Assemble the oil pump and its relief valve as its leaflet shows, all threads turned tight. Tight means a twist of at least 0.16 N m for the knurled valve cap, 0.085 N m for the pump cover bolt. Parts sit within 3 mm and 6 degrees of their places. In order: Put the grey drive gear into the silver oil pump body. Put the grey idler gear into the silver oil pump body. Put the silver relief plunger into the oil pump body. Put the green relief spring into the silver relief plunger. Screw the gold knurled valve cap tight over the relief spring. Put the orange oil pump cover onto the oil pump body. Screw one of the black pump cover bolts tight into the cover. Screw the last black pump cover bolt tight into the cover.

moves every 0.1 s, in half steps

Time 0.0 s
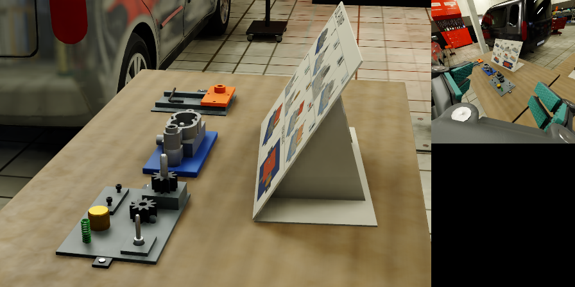C523 R410543424567531567555540427112e342459482

hold
R502500502
R506504502
R512514504498500500500e500502494
R522524504498502500500e500502492
R530530506498502502500e502504488
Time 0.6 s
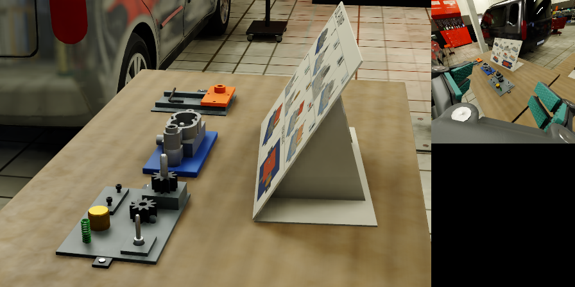C523 R413546424567532567554539426112e343460481

R536538510496504502500e504504486
R544546514494504502500e504506484
R550554518494504502500e506508480
R556560520494504502500e506510478
R560564526492506504500e504510478
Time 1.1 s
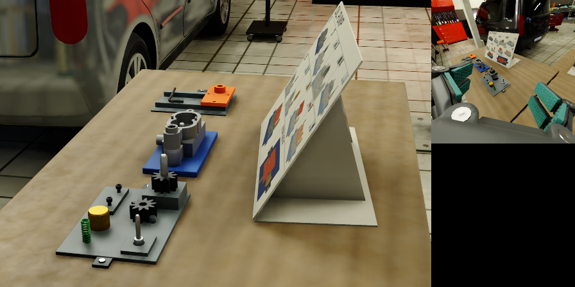C523 R426560428569536563552537423112e344462475

R564566532490506504500e504510476
R566568538490506504500e506512474
R568570542490506504500e506514472
R568568548490508504500e504514472
R568566556488508504500e504514470
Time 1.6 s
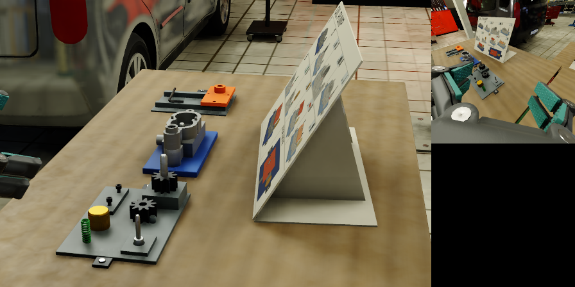C523 R445579439570543556546532417112e346466467

R564562562488506506500e504516468
R562558564488506506500e502516468
R558552568486506506500e502516468
R552544572486506506500e502516468
R546536574486506506500e500516468
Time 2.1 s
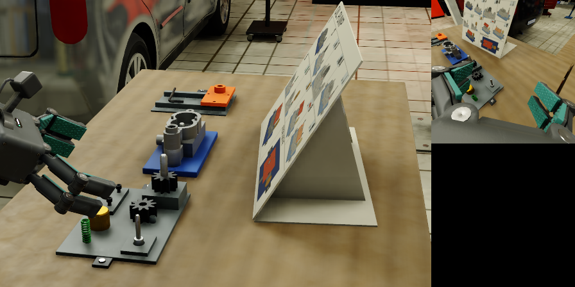C523 R462595457570553547540524412112e348472457

R542528574488506506500e498518466
R536520572488506506500e498520466
R530512570486506506500e498518468
R524504570486504506500e498518468
R518498566488502506500e498520468
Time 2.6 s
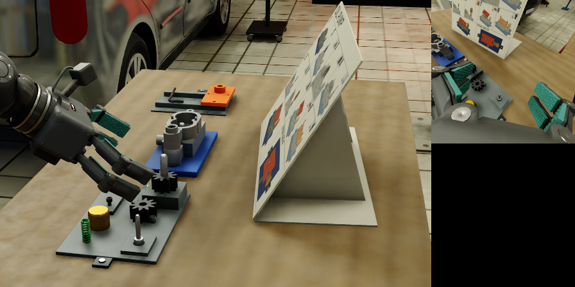C523 R471600477569562536534515407112e348477448

R512494560490502506500e496518470
R508488554490504506500e496518472
R504484552490504506500e496516474
R502482546490502504500e496516478
R498480540490500504500e496514478
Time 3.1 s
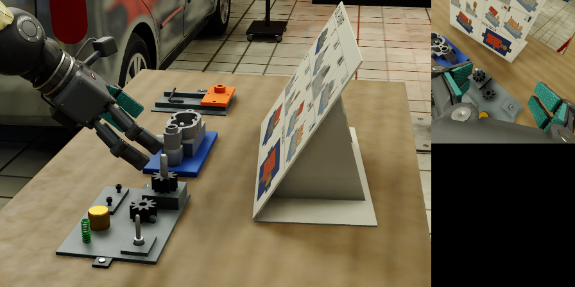C523 R473597492567569527531507405112e347482441

R496480534492500504500e496514478
R494480528492502504500e496512482
R494482524494502504500e496512482
R494482520494500502500e496510484
R496486516496500502500e498508488
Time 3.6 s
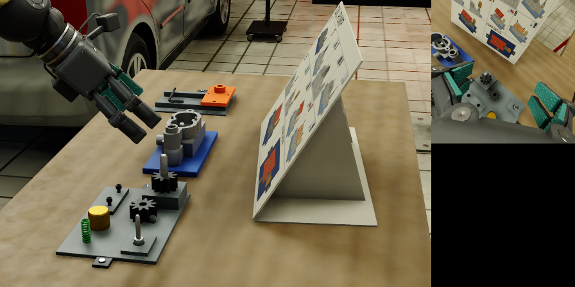C523 R472591499565573521530501405112e346485436

R496490512498500502500e498506492
R498492508498500500500e498504494
R498496504498500500500
hold
hold
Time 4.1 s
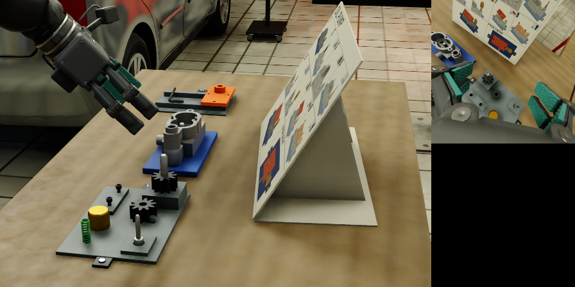C523 R471589501564574520530500404112e345485435

R502500504500504498460
R502500510500508496460
R502500520500514494460e512494516
R506500526500520492460e520510504
R508502530500526488468e532522498
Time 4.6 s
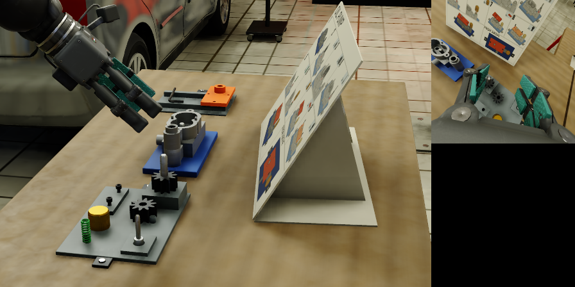C523 R472590505569572513520499402056e348484439

R510504536502528484500e542530498
R512510538502528482500e552536502
R514522536502528484500
R516532528502522486500
R516538520502514490500
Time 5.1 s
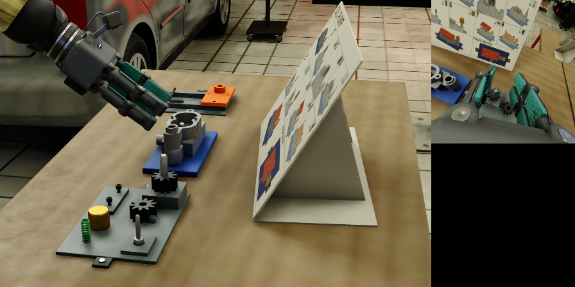C523 R475594514579561495494500400040e363494440

R512534510500508494500
R510526502
R506518500
R502512500
R502508500
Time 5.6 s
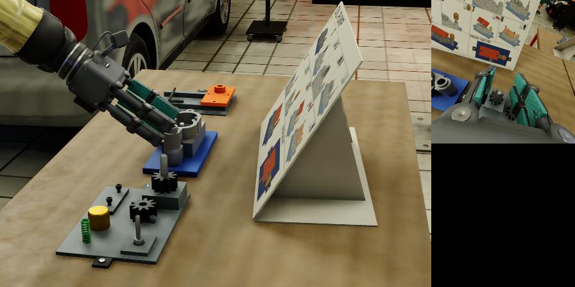C523 R478601515580559492491500400040e369499441

hold
hold
R500500500
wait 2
R502508500
R504516500
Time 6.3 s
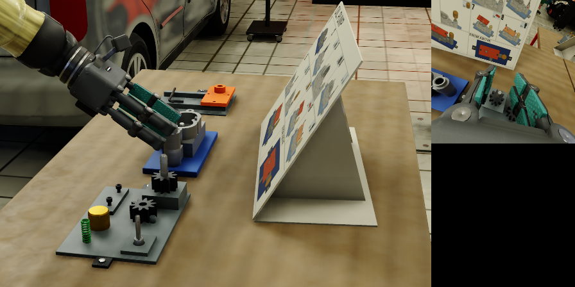C523 R478603515580559492491500400040e370500441

R508530498
R510540496
R510542496
R508536496
R506526498
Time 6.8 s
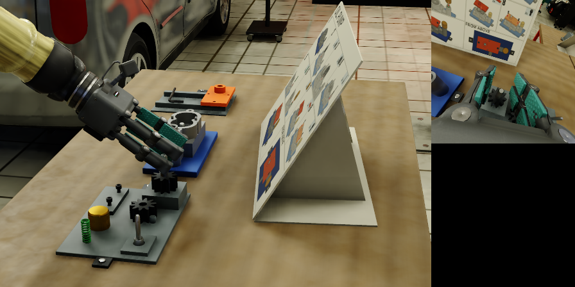C523 R481613514580559492491500400040e375508440

R504516500
R502508500
hold
hold
R500498500500500500460
hold
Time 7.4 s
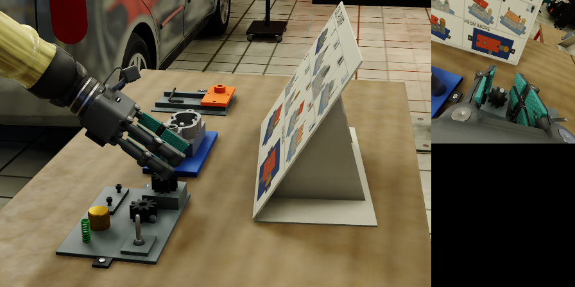C523 R481614514580559492491500400038e376509440

hold
hold
hold
hold
R500494502
R500484502
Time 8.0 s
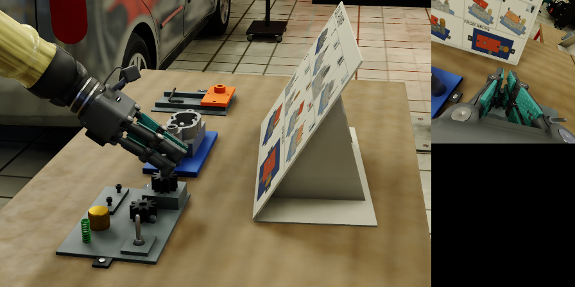C523 R481614514580559492491500400010e376509440

R500472500
R498464500
R500456510e484464516
R502446526
R504446552
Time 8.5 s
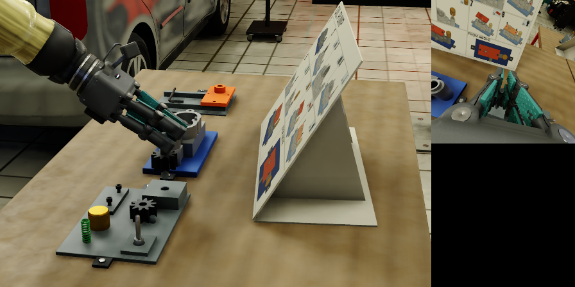C523 R482605515580559493491500400010e373501443

R508454576
R510462590
R510466594
R510470596e528480576
R510478598e530484580
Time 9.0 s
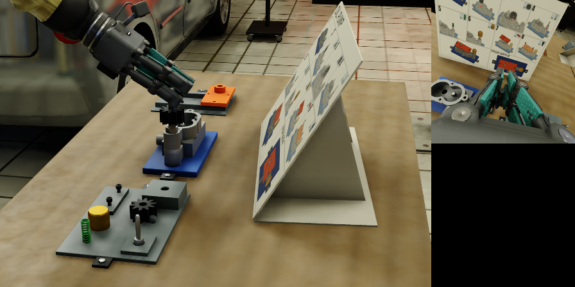C523 R484593540580559492491500400010e379494462

R512486600e532492578
R512492600e534498578
R510500598e534504578
R510506596e534510576
R508520580e534518564
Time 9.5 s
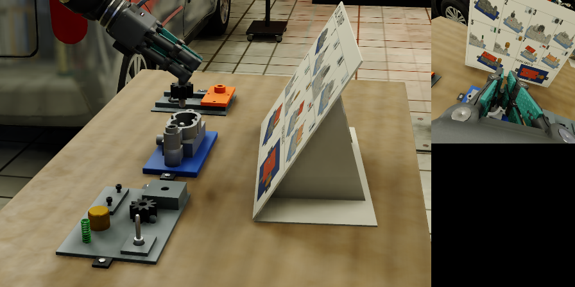C523 R487592567580559492490500400010e388494484

R504538550e530524542
R502542522e524524522
R500534506
R498522500
R498514500
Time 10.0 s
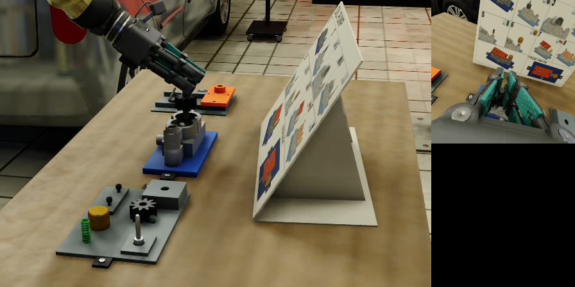C523 R488601575580559493491500400010e394500491

R500510500
R500506500
R498502500
hold
hold
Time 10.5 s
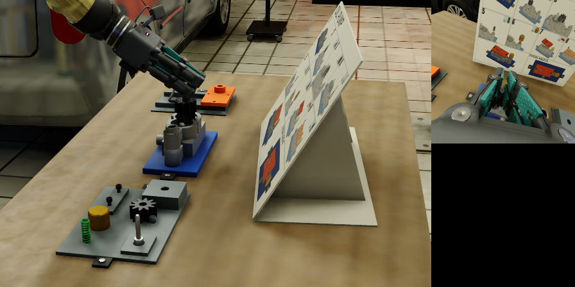C523 R488603575580559493491500400010e395500491

hold
R500500500
R498504498
R498508498
R498510500
R500510500
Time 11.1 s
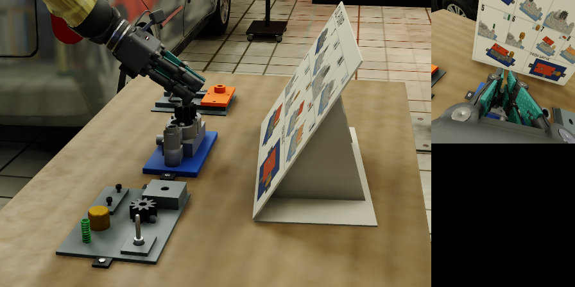C523 R488605574580559493491500400010e396501491

R500508500
R498508500
R498510502
R498510502
R498510500
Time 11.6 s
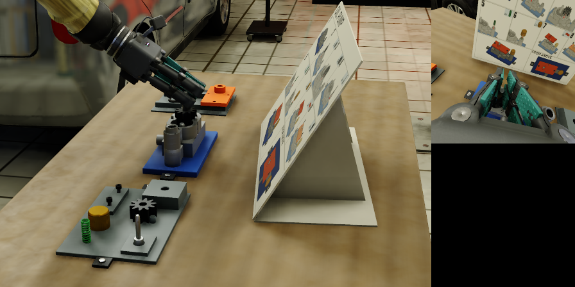C523 R488608574580559493491500400010e397503491

R498510500
R498510500
R498508500
R498508500500500500500
R498508500
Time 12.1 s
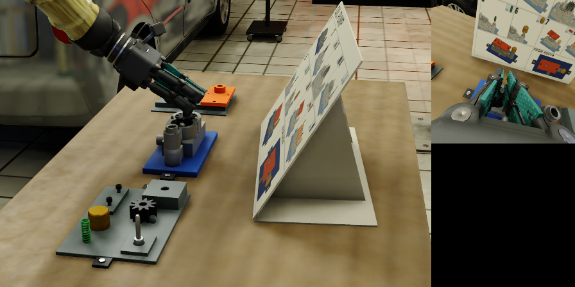C523 R488611574581558493491500400010e398505492

R498506500
R500498500500500500500
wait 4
R500500500500500500519
hold
hold
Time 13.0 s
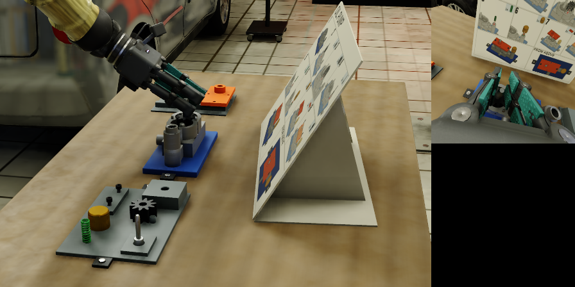C523 R488611574581558493491500400028e399506492

hold
R498496500
R496486500
R494472500500500500528
R488452492498498498500
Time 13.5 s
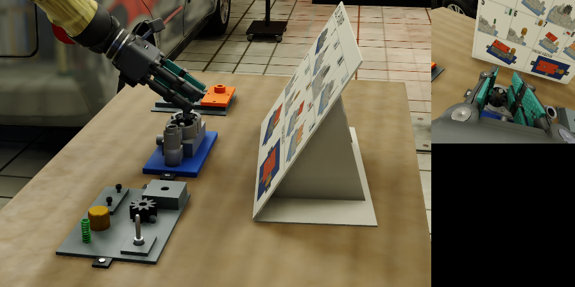C523 R487609574581558493491500400029e397504491

R482442478496494496500
R480460446494486492500
R480490416490478490500
R480506402490474490500e460494400
R480510402490474490500
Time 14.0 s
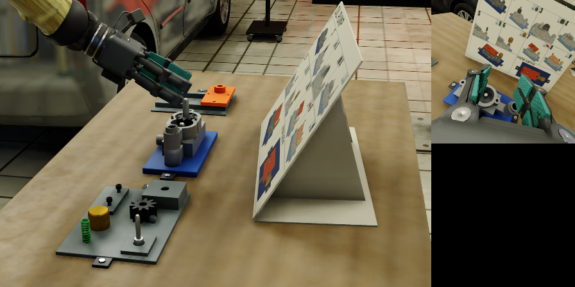C523 R482600557585552502506493400057e387497472

R480510406492474492500
R480512406494472496500
R480514404496472500500
R478514404496470502500e428522386
R478512406498468506500
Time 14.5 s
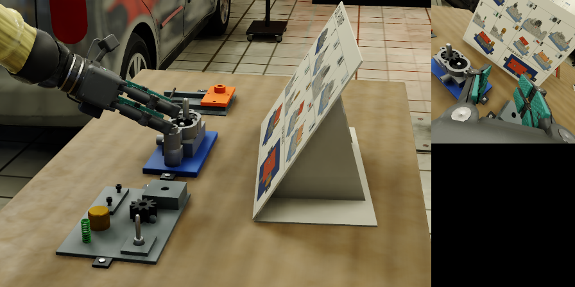C523 R477603534585549520529487405057e371503440

R478512408500468508500
R480512410502468510500
R482512414504470514500
R482510420504470516500
R484514428504470514500
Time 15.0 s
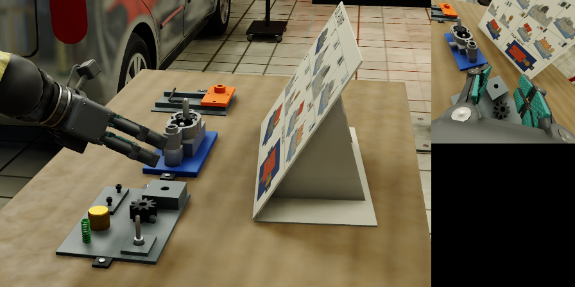C523 R471607509571556544557492418057e351507419

R490524442504476512500
R496534460502482510500
R502532482500490506500
R504526496500496504500
R504518502
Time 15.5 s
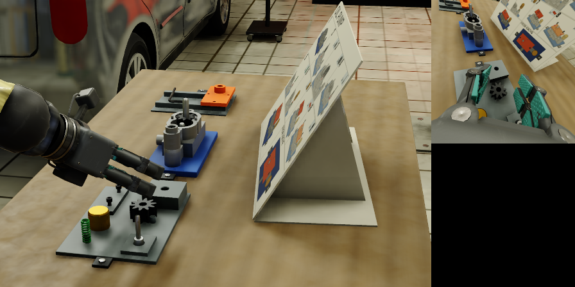C523 R469615497557560557571500430057e350512415

R504512502500500500500
R502508504
hold
hold
R502502500
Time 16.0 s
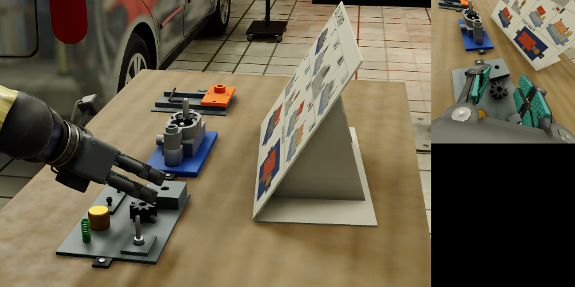C523 R469617498557560557571500430057e351514414

R504508504
R506516508
R508524510
R510530510
R508526508
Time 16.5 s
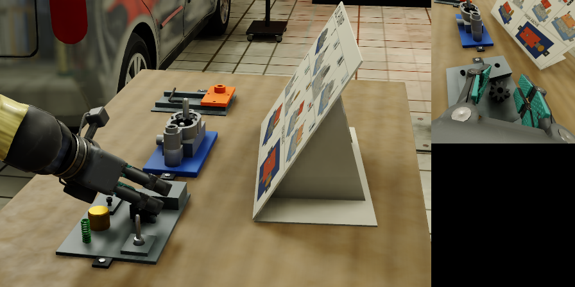C523 R471622499556560557571500430057e355518414

R504518506
hold
hold
R500500500
R500500500500500500460
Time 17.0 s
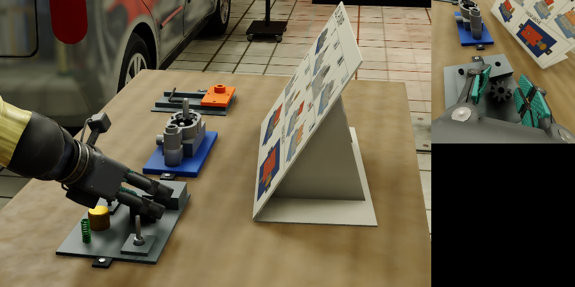C523 R472625500557560557571500430057e356521414

R500500500500500500460
R500500500500500500460
R498502504500500500460
R500502502502500500490
R500502502502500502490
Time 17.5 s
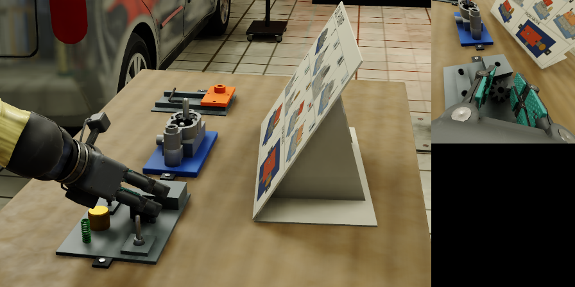C523 R472625500557559557571500429039e356521413

R500496502500500502490
R500484502
R502466506
R502450514500498500500
R506444538500494500500
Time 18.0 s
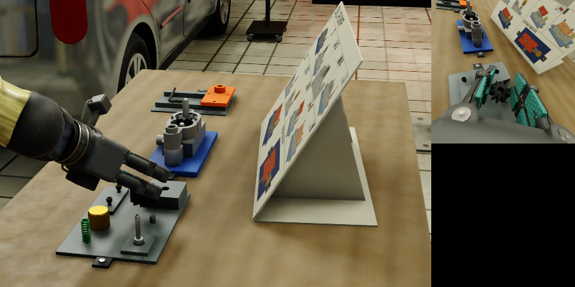C523 R472616502556560557571500430039e355515416

R512446568500492500500
R518450588500490500500
R518454594500488500500e538470552
R516458596500488498500
R518466596500488498500
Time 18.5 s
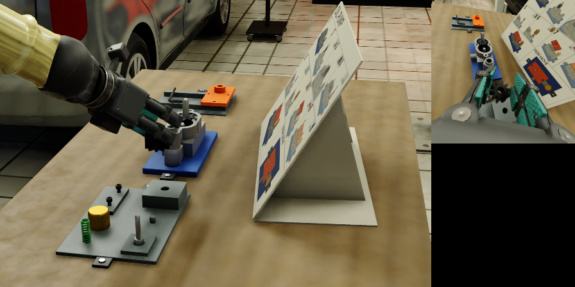C523 R477604527550560563578500438039e364504431

R518476600500488500500
R520486602500488500500
R518492604500488500500
R518496602502488500500
R518498596502488498500
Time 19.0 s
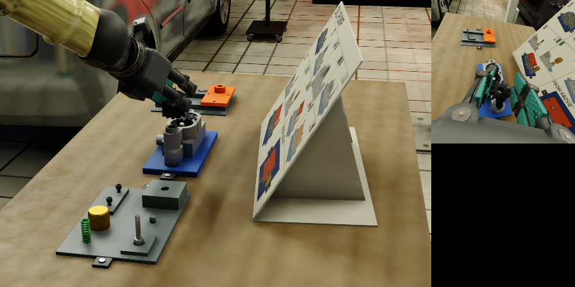C523 R482601555542560568585500448039e378502449

R516502580500490498500
R510510558500492500500
R504520532
R502522512
R502514500
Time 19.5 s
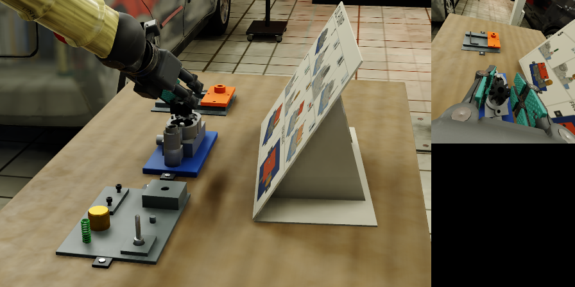C523 R484605567538560570588500452039e386506457

R500508498
R500506500
R500506500
hold
hold
hold
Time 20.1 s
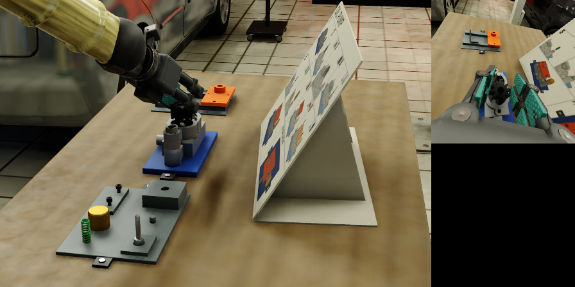C523 R484607566539560570588500452039e387507457

hold
hold
R498502500500500498500
R498506500
R500508498
R500508500
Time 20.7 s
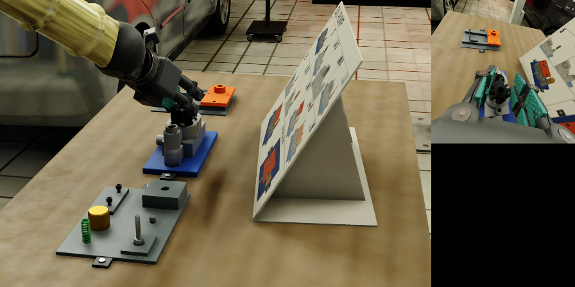C523 R484608566539560570588499452039e387509456

R498510500
R498510500
R500510500
R500510500
R500508502
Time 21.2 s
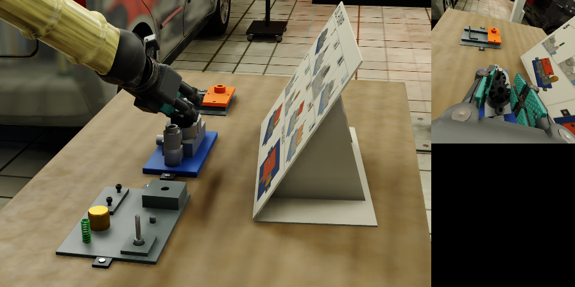C523 R484611566539559570588499452039e389511455

R500504500
hold
hold
R500500500500500500510
R500500500500500500508
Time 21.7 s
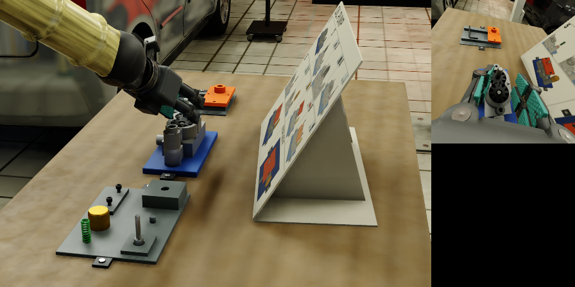C523 R484612566539559570588500452050e389512455

hold
hold
R498498500
R498486500
R498472494500500500482
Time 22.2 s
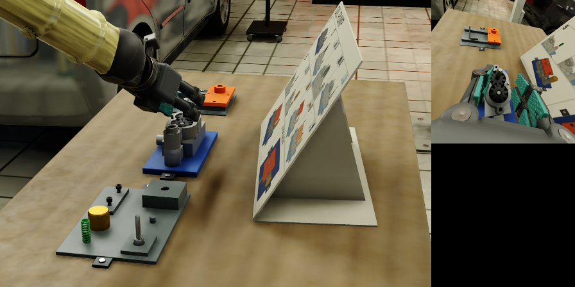C523 R484610566539559570588499452044e388511455

R494456476500506500500
R488448456500516500500
R484464432500526500500
R482490414500532500500
R484504408500536500500
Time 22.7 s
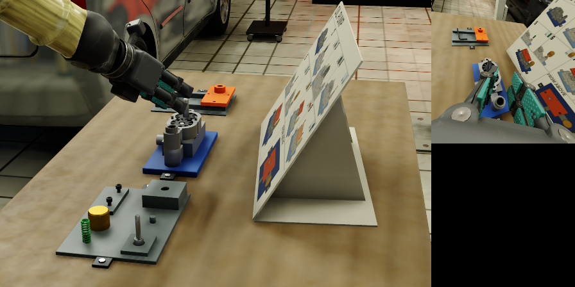C523 R480602549553559560575499434029e376501448

R484504406500536500500
R482502408500536500500
R482502408500536502500
R482504408500536502500e454478478
R482502408500536500500
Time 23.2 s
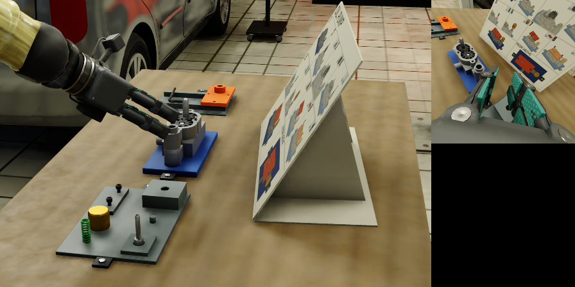C523 R476602523570559539548500413029e363497437

R482504408498538500500
R482504406498538502500
R482504408500538502500
R482502408500536500500
R482502406498536500500e470486492
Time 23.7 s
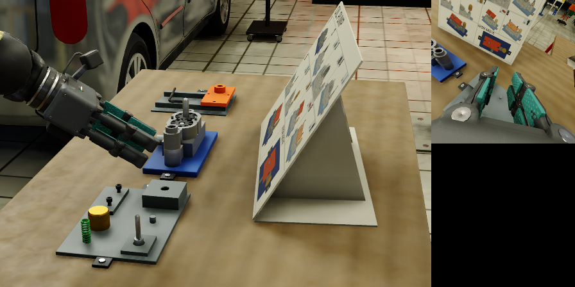C523 R470603496579559513516501401029e351495430

R484504408498536502500e474482498
R488510418500534502500e484494496
R492518428500530500500e494504494
R500526452498520500500e510514494
R506530476498510500500e518518494
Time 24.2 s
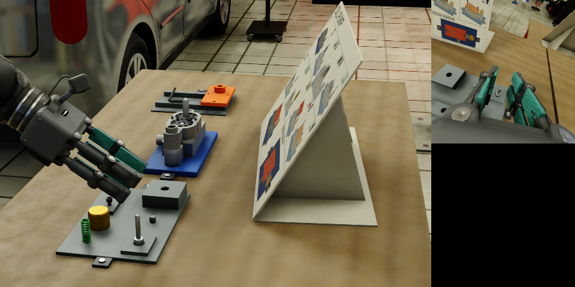C523 R468608478580560493491501400029e348495427

R508524492e518516496
R506516498e514512498
R504510500e508508498
R502506500e504506500
Re502502500
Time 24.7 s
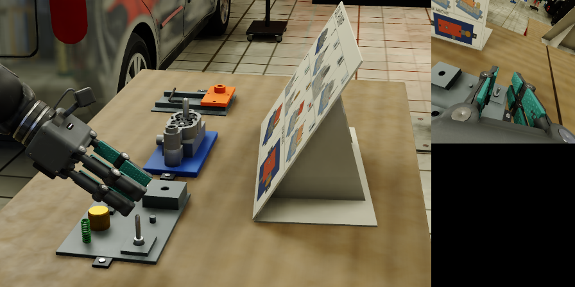C523 R469612477580560492490500401029e351498426

hold
hold
R500500502
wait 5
R504506502
R508512502
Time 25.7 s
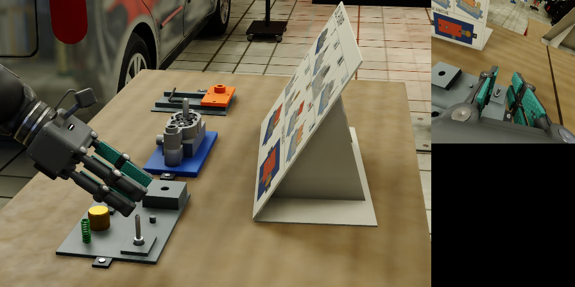C523 R470612477580560492490500401029e351498426

R512522500
R512528498
R508524498
R504516500
R502506502
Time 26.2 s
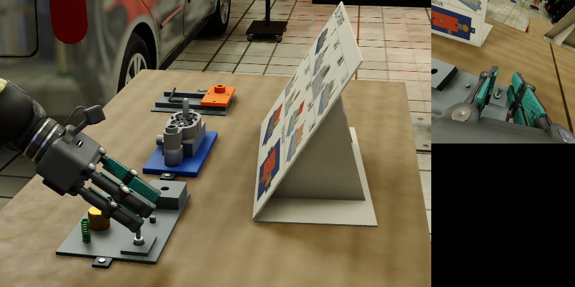C523 R472618477580560492490500401029e355504425

hold
hold
R500500500500502500470
hold
hold
hold
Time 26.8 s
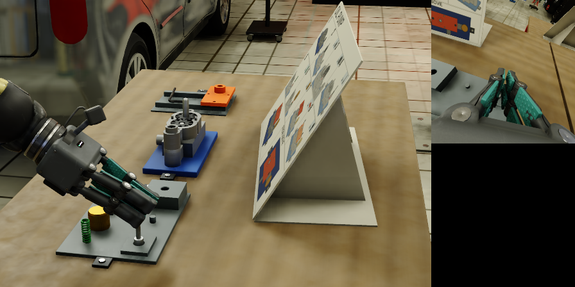C523 R472618477580560491489500401006e356504425

hold
hold
R500492502
R500482502
R500468508500498500500
R502454522500496502500
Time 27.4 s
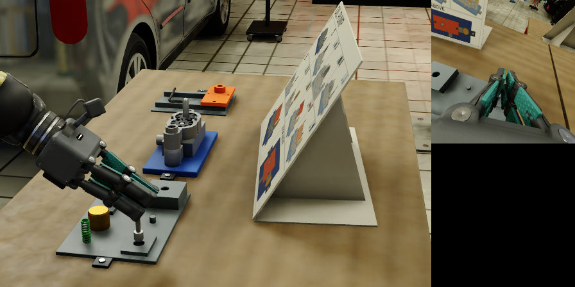C523 R472614478580560492490500401005e354501426

R506450548500494502500
R510458576500492500500e516460552
R512466596500490500500
R514468600500488500500
R512468598500488500500
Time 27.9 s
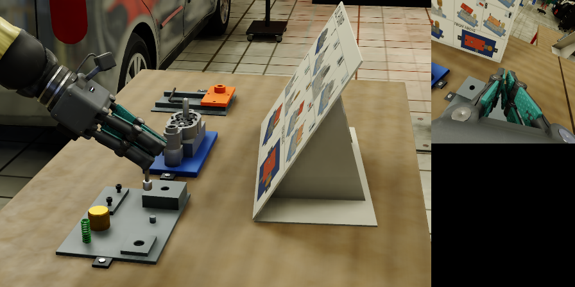C523 R475603499580560498498500400005e358490440

R512466598500488500500e524470562
R512468600500488500500e522470566
R512470602500488500500e524476564
R514474600500488500500e524480562
R514480600500486500500e526486562
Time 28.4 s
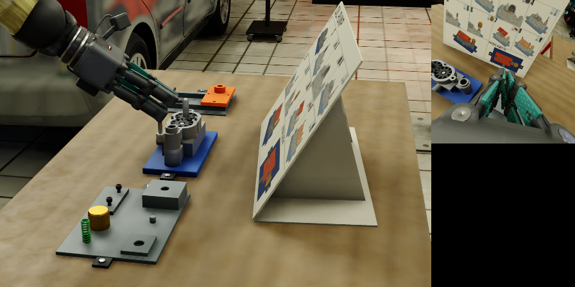C523 R478595526579560507509500400005e365483458

R512488594500488498500e526492554
R510492580502490498500
R508498560502492500500
R504502540500494500500
R502506524
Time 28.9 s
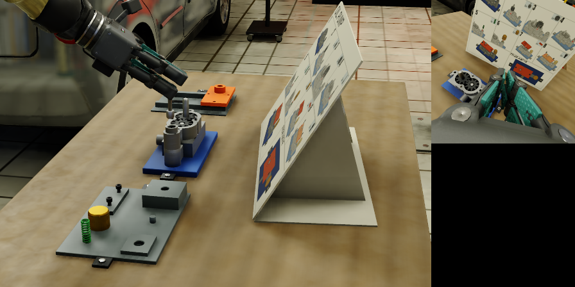C523 R481593546579560514517500402005e371482470

R500508512
R500508502
R500506500
R500504500
hold
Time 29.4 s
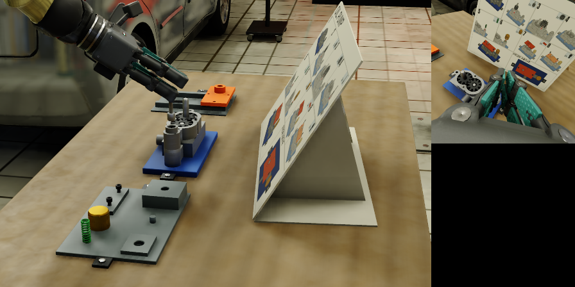C523 R481595547579560514518500402005e373484470

hold
hold
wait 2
R498504500
R498508500
R498510500
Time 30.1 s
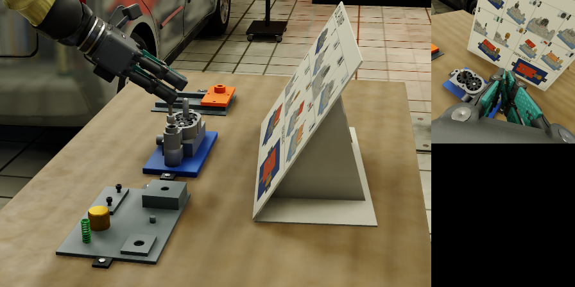C523 R481597547579560514518500402005e374484470

R500510500
R500510500
R500510500
R500510500
R500510500
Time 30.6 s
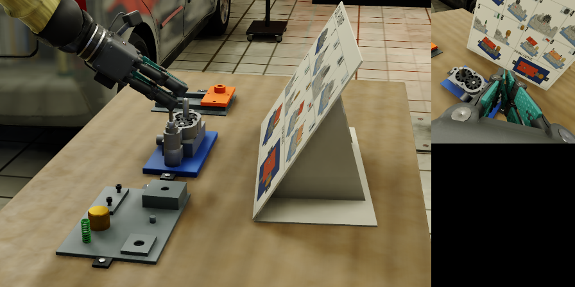C523 R481599547579560514518500402005e376487468

R500512500
R500510500
R498510500
R498510500
R500510500
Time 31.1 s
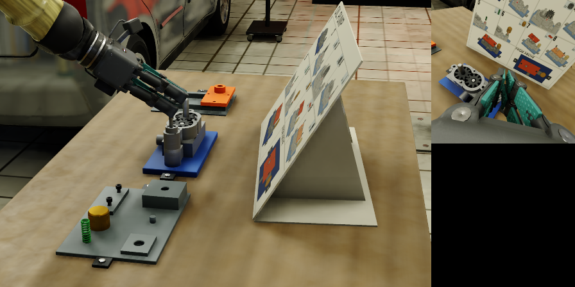C523 R481603547579560514518500402005e378490467

R500510500
R500510500500500500500
R500512500
R500512500
R500510500
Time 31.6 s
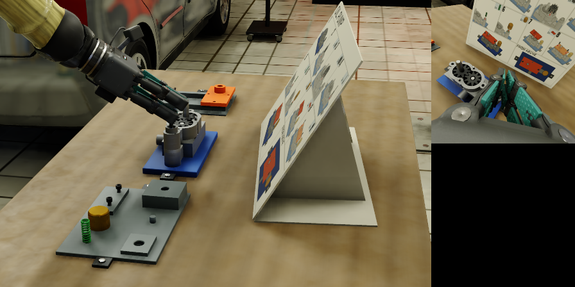C523 R481606547579560514518500402005e380492466

R500508500
R498506500
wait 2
R500500500
hold
R500500500500500500514
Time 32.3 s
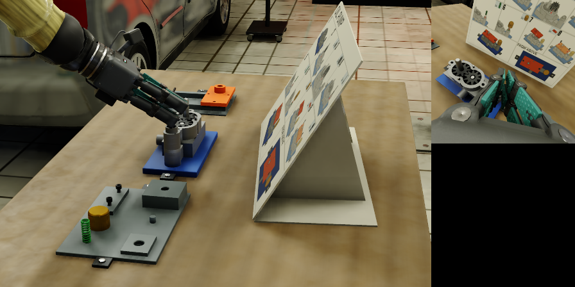C523 R481607547579560514518500402005e380493466

hold
hold
hold
R500498502
R498488500
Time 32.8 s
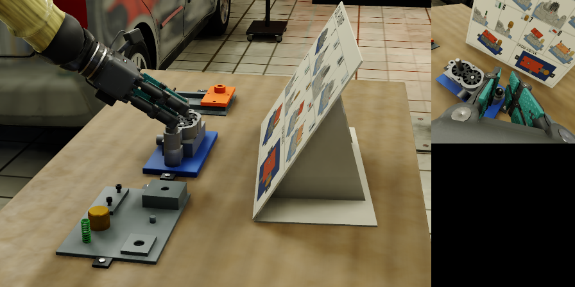C523 R481607547579560514518500402020e380493466

R494476496500500500510
R480468476500502500500
R470470452500506500500
R462486426500510500500e454482454
R456504412500510500500e454492442
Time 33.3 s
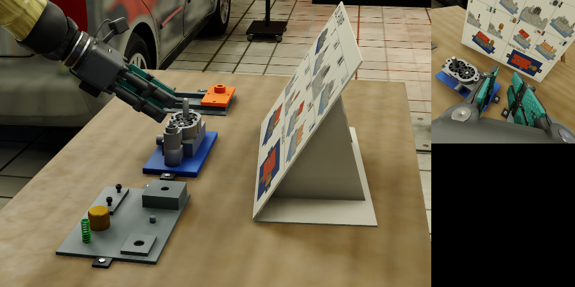C523 R475600537579560511514500401030e371488459

R454510410500512500500
R454512408500512502500
R454512408500512502500
R456512408500512500500e448508438
R456512408500512500500e444506442
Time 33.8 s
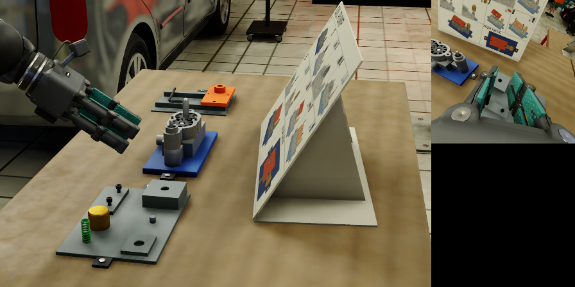C523 R463603514580560504504501400030e357490440

R454510408498512500500
R454510408498512500500
R456514410500512502500
R466520422500512502500
R478526440500510500500e474518468
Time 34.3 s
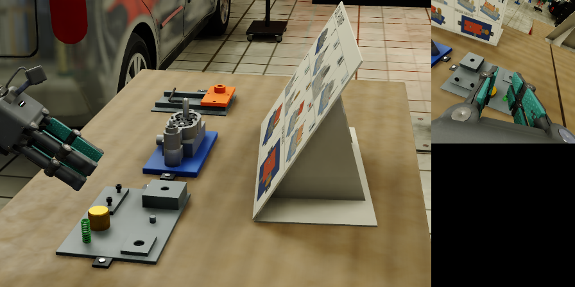C523 R450607487580560494492501400030e341494424

R490530464e494520480
R500528482e508520488
R506520494e514516494
R506514500e512512496
R502508500e508508498
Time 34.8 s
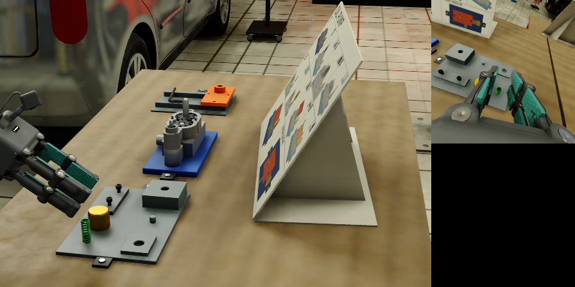C523 R450614481580560492490501400030e342499420

R500504500e504504500
R500502500e502504500
Re500502500
hold
hold
R504506502
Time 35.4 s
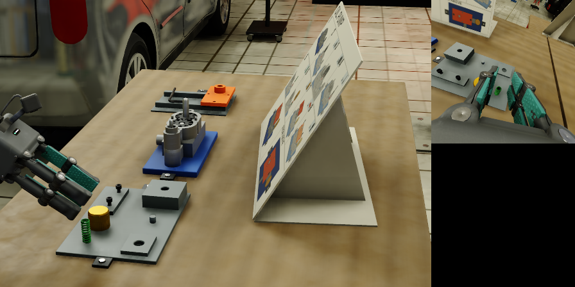C523 R450615481580560492490501400030e342500420

R510514502498502500500
R512524500
R512526500500500500500
R508524500
R506516500
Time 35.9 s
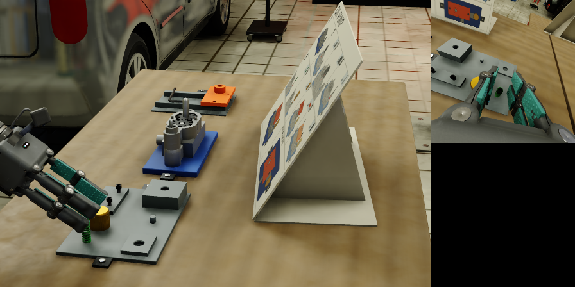C523 R452621481579560492489500401030e348504419

R502508502
hold
R500500500
R500500500500500500470
hold
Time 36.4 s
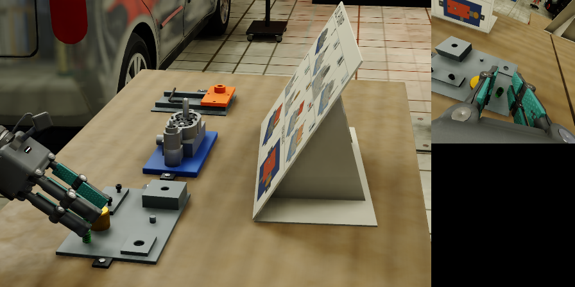C523 R453622481580560492490500401029e349505419

hold
hold
R500498500
R500488500
R500478502
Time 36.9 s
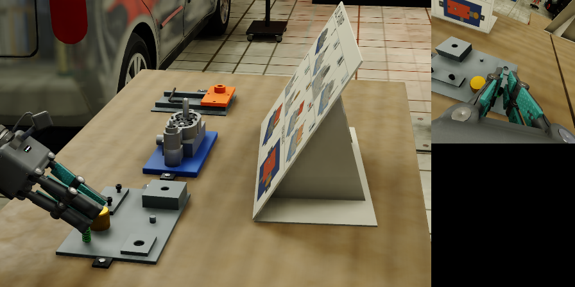C523 R453621481580560492490500401012e348505419

R500466504
R504458508
R514454530500496502500
R524456558500492500500
R532462578500490500500e534462558
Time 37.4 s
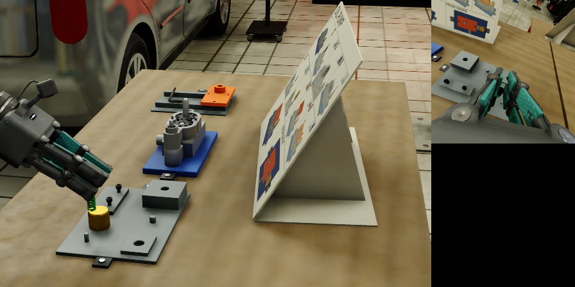C523 R456610488580560494493500400012e347496426

R538466586500490500500
R538466590500490500500
R536468588500488500500
R538468586500488500500
R538468588500488500500e534476566
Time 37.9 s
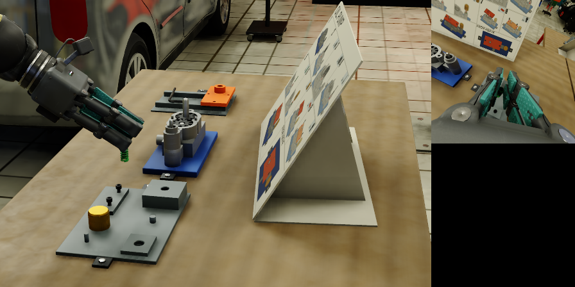C523 R466601512580561502503500400012e358487444

R538472590500488498500e534478568
R538474590500488498500
R538480590500488500500
R536486588502488500500
R532492576500490500500
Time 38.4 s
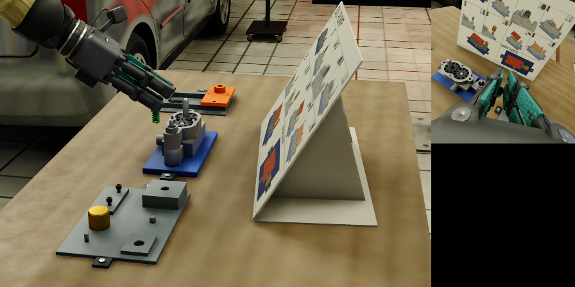C523 R476595537579561511514500401012e368483462

R524496558500492500500e526500542
R516498540e520504526
R510504526502496498500e516508512
R506508512e512510502
R502508504e508510498
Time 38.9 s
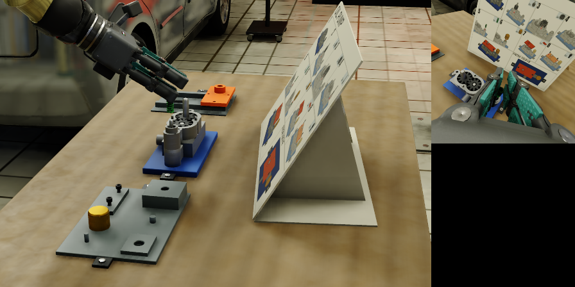C523 R481595547579560515518500402012e373484470

R500506502e506506496
R500504500e504504498
R500504500e502502500
Re500502500
hold
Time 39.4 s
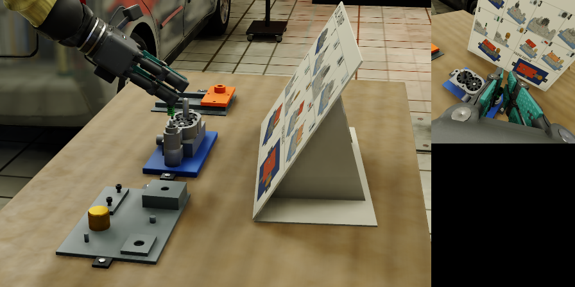C523 R481597547579560515518500402012e374485469

hold
hold
R498500500500500498500
R496504500
R498508500500500498500
R500508500
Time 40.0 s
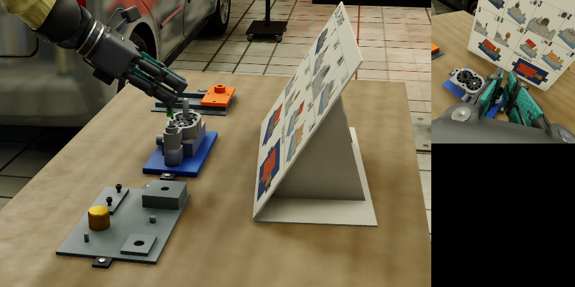C523 R480597547579559515518500402012e375486468

R500510500
R500510500
R500510500
R500510500
R500510500
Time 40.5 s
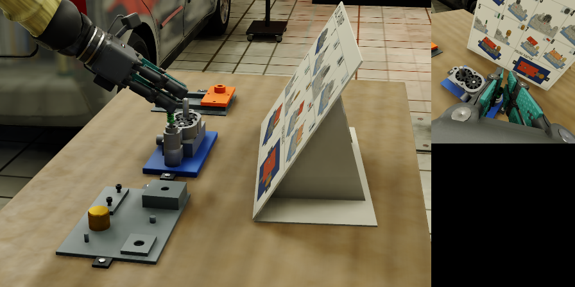C523 R481600547579559515518500402012e377489467

R500510500
R500510500
R500510500
R500510500
R498510500
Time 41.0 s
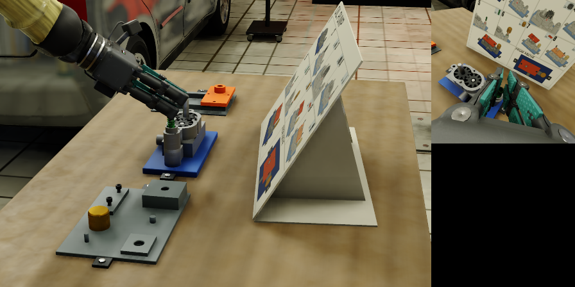C523 R481603547579559515518500402012e378491466

R498510500
R498510500
R498510500
R500510500
R500508502
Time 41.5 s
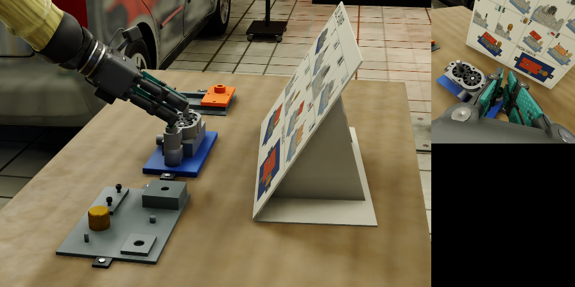C523 R481606547580559515518500402012e380493465

R498506502
hold
hold
R498500500500500500500
hold
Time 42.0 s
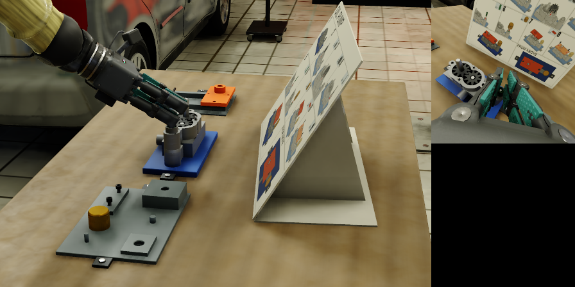C523 R481607547580559515518500402012e381494465

R500500500500500500512
hold
hold
hold
R498498500
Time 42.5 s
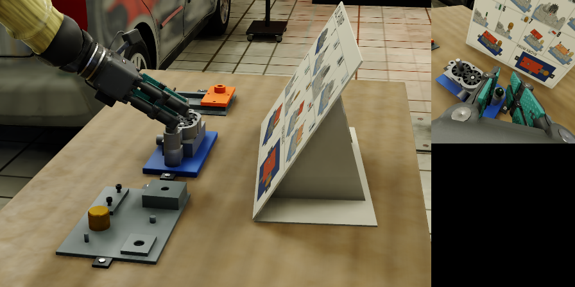C523 R481607547580559515518500402024e381494465

R496488500
R494478496498502502522
R484476474492512506500
R474482448482520512500
R466498428472522520500
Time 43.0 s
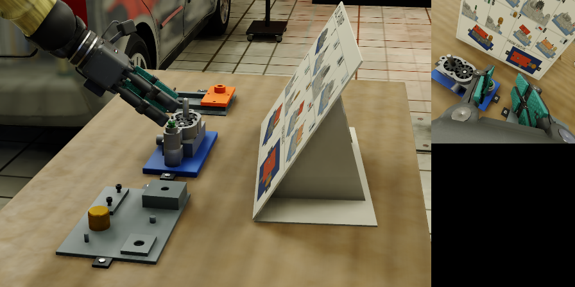C523 R476602539577564501509492401046e374484472

R462512414464522526500
R462516414462508532500
R464516420464492538500e458444614
R472512432470482538500e470464576
R478508450476476534500e488494482
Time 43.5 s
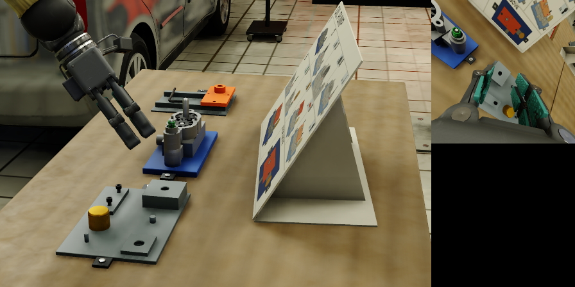C523 R467606519556581480520464409046e363468497

R480510454480472532500e502520402
R480512452484466532500e504532378
R480510456486462534500
R482508464486458534500
R482510462488454534500
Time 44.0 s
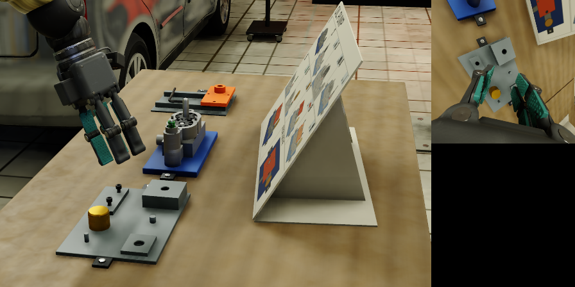C523 R462609507536592484561464429046e364476469

R484510462492452532500
R484508466494452532500
R486506470496452530500
R486508470498450530500
R486510470502448528500
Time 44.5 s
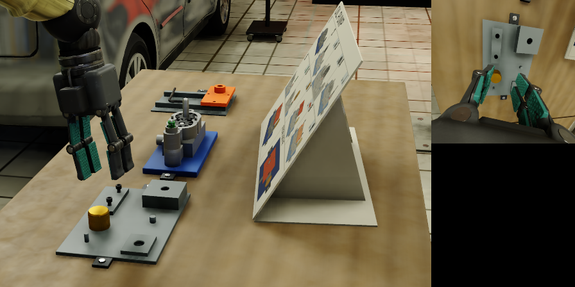C523 R458611498515598491591482463046e364492444

R488514474506450524500
R490520478508460520500
R492524484506470514500
R494524490504480508500
R496524494502488504500
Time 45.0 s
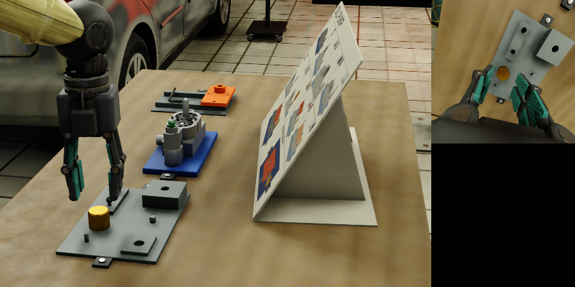C523 R455617492501600500600499498046e365505431

R500518498
R500512500
R500506502
R500504502
R500502500
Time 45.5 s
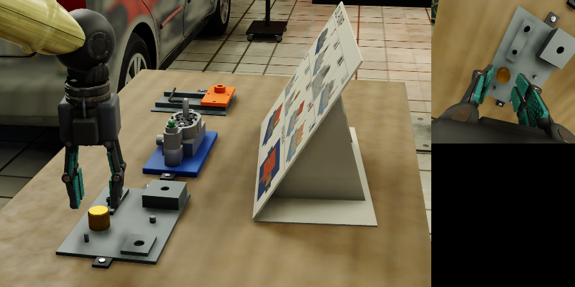C523 R455620492500600500600500499046e366507431

hold
hold
R500500500
R500508502500500502500
R500516502
R502526502e510506506
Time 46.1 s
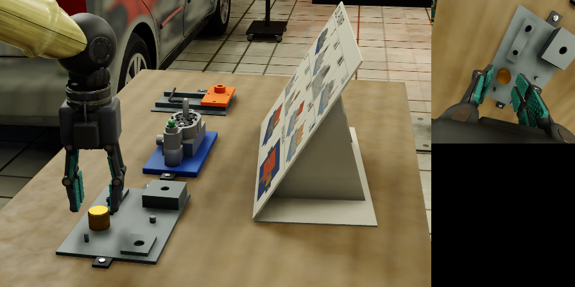C523 R455621492500600500600500499046e367508431

R502530502
R500526502
R500518502
hold
R500502500
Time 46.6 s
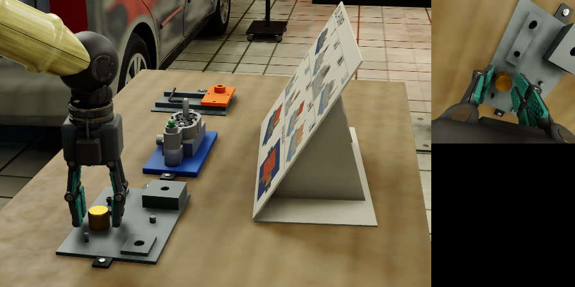C523 R455627493500600500600500499046e370510432

R500500500500500500460
R500500500500500500460
R500500500500500500460
R500500500500500500471
R500498500
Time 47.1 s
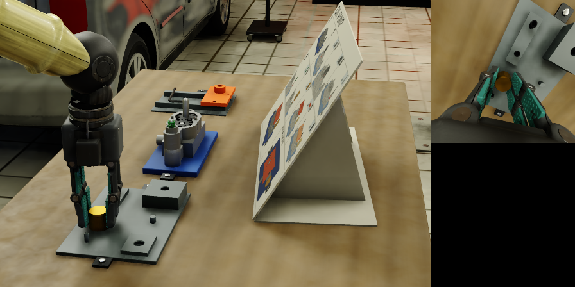C523 R455627492500600500600500499029e370511431

R500488502
R502476504500498500500
R508460520500490500500
R516452538500482500500
R524456554500474500500
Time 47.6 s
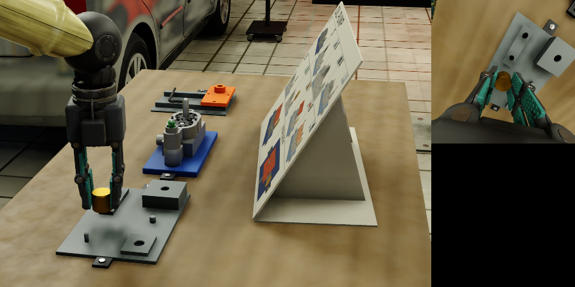C523 R457620497500600500600500506028e370508433

R530462564500468500500
R532466564500468500500
R530468566500468500500e534498540
R530468568500466500500e532498540
R530466568500466500500e532502538
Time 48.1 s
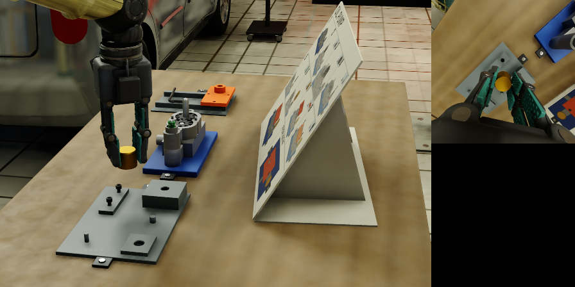C523 R465610515499600500593501537028e379508444

R530468566500468500500e532504538
R530468564500468500500e532506540
R530474566502466498500e532508540
R530478566502466500500
R530484564500468500500
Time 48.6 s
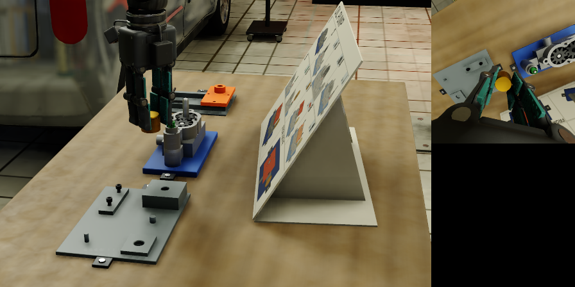C523 R474602533499600500576500565028e388510455

R530488562500470498500
R524494554500474498500
R518496542500480500500
R512500528500486500500
R508504518500490500500
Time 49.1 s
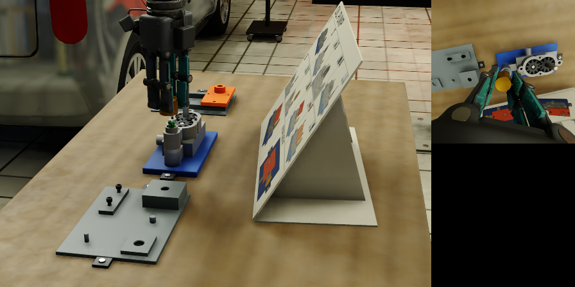C523 R480601546499600500560501580028e396514465

R504508510
R502508502
R500506500
R500504500
hold
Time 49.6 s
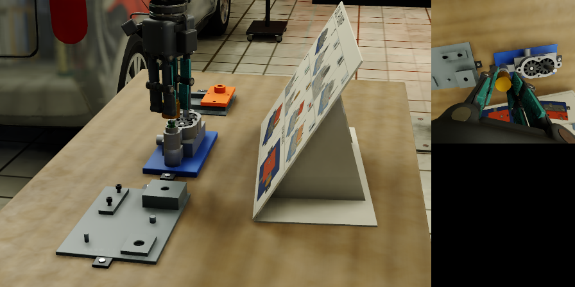C523 R480603547499600500559501581028e397516466

hold
hold
R498500500
R500504500
R500508502
R500510502
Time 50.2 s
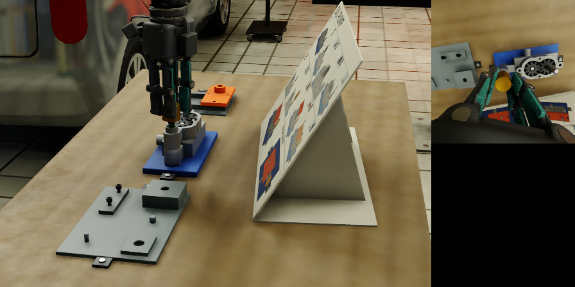C523 R480604547499600500559501581028e397516466

R500510500
R500508500
R500508500
R498510500
R498510500
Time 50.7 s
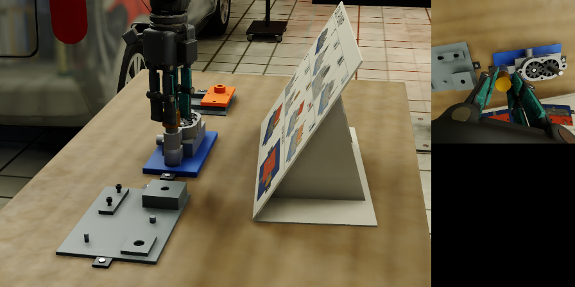C523 R480607547499600500559501581028e398518466

R500510500
R500508500
R500506500
R500498500
hold
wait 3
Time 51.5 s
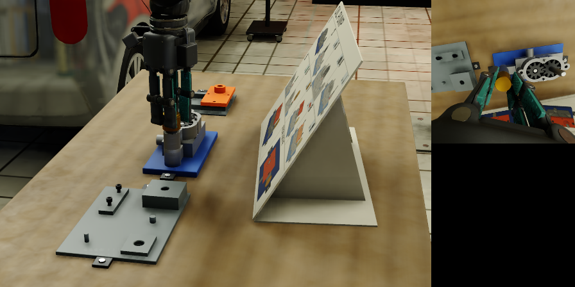C523 R480608547499600500559501581028e398519465

R500500500500544500500
R500500500500590500500
R500500500500604500500e490458532
R500500500498604498500
R500500502498604498500
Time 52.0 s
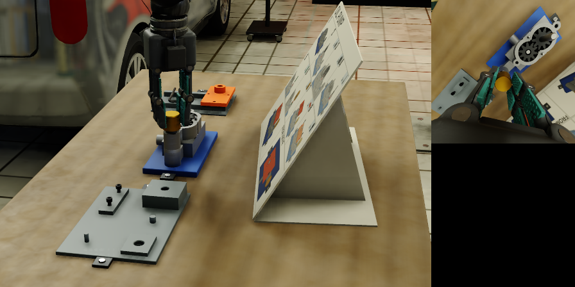C523 R480608547499600500595501530028e396511471

R500500500498604498500e488458540
R500500500498604498500
R500500500498604498500e486454550
R500500500496604498500
R500500500496604498500e484458560
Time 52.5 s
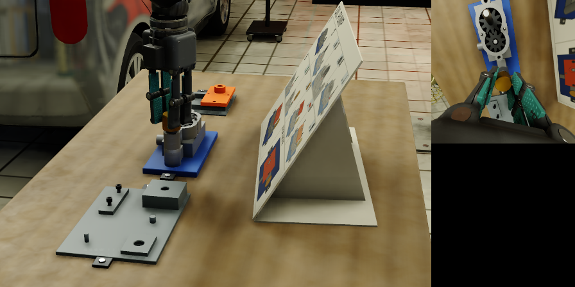C523 R480608547499600501577501436028e392499483

R500500500496604498500e484458564
R500500500496604498500e484460568
R500502500496604498500e484462572
R500502500494604498500e482466576
R500502500494604498500e484470580
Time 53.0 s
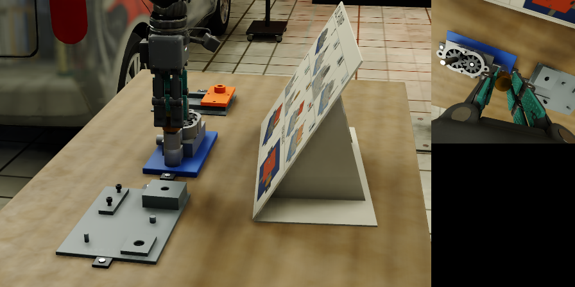C523 R480608547499600501487501401028e388490499

R500502500494604498500e482474584
R500502500496602498500
R500502500496600500500e494490544
R500502498496598500500e500498516
R500502498498598500500e502502506
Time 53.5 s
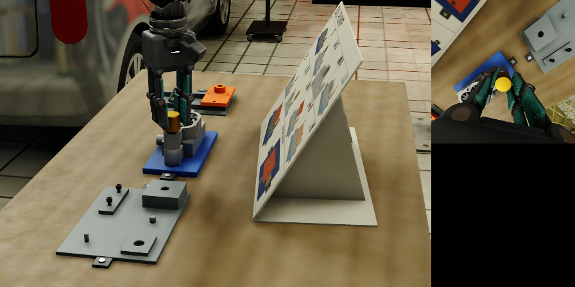C523 R480609547500600500406500465028e385485512

R500502498498598500500e502502504
R500502500498598498500e502502502
R500502500498570500500
R500502498498528500500
hold
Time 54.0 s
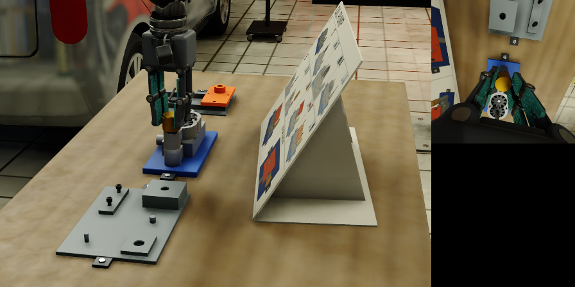C523 R480609547500600499406500533028e385486513

hold
R500500500
hold
hold
R500500498498500498500
R500500500
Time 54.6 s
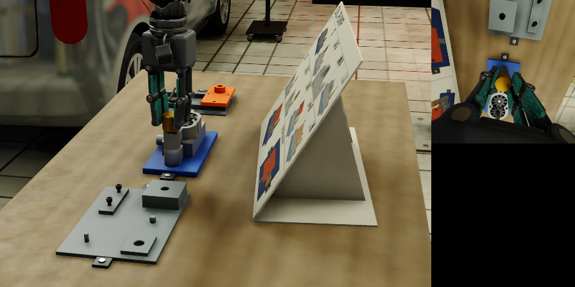C523 R480609547500600499406500534028e385485513

hold
hold
hold
R500500500500500500512
hold
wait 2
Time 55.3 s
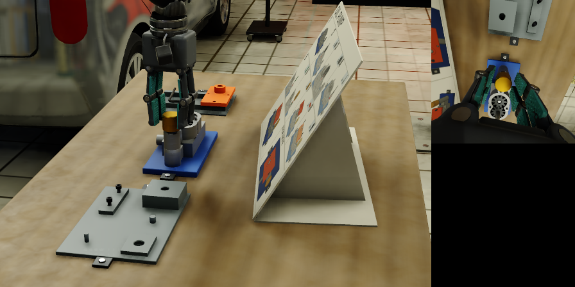C523 R480609547500600499406500534041e385485513

R500500500500496500500
R498500500502464502500e514516442
R498502500502422502500e530546368
R500504496502402502500e540576336
R502502496502398500500e534578368
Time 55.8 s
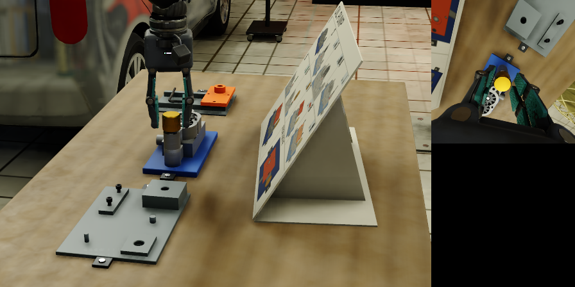C523 R480609547499600499401499485041e390495490

R502498502502398500500
R500498506500398500500
R500500502500398500500
R500504498500398502500
R500502498500398502500
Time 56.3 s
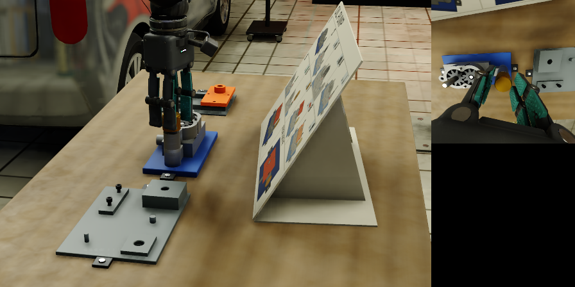C523 R480609547500600499458499409041e395509473

R500500502502398502500
R500500502502398502500
R500500500500398500500e510534476
R500500500500398500500
R498498502500400502500
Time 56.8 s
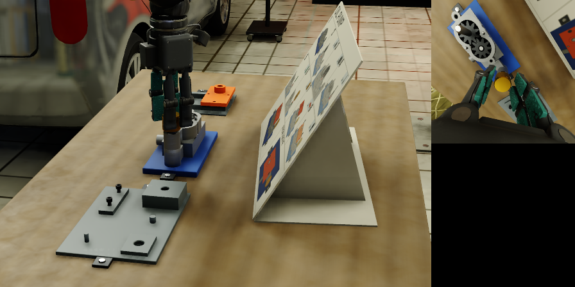C523 R481609547500600500553500415041e398519465

R498502500500400502500
R500502500500398500500
R500500502500398502500
R500500502500398502500
R500500500502398502500
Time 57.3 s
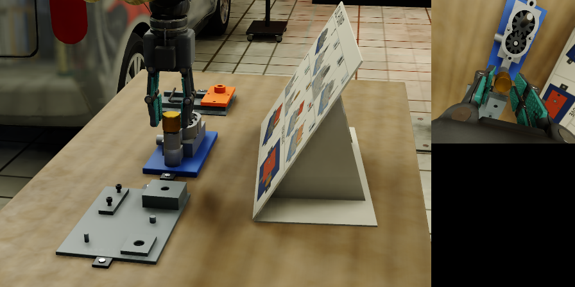C523 R480609547499600499600501497041e401530460

R500500500500398502500
R500500500500398500500
R500502502500398500500
R500500500500398502500
R500500500500398502500
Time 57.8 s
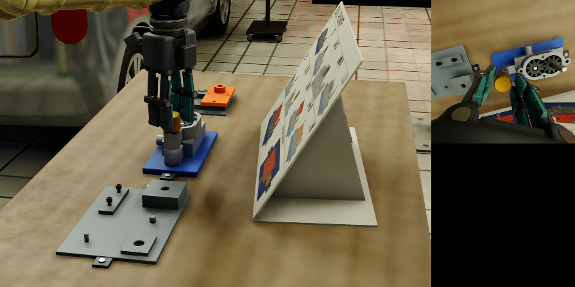C523 R480609547499600499558501582041e402538457

R500500502500398500500
R500500500500398500500
R500500500500398502500
R500500500500402502500
R498500502500434500500
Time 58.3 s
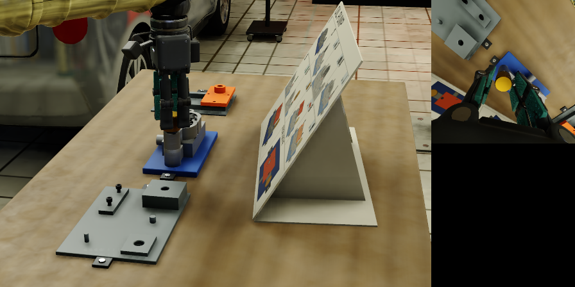C523 R480609547499600499465500594041e404545455

R500498502500474500500
R500498500
R500500500500500500482
hold
hold
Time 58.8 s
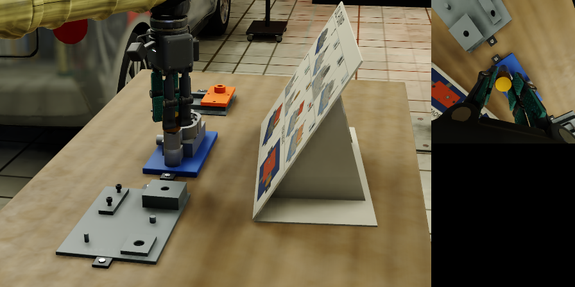C523 R480609547499600500454500589029e404545455

R500500500
R500500500500504500500
R500500500500536500492
R500500500500576500500
R500500500500598498500
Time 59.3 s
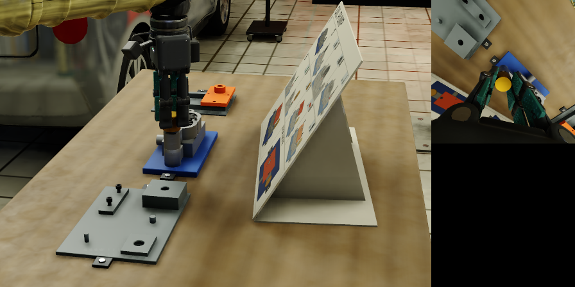C523 R480609547499600500482500598029e403544455

R500500500500602498500
R500500500500602500500
R500500500500602500500
R500500500498602500500
R500500502498602500500
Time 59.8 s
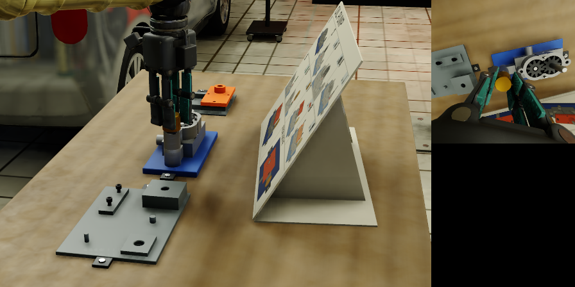C523 R480609547499600500572501570029e402537457

R500500502498604498500
R500500502498604498500
R500500502500602498500
R500500500500602498500
R500502500500602498500
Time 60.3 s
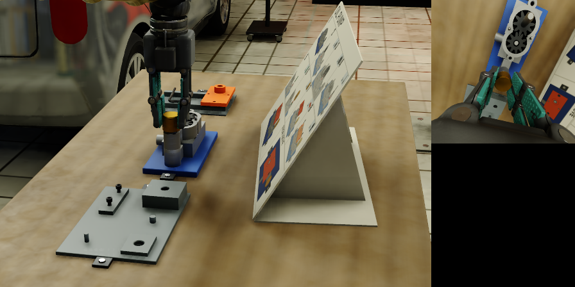C523 R480609547499600500598501478029e400528460

R500502502498602498500
R500502502498602498500
R500502502498602498500
R500502500498602498500
R500502500498602498500e490456530
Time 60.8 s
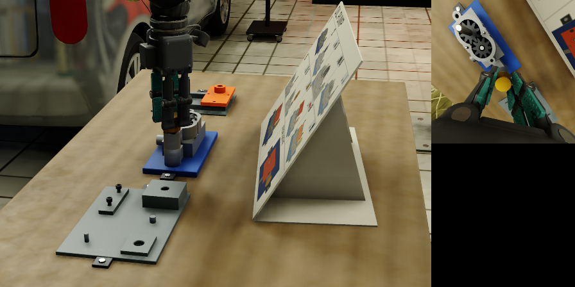C523 R480609547499600500535501406029e398519465

R500502500498602498500
R500502500498602498500
R500502500498602500500
R500502500498602500500
R500502500496602500500e488454550
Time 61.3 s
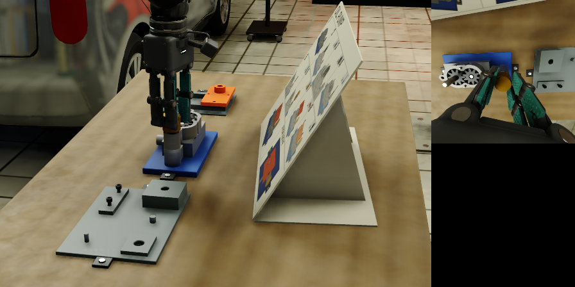C523 R480609547500600501441501419029e395508474

R500502500496602500500
R500502500498602500500
R500502500498602500500
R500502500496602500500
R500502500496600500500e486462566
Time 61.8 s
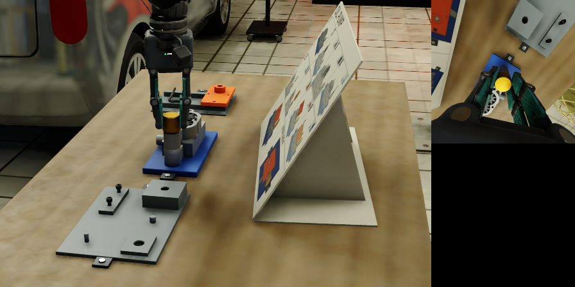C523 R480609547500600500400500504029e391496487

R500502500498566500500
R500502500498524500500
hold
hold
R500500500500500500500
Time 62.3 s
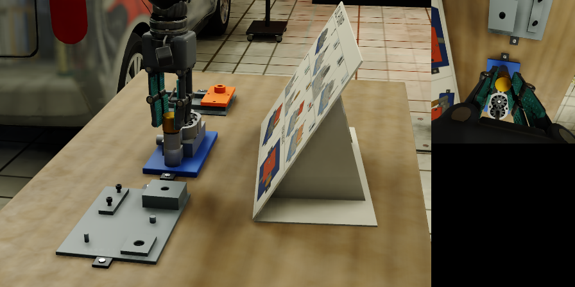C523 R480609547500600500406500534029e390493493

hold
hold
hold
R500500500500498500512
hold
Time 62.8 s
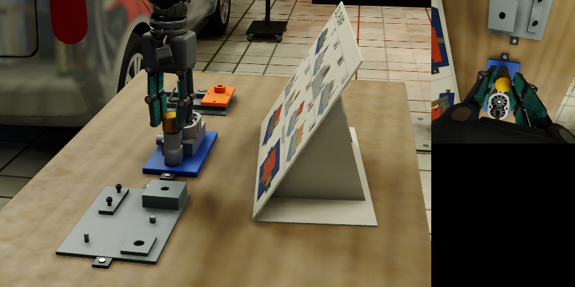C523 R480609547500600500406500534041e390493493

hold
hold
R500500502500490500500
R500500500500452500500
R500500498500414502500
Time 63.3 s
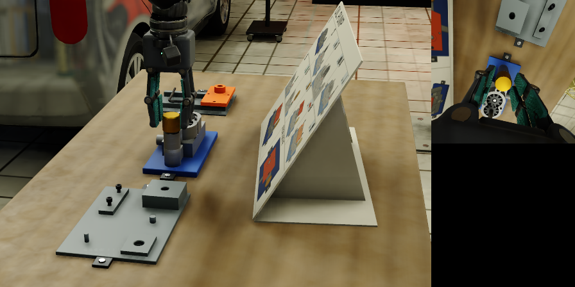C523 R480609547500600500400500508041e391495490

R500502498500400502500
R500502500500398500500
R500500502500398500500
R500500500500398500500e512536460
R500500500500398502500
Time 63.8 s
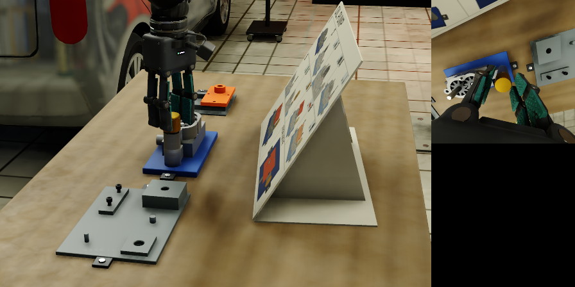C523 R481609547500600499438499421041e395506476

R500500502502400502500
R500500500502398502500
R500500498500398500500
R500500500500398500500
R498500504500398502500
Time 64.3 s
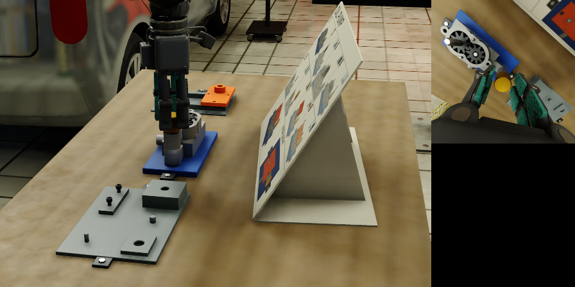C523 R480609547499600499531500405041e398518466

R500500502500398502500
R500502500502400502500
R500500500502398500500
R500500500500398500500
R498500500500398502500
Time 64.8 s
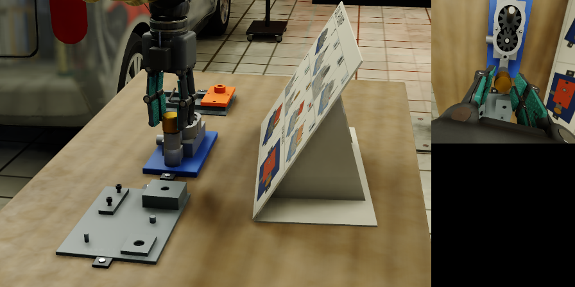C523 R480609547499600500596500473041e400528460

R500500502500398502500
R500502500500398500500
R500500502500398500500
R500500502500398502500
R500500500500398502500
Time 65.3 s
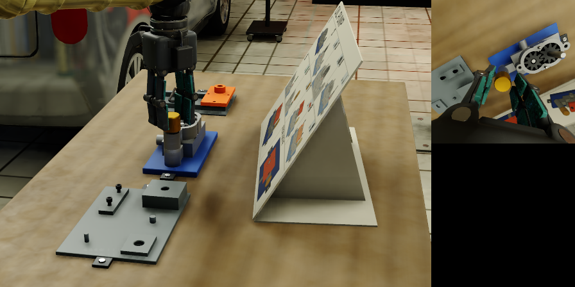C523 R480609547499600500575501566041e402537457

R500500500500398500500
R500500500500398500500
R500500500500398502500
R500500500500398502500
R500500500500398500500
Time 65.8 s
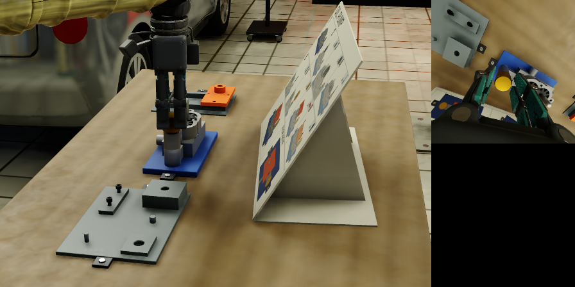C523 R481609547499600500486500599041e403544455

R498500500500408500500
R500500502500446500500
R500500502
hold
R500500500500500500482
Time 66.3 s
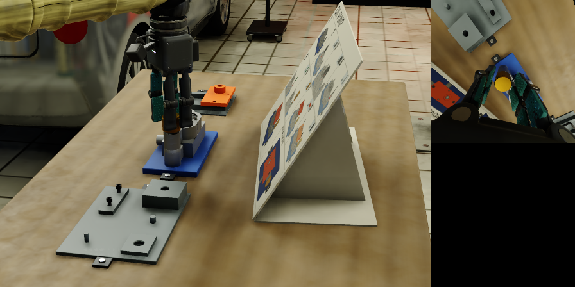C523 R480609547500600500454500589041e404546455

hold
hold
hold
R500500500500510500500
R500500500500548500492
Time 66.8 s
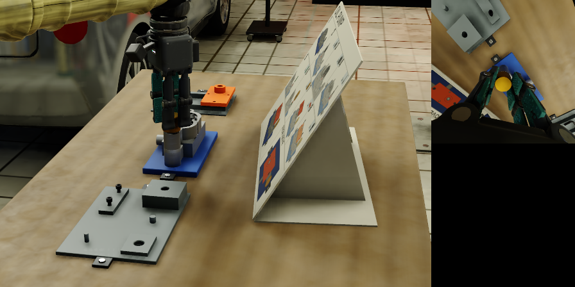C523 R480609547500600500462500592029e404546455

R500500500500586500500
R500500500498600500500
R500500500498602500500
R500500500498602498500
R500500500498602498500
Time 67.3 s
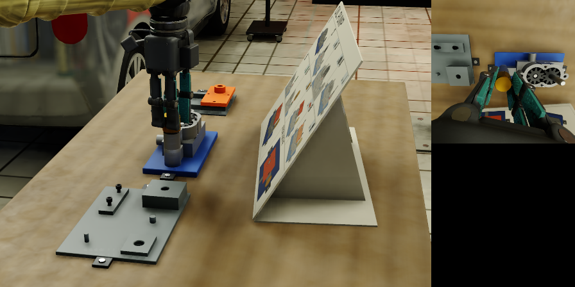C523 R480609547500600500553500584029e403540456

R500500500498602500500
R500500502498602500500
R500500502498602500500
R500500502500602500500
R500500502500604500500
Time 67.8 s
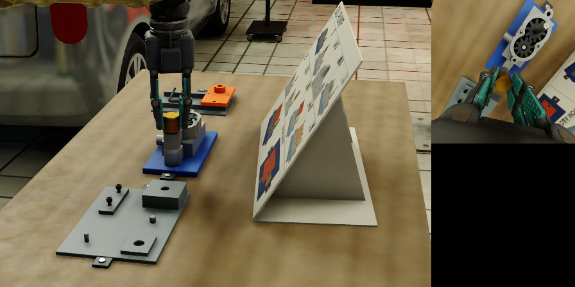C523 R480609547499600500599501512029e401532459

R500500502498602498500
R500500502498602498500
R500500502500602498500
R500500502500602498500
R500500502500602498500
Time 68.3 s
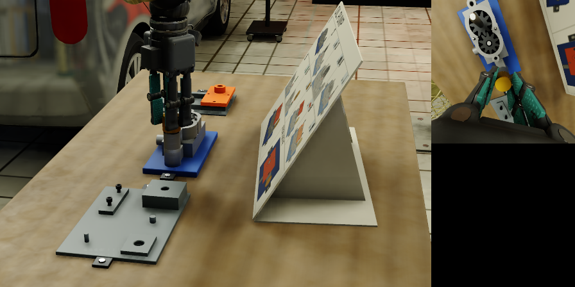C523 R480609547499600500557501418029e399523463

R502500500498602498500
R502500500498602498500e490456530
R502500500498602498500
R502500500498602498500
R502500500498602498500
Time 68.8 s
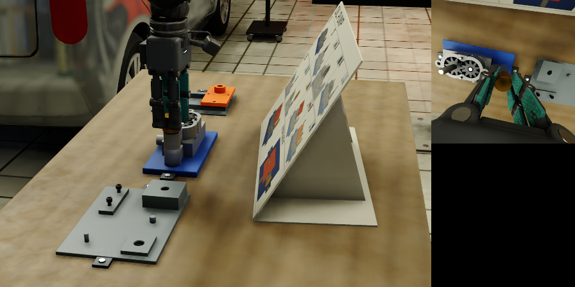C523 R480609547499600501463500407029e397513470

R502500500496602498500
R500500500496602500500
R500502500498602500500e486454550
R500502500496604500500
R500502500496602500500
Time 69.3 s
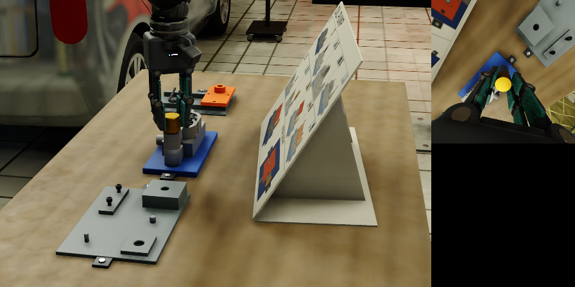C523 R480609547499600501402500481029e393501481

R500502500496602500500
R500500498498592500500
R500500498498554500500
hold
R500500498498502500500
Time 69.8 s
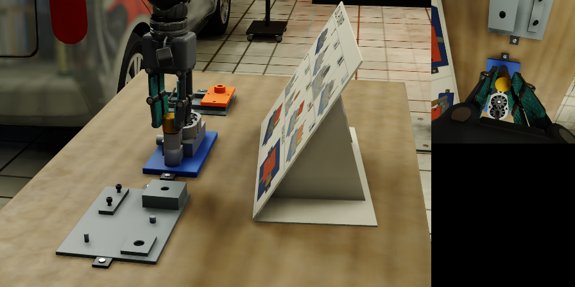C523 R480609547500600500406499533029e390495491

hold
R500500498498500500512
hold
hold
hold
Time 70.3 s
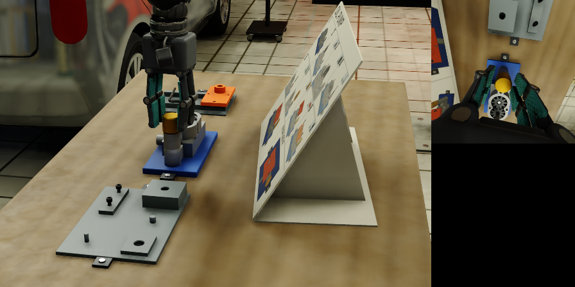C523 R480610547500600500406500534041e390494491

R500500502500490500500
R500500502500452500500
R500500500500414502500
R500500498500400502500
R500500500500398500500e514536452
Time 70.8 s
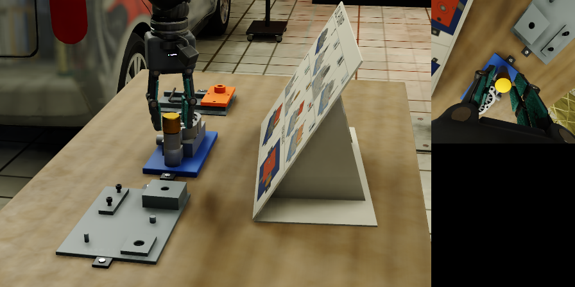C523 R481609547499600499402499479041e393501482

R498500502502398500500
R500500502502398502500
R500502498500398502500
R500502500500398500500
R498500502500398500500
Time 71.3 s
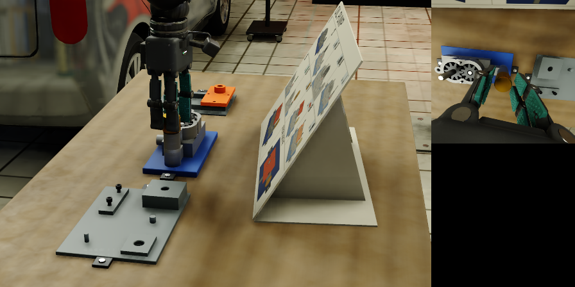C523 R480610547500600499473499404041e397512471

R500500500500398502500e508536474
R500500500500398502500
R500500502502398502500
R500500500502398500500
R500502500500398500500
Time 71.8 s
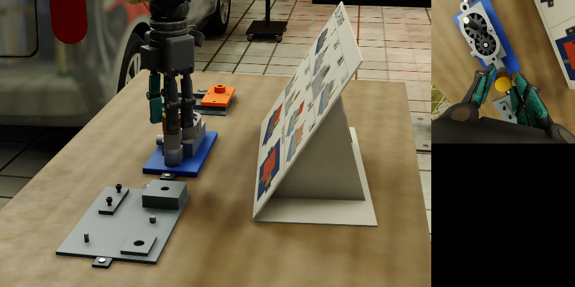C523 R480610547500600500565500424041e399523463

R500500502500398502500
R500500502500398502500
R500500500500398500500
R500500500500398500500
R500500500500398502500
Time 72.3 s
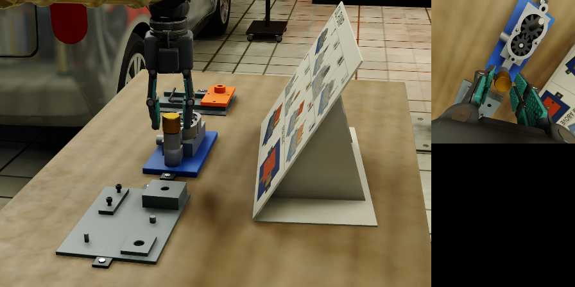C523 R480609547500600500599500513041e401532459

R500500502500398502500
R500500500500398502500
R500500500500398500500
R500500500500398500500
R500500500500398502500
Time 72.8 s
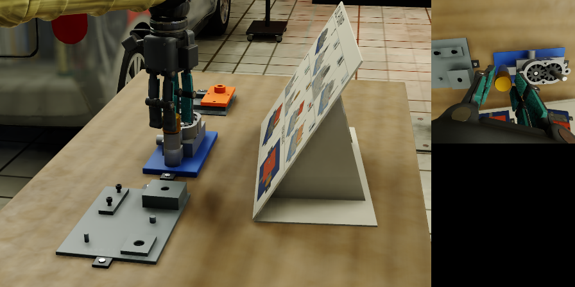C523 R481609547500600500544501590041e403540456

R498500500500398502500
R500500500500398500500
R500500502500398500500
R498502502500408502500
R500500500500446502500
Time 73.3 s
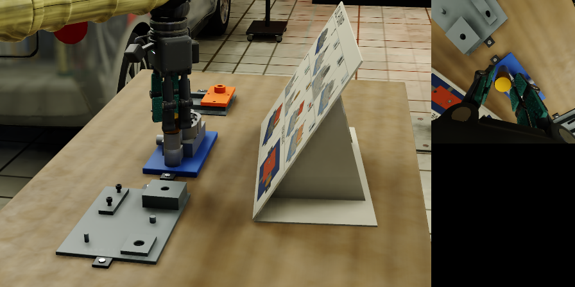C523 R480610547499600500457500590041e404546455

R500498500500484500500
hold
R500500500500500500481
hold
hold
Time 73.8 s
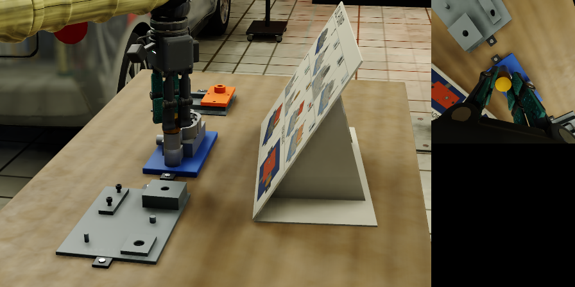C523 R480609547499600500454500589029e404547455

hold
R500500500500512500500
R500500500500550500493
R500500500498584498500
R500500500498598498500
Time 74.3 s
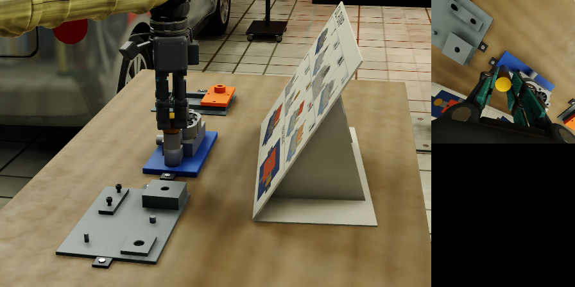C523 R480609547500600500497500600028e403544455

R500500500498602500500
R500500500498604500500
R500502500498602498500
R500502500498602498500
R500502500498602500500
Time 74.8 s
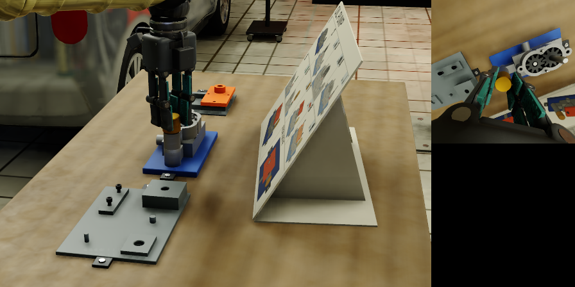C523 R480610547499600500582500557028e402537457

R500502500500602500500
R500502502498602500500
R500502502498602500500
R500502502500602498500
R500502500498602498500
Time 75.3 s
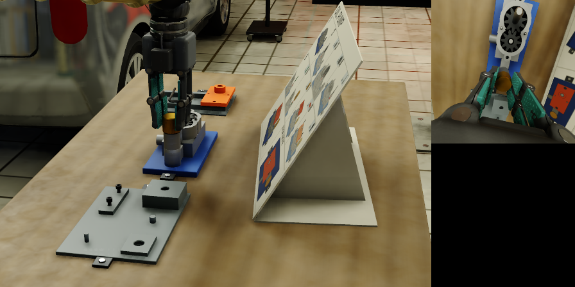C523 R480610547499600500593501463028e401529460

R500502500498602498500
R500502500498602498500
R500502500498602498500
R500502500498602498500
R500502500498602498500
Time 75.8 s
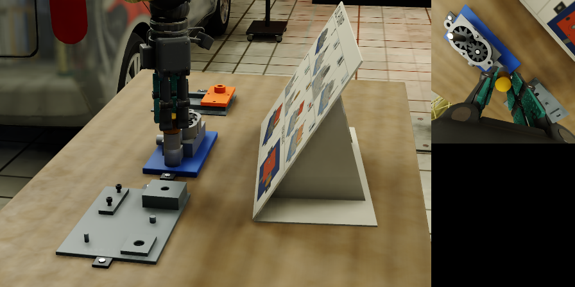C523 R480610547499600500530501405028e398520465

R500502500498602498500
R500502500498604500500
R500502500498602500500
R500502500496602500500
R500502500496602500500
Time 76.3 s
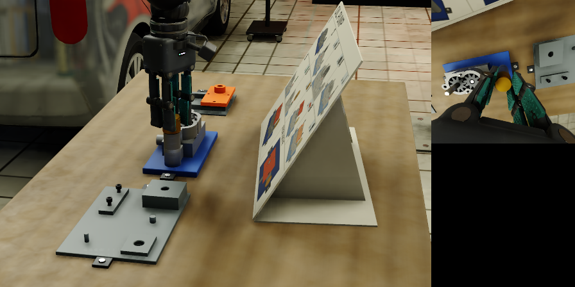C523 R480610547499600501430500429028e396510473

R500502500498602500500e486454548
R500502500498602500500
R500502500496602500500
R500502500496602500500
R500502500496592500500
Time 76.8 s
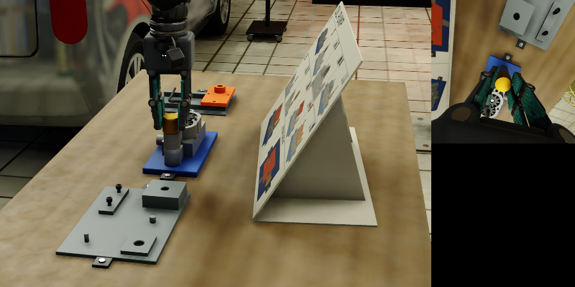C523 R480610547500600501402499518028e392498485

R500502500498554500500
R500502500498518500500
hold
hold
R500500500500500500500
hold
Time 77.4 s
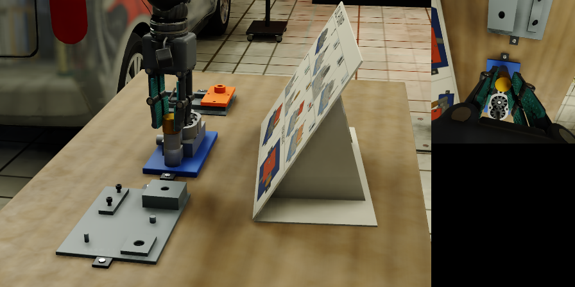C523 R480610547499600500406499535028e391496490

hold
hold
R500500500500498500512
hold
R500500500500500500500
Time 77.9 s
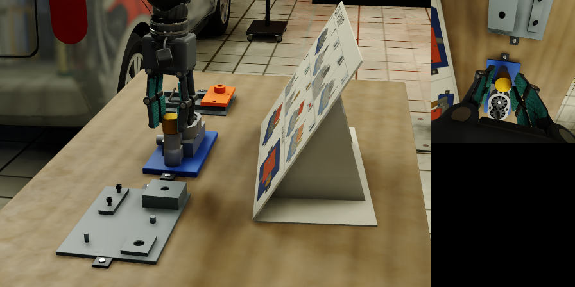C523 R480610547499600500406499534041e391496489

hold
R500498502500494500500
R500500500498458500500
R500502498500418500500
R500502500500400502500
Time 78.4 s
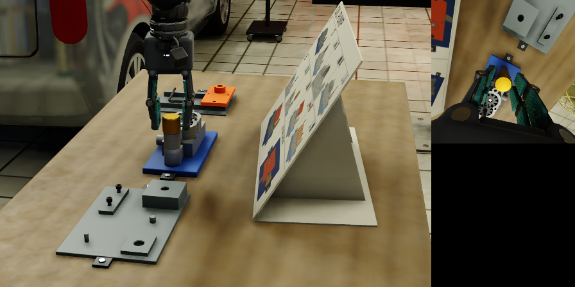C523 R480610547499600500400499493041e392499484

R500500498500398502500
R500500502500398500500
R500500502502398500500
R500502500502396502500e512540464
R500502500500396502500
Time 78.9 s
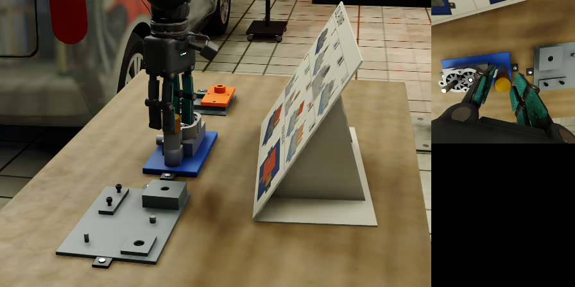C523 R481610547499600500452499412041e396510472

R498500502500398500500
R500498500502398500500
R500500498500398502500
R500502500500398502500
R500500502500398500500
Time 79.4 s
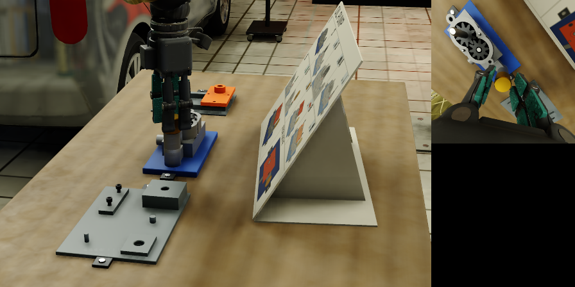C523 R480610547499600500547500412041e399522464

R500500502500396500500
R498500500500396502500
R500500500502398502500
R500500500500398502500
R500500502500398500500
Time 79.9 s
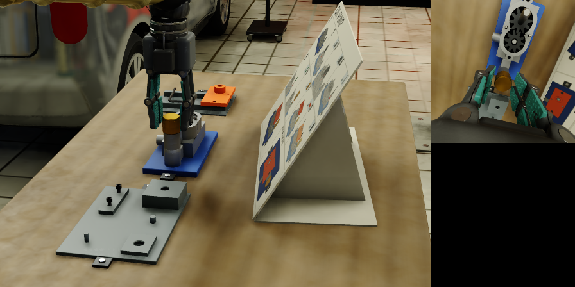C523 R480610547499600499600501491041e401532459

R500500502500398500500
R500502500500398502500
R500500500500396502500
R500500502500396502500
R498500500500398502500
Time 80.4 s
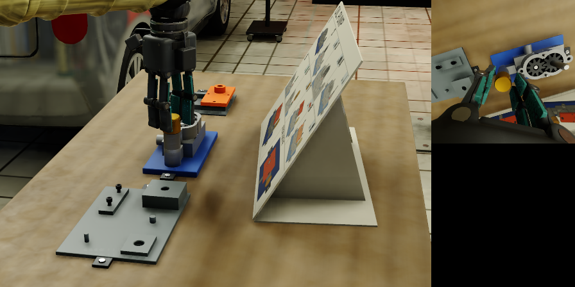C523 R480610547499600500562501579041e403540457

R500500500500398500500
R500502500500398500500
R500500502500402502500
R500500500500436502500
R500500500
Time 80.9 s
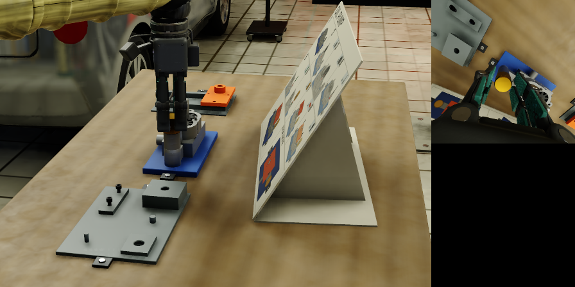C523 R480610547499600500489500599041e404545455

hold
R500498502500500500482
hold
R500500500
hold
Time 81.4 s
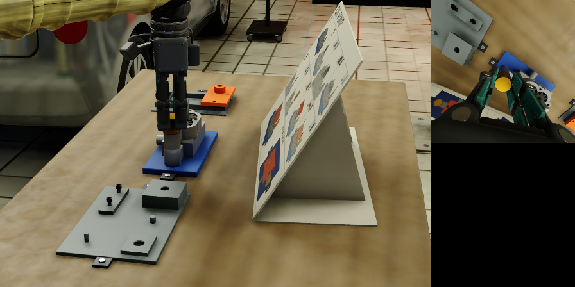C523 R480610547499600500488500599029e404545455

R500500500500506500500
R500500500500540498492
R500500500500580498500
R500500500500598498500
R500500500498602500500
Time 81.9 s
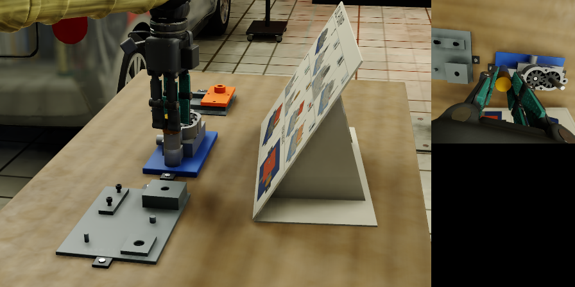C523 R480610547499600500547500588029e403542456

R500500502498604500500
R500500502498602498500
R500500502498602498500
R500500502500602500500
R500500502500602500500
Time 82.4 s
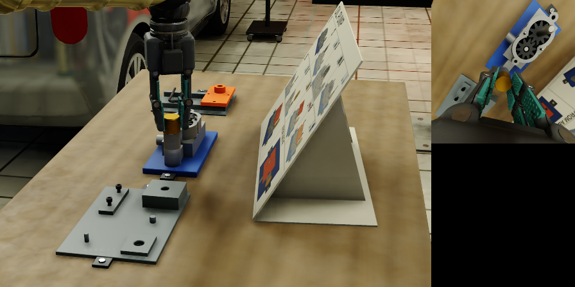C523 R480610547499600500600501509029e402535458

R500500502500604498500
R500500502498604498500
R500500502498602500500
R500500502500602500500
R500500500500602498500
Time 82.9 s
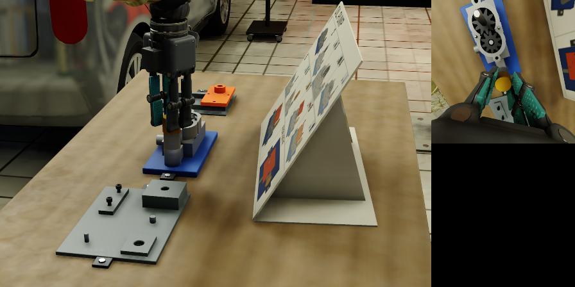C523 R480610547499600500562501421029e400526462

R500500500498604498500
R502502500498606498500
R502502500498606498500
R502502500498608498500
R500502500498608500500
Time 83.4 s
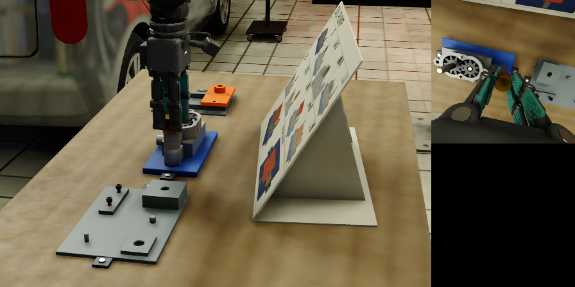C523 R480610547499600500465500406029e397516468

R500502500498608500500
R500502500498608500500
R500502500498608500500e486452548
R500502500498610500500
R500500500496612500500
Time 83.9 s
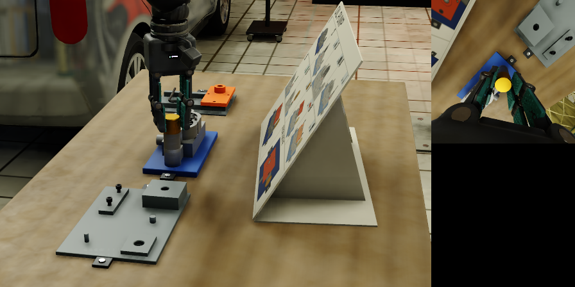C523 R480610547499600500402499482029e394504479

R500500500498600498500
R500500500498572498500
R500498500500542502500
R500498500500524502500
R500498500500518500500
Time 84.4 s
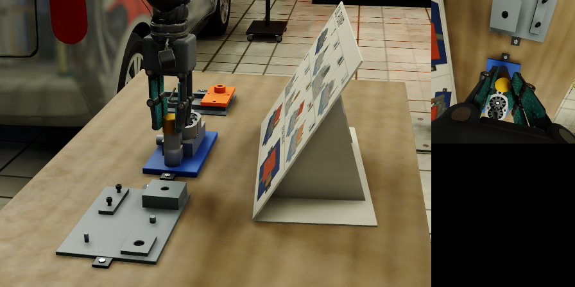C523 R480610547499600500405499530029e392497487

hold
hold
R500498500500504500517
hold
hold
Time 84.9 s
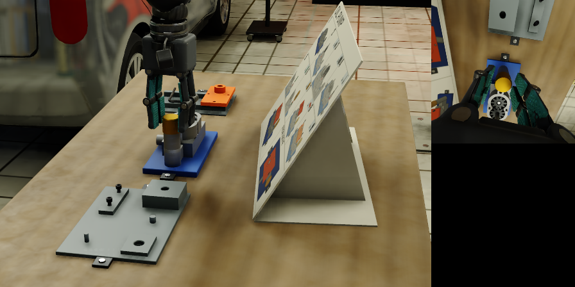C523 R480610547500600500406500533046e391497488

hold
hold
R500492500
R500480500
R498480500e498502486
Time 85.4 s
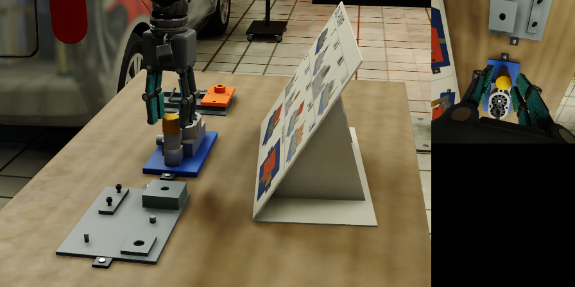C523 R480607547500600500406500534046e391496488

Re508522466
R500500500e516536452
R502502500e518542450
Re516544452
Re516548456
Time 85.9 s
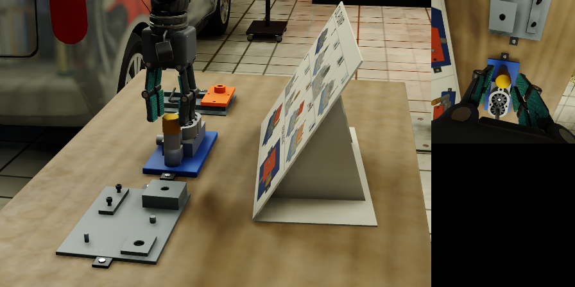C523 R480607547499600500406500534046e394505476

Re514550456
Re516552458
Re516554460
Re516556464
Re514558466
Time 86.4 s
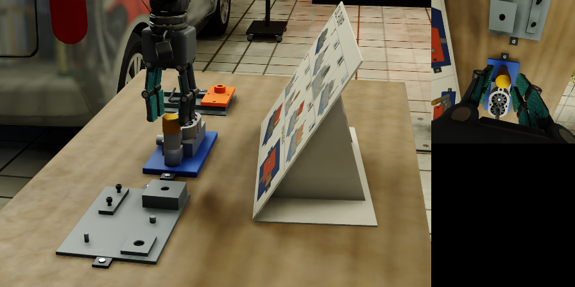C523 R480607547499600500406500534046e398519465

Re514560468
R500500502e516564472
Re514562476
Re514564478
Re514566482
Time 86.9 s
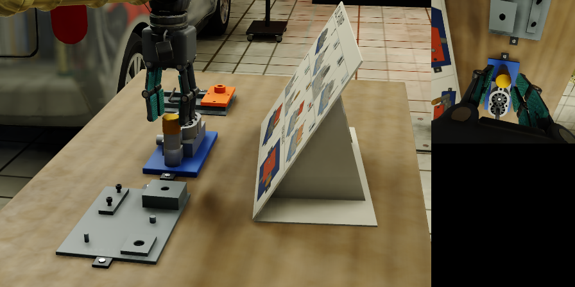C523 R480607547499600500406499534046e402537457

Re512566484
Re512566488
Re512570490
R500498502500498500510e510568492
R502476512500492496500e508532504
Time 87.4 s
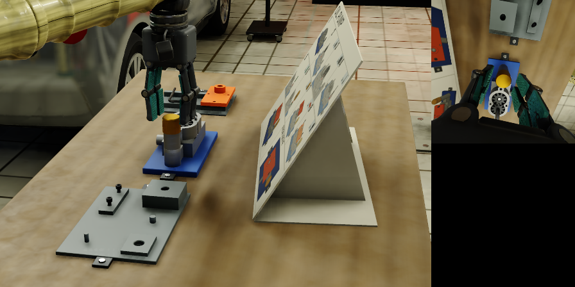C523 R480607547499600500406499533048e405555454

R504448526502482492500e506492514
R508450548502466486500e508482522
R512478566504454482500
R514500574504448478500
R514506574502446476500
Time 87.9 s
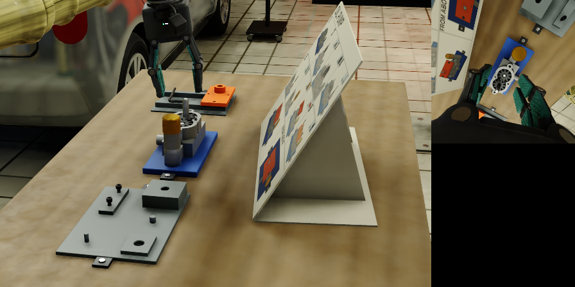C523 R484599563515599506401515495056e408554460

R512506576500446474500
R514508576498446474500
R514508574496448474500e514512530
R514508576494448472500
R514508576492448470500
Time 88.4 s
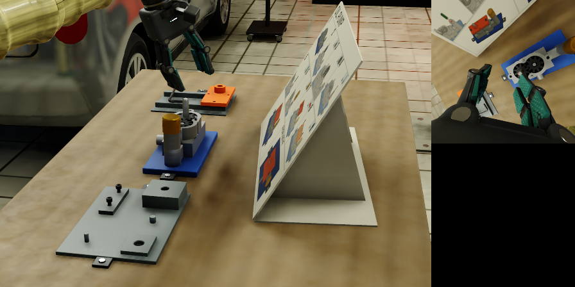C523 R488601584534593514423536448056e412556468

R514506576490450470500
R514506576488450468500
R514508576486452468500
R512508574484454468500
R512506576482454466500
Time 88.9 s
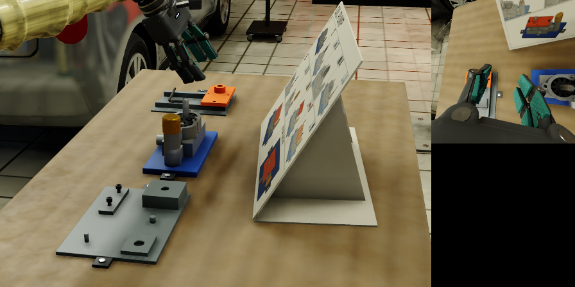C523 R491602604552583522467543416056e415554480

R514506574480454464500
R514506574478456464500
R512508576478458464500
R512508576476460464500e510506552
R514508574474462464500e510512554
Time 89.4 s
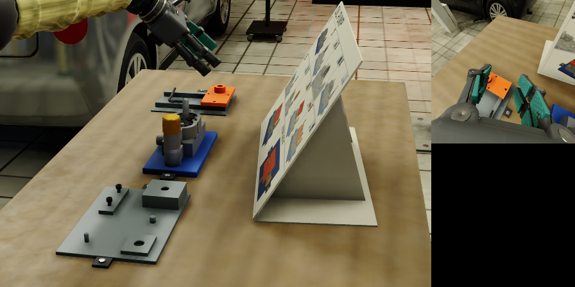C523 R495604626567568529516525405056e417552494

R516512572472464462500e508500562
R514522564476472466500
R514534552480478474500
R514536532488486484500
R510532516494494492500
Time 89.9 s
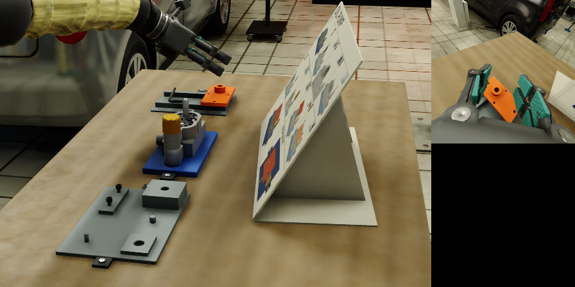C523 R499611639575557533539501408056e419553508

R504524506498498496500
R502516504
R504510500
R502506500
hold
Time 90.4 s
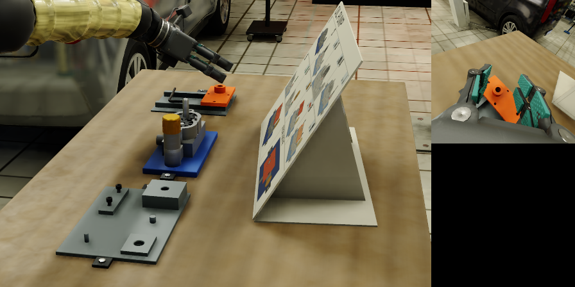C523 R500614640576556533540500408056e419556509

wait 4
R500500498
hold
R500500498
hold
hold
R502506504500498500500
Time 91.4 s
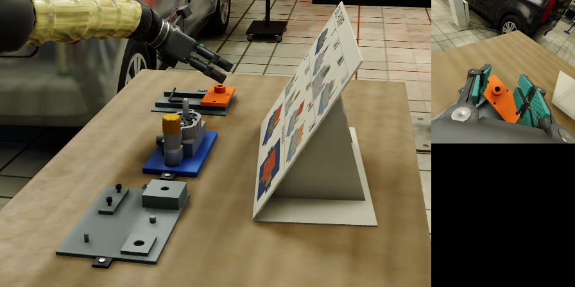C523 R500615640576556533540500408056e419556509

R506514506
R508522506500498500500
R508526508
R506524506
R504516504
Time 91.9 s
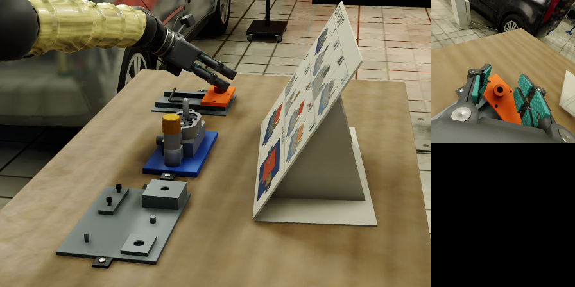C523 R502620641575556534541500409056e420560511

R502508500
R500502500500498500500
hold
R500500500500500500460
R498500500500500500460
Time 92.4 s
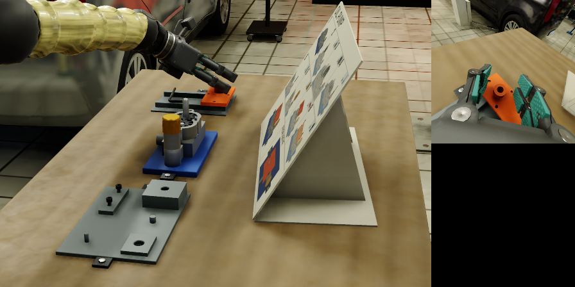C523 R502621642575556534542500409056e420561511

R498500500500500500460
R500498500500500500460
R500498500500500500490
R500498500500500500490
R500498500500500500490
R500488500
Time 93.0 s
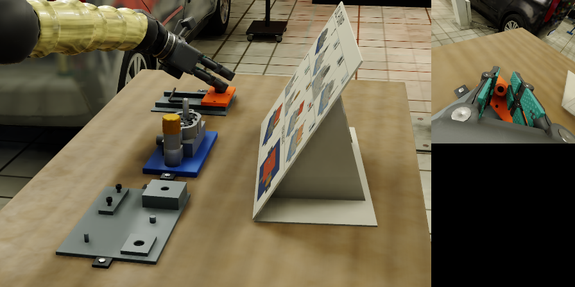C523 R502621642575556534542500409025e420561511

R498474496
R492460476
R486450452
R482454428
R480460414
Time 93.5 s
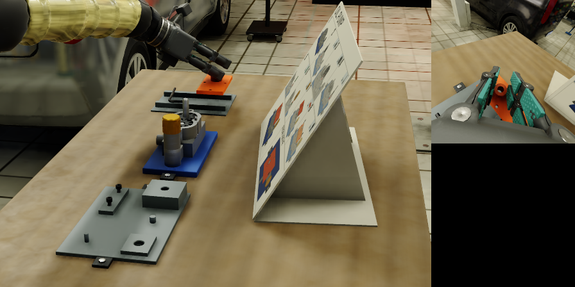C523 R500612634575556534542500409025e418553500

R478464408
R478464408
R476464408
R476466408
R478468406
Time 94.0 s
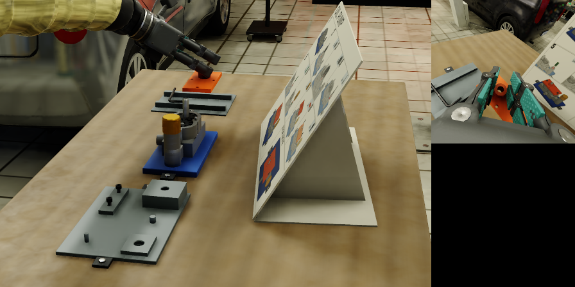C523 R493602606575556535542500409025e411545475

R478472406
R476478406
R476482408
R480488420
R484496436
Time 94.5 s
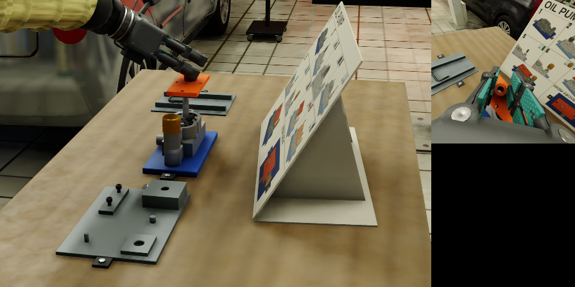C523 R487596582575556535542500409025e400540452

R490504458
R494506474
R498508488
R498510496
R500508498
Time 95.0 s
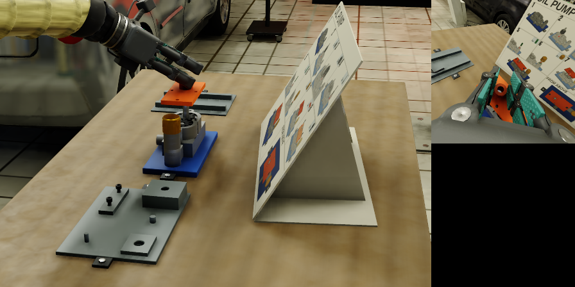C523 R486598575575556535542500409025e397541446

R500504500
hold
hold
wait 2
R498500498
R496504498
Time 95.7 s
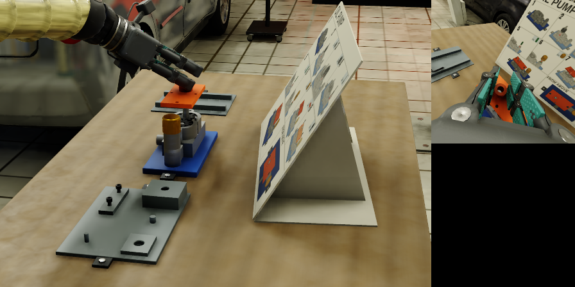C523 R486599575575556535542500409025e397541446

R498506498
R500508500
R500510500
R498510500
R498508500
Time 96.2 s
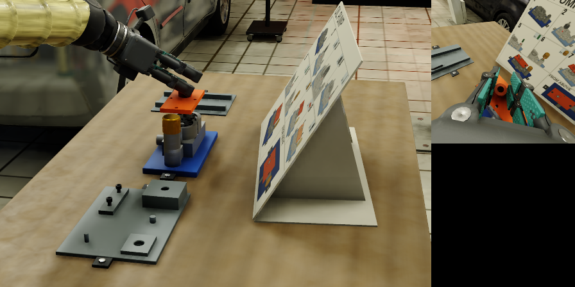C523 R485601574575556535542500409025e398543445

R500508500
R500510500
R500510500
R500510500
R500508502
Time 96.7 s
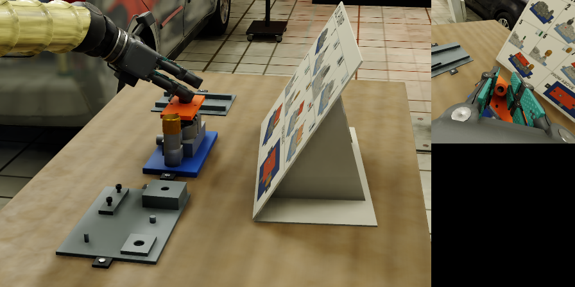C523 R485604574575556535542500409025e398545445

R500508502
R500508500
R498510500502500498500
R498510500
R500508500
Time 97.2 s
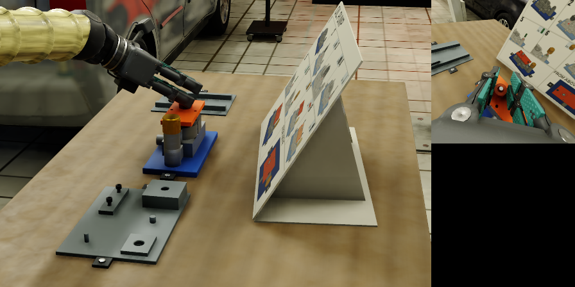C523 R485607574576555535542500409025e399548445

R500508500
R500510500
R500510500
R500508500
R498506502
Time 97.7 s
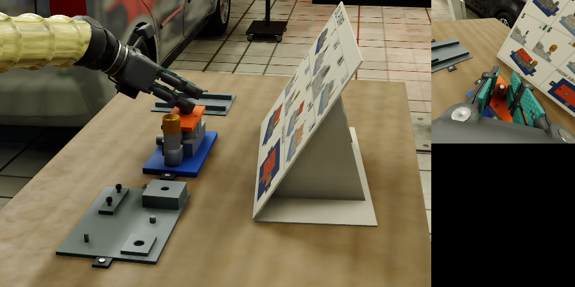C523 R485609574576555535542500409025e399550445

R498504502
R500504500
hold
hold
R500500500500500500500
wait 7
R500500500500500500515
hold
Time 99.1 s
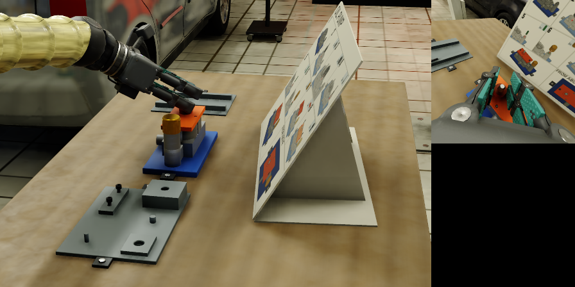C523 R485610574576555535542500409030e399550445

hold
hold
R500496500
R498486500500500502500
R496472498498500502488
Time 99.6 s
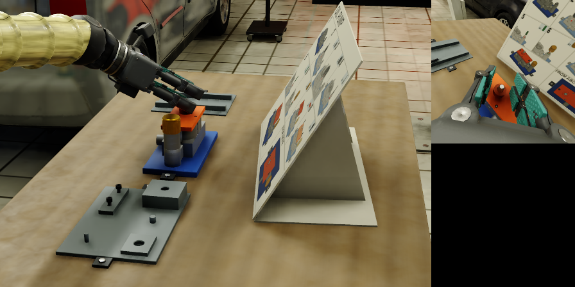C523 R485608574575556535542500409040e399549445

R488452488490494502500
R480440474478486506500
R472458458464476510500
R468486448454468512500e452386506
R470506444452464512500e456410506
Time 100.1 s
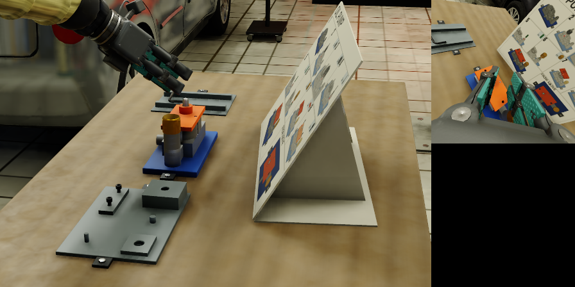C523 R480598566567568531557481420028e389524445

R472516444452462514500e464432506
R470518444454458516500
R470520444458456518500
R470520444460456518500
R470522444462454520500
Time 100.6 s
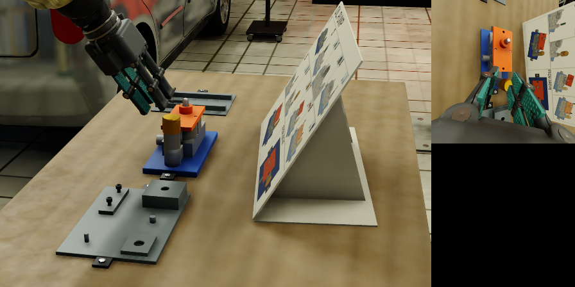C523 R472602550546586522585464461028e381512443

R468520444464452520500
R468520444466450522500
R470520444470448522500
R470522444474448524500
R470524444476448526500
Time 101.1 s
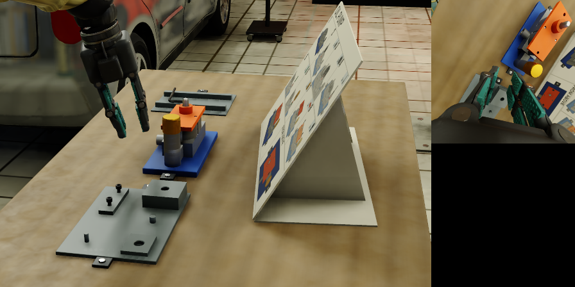C523 R463608534521597511596478515028e380517437

R472528448478448526500
R474540454482454524500
R480550462488464520500
R488546476492478512500
R494536490496490506500
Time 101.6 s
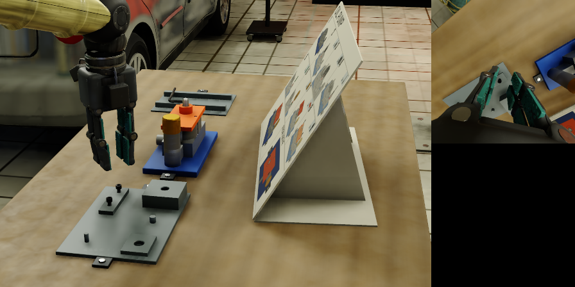C523 R457618523501600501586499551028e382525434

R496524498498496502500
R498516500
R500508500
R500504502
R500502502
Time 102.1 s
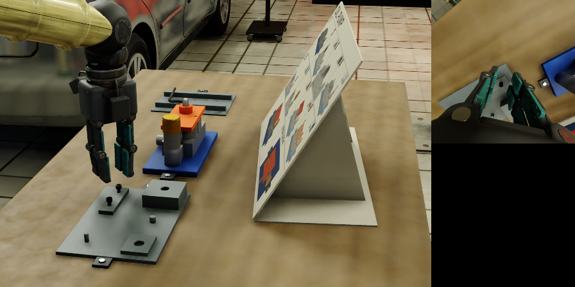C523 R457622523500600500585500553028e383527435

hold
hold
R500510502
R500518504
R500522502
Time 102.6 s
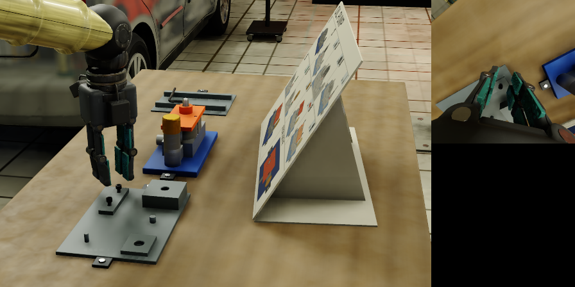C523 R457624523500600500585500553028e384528435

R500520500
R500512500
R500504500
hold
R498500500500500500472
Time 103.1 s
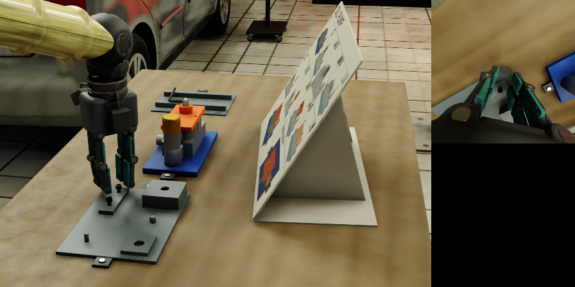C523 R457627523500600500585500553028e385530435

hold
hold
hold
hold
hold
R500494502
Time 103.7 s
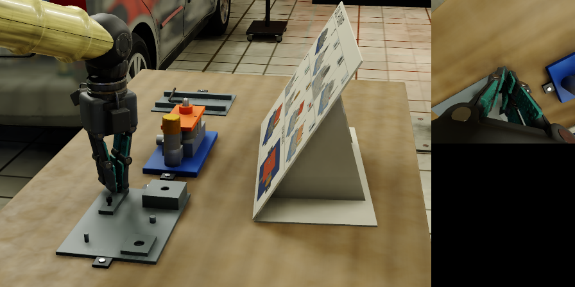C523 R457627523500600500585500553008e385530435

R500484502
R502468506
R506452514500498500500
R514444534500494500500
R524442558498492500500
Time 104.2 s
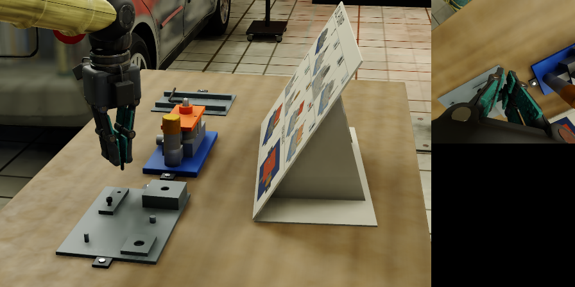C523 R459616528500600500583500555008e385525438

R532444572498490500500
R534446580500490500500
R534452580500490500500
R534456582500488500500
R536466586500488500500
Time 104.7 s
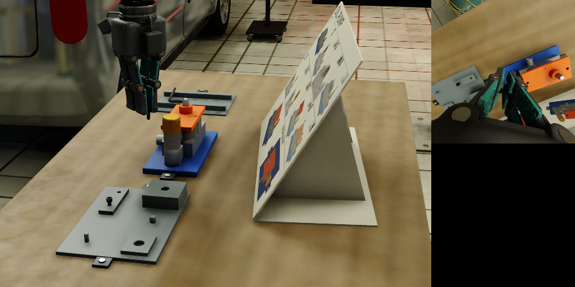C523 R468603548499600500578501563008e394521456

R538476588500488498500
R540486590502488498500
R538494590502488498500
R538500590500488498500
R538502590500488498500
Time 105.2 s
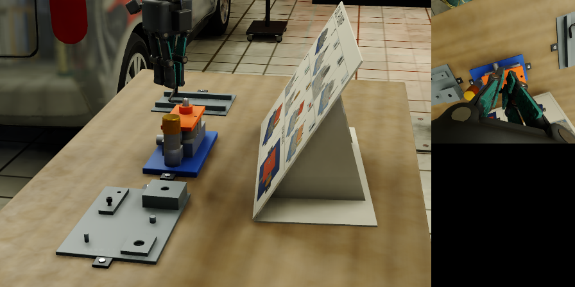C523 R479599576499600500569501572008e405524479

R532510578500490498500
R522526552500494498500
R512534528502496498500
R506532508
R502524500500500500500
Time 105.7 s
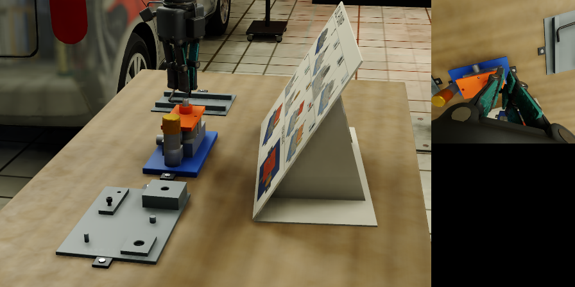C523 R484606586500600500566500575008e411530491

R500516500
R498510500
R498506500
hold
R500500500
hold
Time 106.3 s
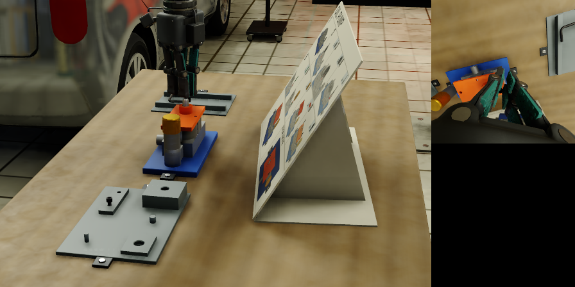C523 R484608586500600500566500575008e411532492

R500500500
hold
R500502500
R500506502
R500508502
R500508502
R500510500
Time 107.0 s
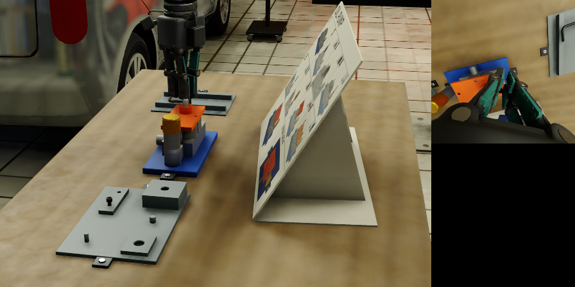C523 R484610586500600500566500575008e412533492

R500510500
R500510500
R498510500
R498510500
R500508500
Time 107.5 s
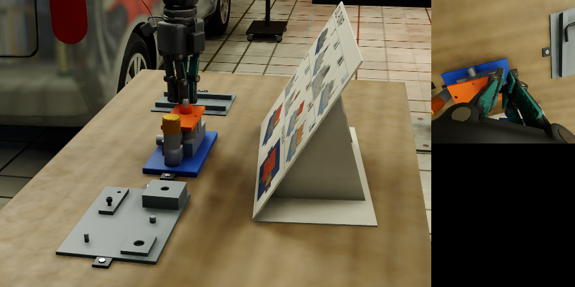C523 R483613586500600500566500575008e412534492

R500504500
R500500500
hold
hold
hold
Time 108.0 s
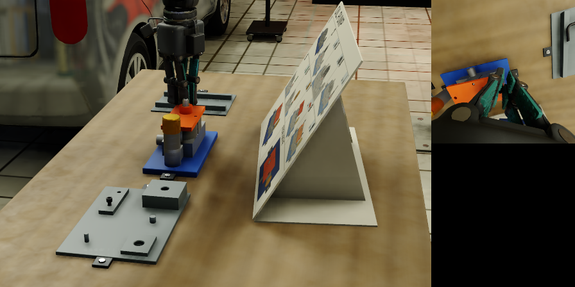C523 R483613586500600500566500575008e412534492

hold
R506498506500544500500
R512498510500588500500
R514498508500602498500
R516498506500604498500e494470530
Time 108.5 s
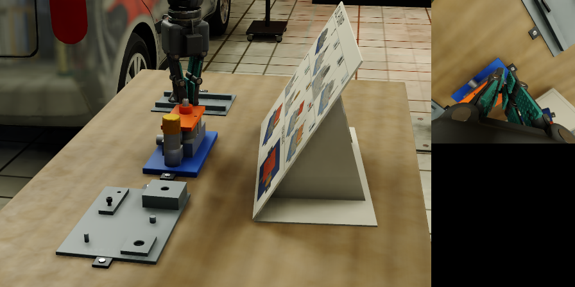C523 R486613588499600500595501531008e412531496

R516498502498604498500e492470532
R516498498498604498500e492470530
R516498494498604498500e490472526
R514498492498604498500e488470524
R512498488498604498500e488468524
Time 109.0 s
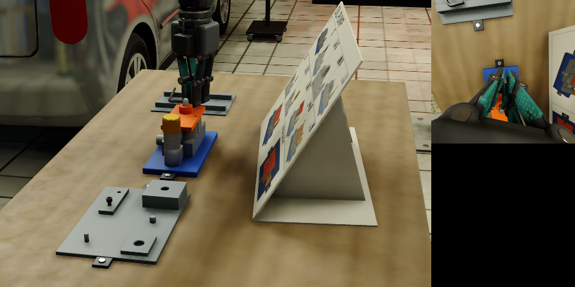C523 R491614587499600500577501436008e410524503

R508498488498596498500e488468522
R504498490498568500500e490478516
R500498494498536500510
R498498498498516500507
hold
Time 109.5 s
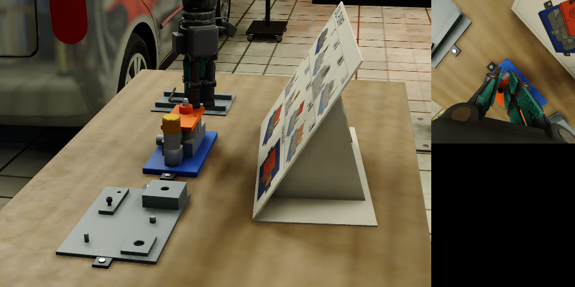C523 R492614585499600500533500406016e408519506

hold
R500500500500492500500
R498500508500452500500
R492500514500410500500
R488500514500394500500e510528478
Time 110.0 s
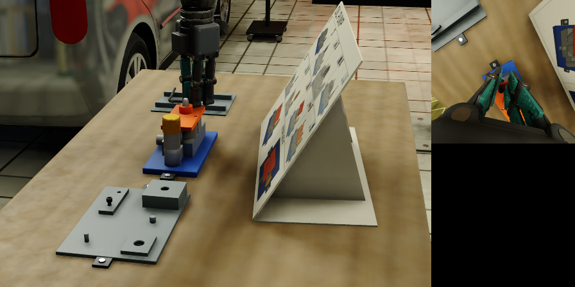C523 R491613586499600500563500423015e409523504

R486500510500392500500e508524476
R482500510502390502500e510526476
R482500506500390502500
R482500500500392500500
R480500496500392502500
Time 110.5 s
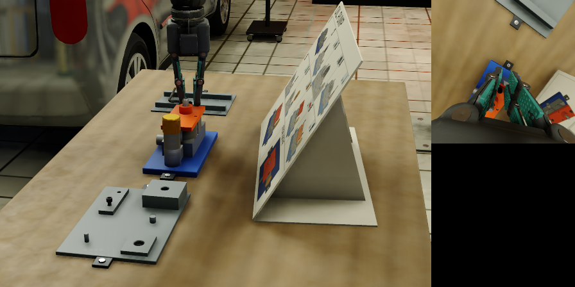C523 R486613588500600500599500517015e411530497

R482500492500392502500
R486500490500400502484e502522472
R492500494500436502500
R496500498500476500500
hold
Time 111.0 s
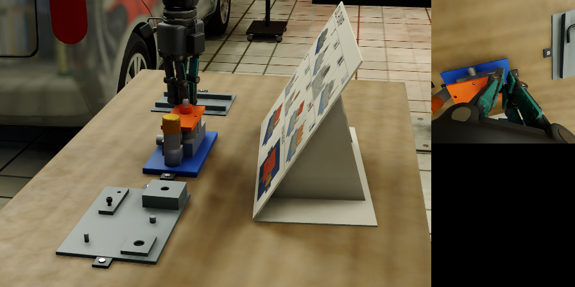C523 R483613586500600500564500577008e412534491

R500500502500506500500
R504500506500542500500
R510500510500582500500
R514500510500602500500
R516500506500606498500e494472530
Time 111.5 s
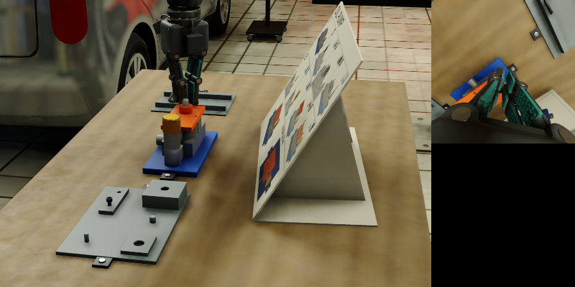C523 R486613588499600500594501534008e412532496

R516500502500604498500e492468530
R516498498500604498500
R516500496498606498500
R514500492498606498500
R512498490498604498500e488468524
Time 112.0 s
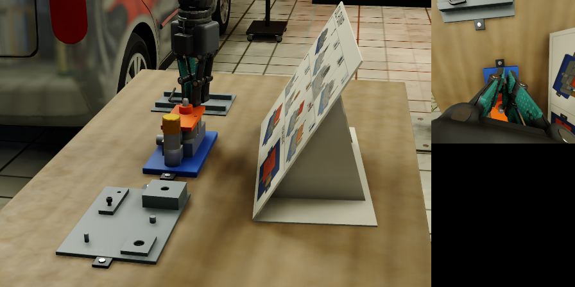C523 R490613587499600500579501438008e410525503

R508498488498600498500e486466524
R504498490498572498500e490474516
R502498494498540500500e492484510
R500498498500516500500
R498498500500504500500
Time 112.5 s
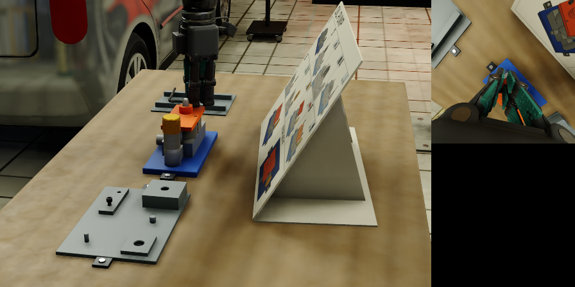C523 R492613584500600500533500405008e408519506

hold
hold
R498498502500500500510
R498498502500500500507
hold
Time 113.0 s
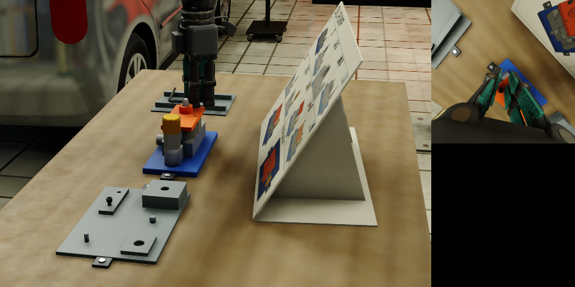C523 R492613585500600500532500405015e408519506

hold
R498500502500478500500
R494500508500434500500
R490500512500402502500
R488500512500392502500e510528482
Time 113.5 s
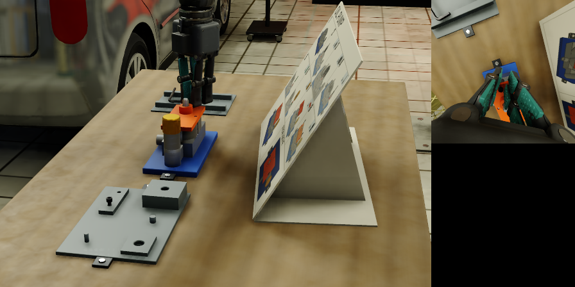C523 R490613586499600500577501436015e409523503

R486500510500390500500
R482498508500390500500
R482500502500390500500
R482500498500390500500
R482500496500392502500e504522472
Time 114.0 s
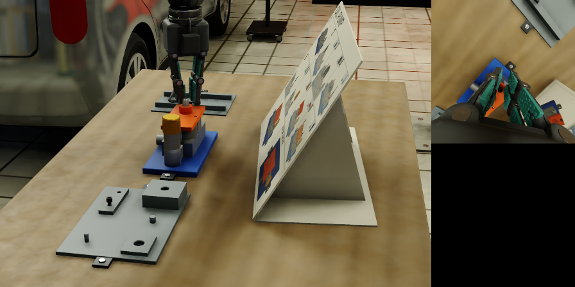C523 R485613587500600500593500535015e412531496

R484500492500394502500e504520474
R488500492500412502485
R494500496500454502500
R498500498500488500500
hold
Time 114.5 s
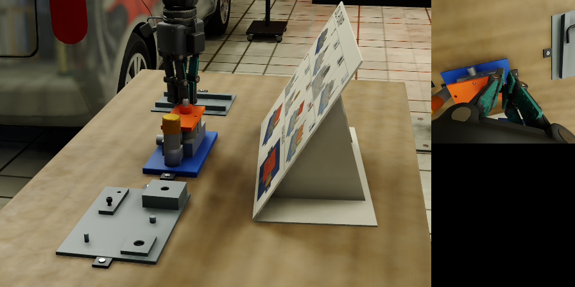C523 R483613586500600500564500577008e412534491

R502500502500518500500
R508500506500560500500
R512500510500592500500
R516500508500602500500
R516500504500606498500e494470532
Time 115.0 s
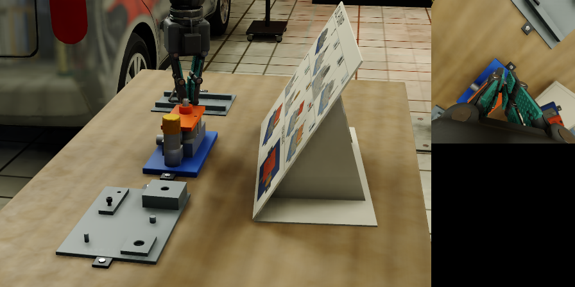C523 R486613588499600501599501517008e412531496

R518500500498606498500
R516500496498604498500
R516500492498604498500
R514500490498604498500e488468524
R510500488498604498500e486464524
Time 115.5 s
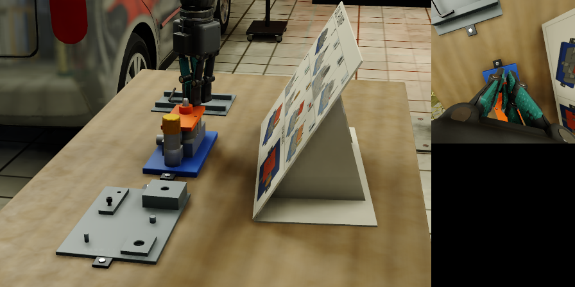C523 R491613586499600501566501425008e410524503

R508500486498592498500e488468520
R502500490498560498500
R500500496498528500510
R498500498498510500507
R498500500
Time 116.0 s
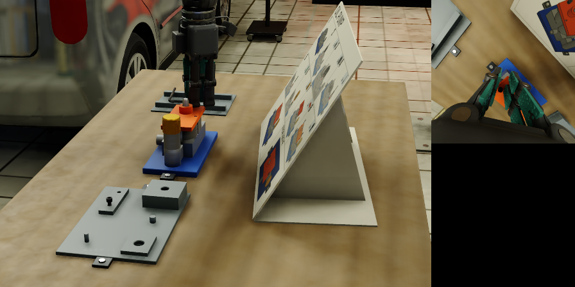C523 R492613584500600500532500405014e408519506

hold
R498500502500482500500
R496500510500438500500
R492500514500404500500
R488500512500392502500e510528480
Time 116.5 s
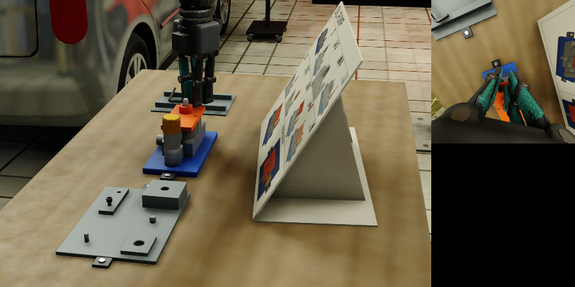C523 R491613586500600500575500434015e409523503

R484500510500390502500e508526480
R482500508500390500500e508526476
R482500504500392500500e508528472
R482500498500392502500e506526470
R482500496500390502500e506528470
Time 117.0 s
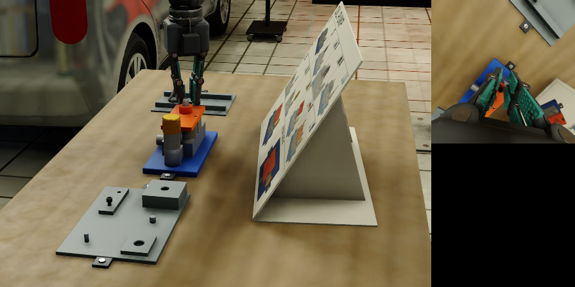C523 R486613588500600500597500523015e412530496

R484500492500394502500e504526470
R486500490500408502485e502522472
R492500496500448500500e502512486
R498500500500486500500e500504496
hold
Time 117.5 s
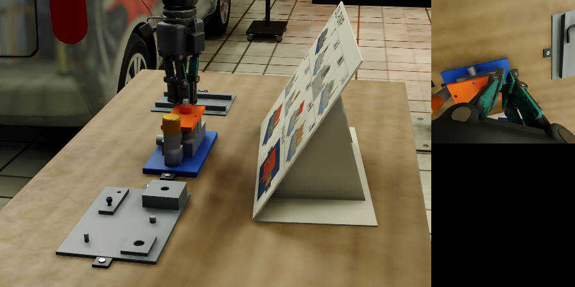C523 R483613586500600500564500577007e412535491

R502500502500514502500
R506500506500554500500
R512500510500590500500
R516500508500604498500
R516500504500606498500e494470530
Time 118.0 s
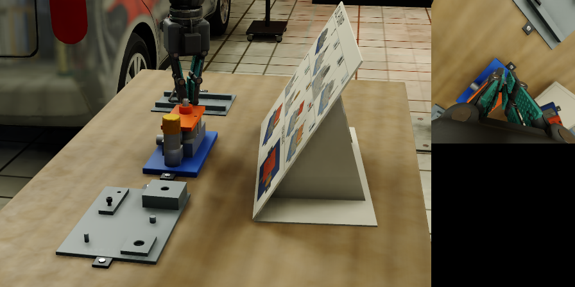C523 R486613588499600500598501518007e412532496

R516500502500604498500e492468528
R516500498498604498500e492472526
R516500494498604498500e490472526
R514500490498606498500e490470524
R512500488498606498500e488468522
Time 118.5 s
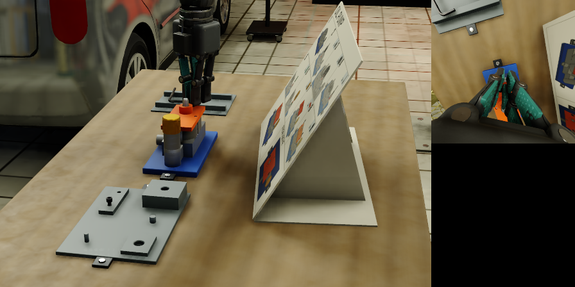C523 R491613586499600501567501426007e410524503

R508500488498594498500e488470520
R504500490498562498500e490478514
R500500496498530498500
R500500498498512500500
hold
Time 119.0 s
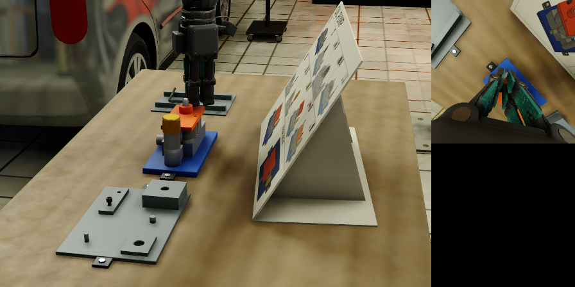C523 R492613584499600500532500405007e408520506

hold
R498500500500498500510
R498500500500500500508
hold
hold
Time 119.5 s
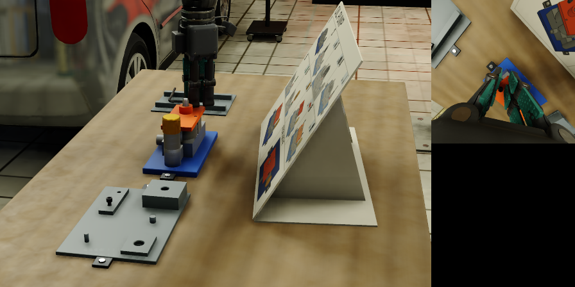C523 R492613584499600500532500405016e408520506

R500500502500486500500
R496500510500444500500
R492502514502406500500
R488502512500392500500e512528478
R484500510500390500500e508522480
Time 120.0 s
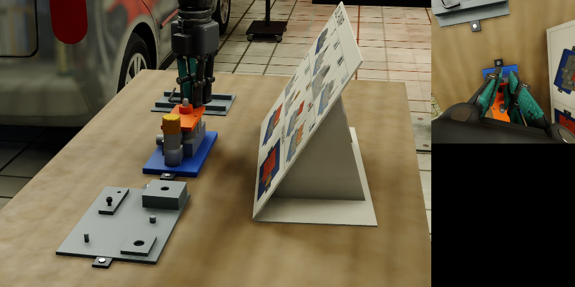C523 R490613587500600500580500440015e410525502

R482498508500390502500
R482500504500390502500
R482502498500390500500
R482500496500392500500
R484498494500394502500e504522474
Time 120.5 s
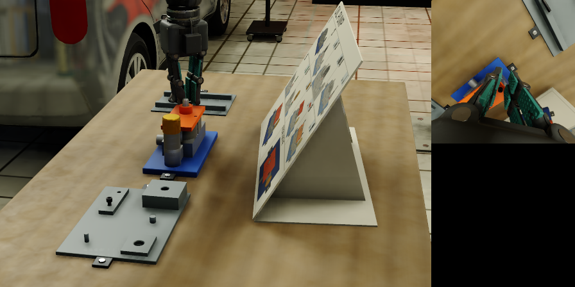C523 R485613587500600500587500550015e412532494

R486500492500406502484
R492500494500446502500
R498500496500482502500
R500500500500498500500
R502500502500512500500
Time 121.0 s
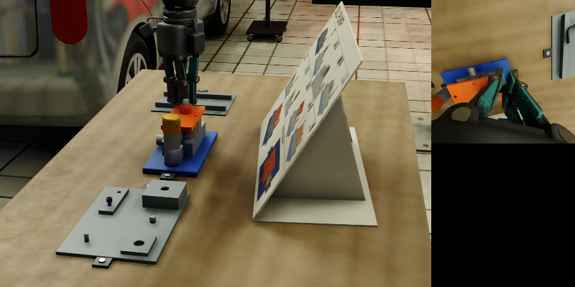C523 R483613586500600500565500576008e412535491

R506500506500550500500
R512502508500588500500
R516502508498602498500
R518502504498606498500e494472532
R518502500500606498500e492468530
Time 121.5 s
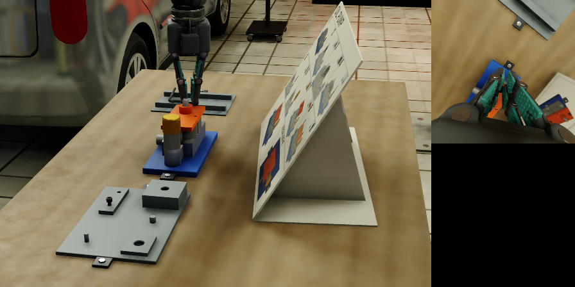C523 R487613588499600500600501500008e412531497

R516502496500604498500
R516502494498604498500
R514502490498604498500
R510502488498604498500
R508500486498596498500e486466522
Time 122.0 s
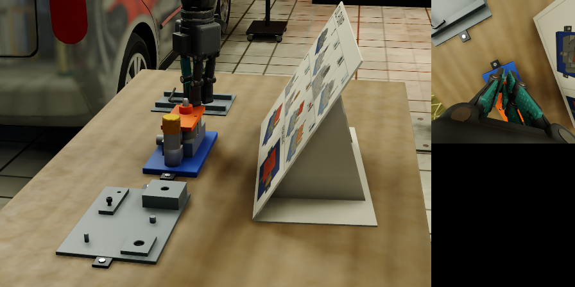C523 R492613586499600501554501416008e410524503

R504500490498566498500
R500502494498534500510
R498502498498514500507
hold
hold
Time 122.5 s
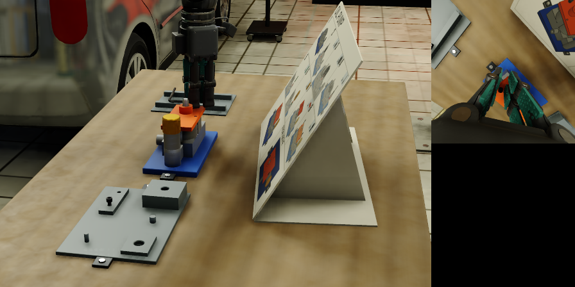C523 R492614585500600500532500405015e408520506

R500498502500488500500
R496498508500448500500
R492500512500408500500
R488500512500392500500e512528480
R484500512500390502500e510526482
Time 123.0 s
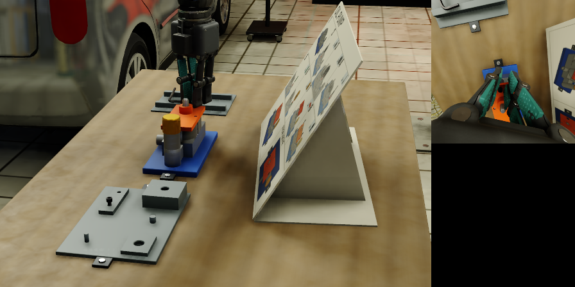C523 R490613587500600500585500448015e410525502

R482500508500390502500e508526478
R482502504500392500500
R482500500500392500500
R482500496500392502500
R484500492500392502500
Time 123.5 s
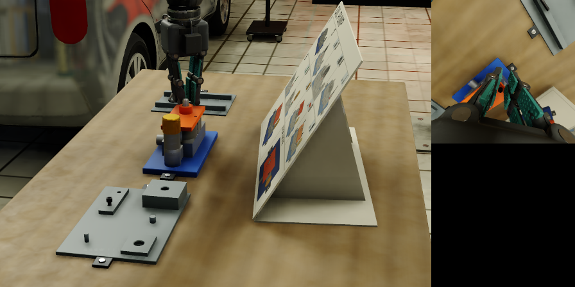C523 R485613587500600500588500548015e412532495

R486500490500402502485e502518474
R492500494500440500500e500508486
hold
hold
R500500502500508502500
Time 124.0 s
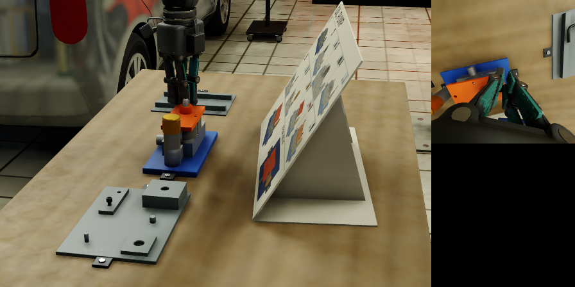C523 R484613586500600500565500576008e412535491

R504500506500546502500
R510500510500586500500
R514500510500602498500
R516500506500604498500
R516500502500606498500e494470528
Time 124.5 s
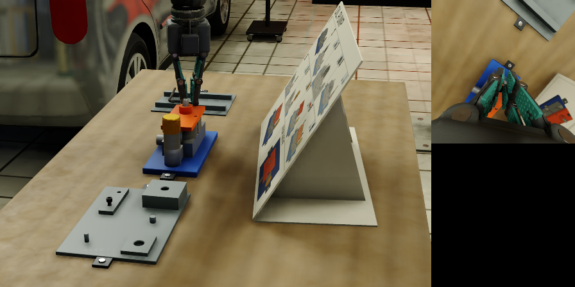C523 R487613588499600500600501503008e412531497

R516500498500604498500e492468528
R516500496498604498500
R514500492498606498500
R512500488498606498500
R510500488498598498500e488468520
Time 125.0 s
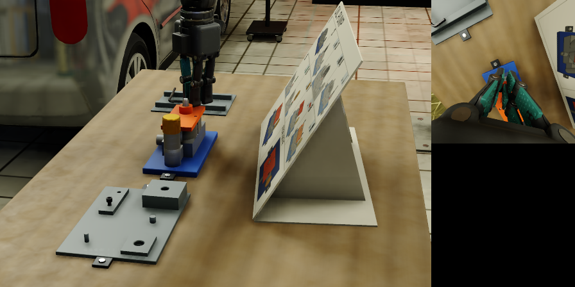C523 R491613585499600501555501417008e410524503

R506500490498568498500e490472518
R502500496498536498500
R500500498498514500500
R500500500500504500500
hold
hold
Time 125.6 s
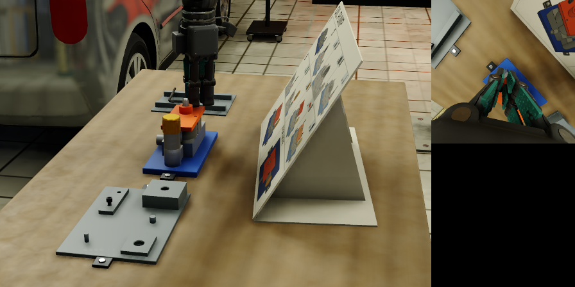C523 R492613584499600500532500405008e408520505

R500500500500500500510
R500500500500500500507
hold
R500500500
R498500504500474500500
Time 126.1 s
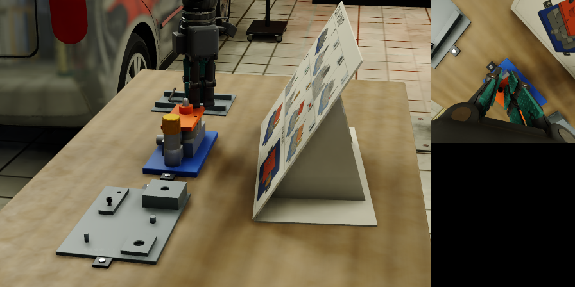C523 R492613584499600500532500405015e408520505

R494498512500430500500
R490500514500400500500
R486500512500392500500e510528478
R484500510500392500500e508524480
R482500506500390502500e506524476
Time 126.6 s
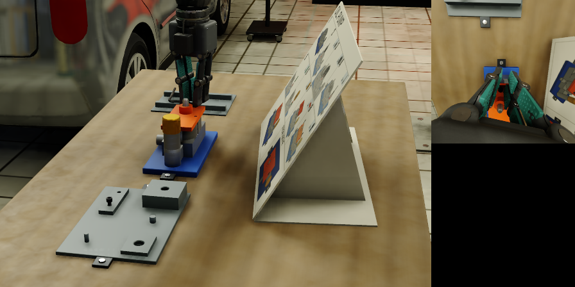C523 R489613588500600500594500465015e411527500

R482500502500390502500e506526472
R480500498500390502500e506528470
R482500496500392502500e504526470
R484500492500396502500e504524470
R490500492500416502485e502520476
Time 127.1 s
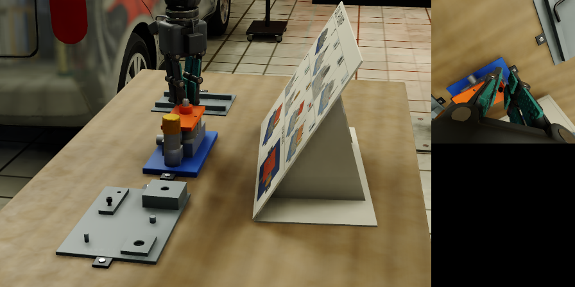C523 R484613587500600500578500563015e412534492

R494500496500458500500
R498500500500490500500
hold
R502500504500522500500
R508500508500564500500
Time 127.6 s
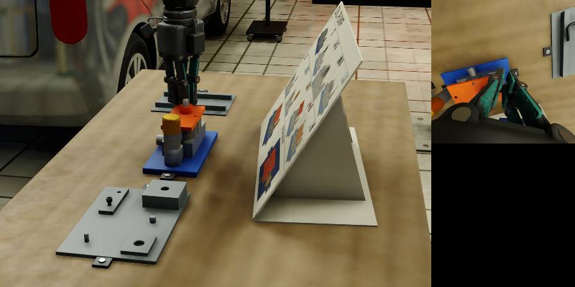C523 R484613586500600500569500572007e412535491

R512500510500594500500
R514500508500602500500
R516500504500604498500e494472528
R516500500500606498500e492468528
R516500498500606498500
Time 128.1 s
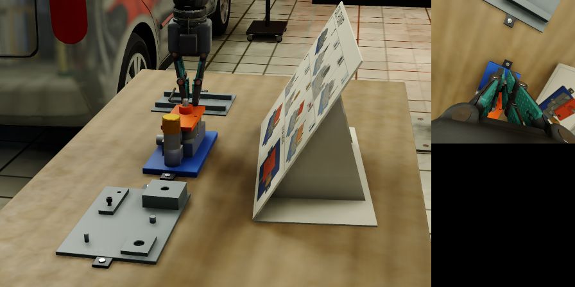C523 R488613588499600500599501484007e411529499

R516500494498604498500
R514500490498604498500
R512500488498606498500
R508500488498588498500e488468520
R504500492498554498500
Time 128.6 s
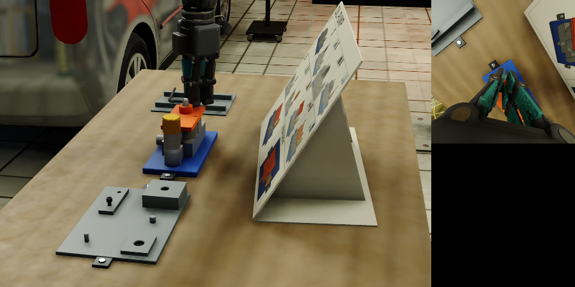C523 R492613585499600501543501410007e409522504

R500500496498526498510
R500500500498510500508
hold
hold
R498498502500478498500
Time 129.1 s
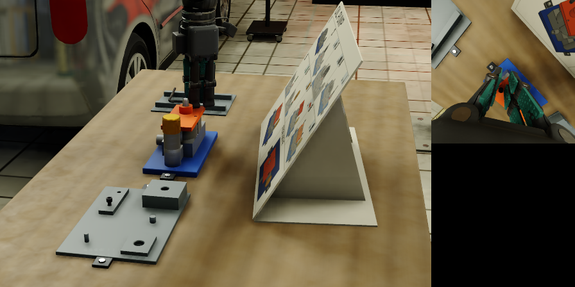C523 R492614585499600500532500405016e408521505

R494498508500434500500
R490500512500402502500
R488502514500392502500e508528480
R484500512500390500500e508524480
R480498508502390500500e508526474
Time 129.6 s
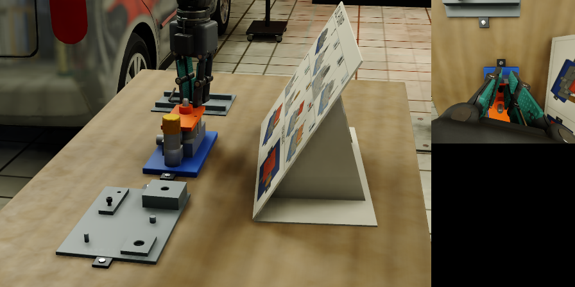C523 R489613588500600499593500463015e411527501

R482498502502392502500e506526472
R482502498500392502500e506526472
R484500496500392500500e506526472
R484500492500394500500e504526470
R488500490500412502484e504522478
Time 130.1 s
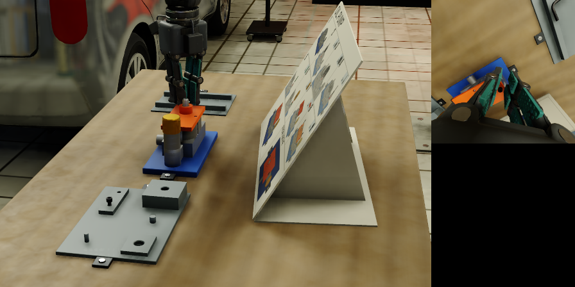C523 R484613587500600500579500561015e412534492

R494500494500452502500
hold
hold
R500500504500518500500
R506500508500558500500
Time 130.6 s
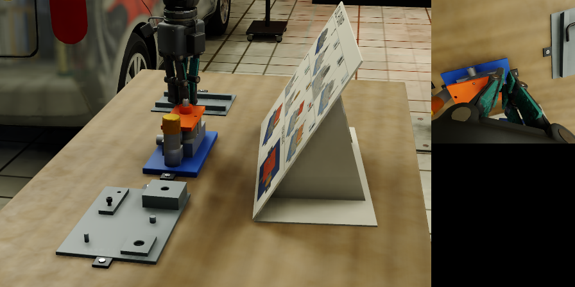C523 R484613586500600500566500576007e412535491

R512500510500592500500
R514500508500604498500
R516500504500606498500
R516500502500606498500e492470528
R516502498498604498500e492468532
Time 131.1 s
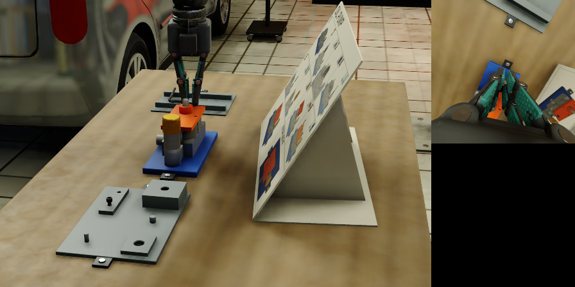C523 R488613588499600501599501486007e411529498

R516500494498604498500e492472526
R514500492498604498500e490472522
R512500488500604498500e488468520
R508500488498592498500
R504500492498560498500
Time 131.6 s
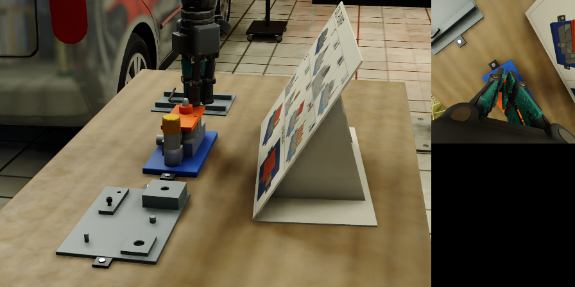C523 R491613585499600501551501414007e409522504

R502500496498528500500
R500500498500510500500
hold
hold
R500500500500500500510
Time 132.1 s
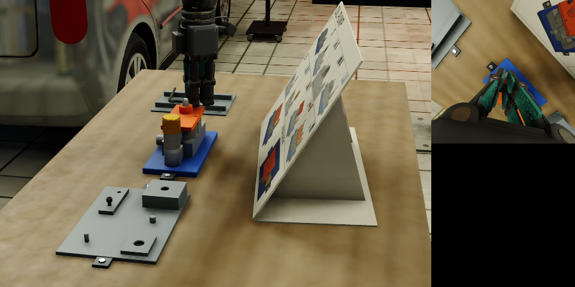C523 R492613584499600500532500405007e408521505

R500500500500500500508
hold
R500502500
R498500504500482500500
R494500510500440500500
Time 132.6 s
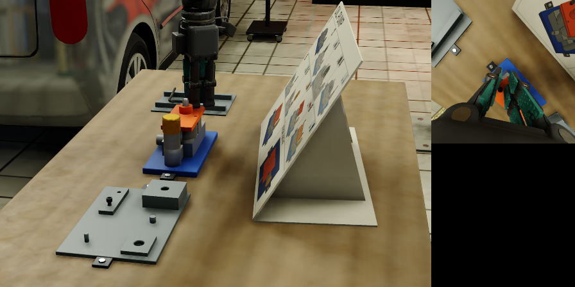C523 R492613585499600500538500407015e409521504

R490500514500404500500
R488500514500392500500e510526482
R484500510500390500500e508522482
R482500508500390502500
R482500502500392502500
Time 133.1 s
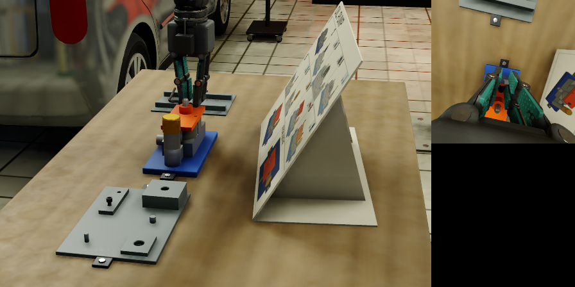C523 R488613588500600500598500481015e411529499

R482500498500392502500
R482500496500390500500
R484500492500394500500e504522472
R488500492500408502484e500516476
R492500496500450502500
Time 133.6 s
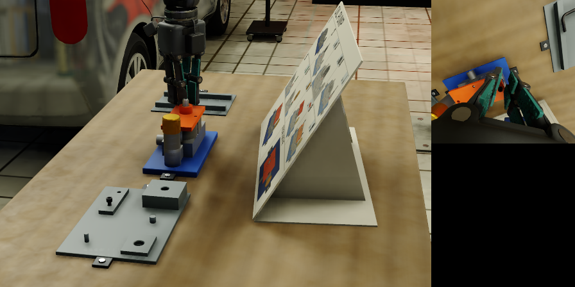C523 R484613586500600500569500572015e413535491

R498500498500486500500
R500498500500498500500
R502498502500514500500
R508498506500554500500
R512498508500590500500
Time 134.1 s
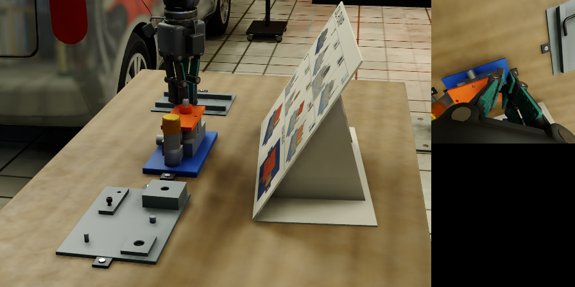C523 R484613587499600500577500564008e413535492

R516498508500604498500
R516500504498606498500
R516500500498604498500e492468530
R516500496498604498500
R516500492498606498500
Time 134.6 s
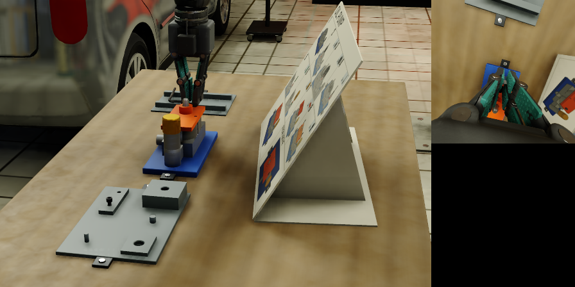C523 R489614588499600500595501469008e411529499

R514498490498606498500
R510498488498604498500e488466522
R508498486498594498500e488466522
R502498490498562500500
R500498494498530500510
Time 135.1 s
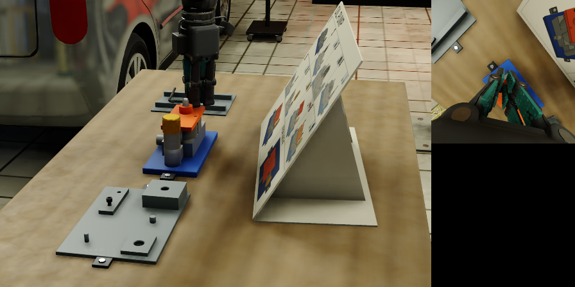C523 R492614585500600501537501407008e409522504

R498498498498512500507
R498500500
hold
R500500502500484500500
R496500508500444500500
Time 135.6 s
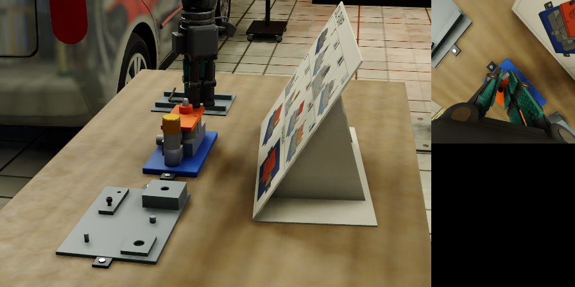C523 R492613585500600500537500407015e409522504

R490500514500406500500
R486502514500392502500e510528484
R486500510500392502500e508524484
R482498508500390500500
R482498502500390500500
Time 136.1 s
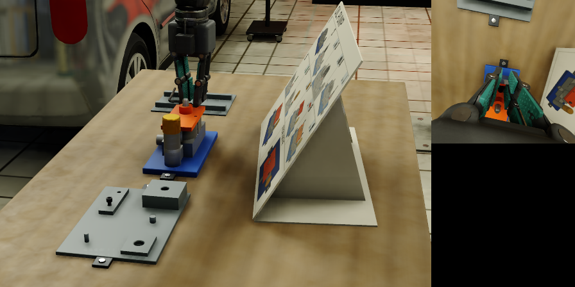C523 R488613588500600500598500479015e411529499

R482500498500392502500
R482500496500392502500
R482502494500394502500e502522472
R486500492500404500485e502518476
R492500494500444500500e502512486
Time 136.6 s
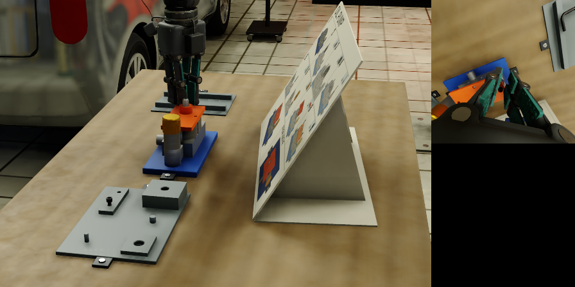C523 R484613586500600500570500571010e413536491

hold
hold
R502500502500510502500
R506500506500550500500
R512500508500588500500
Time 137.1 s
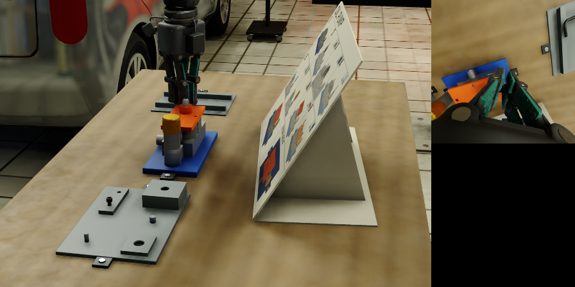C523 R484613587499600500576500565007e413535492

R516500508500602500500
R516500504500604498500
R516500500498604496500e492468528
R516500496498606498500e492466528
R516500494498606498500e492470526
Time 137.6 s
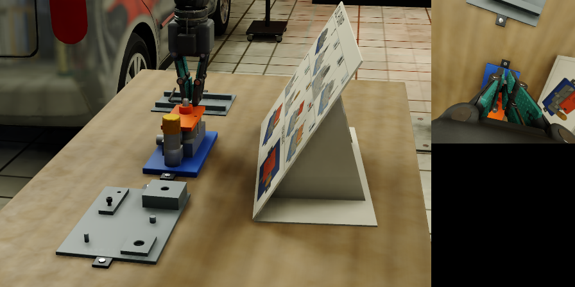C523 R489613588499600500596501470007e411529499

R514500490498604498500e490470524
R512500488498604498500e488470520
R508500486498596498500e488470518
R504500490498566500500e490476514
R500500494498534500500e494486508
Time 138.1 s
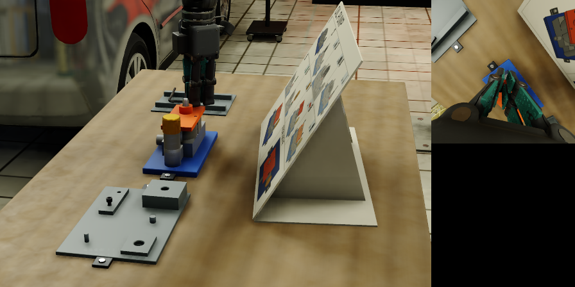C523 R492613585499600501538501407007e409522504

hold
R498500500498502500500
hold
R498500500500500500500
hold
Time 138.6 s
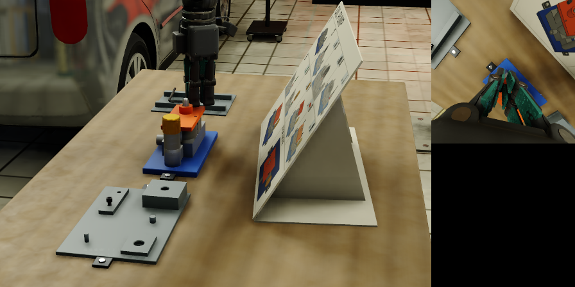C523 R492613584500600500532500405007e409521505

R498500500500498500510
R498500500500498500508
hold
hold
R498500502500488500500
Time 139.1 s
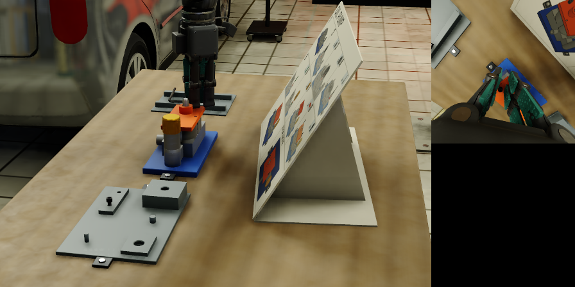C523 R492613584500600500534500406015e409521505

R496500508500448500500
R492500512500410500500
R488500514500394502500
R484500512500390502500e508526480
R482500508502390500500e506522476
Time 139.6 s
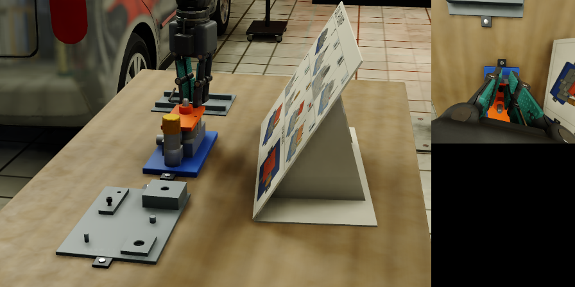C523 R489613588500600500594500467015e411528500

R482498504502390500500
R482500500500390502500
R484500496500392502500
R482500494500394502500
R484500492500402500484
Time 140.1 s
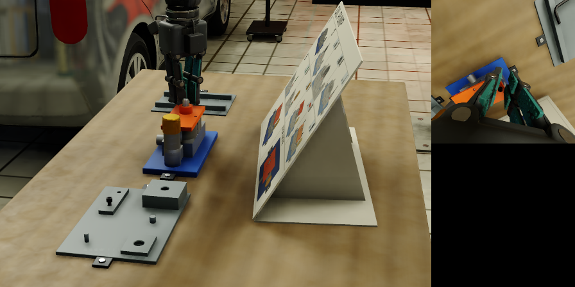C523 R484613587500600500577500564015e413535492

R492502492500440500500e500508486
Re500498498
hold
R502500500500508500500
R506500504500546500500
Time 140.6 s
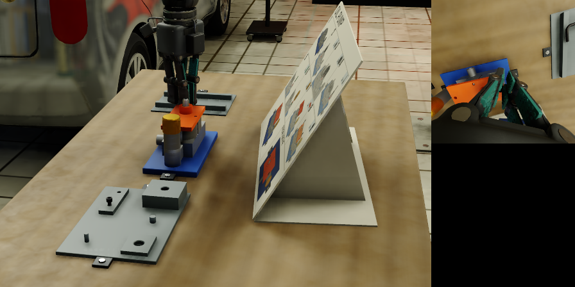C523 R483613586500600500566500575007e413536490

R512500508498586500500
R516500508498604500500
R518500504500606498500
R518500500500606498500e492472524
R518500496498606498500e492470528
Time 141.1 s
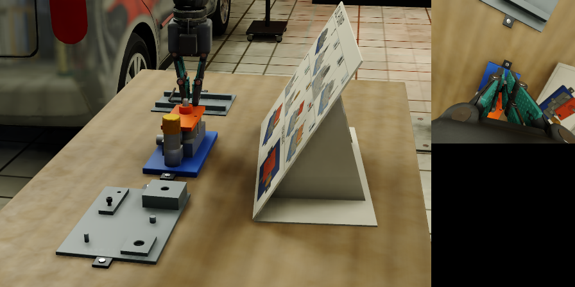C523 R488613588499600501598501483007e412531498

R516500494498606498500e492470526
R514500490498606498500e490468522
R512500486498606498500e488468520
R508500486498598498500e488468520
R504500488498570498500
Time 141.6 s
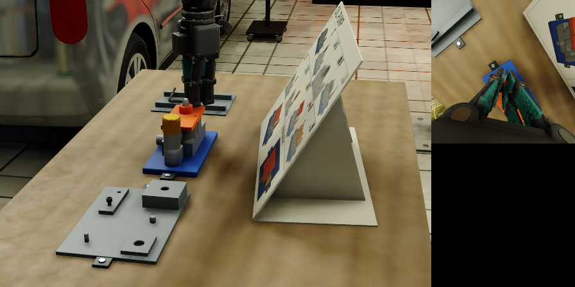C523 R492613585500600501543501410007e409523503

R500500494498538500510
R500500498498514500508
R500502500498504500500
R498500500
R498500502498492500500
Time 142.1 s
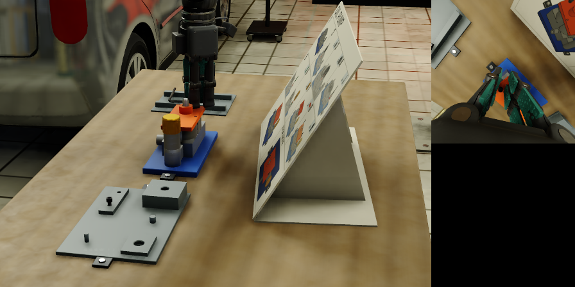C523 R492614584499600500533500406015e409522504

R496498506500452500500
R492500512500410500500
R488500514500394500500
R486500512500392502500e508526482
R484500508500390502500e508524482
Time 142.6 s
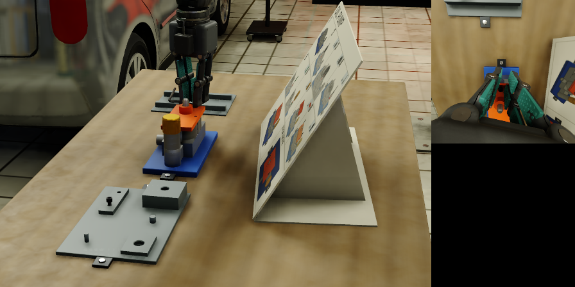C523 R489613587499600500594500465015e411528500

R482500504500390500500e506524474
R480500500502390500500e508526472
R482500498500392502500e504526472
R484500494500394502500e504526472
R486500492500400502484
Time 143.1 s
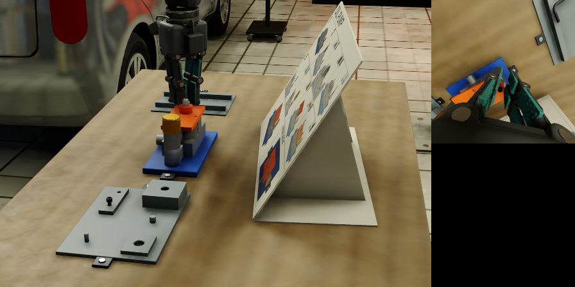C523 R484613587500600500578500563015e412535493

R492500492500436500500
R496500496500476500500
hold
R500500500500506502500
R506500506500542500500
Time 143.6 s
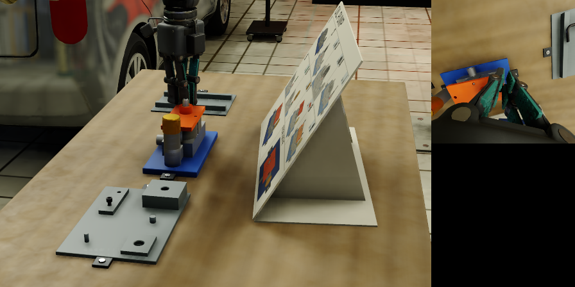C523 R484613586499600500568500573007e413537490

R512500510500584500500
R514500508498602500500
R516500506498604498500
R516500502500604496500e492468526
R516500498500604498500e492470524
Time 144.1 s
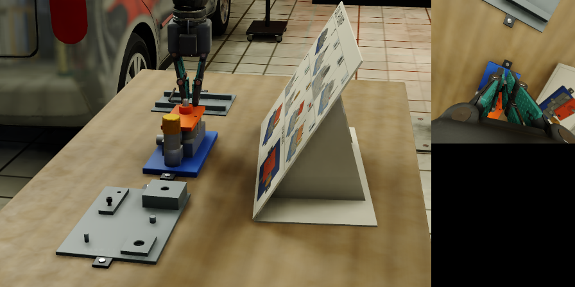C523 R488613588499600501599501484007e412531497

R516500494498604498500e492472524
R514500490498606498500e490468522
R512500488498604498500
R510500486498600498500
R506500490498572498500
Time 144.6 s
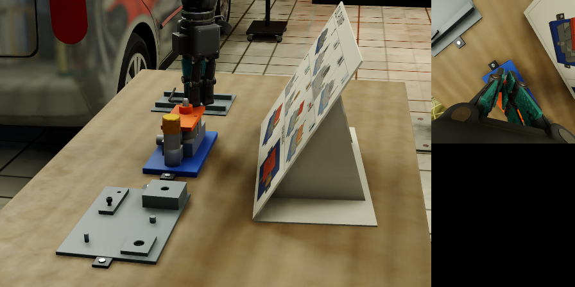C523 R492613585499600501543501410007e410524503

R502500494498540498500
R500500498498516500500
hold
hold
R498500500500500500510
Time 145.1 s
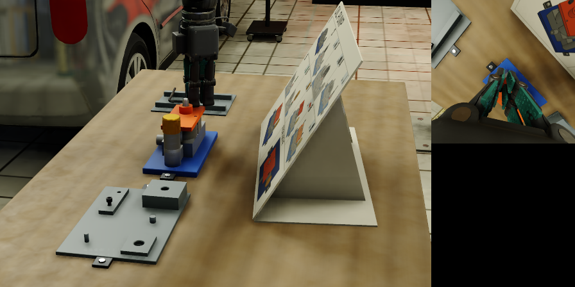C523 R492613584499600500533500405007e409522504

R498500500500500500508
hold
R500500500
R500500504500480500500
R496498510500436500500
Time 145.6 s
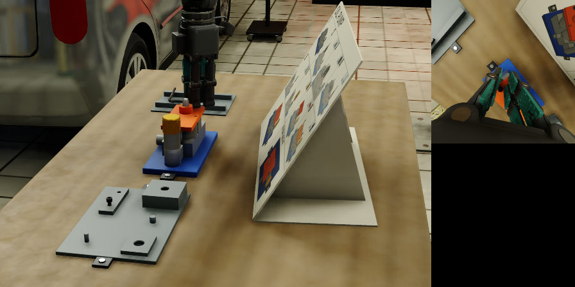C523 R492613585499600500545500411016e409523503

R490498514500402500500e508522486
R486500512500390500500e508522484
R484500510500390502500e508528478
R484500506500392502500e508528476
R482500502500392500500e506524474
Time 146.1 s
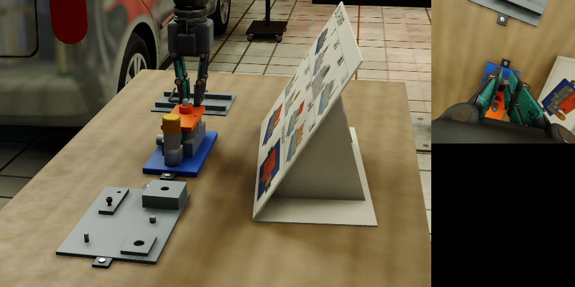C523 R488613588500600500600500493016e412530498

R480500500502390500500e506526472
R482498496500392502500e504526472
R484500490500394502500e504526470
R488500492500412502484e502520476
R494500494500454500500
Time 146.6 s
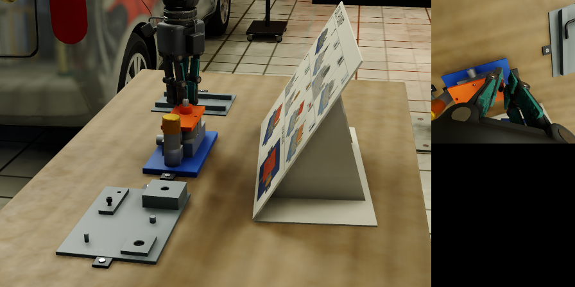C523 R483613586500600500566500575009e413536491

R500500500500488500500
R500500500
R502500502500516500500
R506500506500552500500
R512500508500582500500
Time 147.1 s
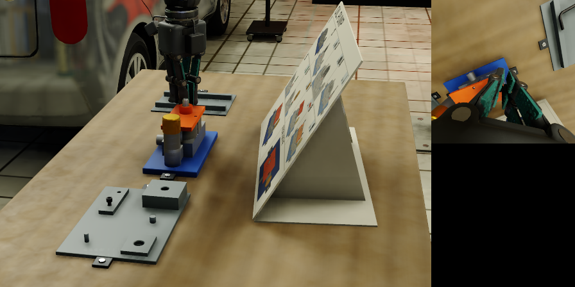C523 R484613587499600500582500557007e413536492

R514500506498592500500
R514500504498592498500
R514500502500592498500
R516500498500594498500e494474522
R516500496498596498500e492472524
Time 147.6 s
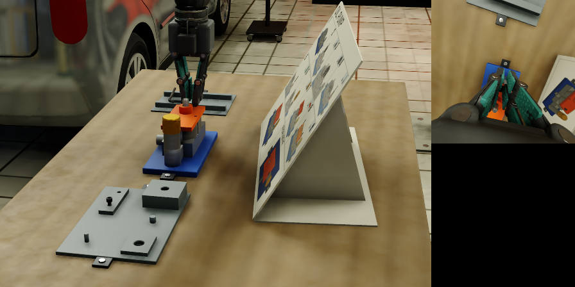C523 R489613587499600500596501471008e412531498

R514500494498594498500e492472522
R512500492500592498500e490472518
R510500490500584498500
R506500492498558498500
R502500494498534498500
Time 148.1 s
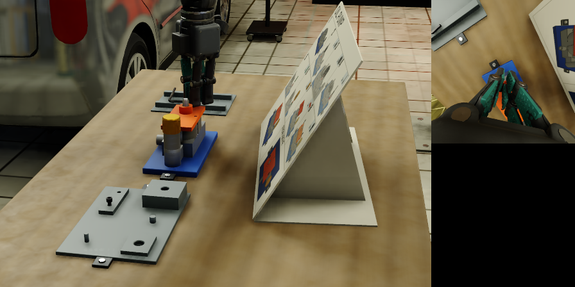C523 R491613585499600500554500416007e410525503

R502500498500520500500
R500500498500512500500
hold
hold
R500500500500502500510
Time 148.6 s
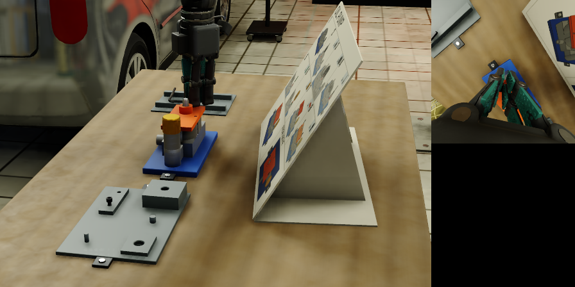C523 R492613585499600500547500412008e409524503

R500500500500500500509
hold
hold
R500498500
R500488500
R500474500
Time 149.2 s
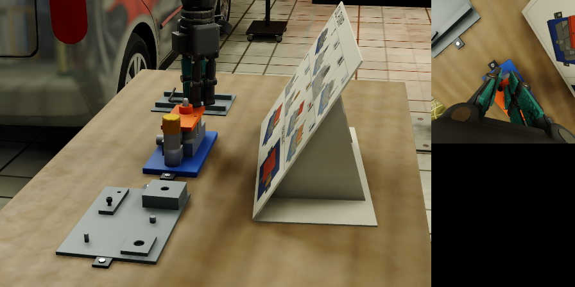C523 R492612585499600500547500412017e409523503

R496448496500498500500
R494426490500494500511
R484422468500480500500
R470432444500464500500
R460462422500452500500
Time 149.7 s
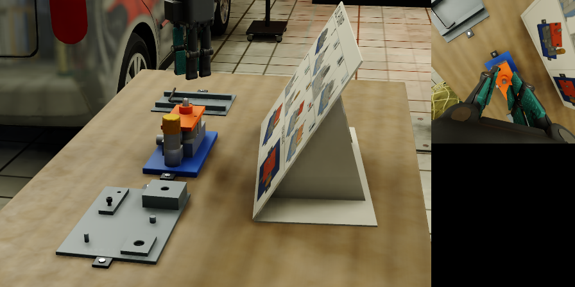C523 R488595578500600500560500420028e404515494

R456492410500444502500e472486402
R454514406498442502500
R454522406498442502500
R452526406500440502500
R454526404500440502500
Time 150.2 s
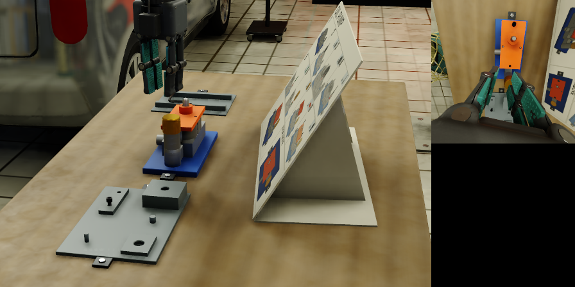C523 R475597553501600500593499464028e396515465

R454524406500440502500
R452524408500442502500
R452524406498442502500
R454526406498440502500
R456530410500442502500
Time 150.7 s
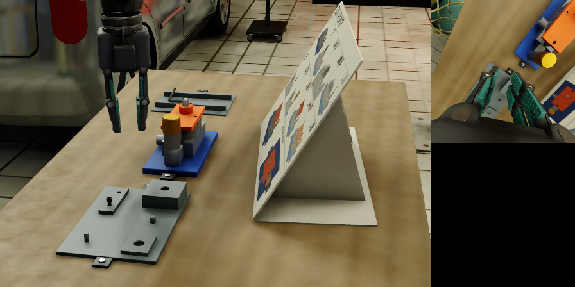C523 R463604526501600500598499520028e384522438

R456534414500446502500
R464546432498458502500
R478558456498472502500
R492556478498484502500
R498542492
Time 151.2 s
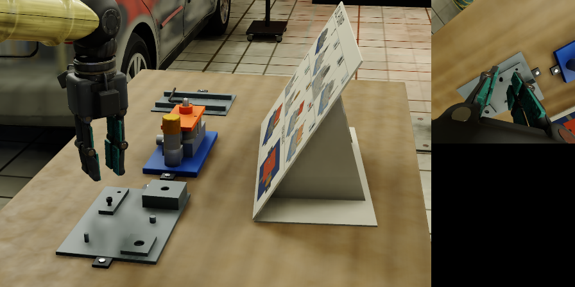C523 R455617510500600500585500553028e376532424

R498524500500500500500
R498514502
R500510500
R500508500
hold
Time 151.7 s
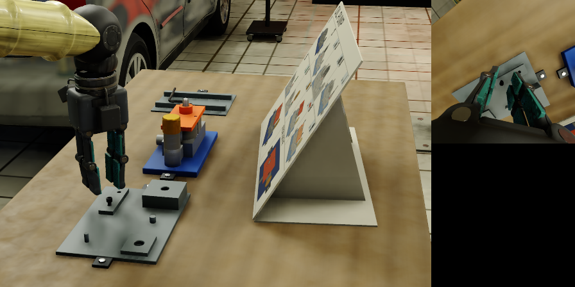C523 R455622510500600500585500553028e376534424

hold
hold
hold
R500510502
R500520504
R500524504
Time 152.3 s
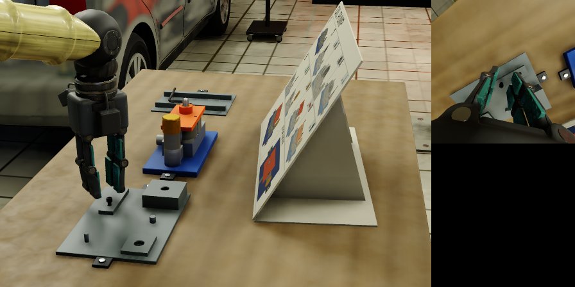C523 R455624511500600500585500553028e377535424

R500520502
R500510500
hold
R500500502500500500472
hold
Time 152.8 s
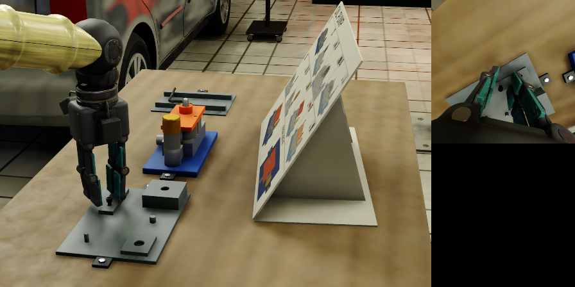C523 R455627511500600500585500553023e378536424

hold
R500500500
R500498500
R500488500
R500474502
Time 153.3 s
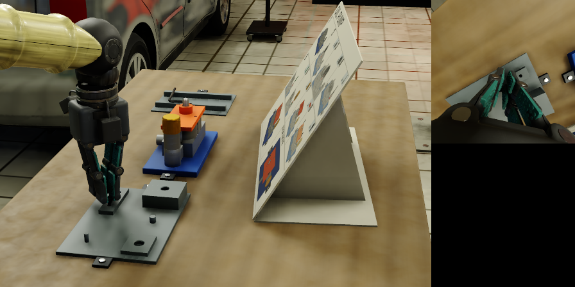C523 R455626511500600500585500553008e378536424

R506456514500496500500
R516442532500490500500
R528440556500484500500
R536444576500480500500
R540446584500478500500
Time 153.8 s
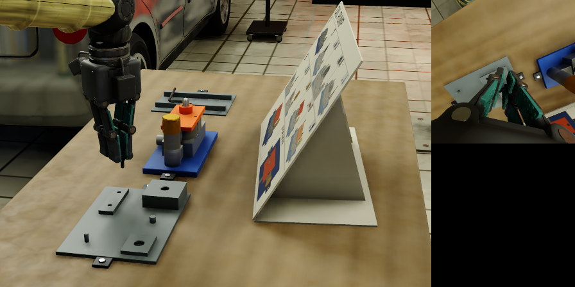C523 R460612522500600500578500562008e383530433

R542448586500478500500
R542456588500476500500
R542464590500476498500
R544476592500476498500
R544488592500476498500
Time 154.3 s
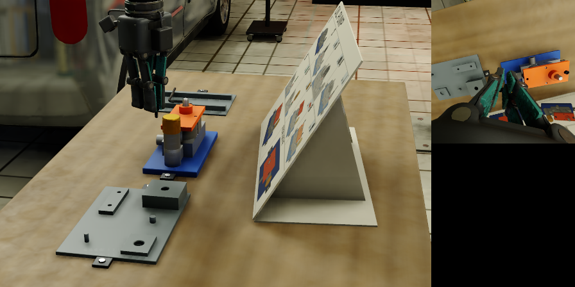C523 R472600547500600500562500578008e397527454

R538508580500478498500
R528524558500484498500
R516532530500492498500
R506532508
R500524500502498500500
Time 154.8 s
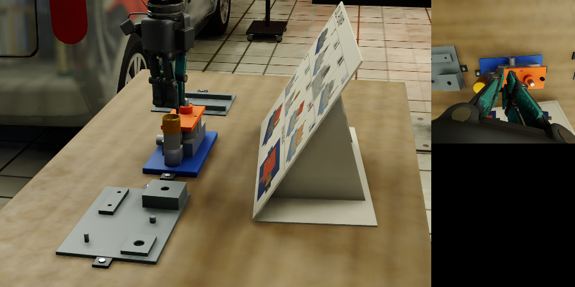C523 R479606560500600499552500585008e404532467

R498516500
R500508500500500500500
R500504500
R500502500
hold
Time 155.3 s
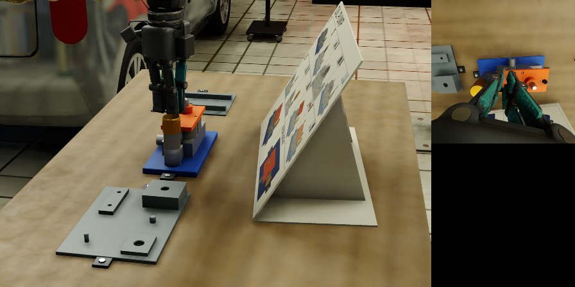C523 R479608560500600500551500586008e405533466

hold
hold
R498502500
R498504498
R498508498
R498510500
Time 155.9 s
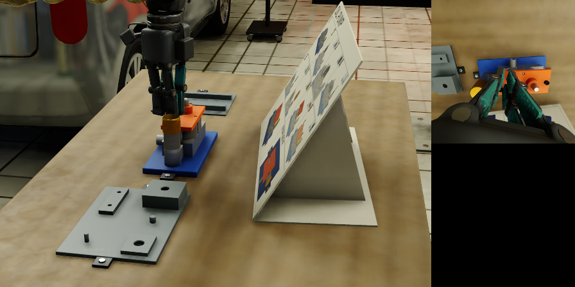C523 R478610560500600500552500586008e405534466

R500510500
R500510500
R500510500
R500510500
R500508500
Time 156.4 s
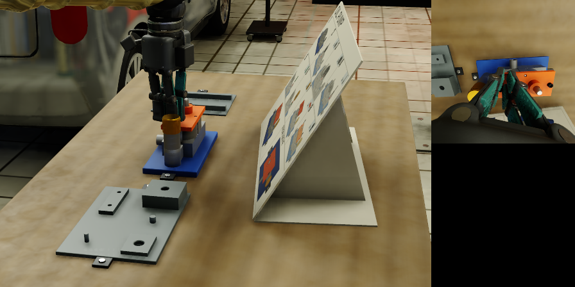C523 R478612560500600500552500586008e405535466

R498506500
R500500500
hold
hold
hold
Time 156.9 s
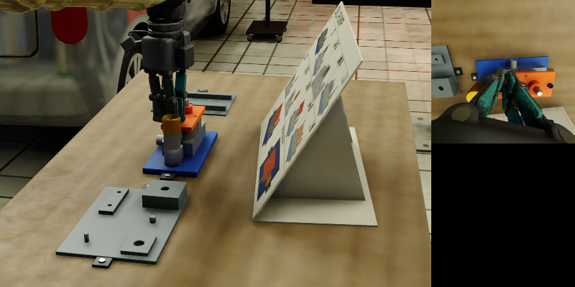C523 R478613560500600500552500586008e405536466

hold
R500500500500508500500
R504500504500544500500
R508502508500584500500
R512502508500602500500
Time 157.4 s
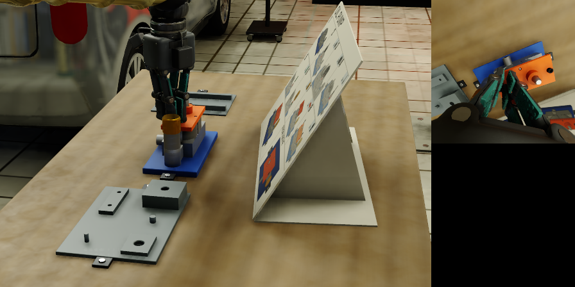C523 R480613562500600500583500556008e406533468

R512502506500604500500
R514502504500606498500
R514502500500610498500
R514502496500612498500e494464528
R512502492498610500500e492462528
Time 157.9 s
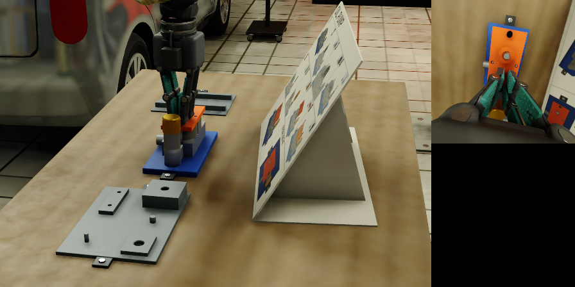C523 R484613562500600501591500458008e405525475

R510502490498610500500e490462526
R508502488498610498500
R506502486498612498500
R502502484500612500500
R498502484500610500500e484456528
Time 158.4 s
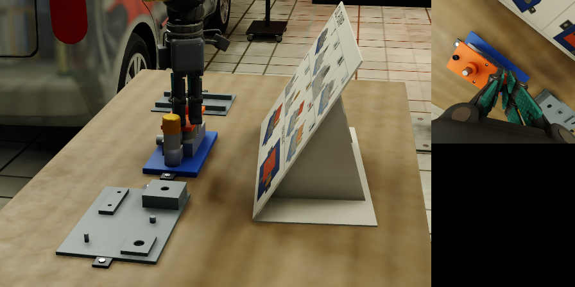C523 R487613558500600501508501400008e402516481

R494502484498610500500
R492500486498602500500
R492502492498568502500
R494500496498534502510
R496500500498514502507
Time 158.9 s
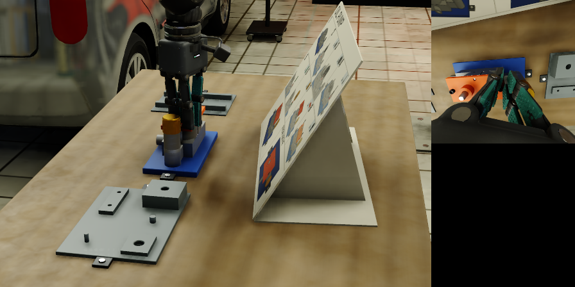C523 R486613555500600500446500416016e398507487

R496500500
hold
R502500502500490500500
R504500508500448500500
R504500514500406500500e516536476
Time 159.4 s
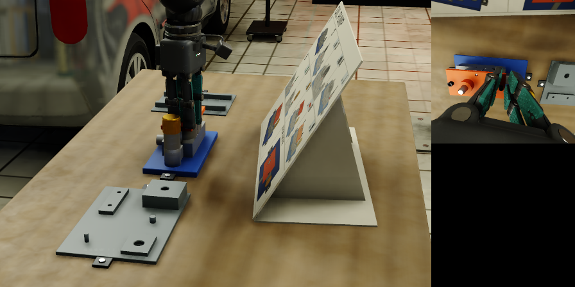C523 R486613557500600500470500405015e399509486

R502500514500390500500e518540476
R498500518500386500500e518542476
R496500518500388500500e516540476
R494500514500392500500e512538476
R490502512500392500500e510536476
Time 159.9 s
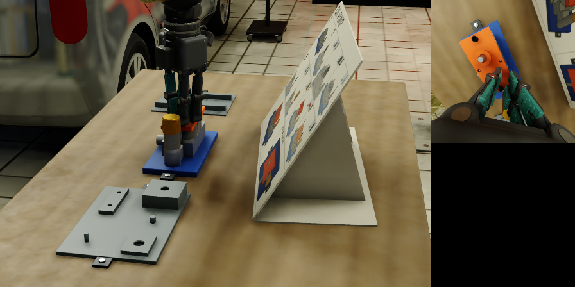C523 R485613561500600500569500428015e404520479

R486502510500392500500
R484500506498392502500
R484500504500392502500
R486500502500394502500
R484500498500394500500
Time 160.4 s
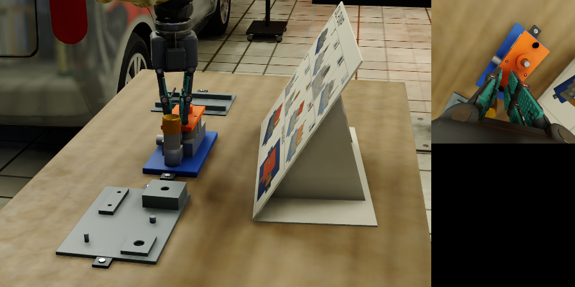C523 R481613562500600500597500523015e406530472

R486500496500394500500
R486500492500396502500e500524478
R488500490500396502500
R492500488498396500500
R494500486500398500500
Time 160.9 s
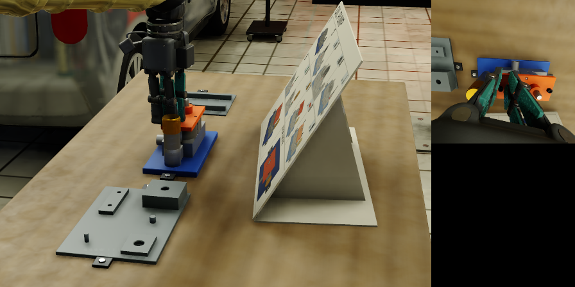C523 R478613559500600500532500595015e406537465

R496500486500400502500
R500500486498408502484
R502500492500444500500
R500500498500482500500
hold
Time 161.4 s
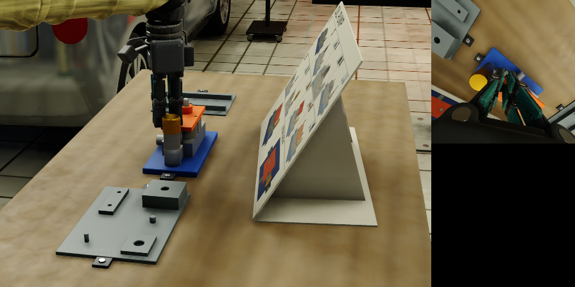C523 R478613557500600500479500598008e406542461

R500500502500508500500
R498500508500544500500
R500500514500582500500
R502500516500598500500
R504500514500600498500
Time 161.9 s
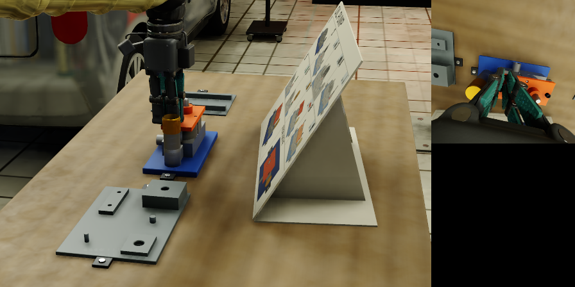C523 R478613560500600500540500592008e406538464

R506500512500600498500
R510500512500604500500
R512500510500606500500
R512500506500606498500e496466524
R514500502500606498500e496464526
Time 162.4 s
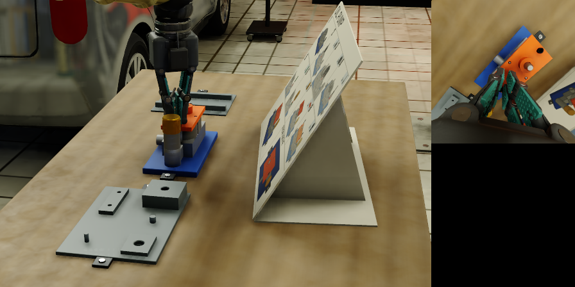C523 R482613562500600500599500516008e406531471

R514500500500606498500
R514500496500606498500
R512500494500608498500
R510500490498610498500
R508500488498610500500
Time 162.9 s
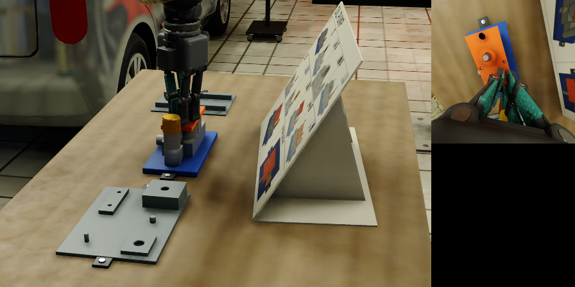C523 R486613561500600501564501423008e404522478

R504500486498612500500e486456526
R502500484498612500500e484452530
R498500484498610500500
R494500484498610500500
R492500486498596500500
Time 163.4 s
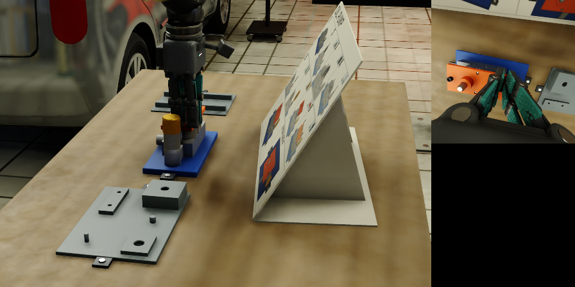C523 R487613556500600501464501407008e400511484

R492500492498562500500
R494500498498528500500
R496500500498510502500
hold
hold
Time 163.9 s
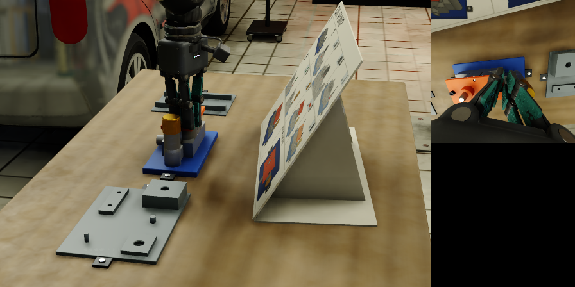C523 R486613555500600500444500417008e399508487

R496500502500498500510
R496500502500498500507
hold
R500498500
R502500502500480500500
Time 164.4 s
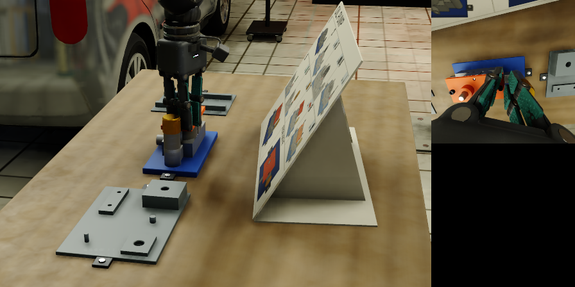C523 R486613556500600500447500415015e399507487

R504500508500436500500e512524486
R506500514500402502500e516538478
R504500518500388502500e518544474
R498502516500388500500
R494500516500390500500
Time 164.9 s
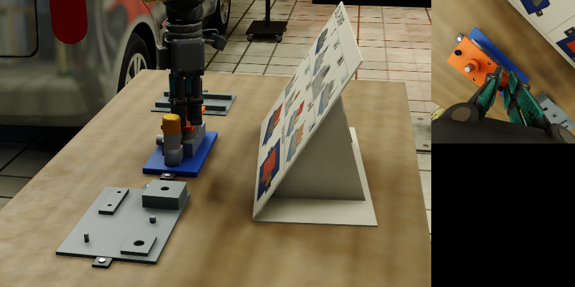C523 R486613559500600500538500407015e403517481

R492500514500392500500
R490500512500392500500
R486500510500392502500
R484500508500392502500e506528482
R484500504500392500500
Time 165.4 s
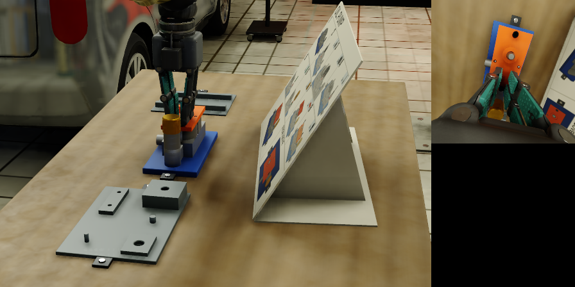C523 R483613562500600500599500486015e405527474

R484500502500392500500
R484500496500394500500
R486502492500394502500
R488500492498396502500
R490500492498398500500
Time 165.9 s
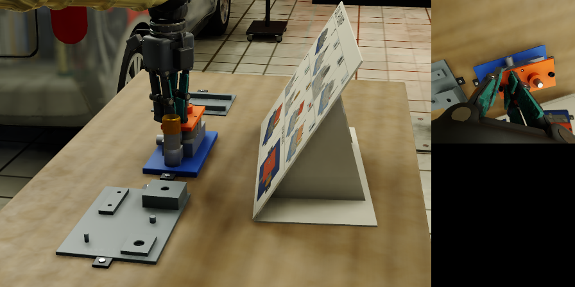C523 R479613561500600500564500577015e406535467

R492500488500396500500
R494502486500398502500
R496500486500400502500
R500500488500414500484
R500500492498452500500
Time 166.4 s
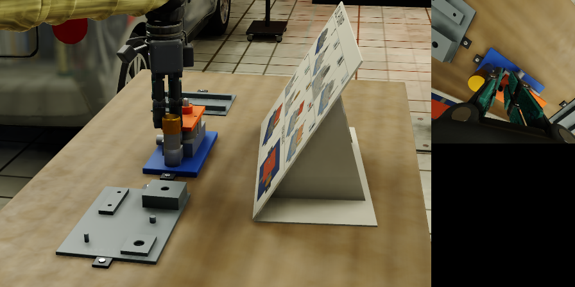C523 R478613557500600500481500598015e406543461

R500500498
R500500502500498500500
hold
hold
R500500502500514500500
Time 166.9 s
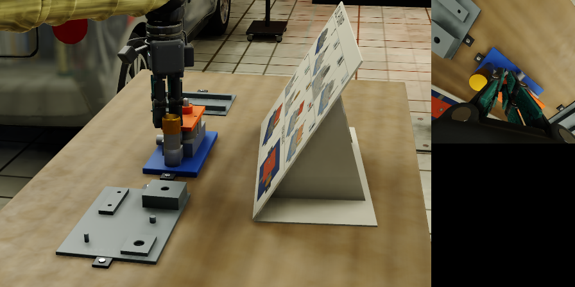C523 R478613557500600500480500598008e406543461

R500498508500552500500
R500500514500586500500
R502500514500598498500
R506500514500600498500
R508498512502602500500e500470524
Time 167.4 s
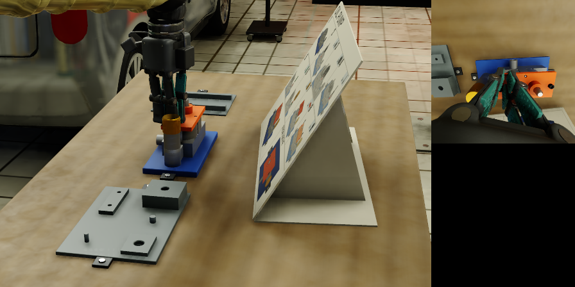C523 R479613560500600500559500580008e406537466

R510498510502604498500
R512498508500606498500
R514498506500606498500
R514498502500606498500
R514498498500606498500
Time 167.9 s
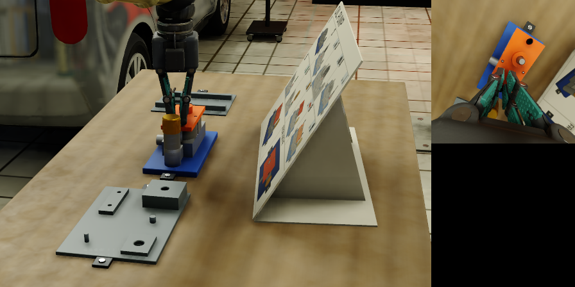C523 R482613562500600500600500502008e406530472

R514498496498606500500
R512498492498608500500e492462528
R512498490498612498500e488458526
R508498486498612498500e488458524
R506498486500610498500e486456524
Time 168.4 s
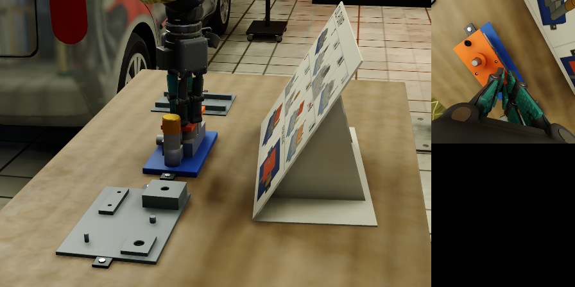C523 R486613560500600501541501409008e404520479

R502498484498610500500
R498498484498610500500
R494498484498610500500
R492498488498590500500
R494498494498554500500
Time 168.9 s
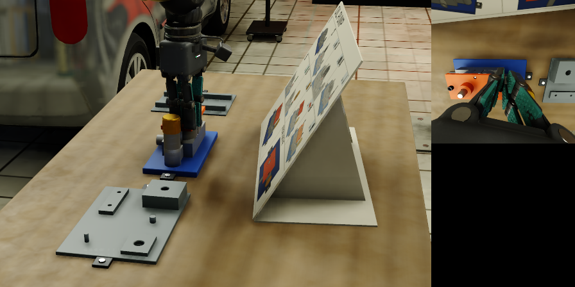C523 R486613556501600501450501413008e399510485

R496498498498524502500
hold
hold
R498498500500500500510
R498498500500500500507
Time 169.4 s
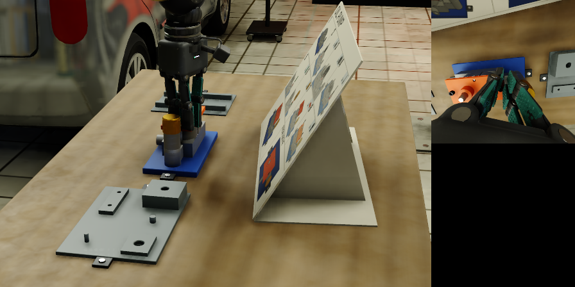C523 R486613555500600500445500417017e399508486

hold
hold
R500500502500492500500
R502500508500450500500e508516490
R504498514500408502500e514534478
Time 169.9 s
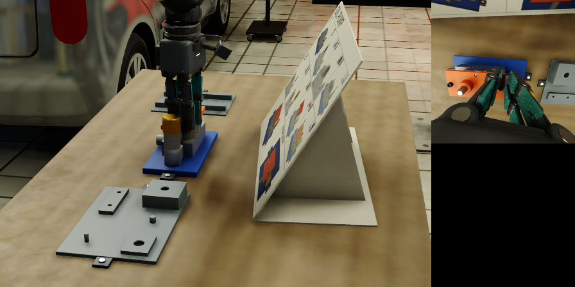C523 R486613556500600500469500405016e400510485

R504500516500392502500e516542474
R500502516500392500500
R496500516500394500500
R492498514500392500500
R490500512500392502500
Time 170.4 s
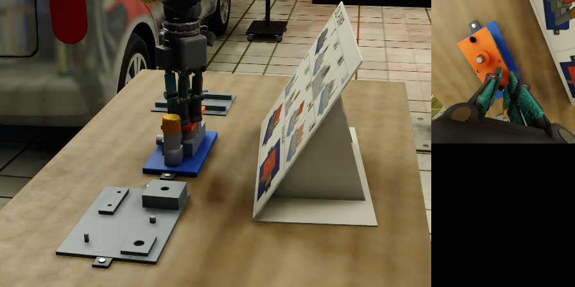C523 R485613561500600500567500425015e404521478

R488502512500392502500
R486500510500392500500e506528480
R484500504500392500500e504526478
R484500502500392502500e504528478
R484502498500392502500
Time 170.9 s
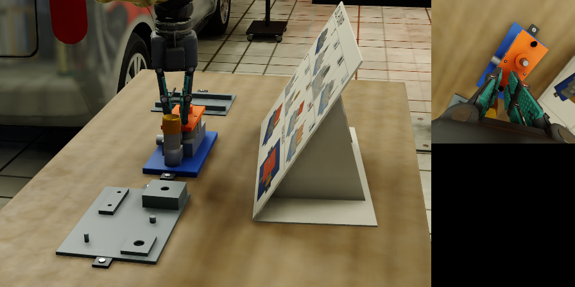C523 R481613562500600500598500520015e406530472

R486500494500394500500
R486500492500396500500
R488500492500396502500
R492500488498398502500
R494500486498398500500
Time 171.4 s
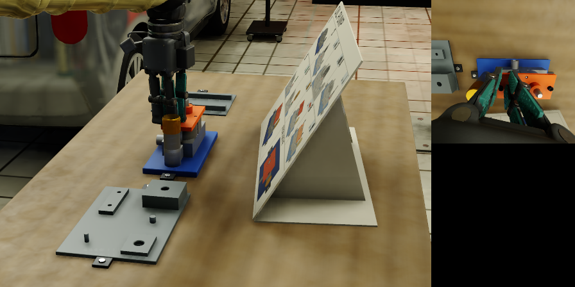C523 R478613559500600500536500593015e406538465

R494500488500400500500
R498500486500404502484
R502500490500436502500
R502500498500476500500
hold
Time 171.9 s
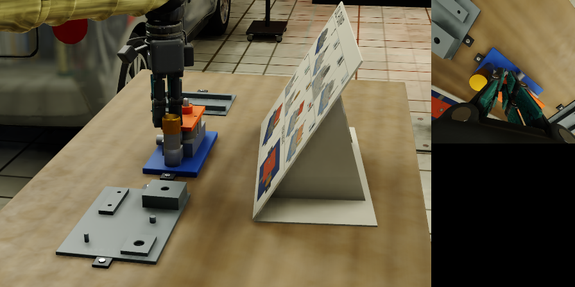C523 R478613557500600500479500598008e406543461

R500500502498502500500
R500500506500534500500
R500500512500576498500
R502500516500598498500
R506500514500602500500
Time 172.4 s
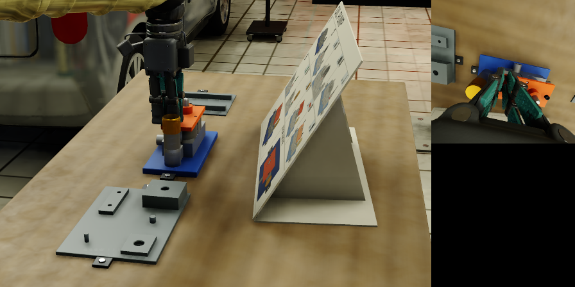C523 R478613559500600500527500596008e406539464

R508500512502600500500
R510500512502602498500
R512500508500606498500
R514500506500606498500
R514500502500606498500e496464526
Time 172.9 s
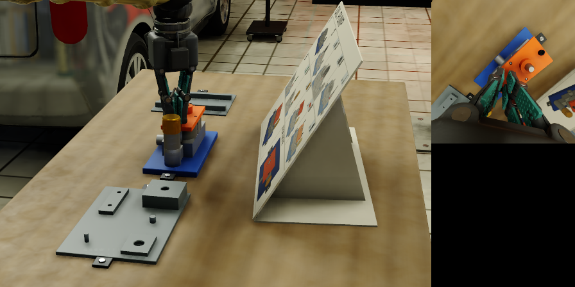C523 R481613562500600500595500530008e406533470

R514500500500606498500
R514500496498606498500
R514500492498608500500
R512500490500610500500
R510500488500610498500
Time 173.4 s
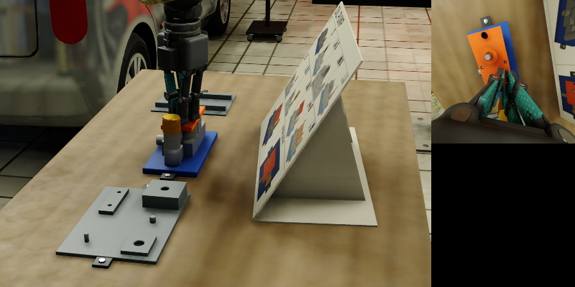C523 R486613561500600501567501425007e405524477

R506500486498610498500e486456524
R504500484498610500500e486454528
R500500484498610500500
R496500484498610500500
R494500486498602500500
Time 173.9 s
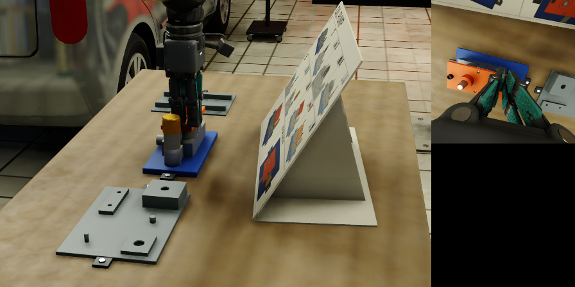C523 R487613556500600501468501405007e401513483

R494500490498570500500
R494500496498534500500
R496500500498512500500
hold
R498500500500500502500
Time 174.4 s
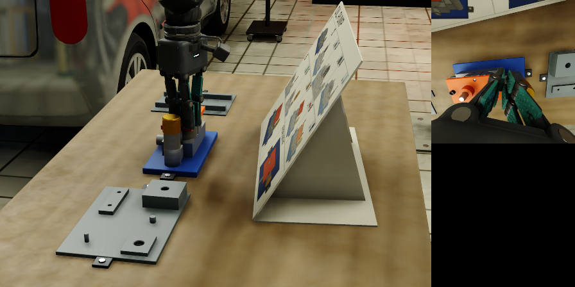C523 R486613555501600500445500417007e399509485

hold
hold
R498500502500498500510
R498500502500498500508
hold
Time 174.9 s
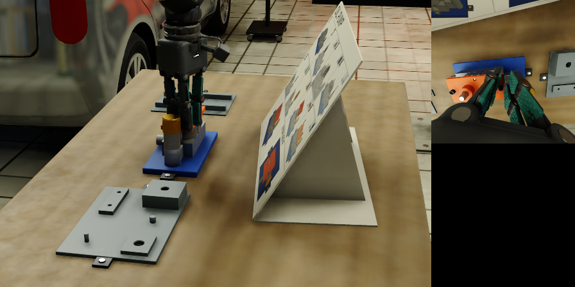C523 R486613556500600500445500416015e399509485

R500500500
R500500500500488500500
R502500508500446500500e508518490
R506502514500406500500
R504502516500392500500
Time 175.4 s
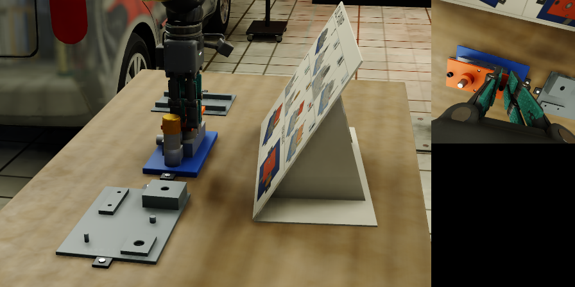C523 R487613558500600500491500400015e401513483

R500500516500392500500
R494500514500392500500
R492500516498392500500e512534484
R490500514500392500500e510530486
R488500510500392502500
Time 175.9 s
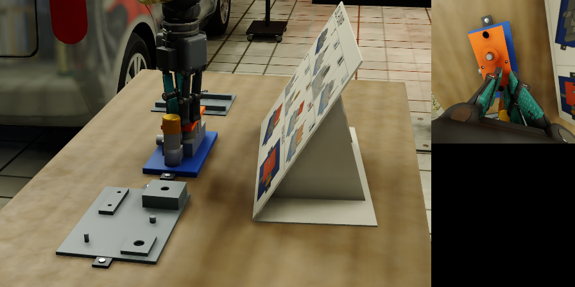C523 R485613561500600500575500434015e405524477

R486500506500392502500
R484500504500392500500
R484502502500392500500
R484500498500394502500
R486500496500394502500
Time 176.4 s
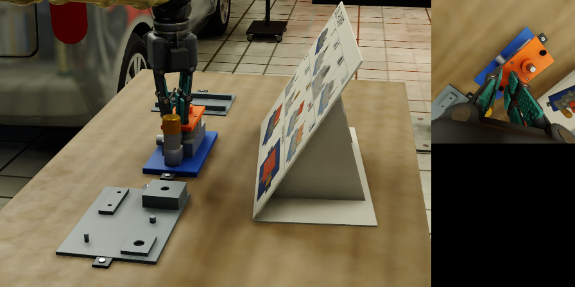C523 R480613562500600500591500541015e406533470

R486500494500396500500
R488502490498396500500
R492500488498398500500
R494500488500398502500
R496500486500398502500
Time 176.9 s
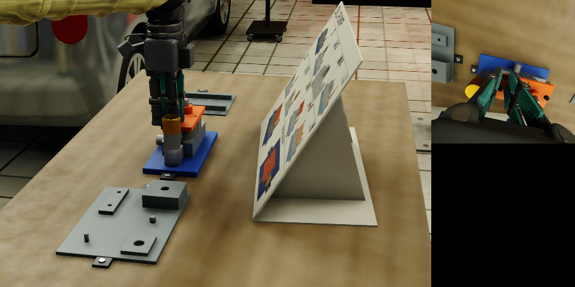C523 R478613559500600500515500599015e406541463

R498500486500406500484
R500500490498440500500
hold
R500500500500498500500
R500500502500504500500
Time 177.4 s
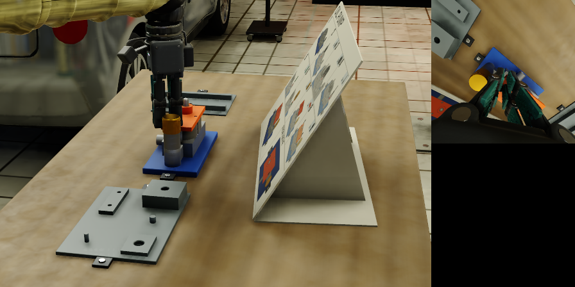C523 R478613557500600500479500598008e406544461

R500500506500540500500
R500500512500580500500
R502500514500596500500e500470520
R506500514502600498500
R508500514500602498500
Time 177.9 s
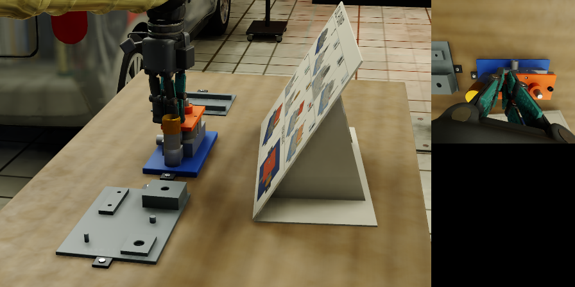C523 R479613560500600500555500584008e406538465

R510500512500604498500
R512500508500606498500
R514500506502606498500
R514500502500606498500
R514500500500604498500
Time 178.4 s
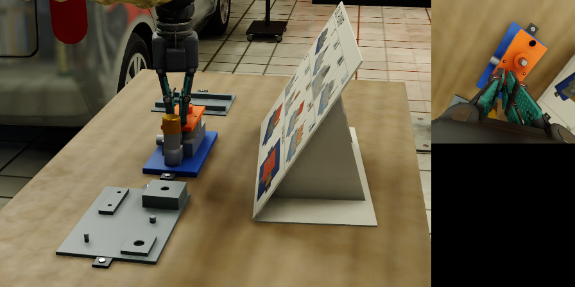C523 R482613562500600500600500498007e406531472

R514500496500606498500e494466524
R514500494500608498500e492462524
R512500490498610498500e492464524
R510500488498610500500e490462524
R506500486498610500500
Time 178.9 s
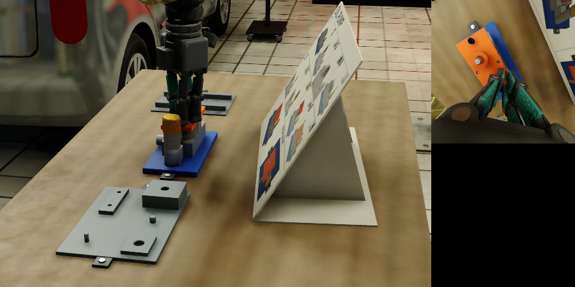C523 R486613560499600501547501412007e404522478

R502500484498610498500
R500500484498610498500
R496500484498610500500
R494500486498598500500
R494500492498566500500e488468524
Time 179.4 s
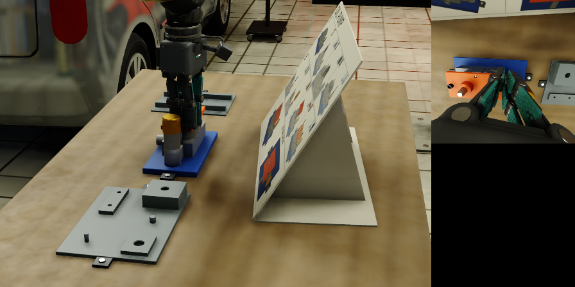C523 R486613556501600501453501412007e400512483

R496500496498532502500e492480518
R496500498498512502500
hold
hold
R500500500500500500500
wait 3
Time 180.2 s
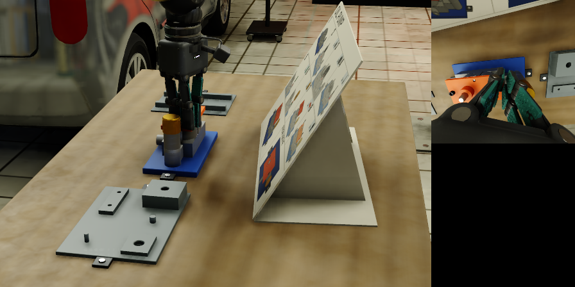C523 R486613555500600500444500417007e399509486

R498500500500500500510
R498500500500500500508
hold
R500500500
R502498502500492500500
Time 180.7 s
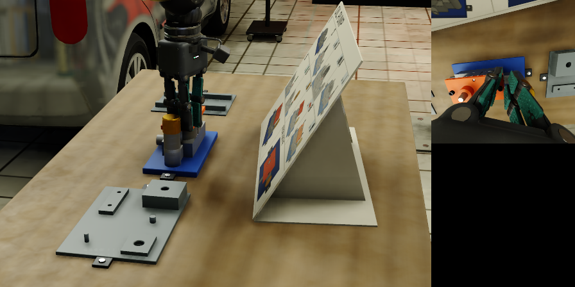C523 R486613555500600500445500416015e399509485

R504498506500456500500
R504500512500418500500
R502500516500400500500
R500500516500396500500
R498500516500394500500e514536484
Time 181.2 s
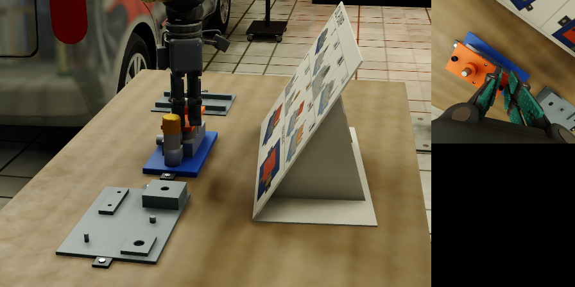C523 R486613558500600500514500401015e403518480

R494502516500392502500
R490500514500392502500
R488500512500392500500
R486500508500392500500
R484500506500392500500
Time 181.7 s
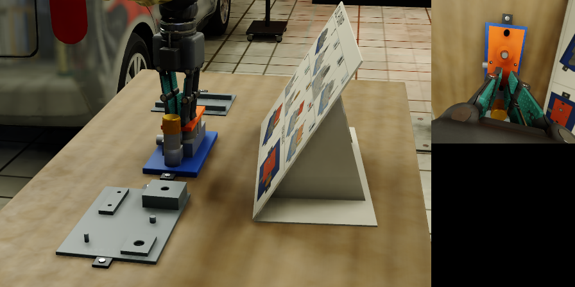C523 R483613562500600500596500472015e405527474

R486500504500392500500
R484500500500392502500e502524480
R484500496498394502500
R486500494498396500500
R488500492500396502500
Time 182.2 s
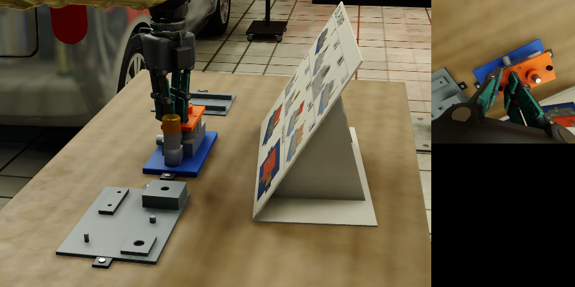C523 R479613561500600500573500568015e406535468

R490500488500396502500
R494500486500398500500
R494500486500400500500
R498500486500400502500
R500500490498424502484
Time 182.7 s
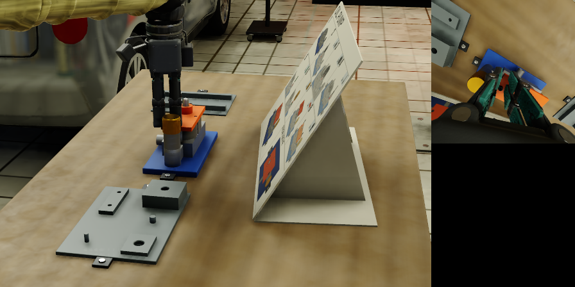C523 R478613557500600500487500599015e406543462

R502500496498466500500
R500500500500492500500
hold
R498500504500524500500
R498500510500564500500
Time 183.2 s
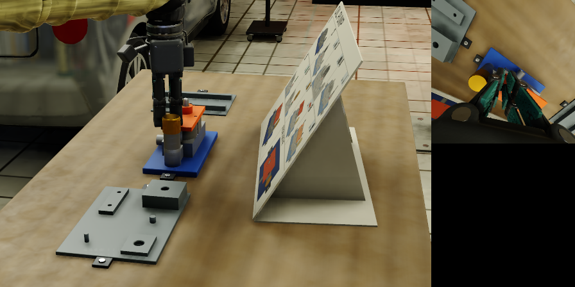C523 R478613557500600500493500600007e406543461

R500500514500592500500
R502500516500600500500
R506500514500600498500
R508500514500602498500
R510500512502606498500
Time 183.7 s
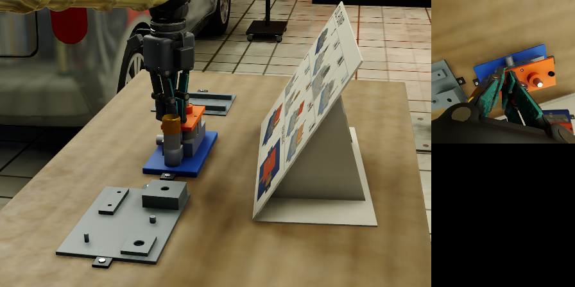C523 R480613561500600499578501562007e406536467

R512500508502606498500
R514500506500606498500
R514500502500606498500
R514500500500604498500e496466524
R514500496500606498500e494464524
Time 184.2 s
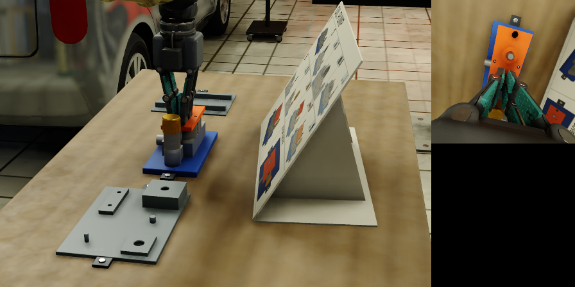C523 R484613562500600500594500466007e406529474

R514500494500610498500e492464522
R512500490500612498500e490464522
R510500488500610498500
R506500486498610498500
R502500484498610498500
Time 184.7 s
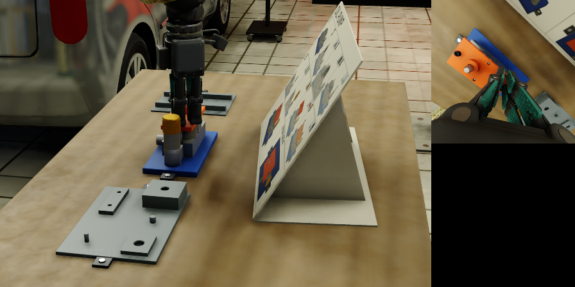C523 R487613558500600501515501401007e403519479

R500500484498610500500
R496500486498608500500e482452530
R496500490498580500500
R496500496498544500500
R498500498498518500500
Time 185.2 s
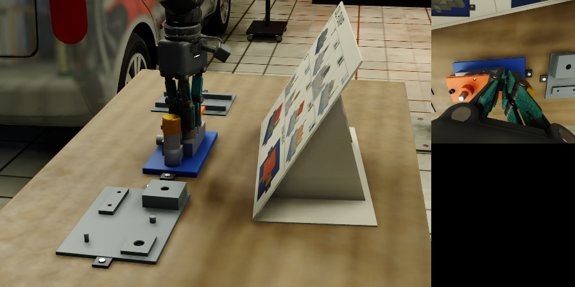C523 R486613555500600500446500416007e399510484

hold
hold
R500500500500500500510
R500500500500500500508
hold
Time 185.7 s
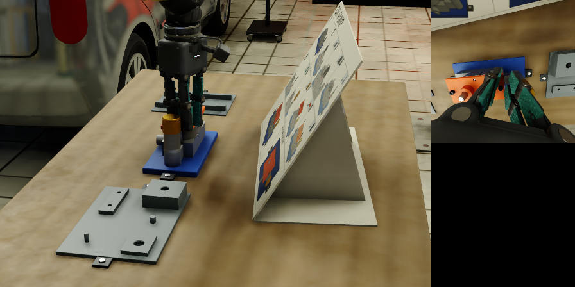C523 R486613555500600500445500416017e399510485

hold
R500498504500482500500
R504498510500440500500
R504500514500406500500
R502502514500394502500
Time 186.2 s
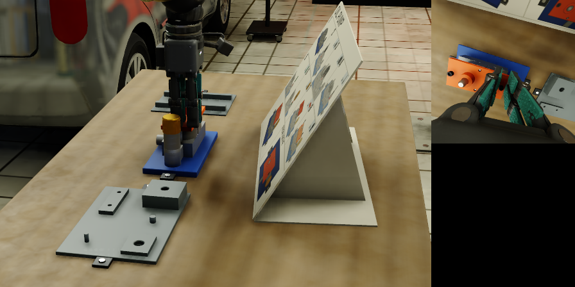C523 R487613558500600500494500400015e401515482

R498500516500392502500e514538482
R496500516500392500500
R492500516500392500500
R490502512500392500500
R488500510500392500500
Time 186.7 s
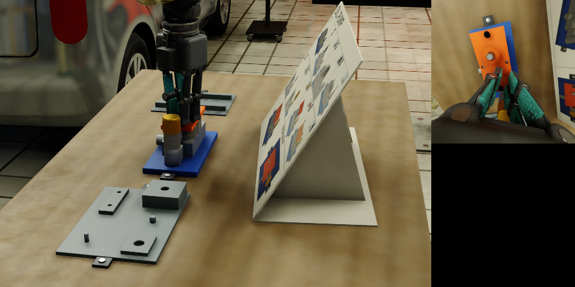C523 R485613561500600500583500445015e405525476

R486500506500394502500
R484500504500394502500
R484500502500394500500e502522480
R484500498500396500500
R486500494500396500500
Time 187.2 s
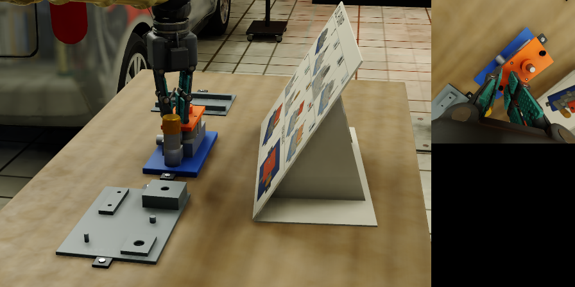C523 R480613562500600500591500542015e406533470

R488500492500398502500
R488502490498398502500
R490500490498396500500
R494500488500398500500
R498500484500400502500
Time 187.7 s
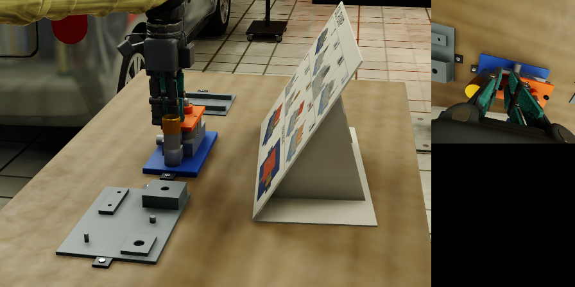C523 R478613558500600500515500599015e406541463

R500500486500406502484
R500500492500440500500
R498500498500478500500
hold
R500500502498506500500
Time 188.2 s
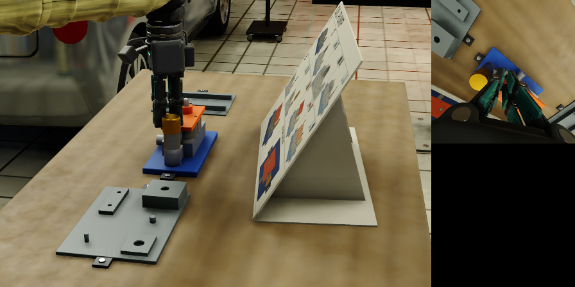C523 R478613557500600500479500598007e406544461

R500500508498540500500
R500500512500578500500
R502500514502594498500
R504500514500598498500
R508500514500602500500
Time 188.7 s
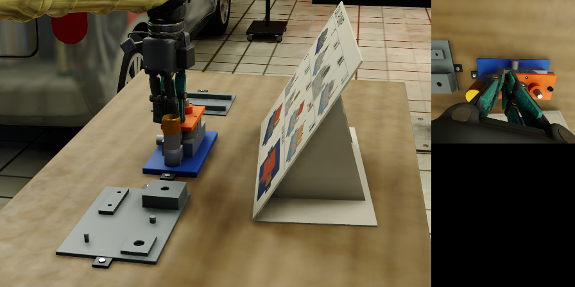C523 R479613560500600499554501584007e406539465

R510500512502602498500
R512500510502604498500
R514500508500604498500
R514500504500604498500
R514500502500604498500e496466524
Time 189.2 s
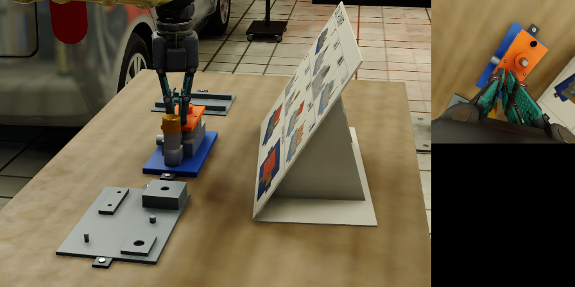C523 R482613562499600500600501500007e406532471

R514500498500604498500
R514500496500604498500
R512500492498604498500
R510500490498604498500
R508500488500604498500
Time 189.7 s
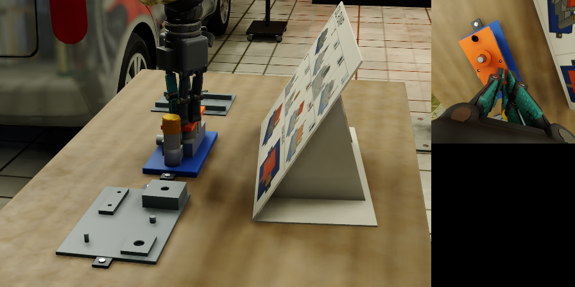C523 R486613560500600500554500416008e405524477

R506498486500606498500e486458520
R502500486498606500500
R500500486498604500500
R498498490498580498500
R498498494498550498500
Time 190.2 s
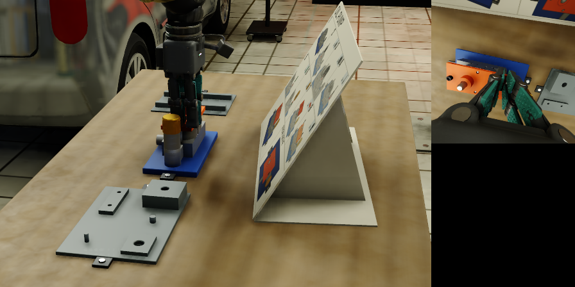C523 R486613557500600500470500405008e401514482

R498498496498530500500
R500498498500518500500
R500498498500510500500
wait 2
R500500500500500500510
R500500500500500500508
hold
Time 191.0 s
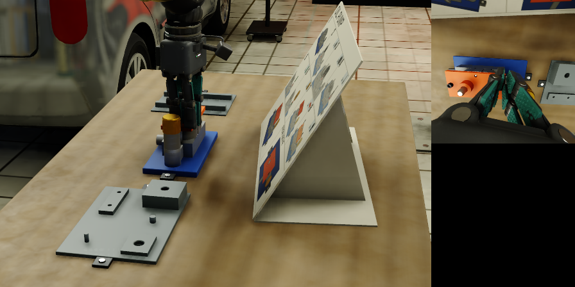C523 R486613556500600500459500409008e401512483

hold
hold
hold
hold
hold
R500496500
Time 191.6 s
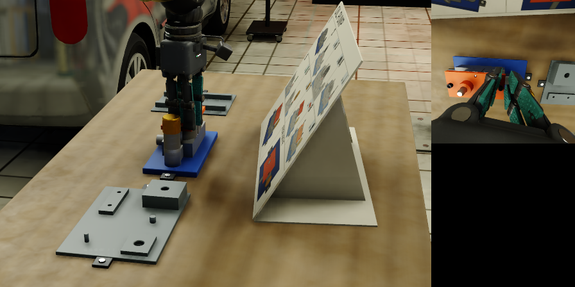C523 R486613556500600500459500409016e401512483

R500486500
R500470502
R498446502500498498500
R492430500502492490540
R482430496504482474540
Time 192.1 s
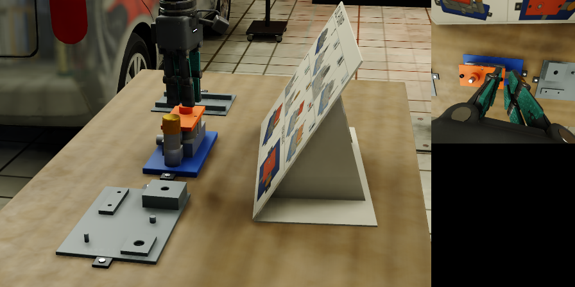C523 R485601556506600501464503407019e397507481

R476440494504472462540e434430454
R474452492504468456532
R474462494502468454500
R474466494500470452500
R472466494496472452500
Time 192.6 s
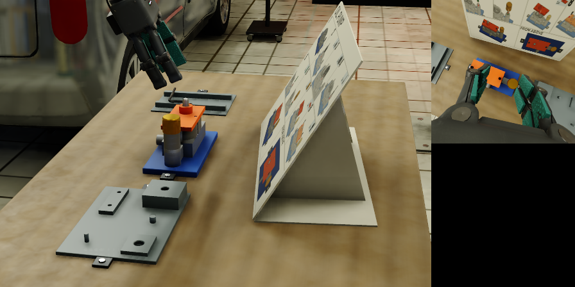C523 R478589554547588510496513401060e377488470

R474468496494474456500
R476470498494476460500
R480476496492482464500
R482478496492486468500
R486484498494488476500
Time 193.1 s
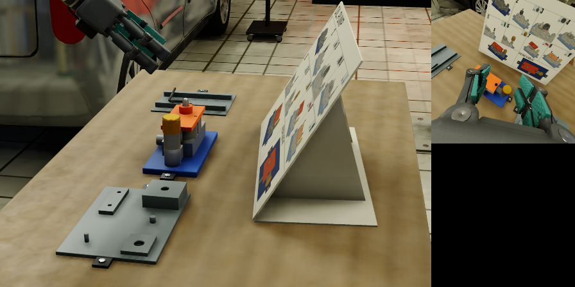C523 R472581553572568516518504402060e362474474

R492490498496492484500
R496492498498496490500
R496494502498498494500
R498496500498498496500
R500498498498498496500
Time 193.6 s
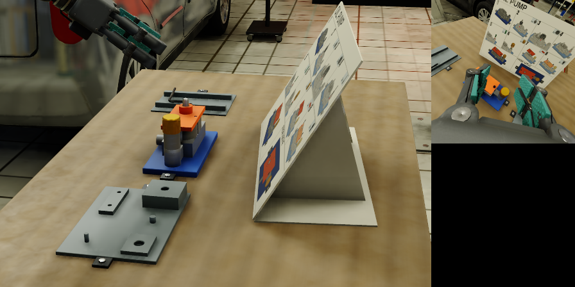C523 R471580553576562517522500402060e361475468

hold
hold
hold
hold
hold
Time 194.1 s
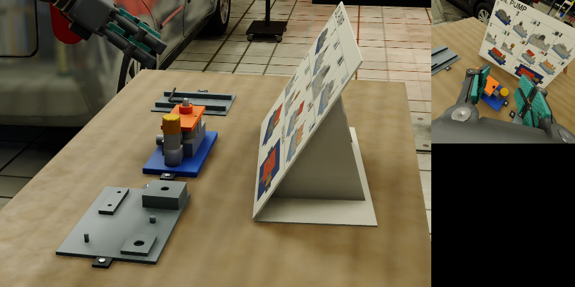C523 R471580552577562517522500402060e361476467

hold
hold
hold
hold
hold
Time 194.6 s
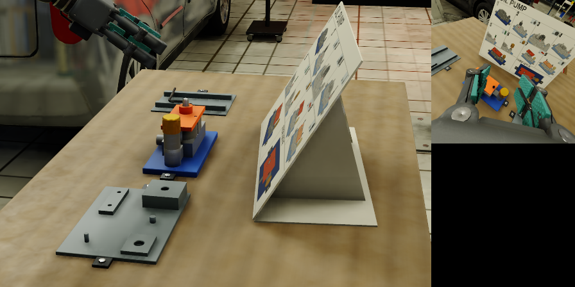C523 R471580553577562517522500402060e361476467

done
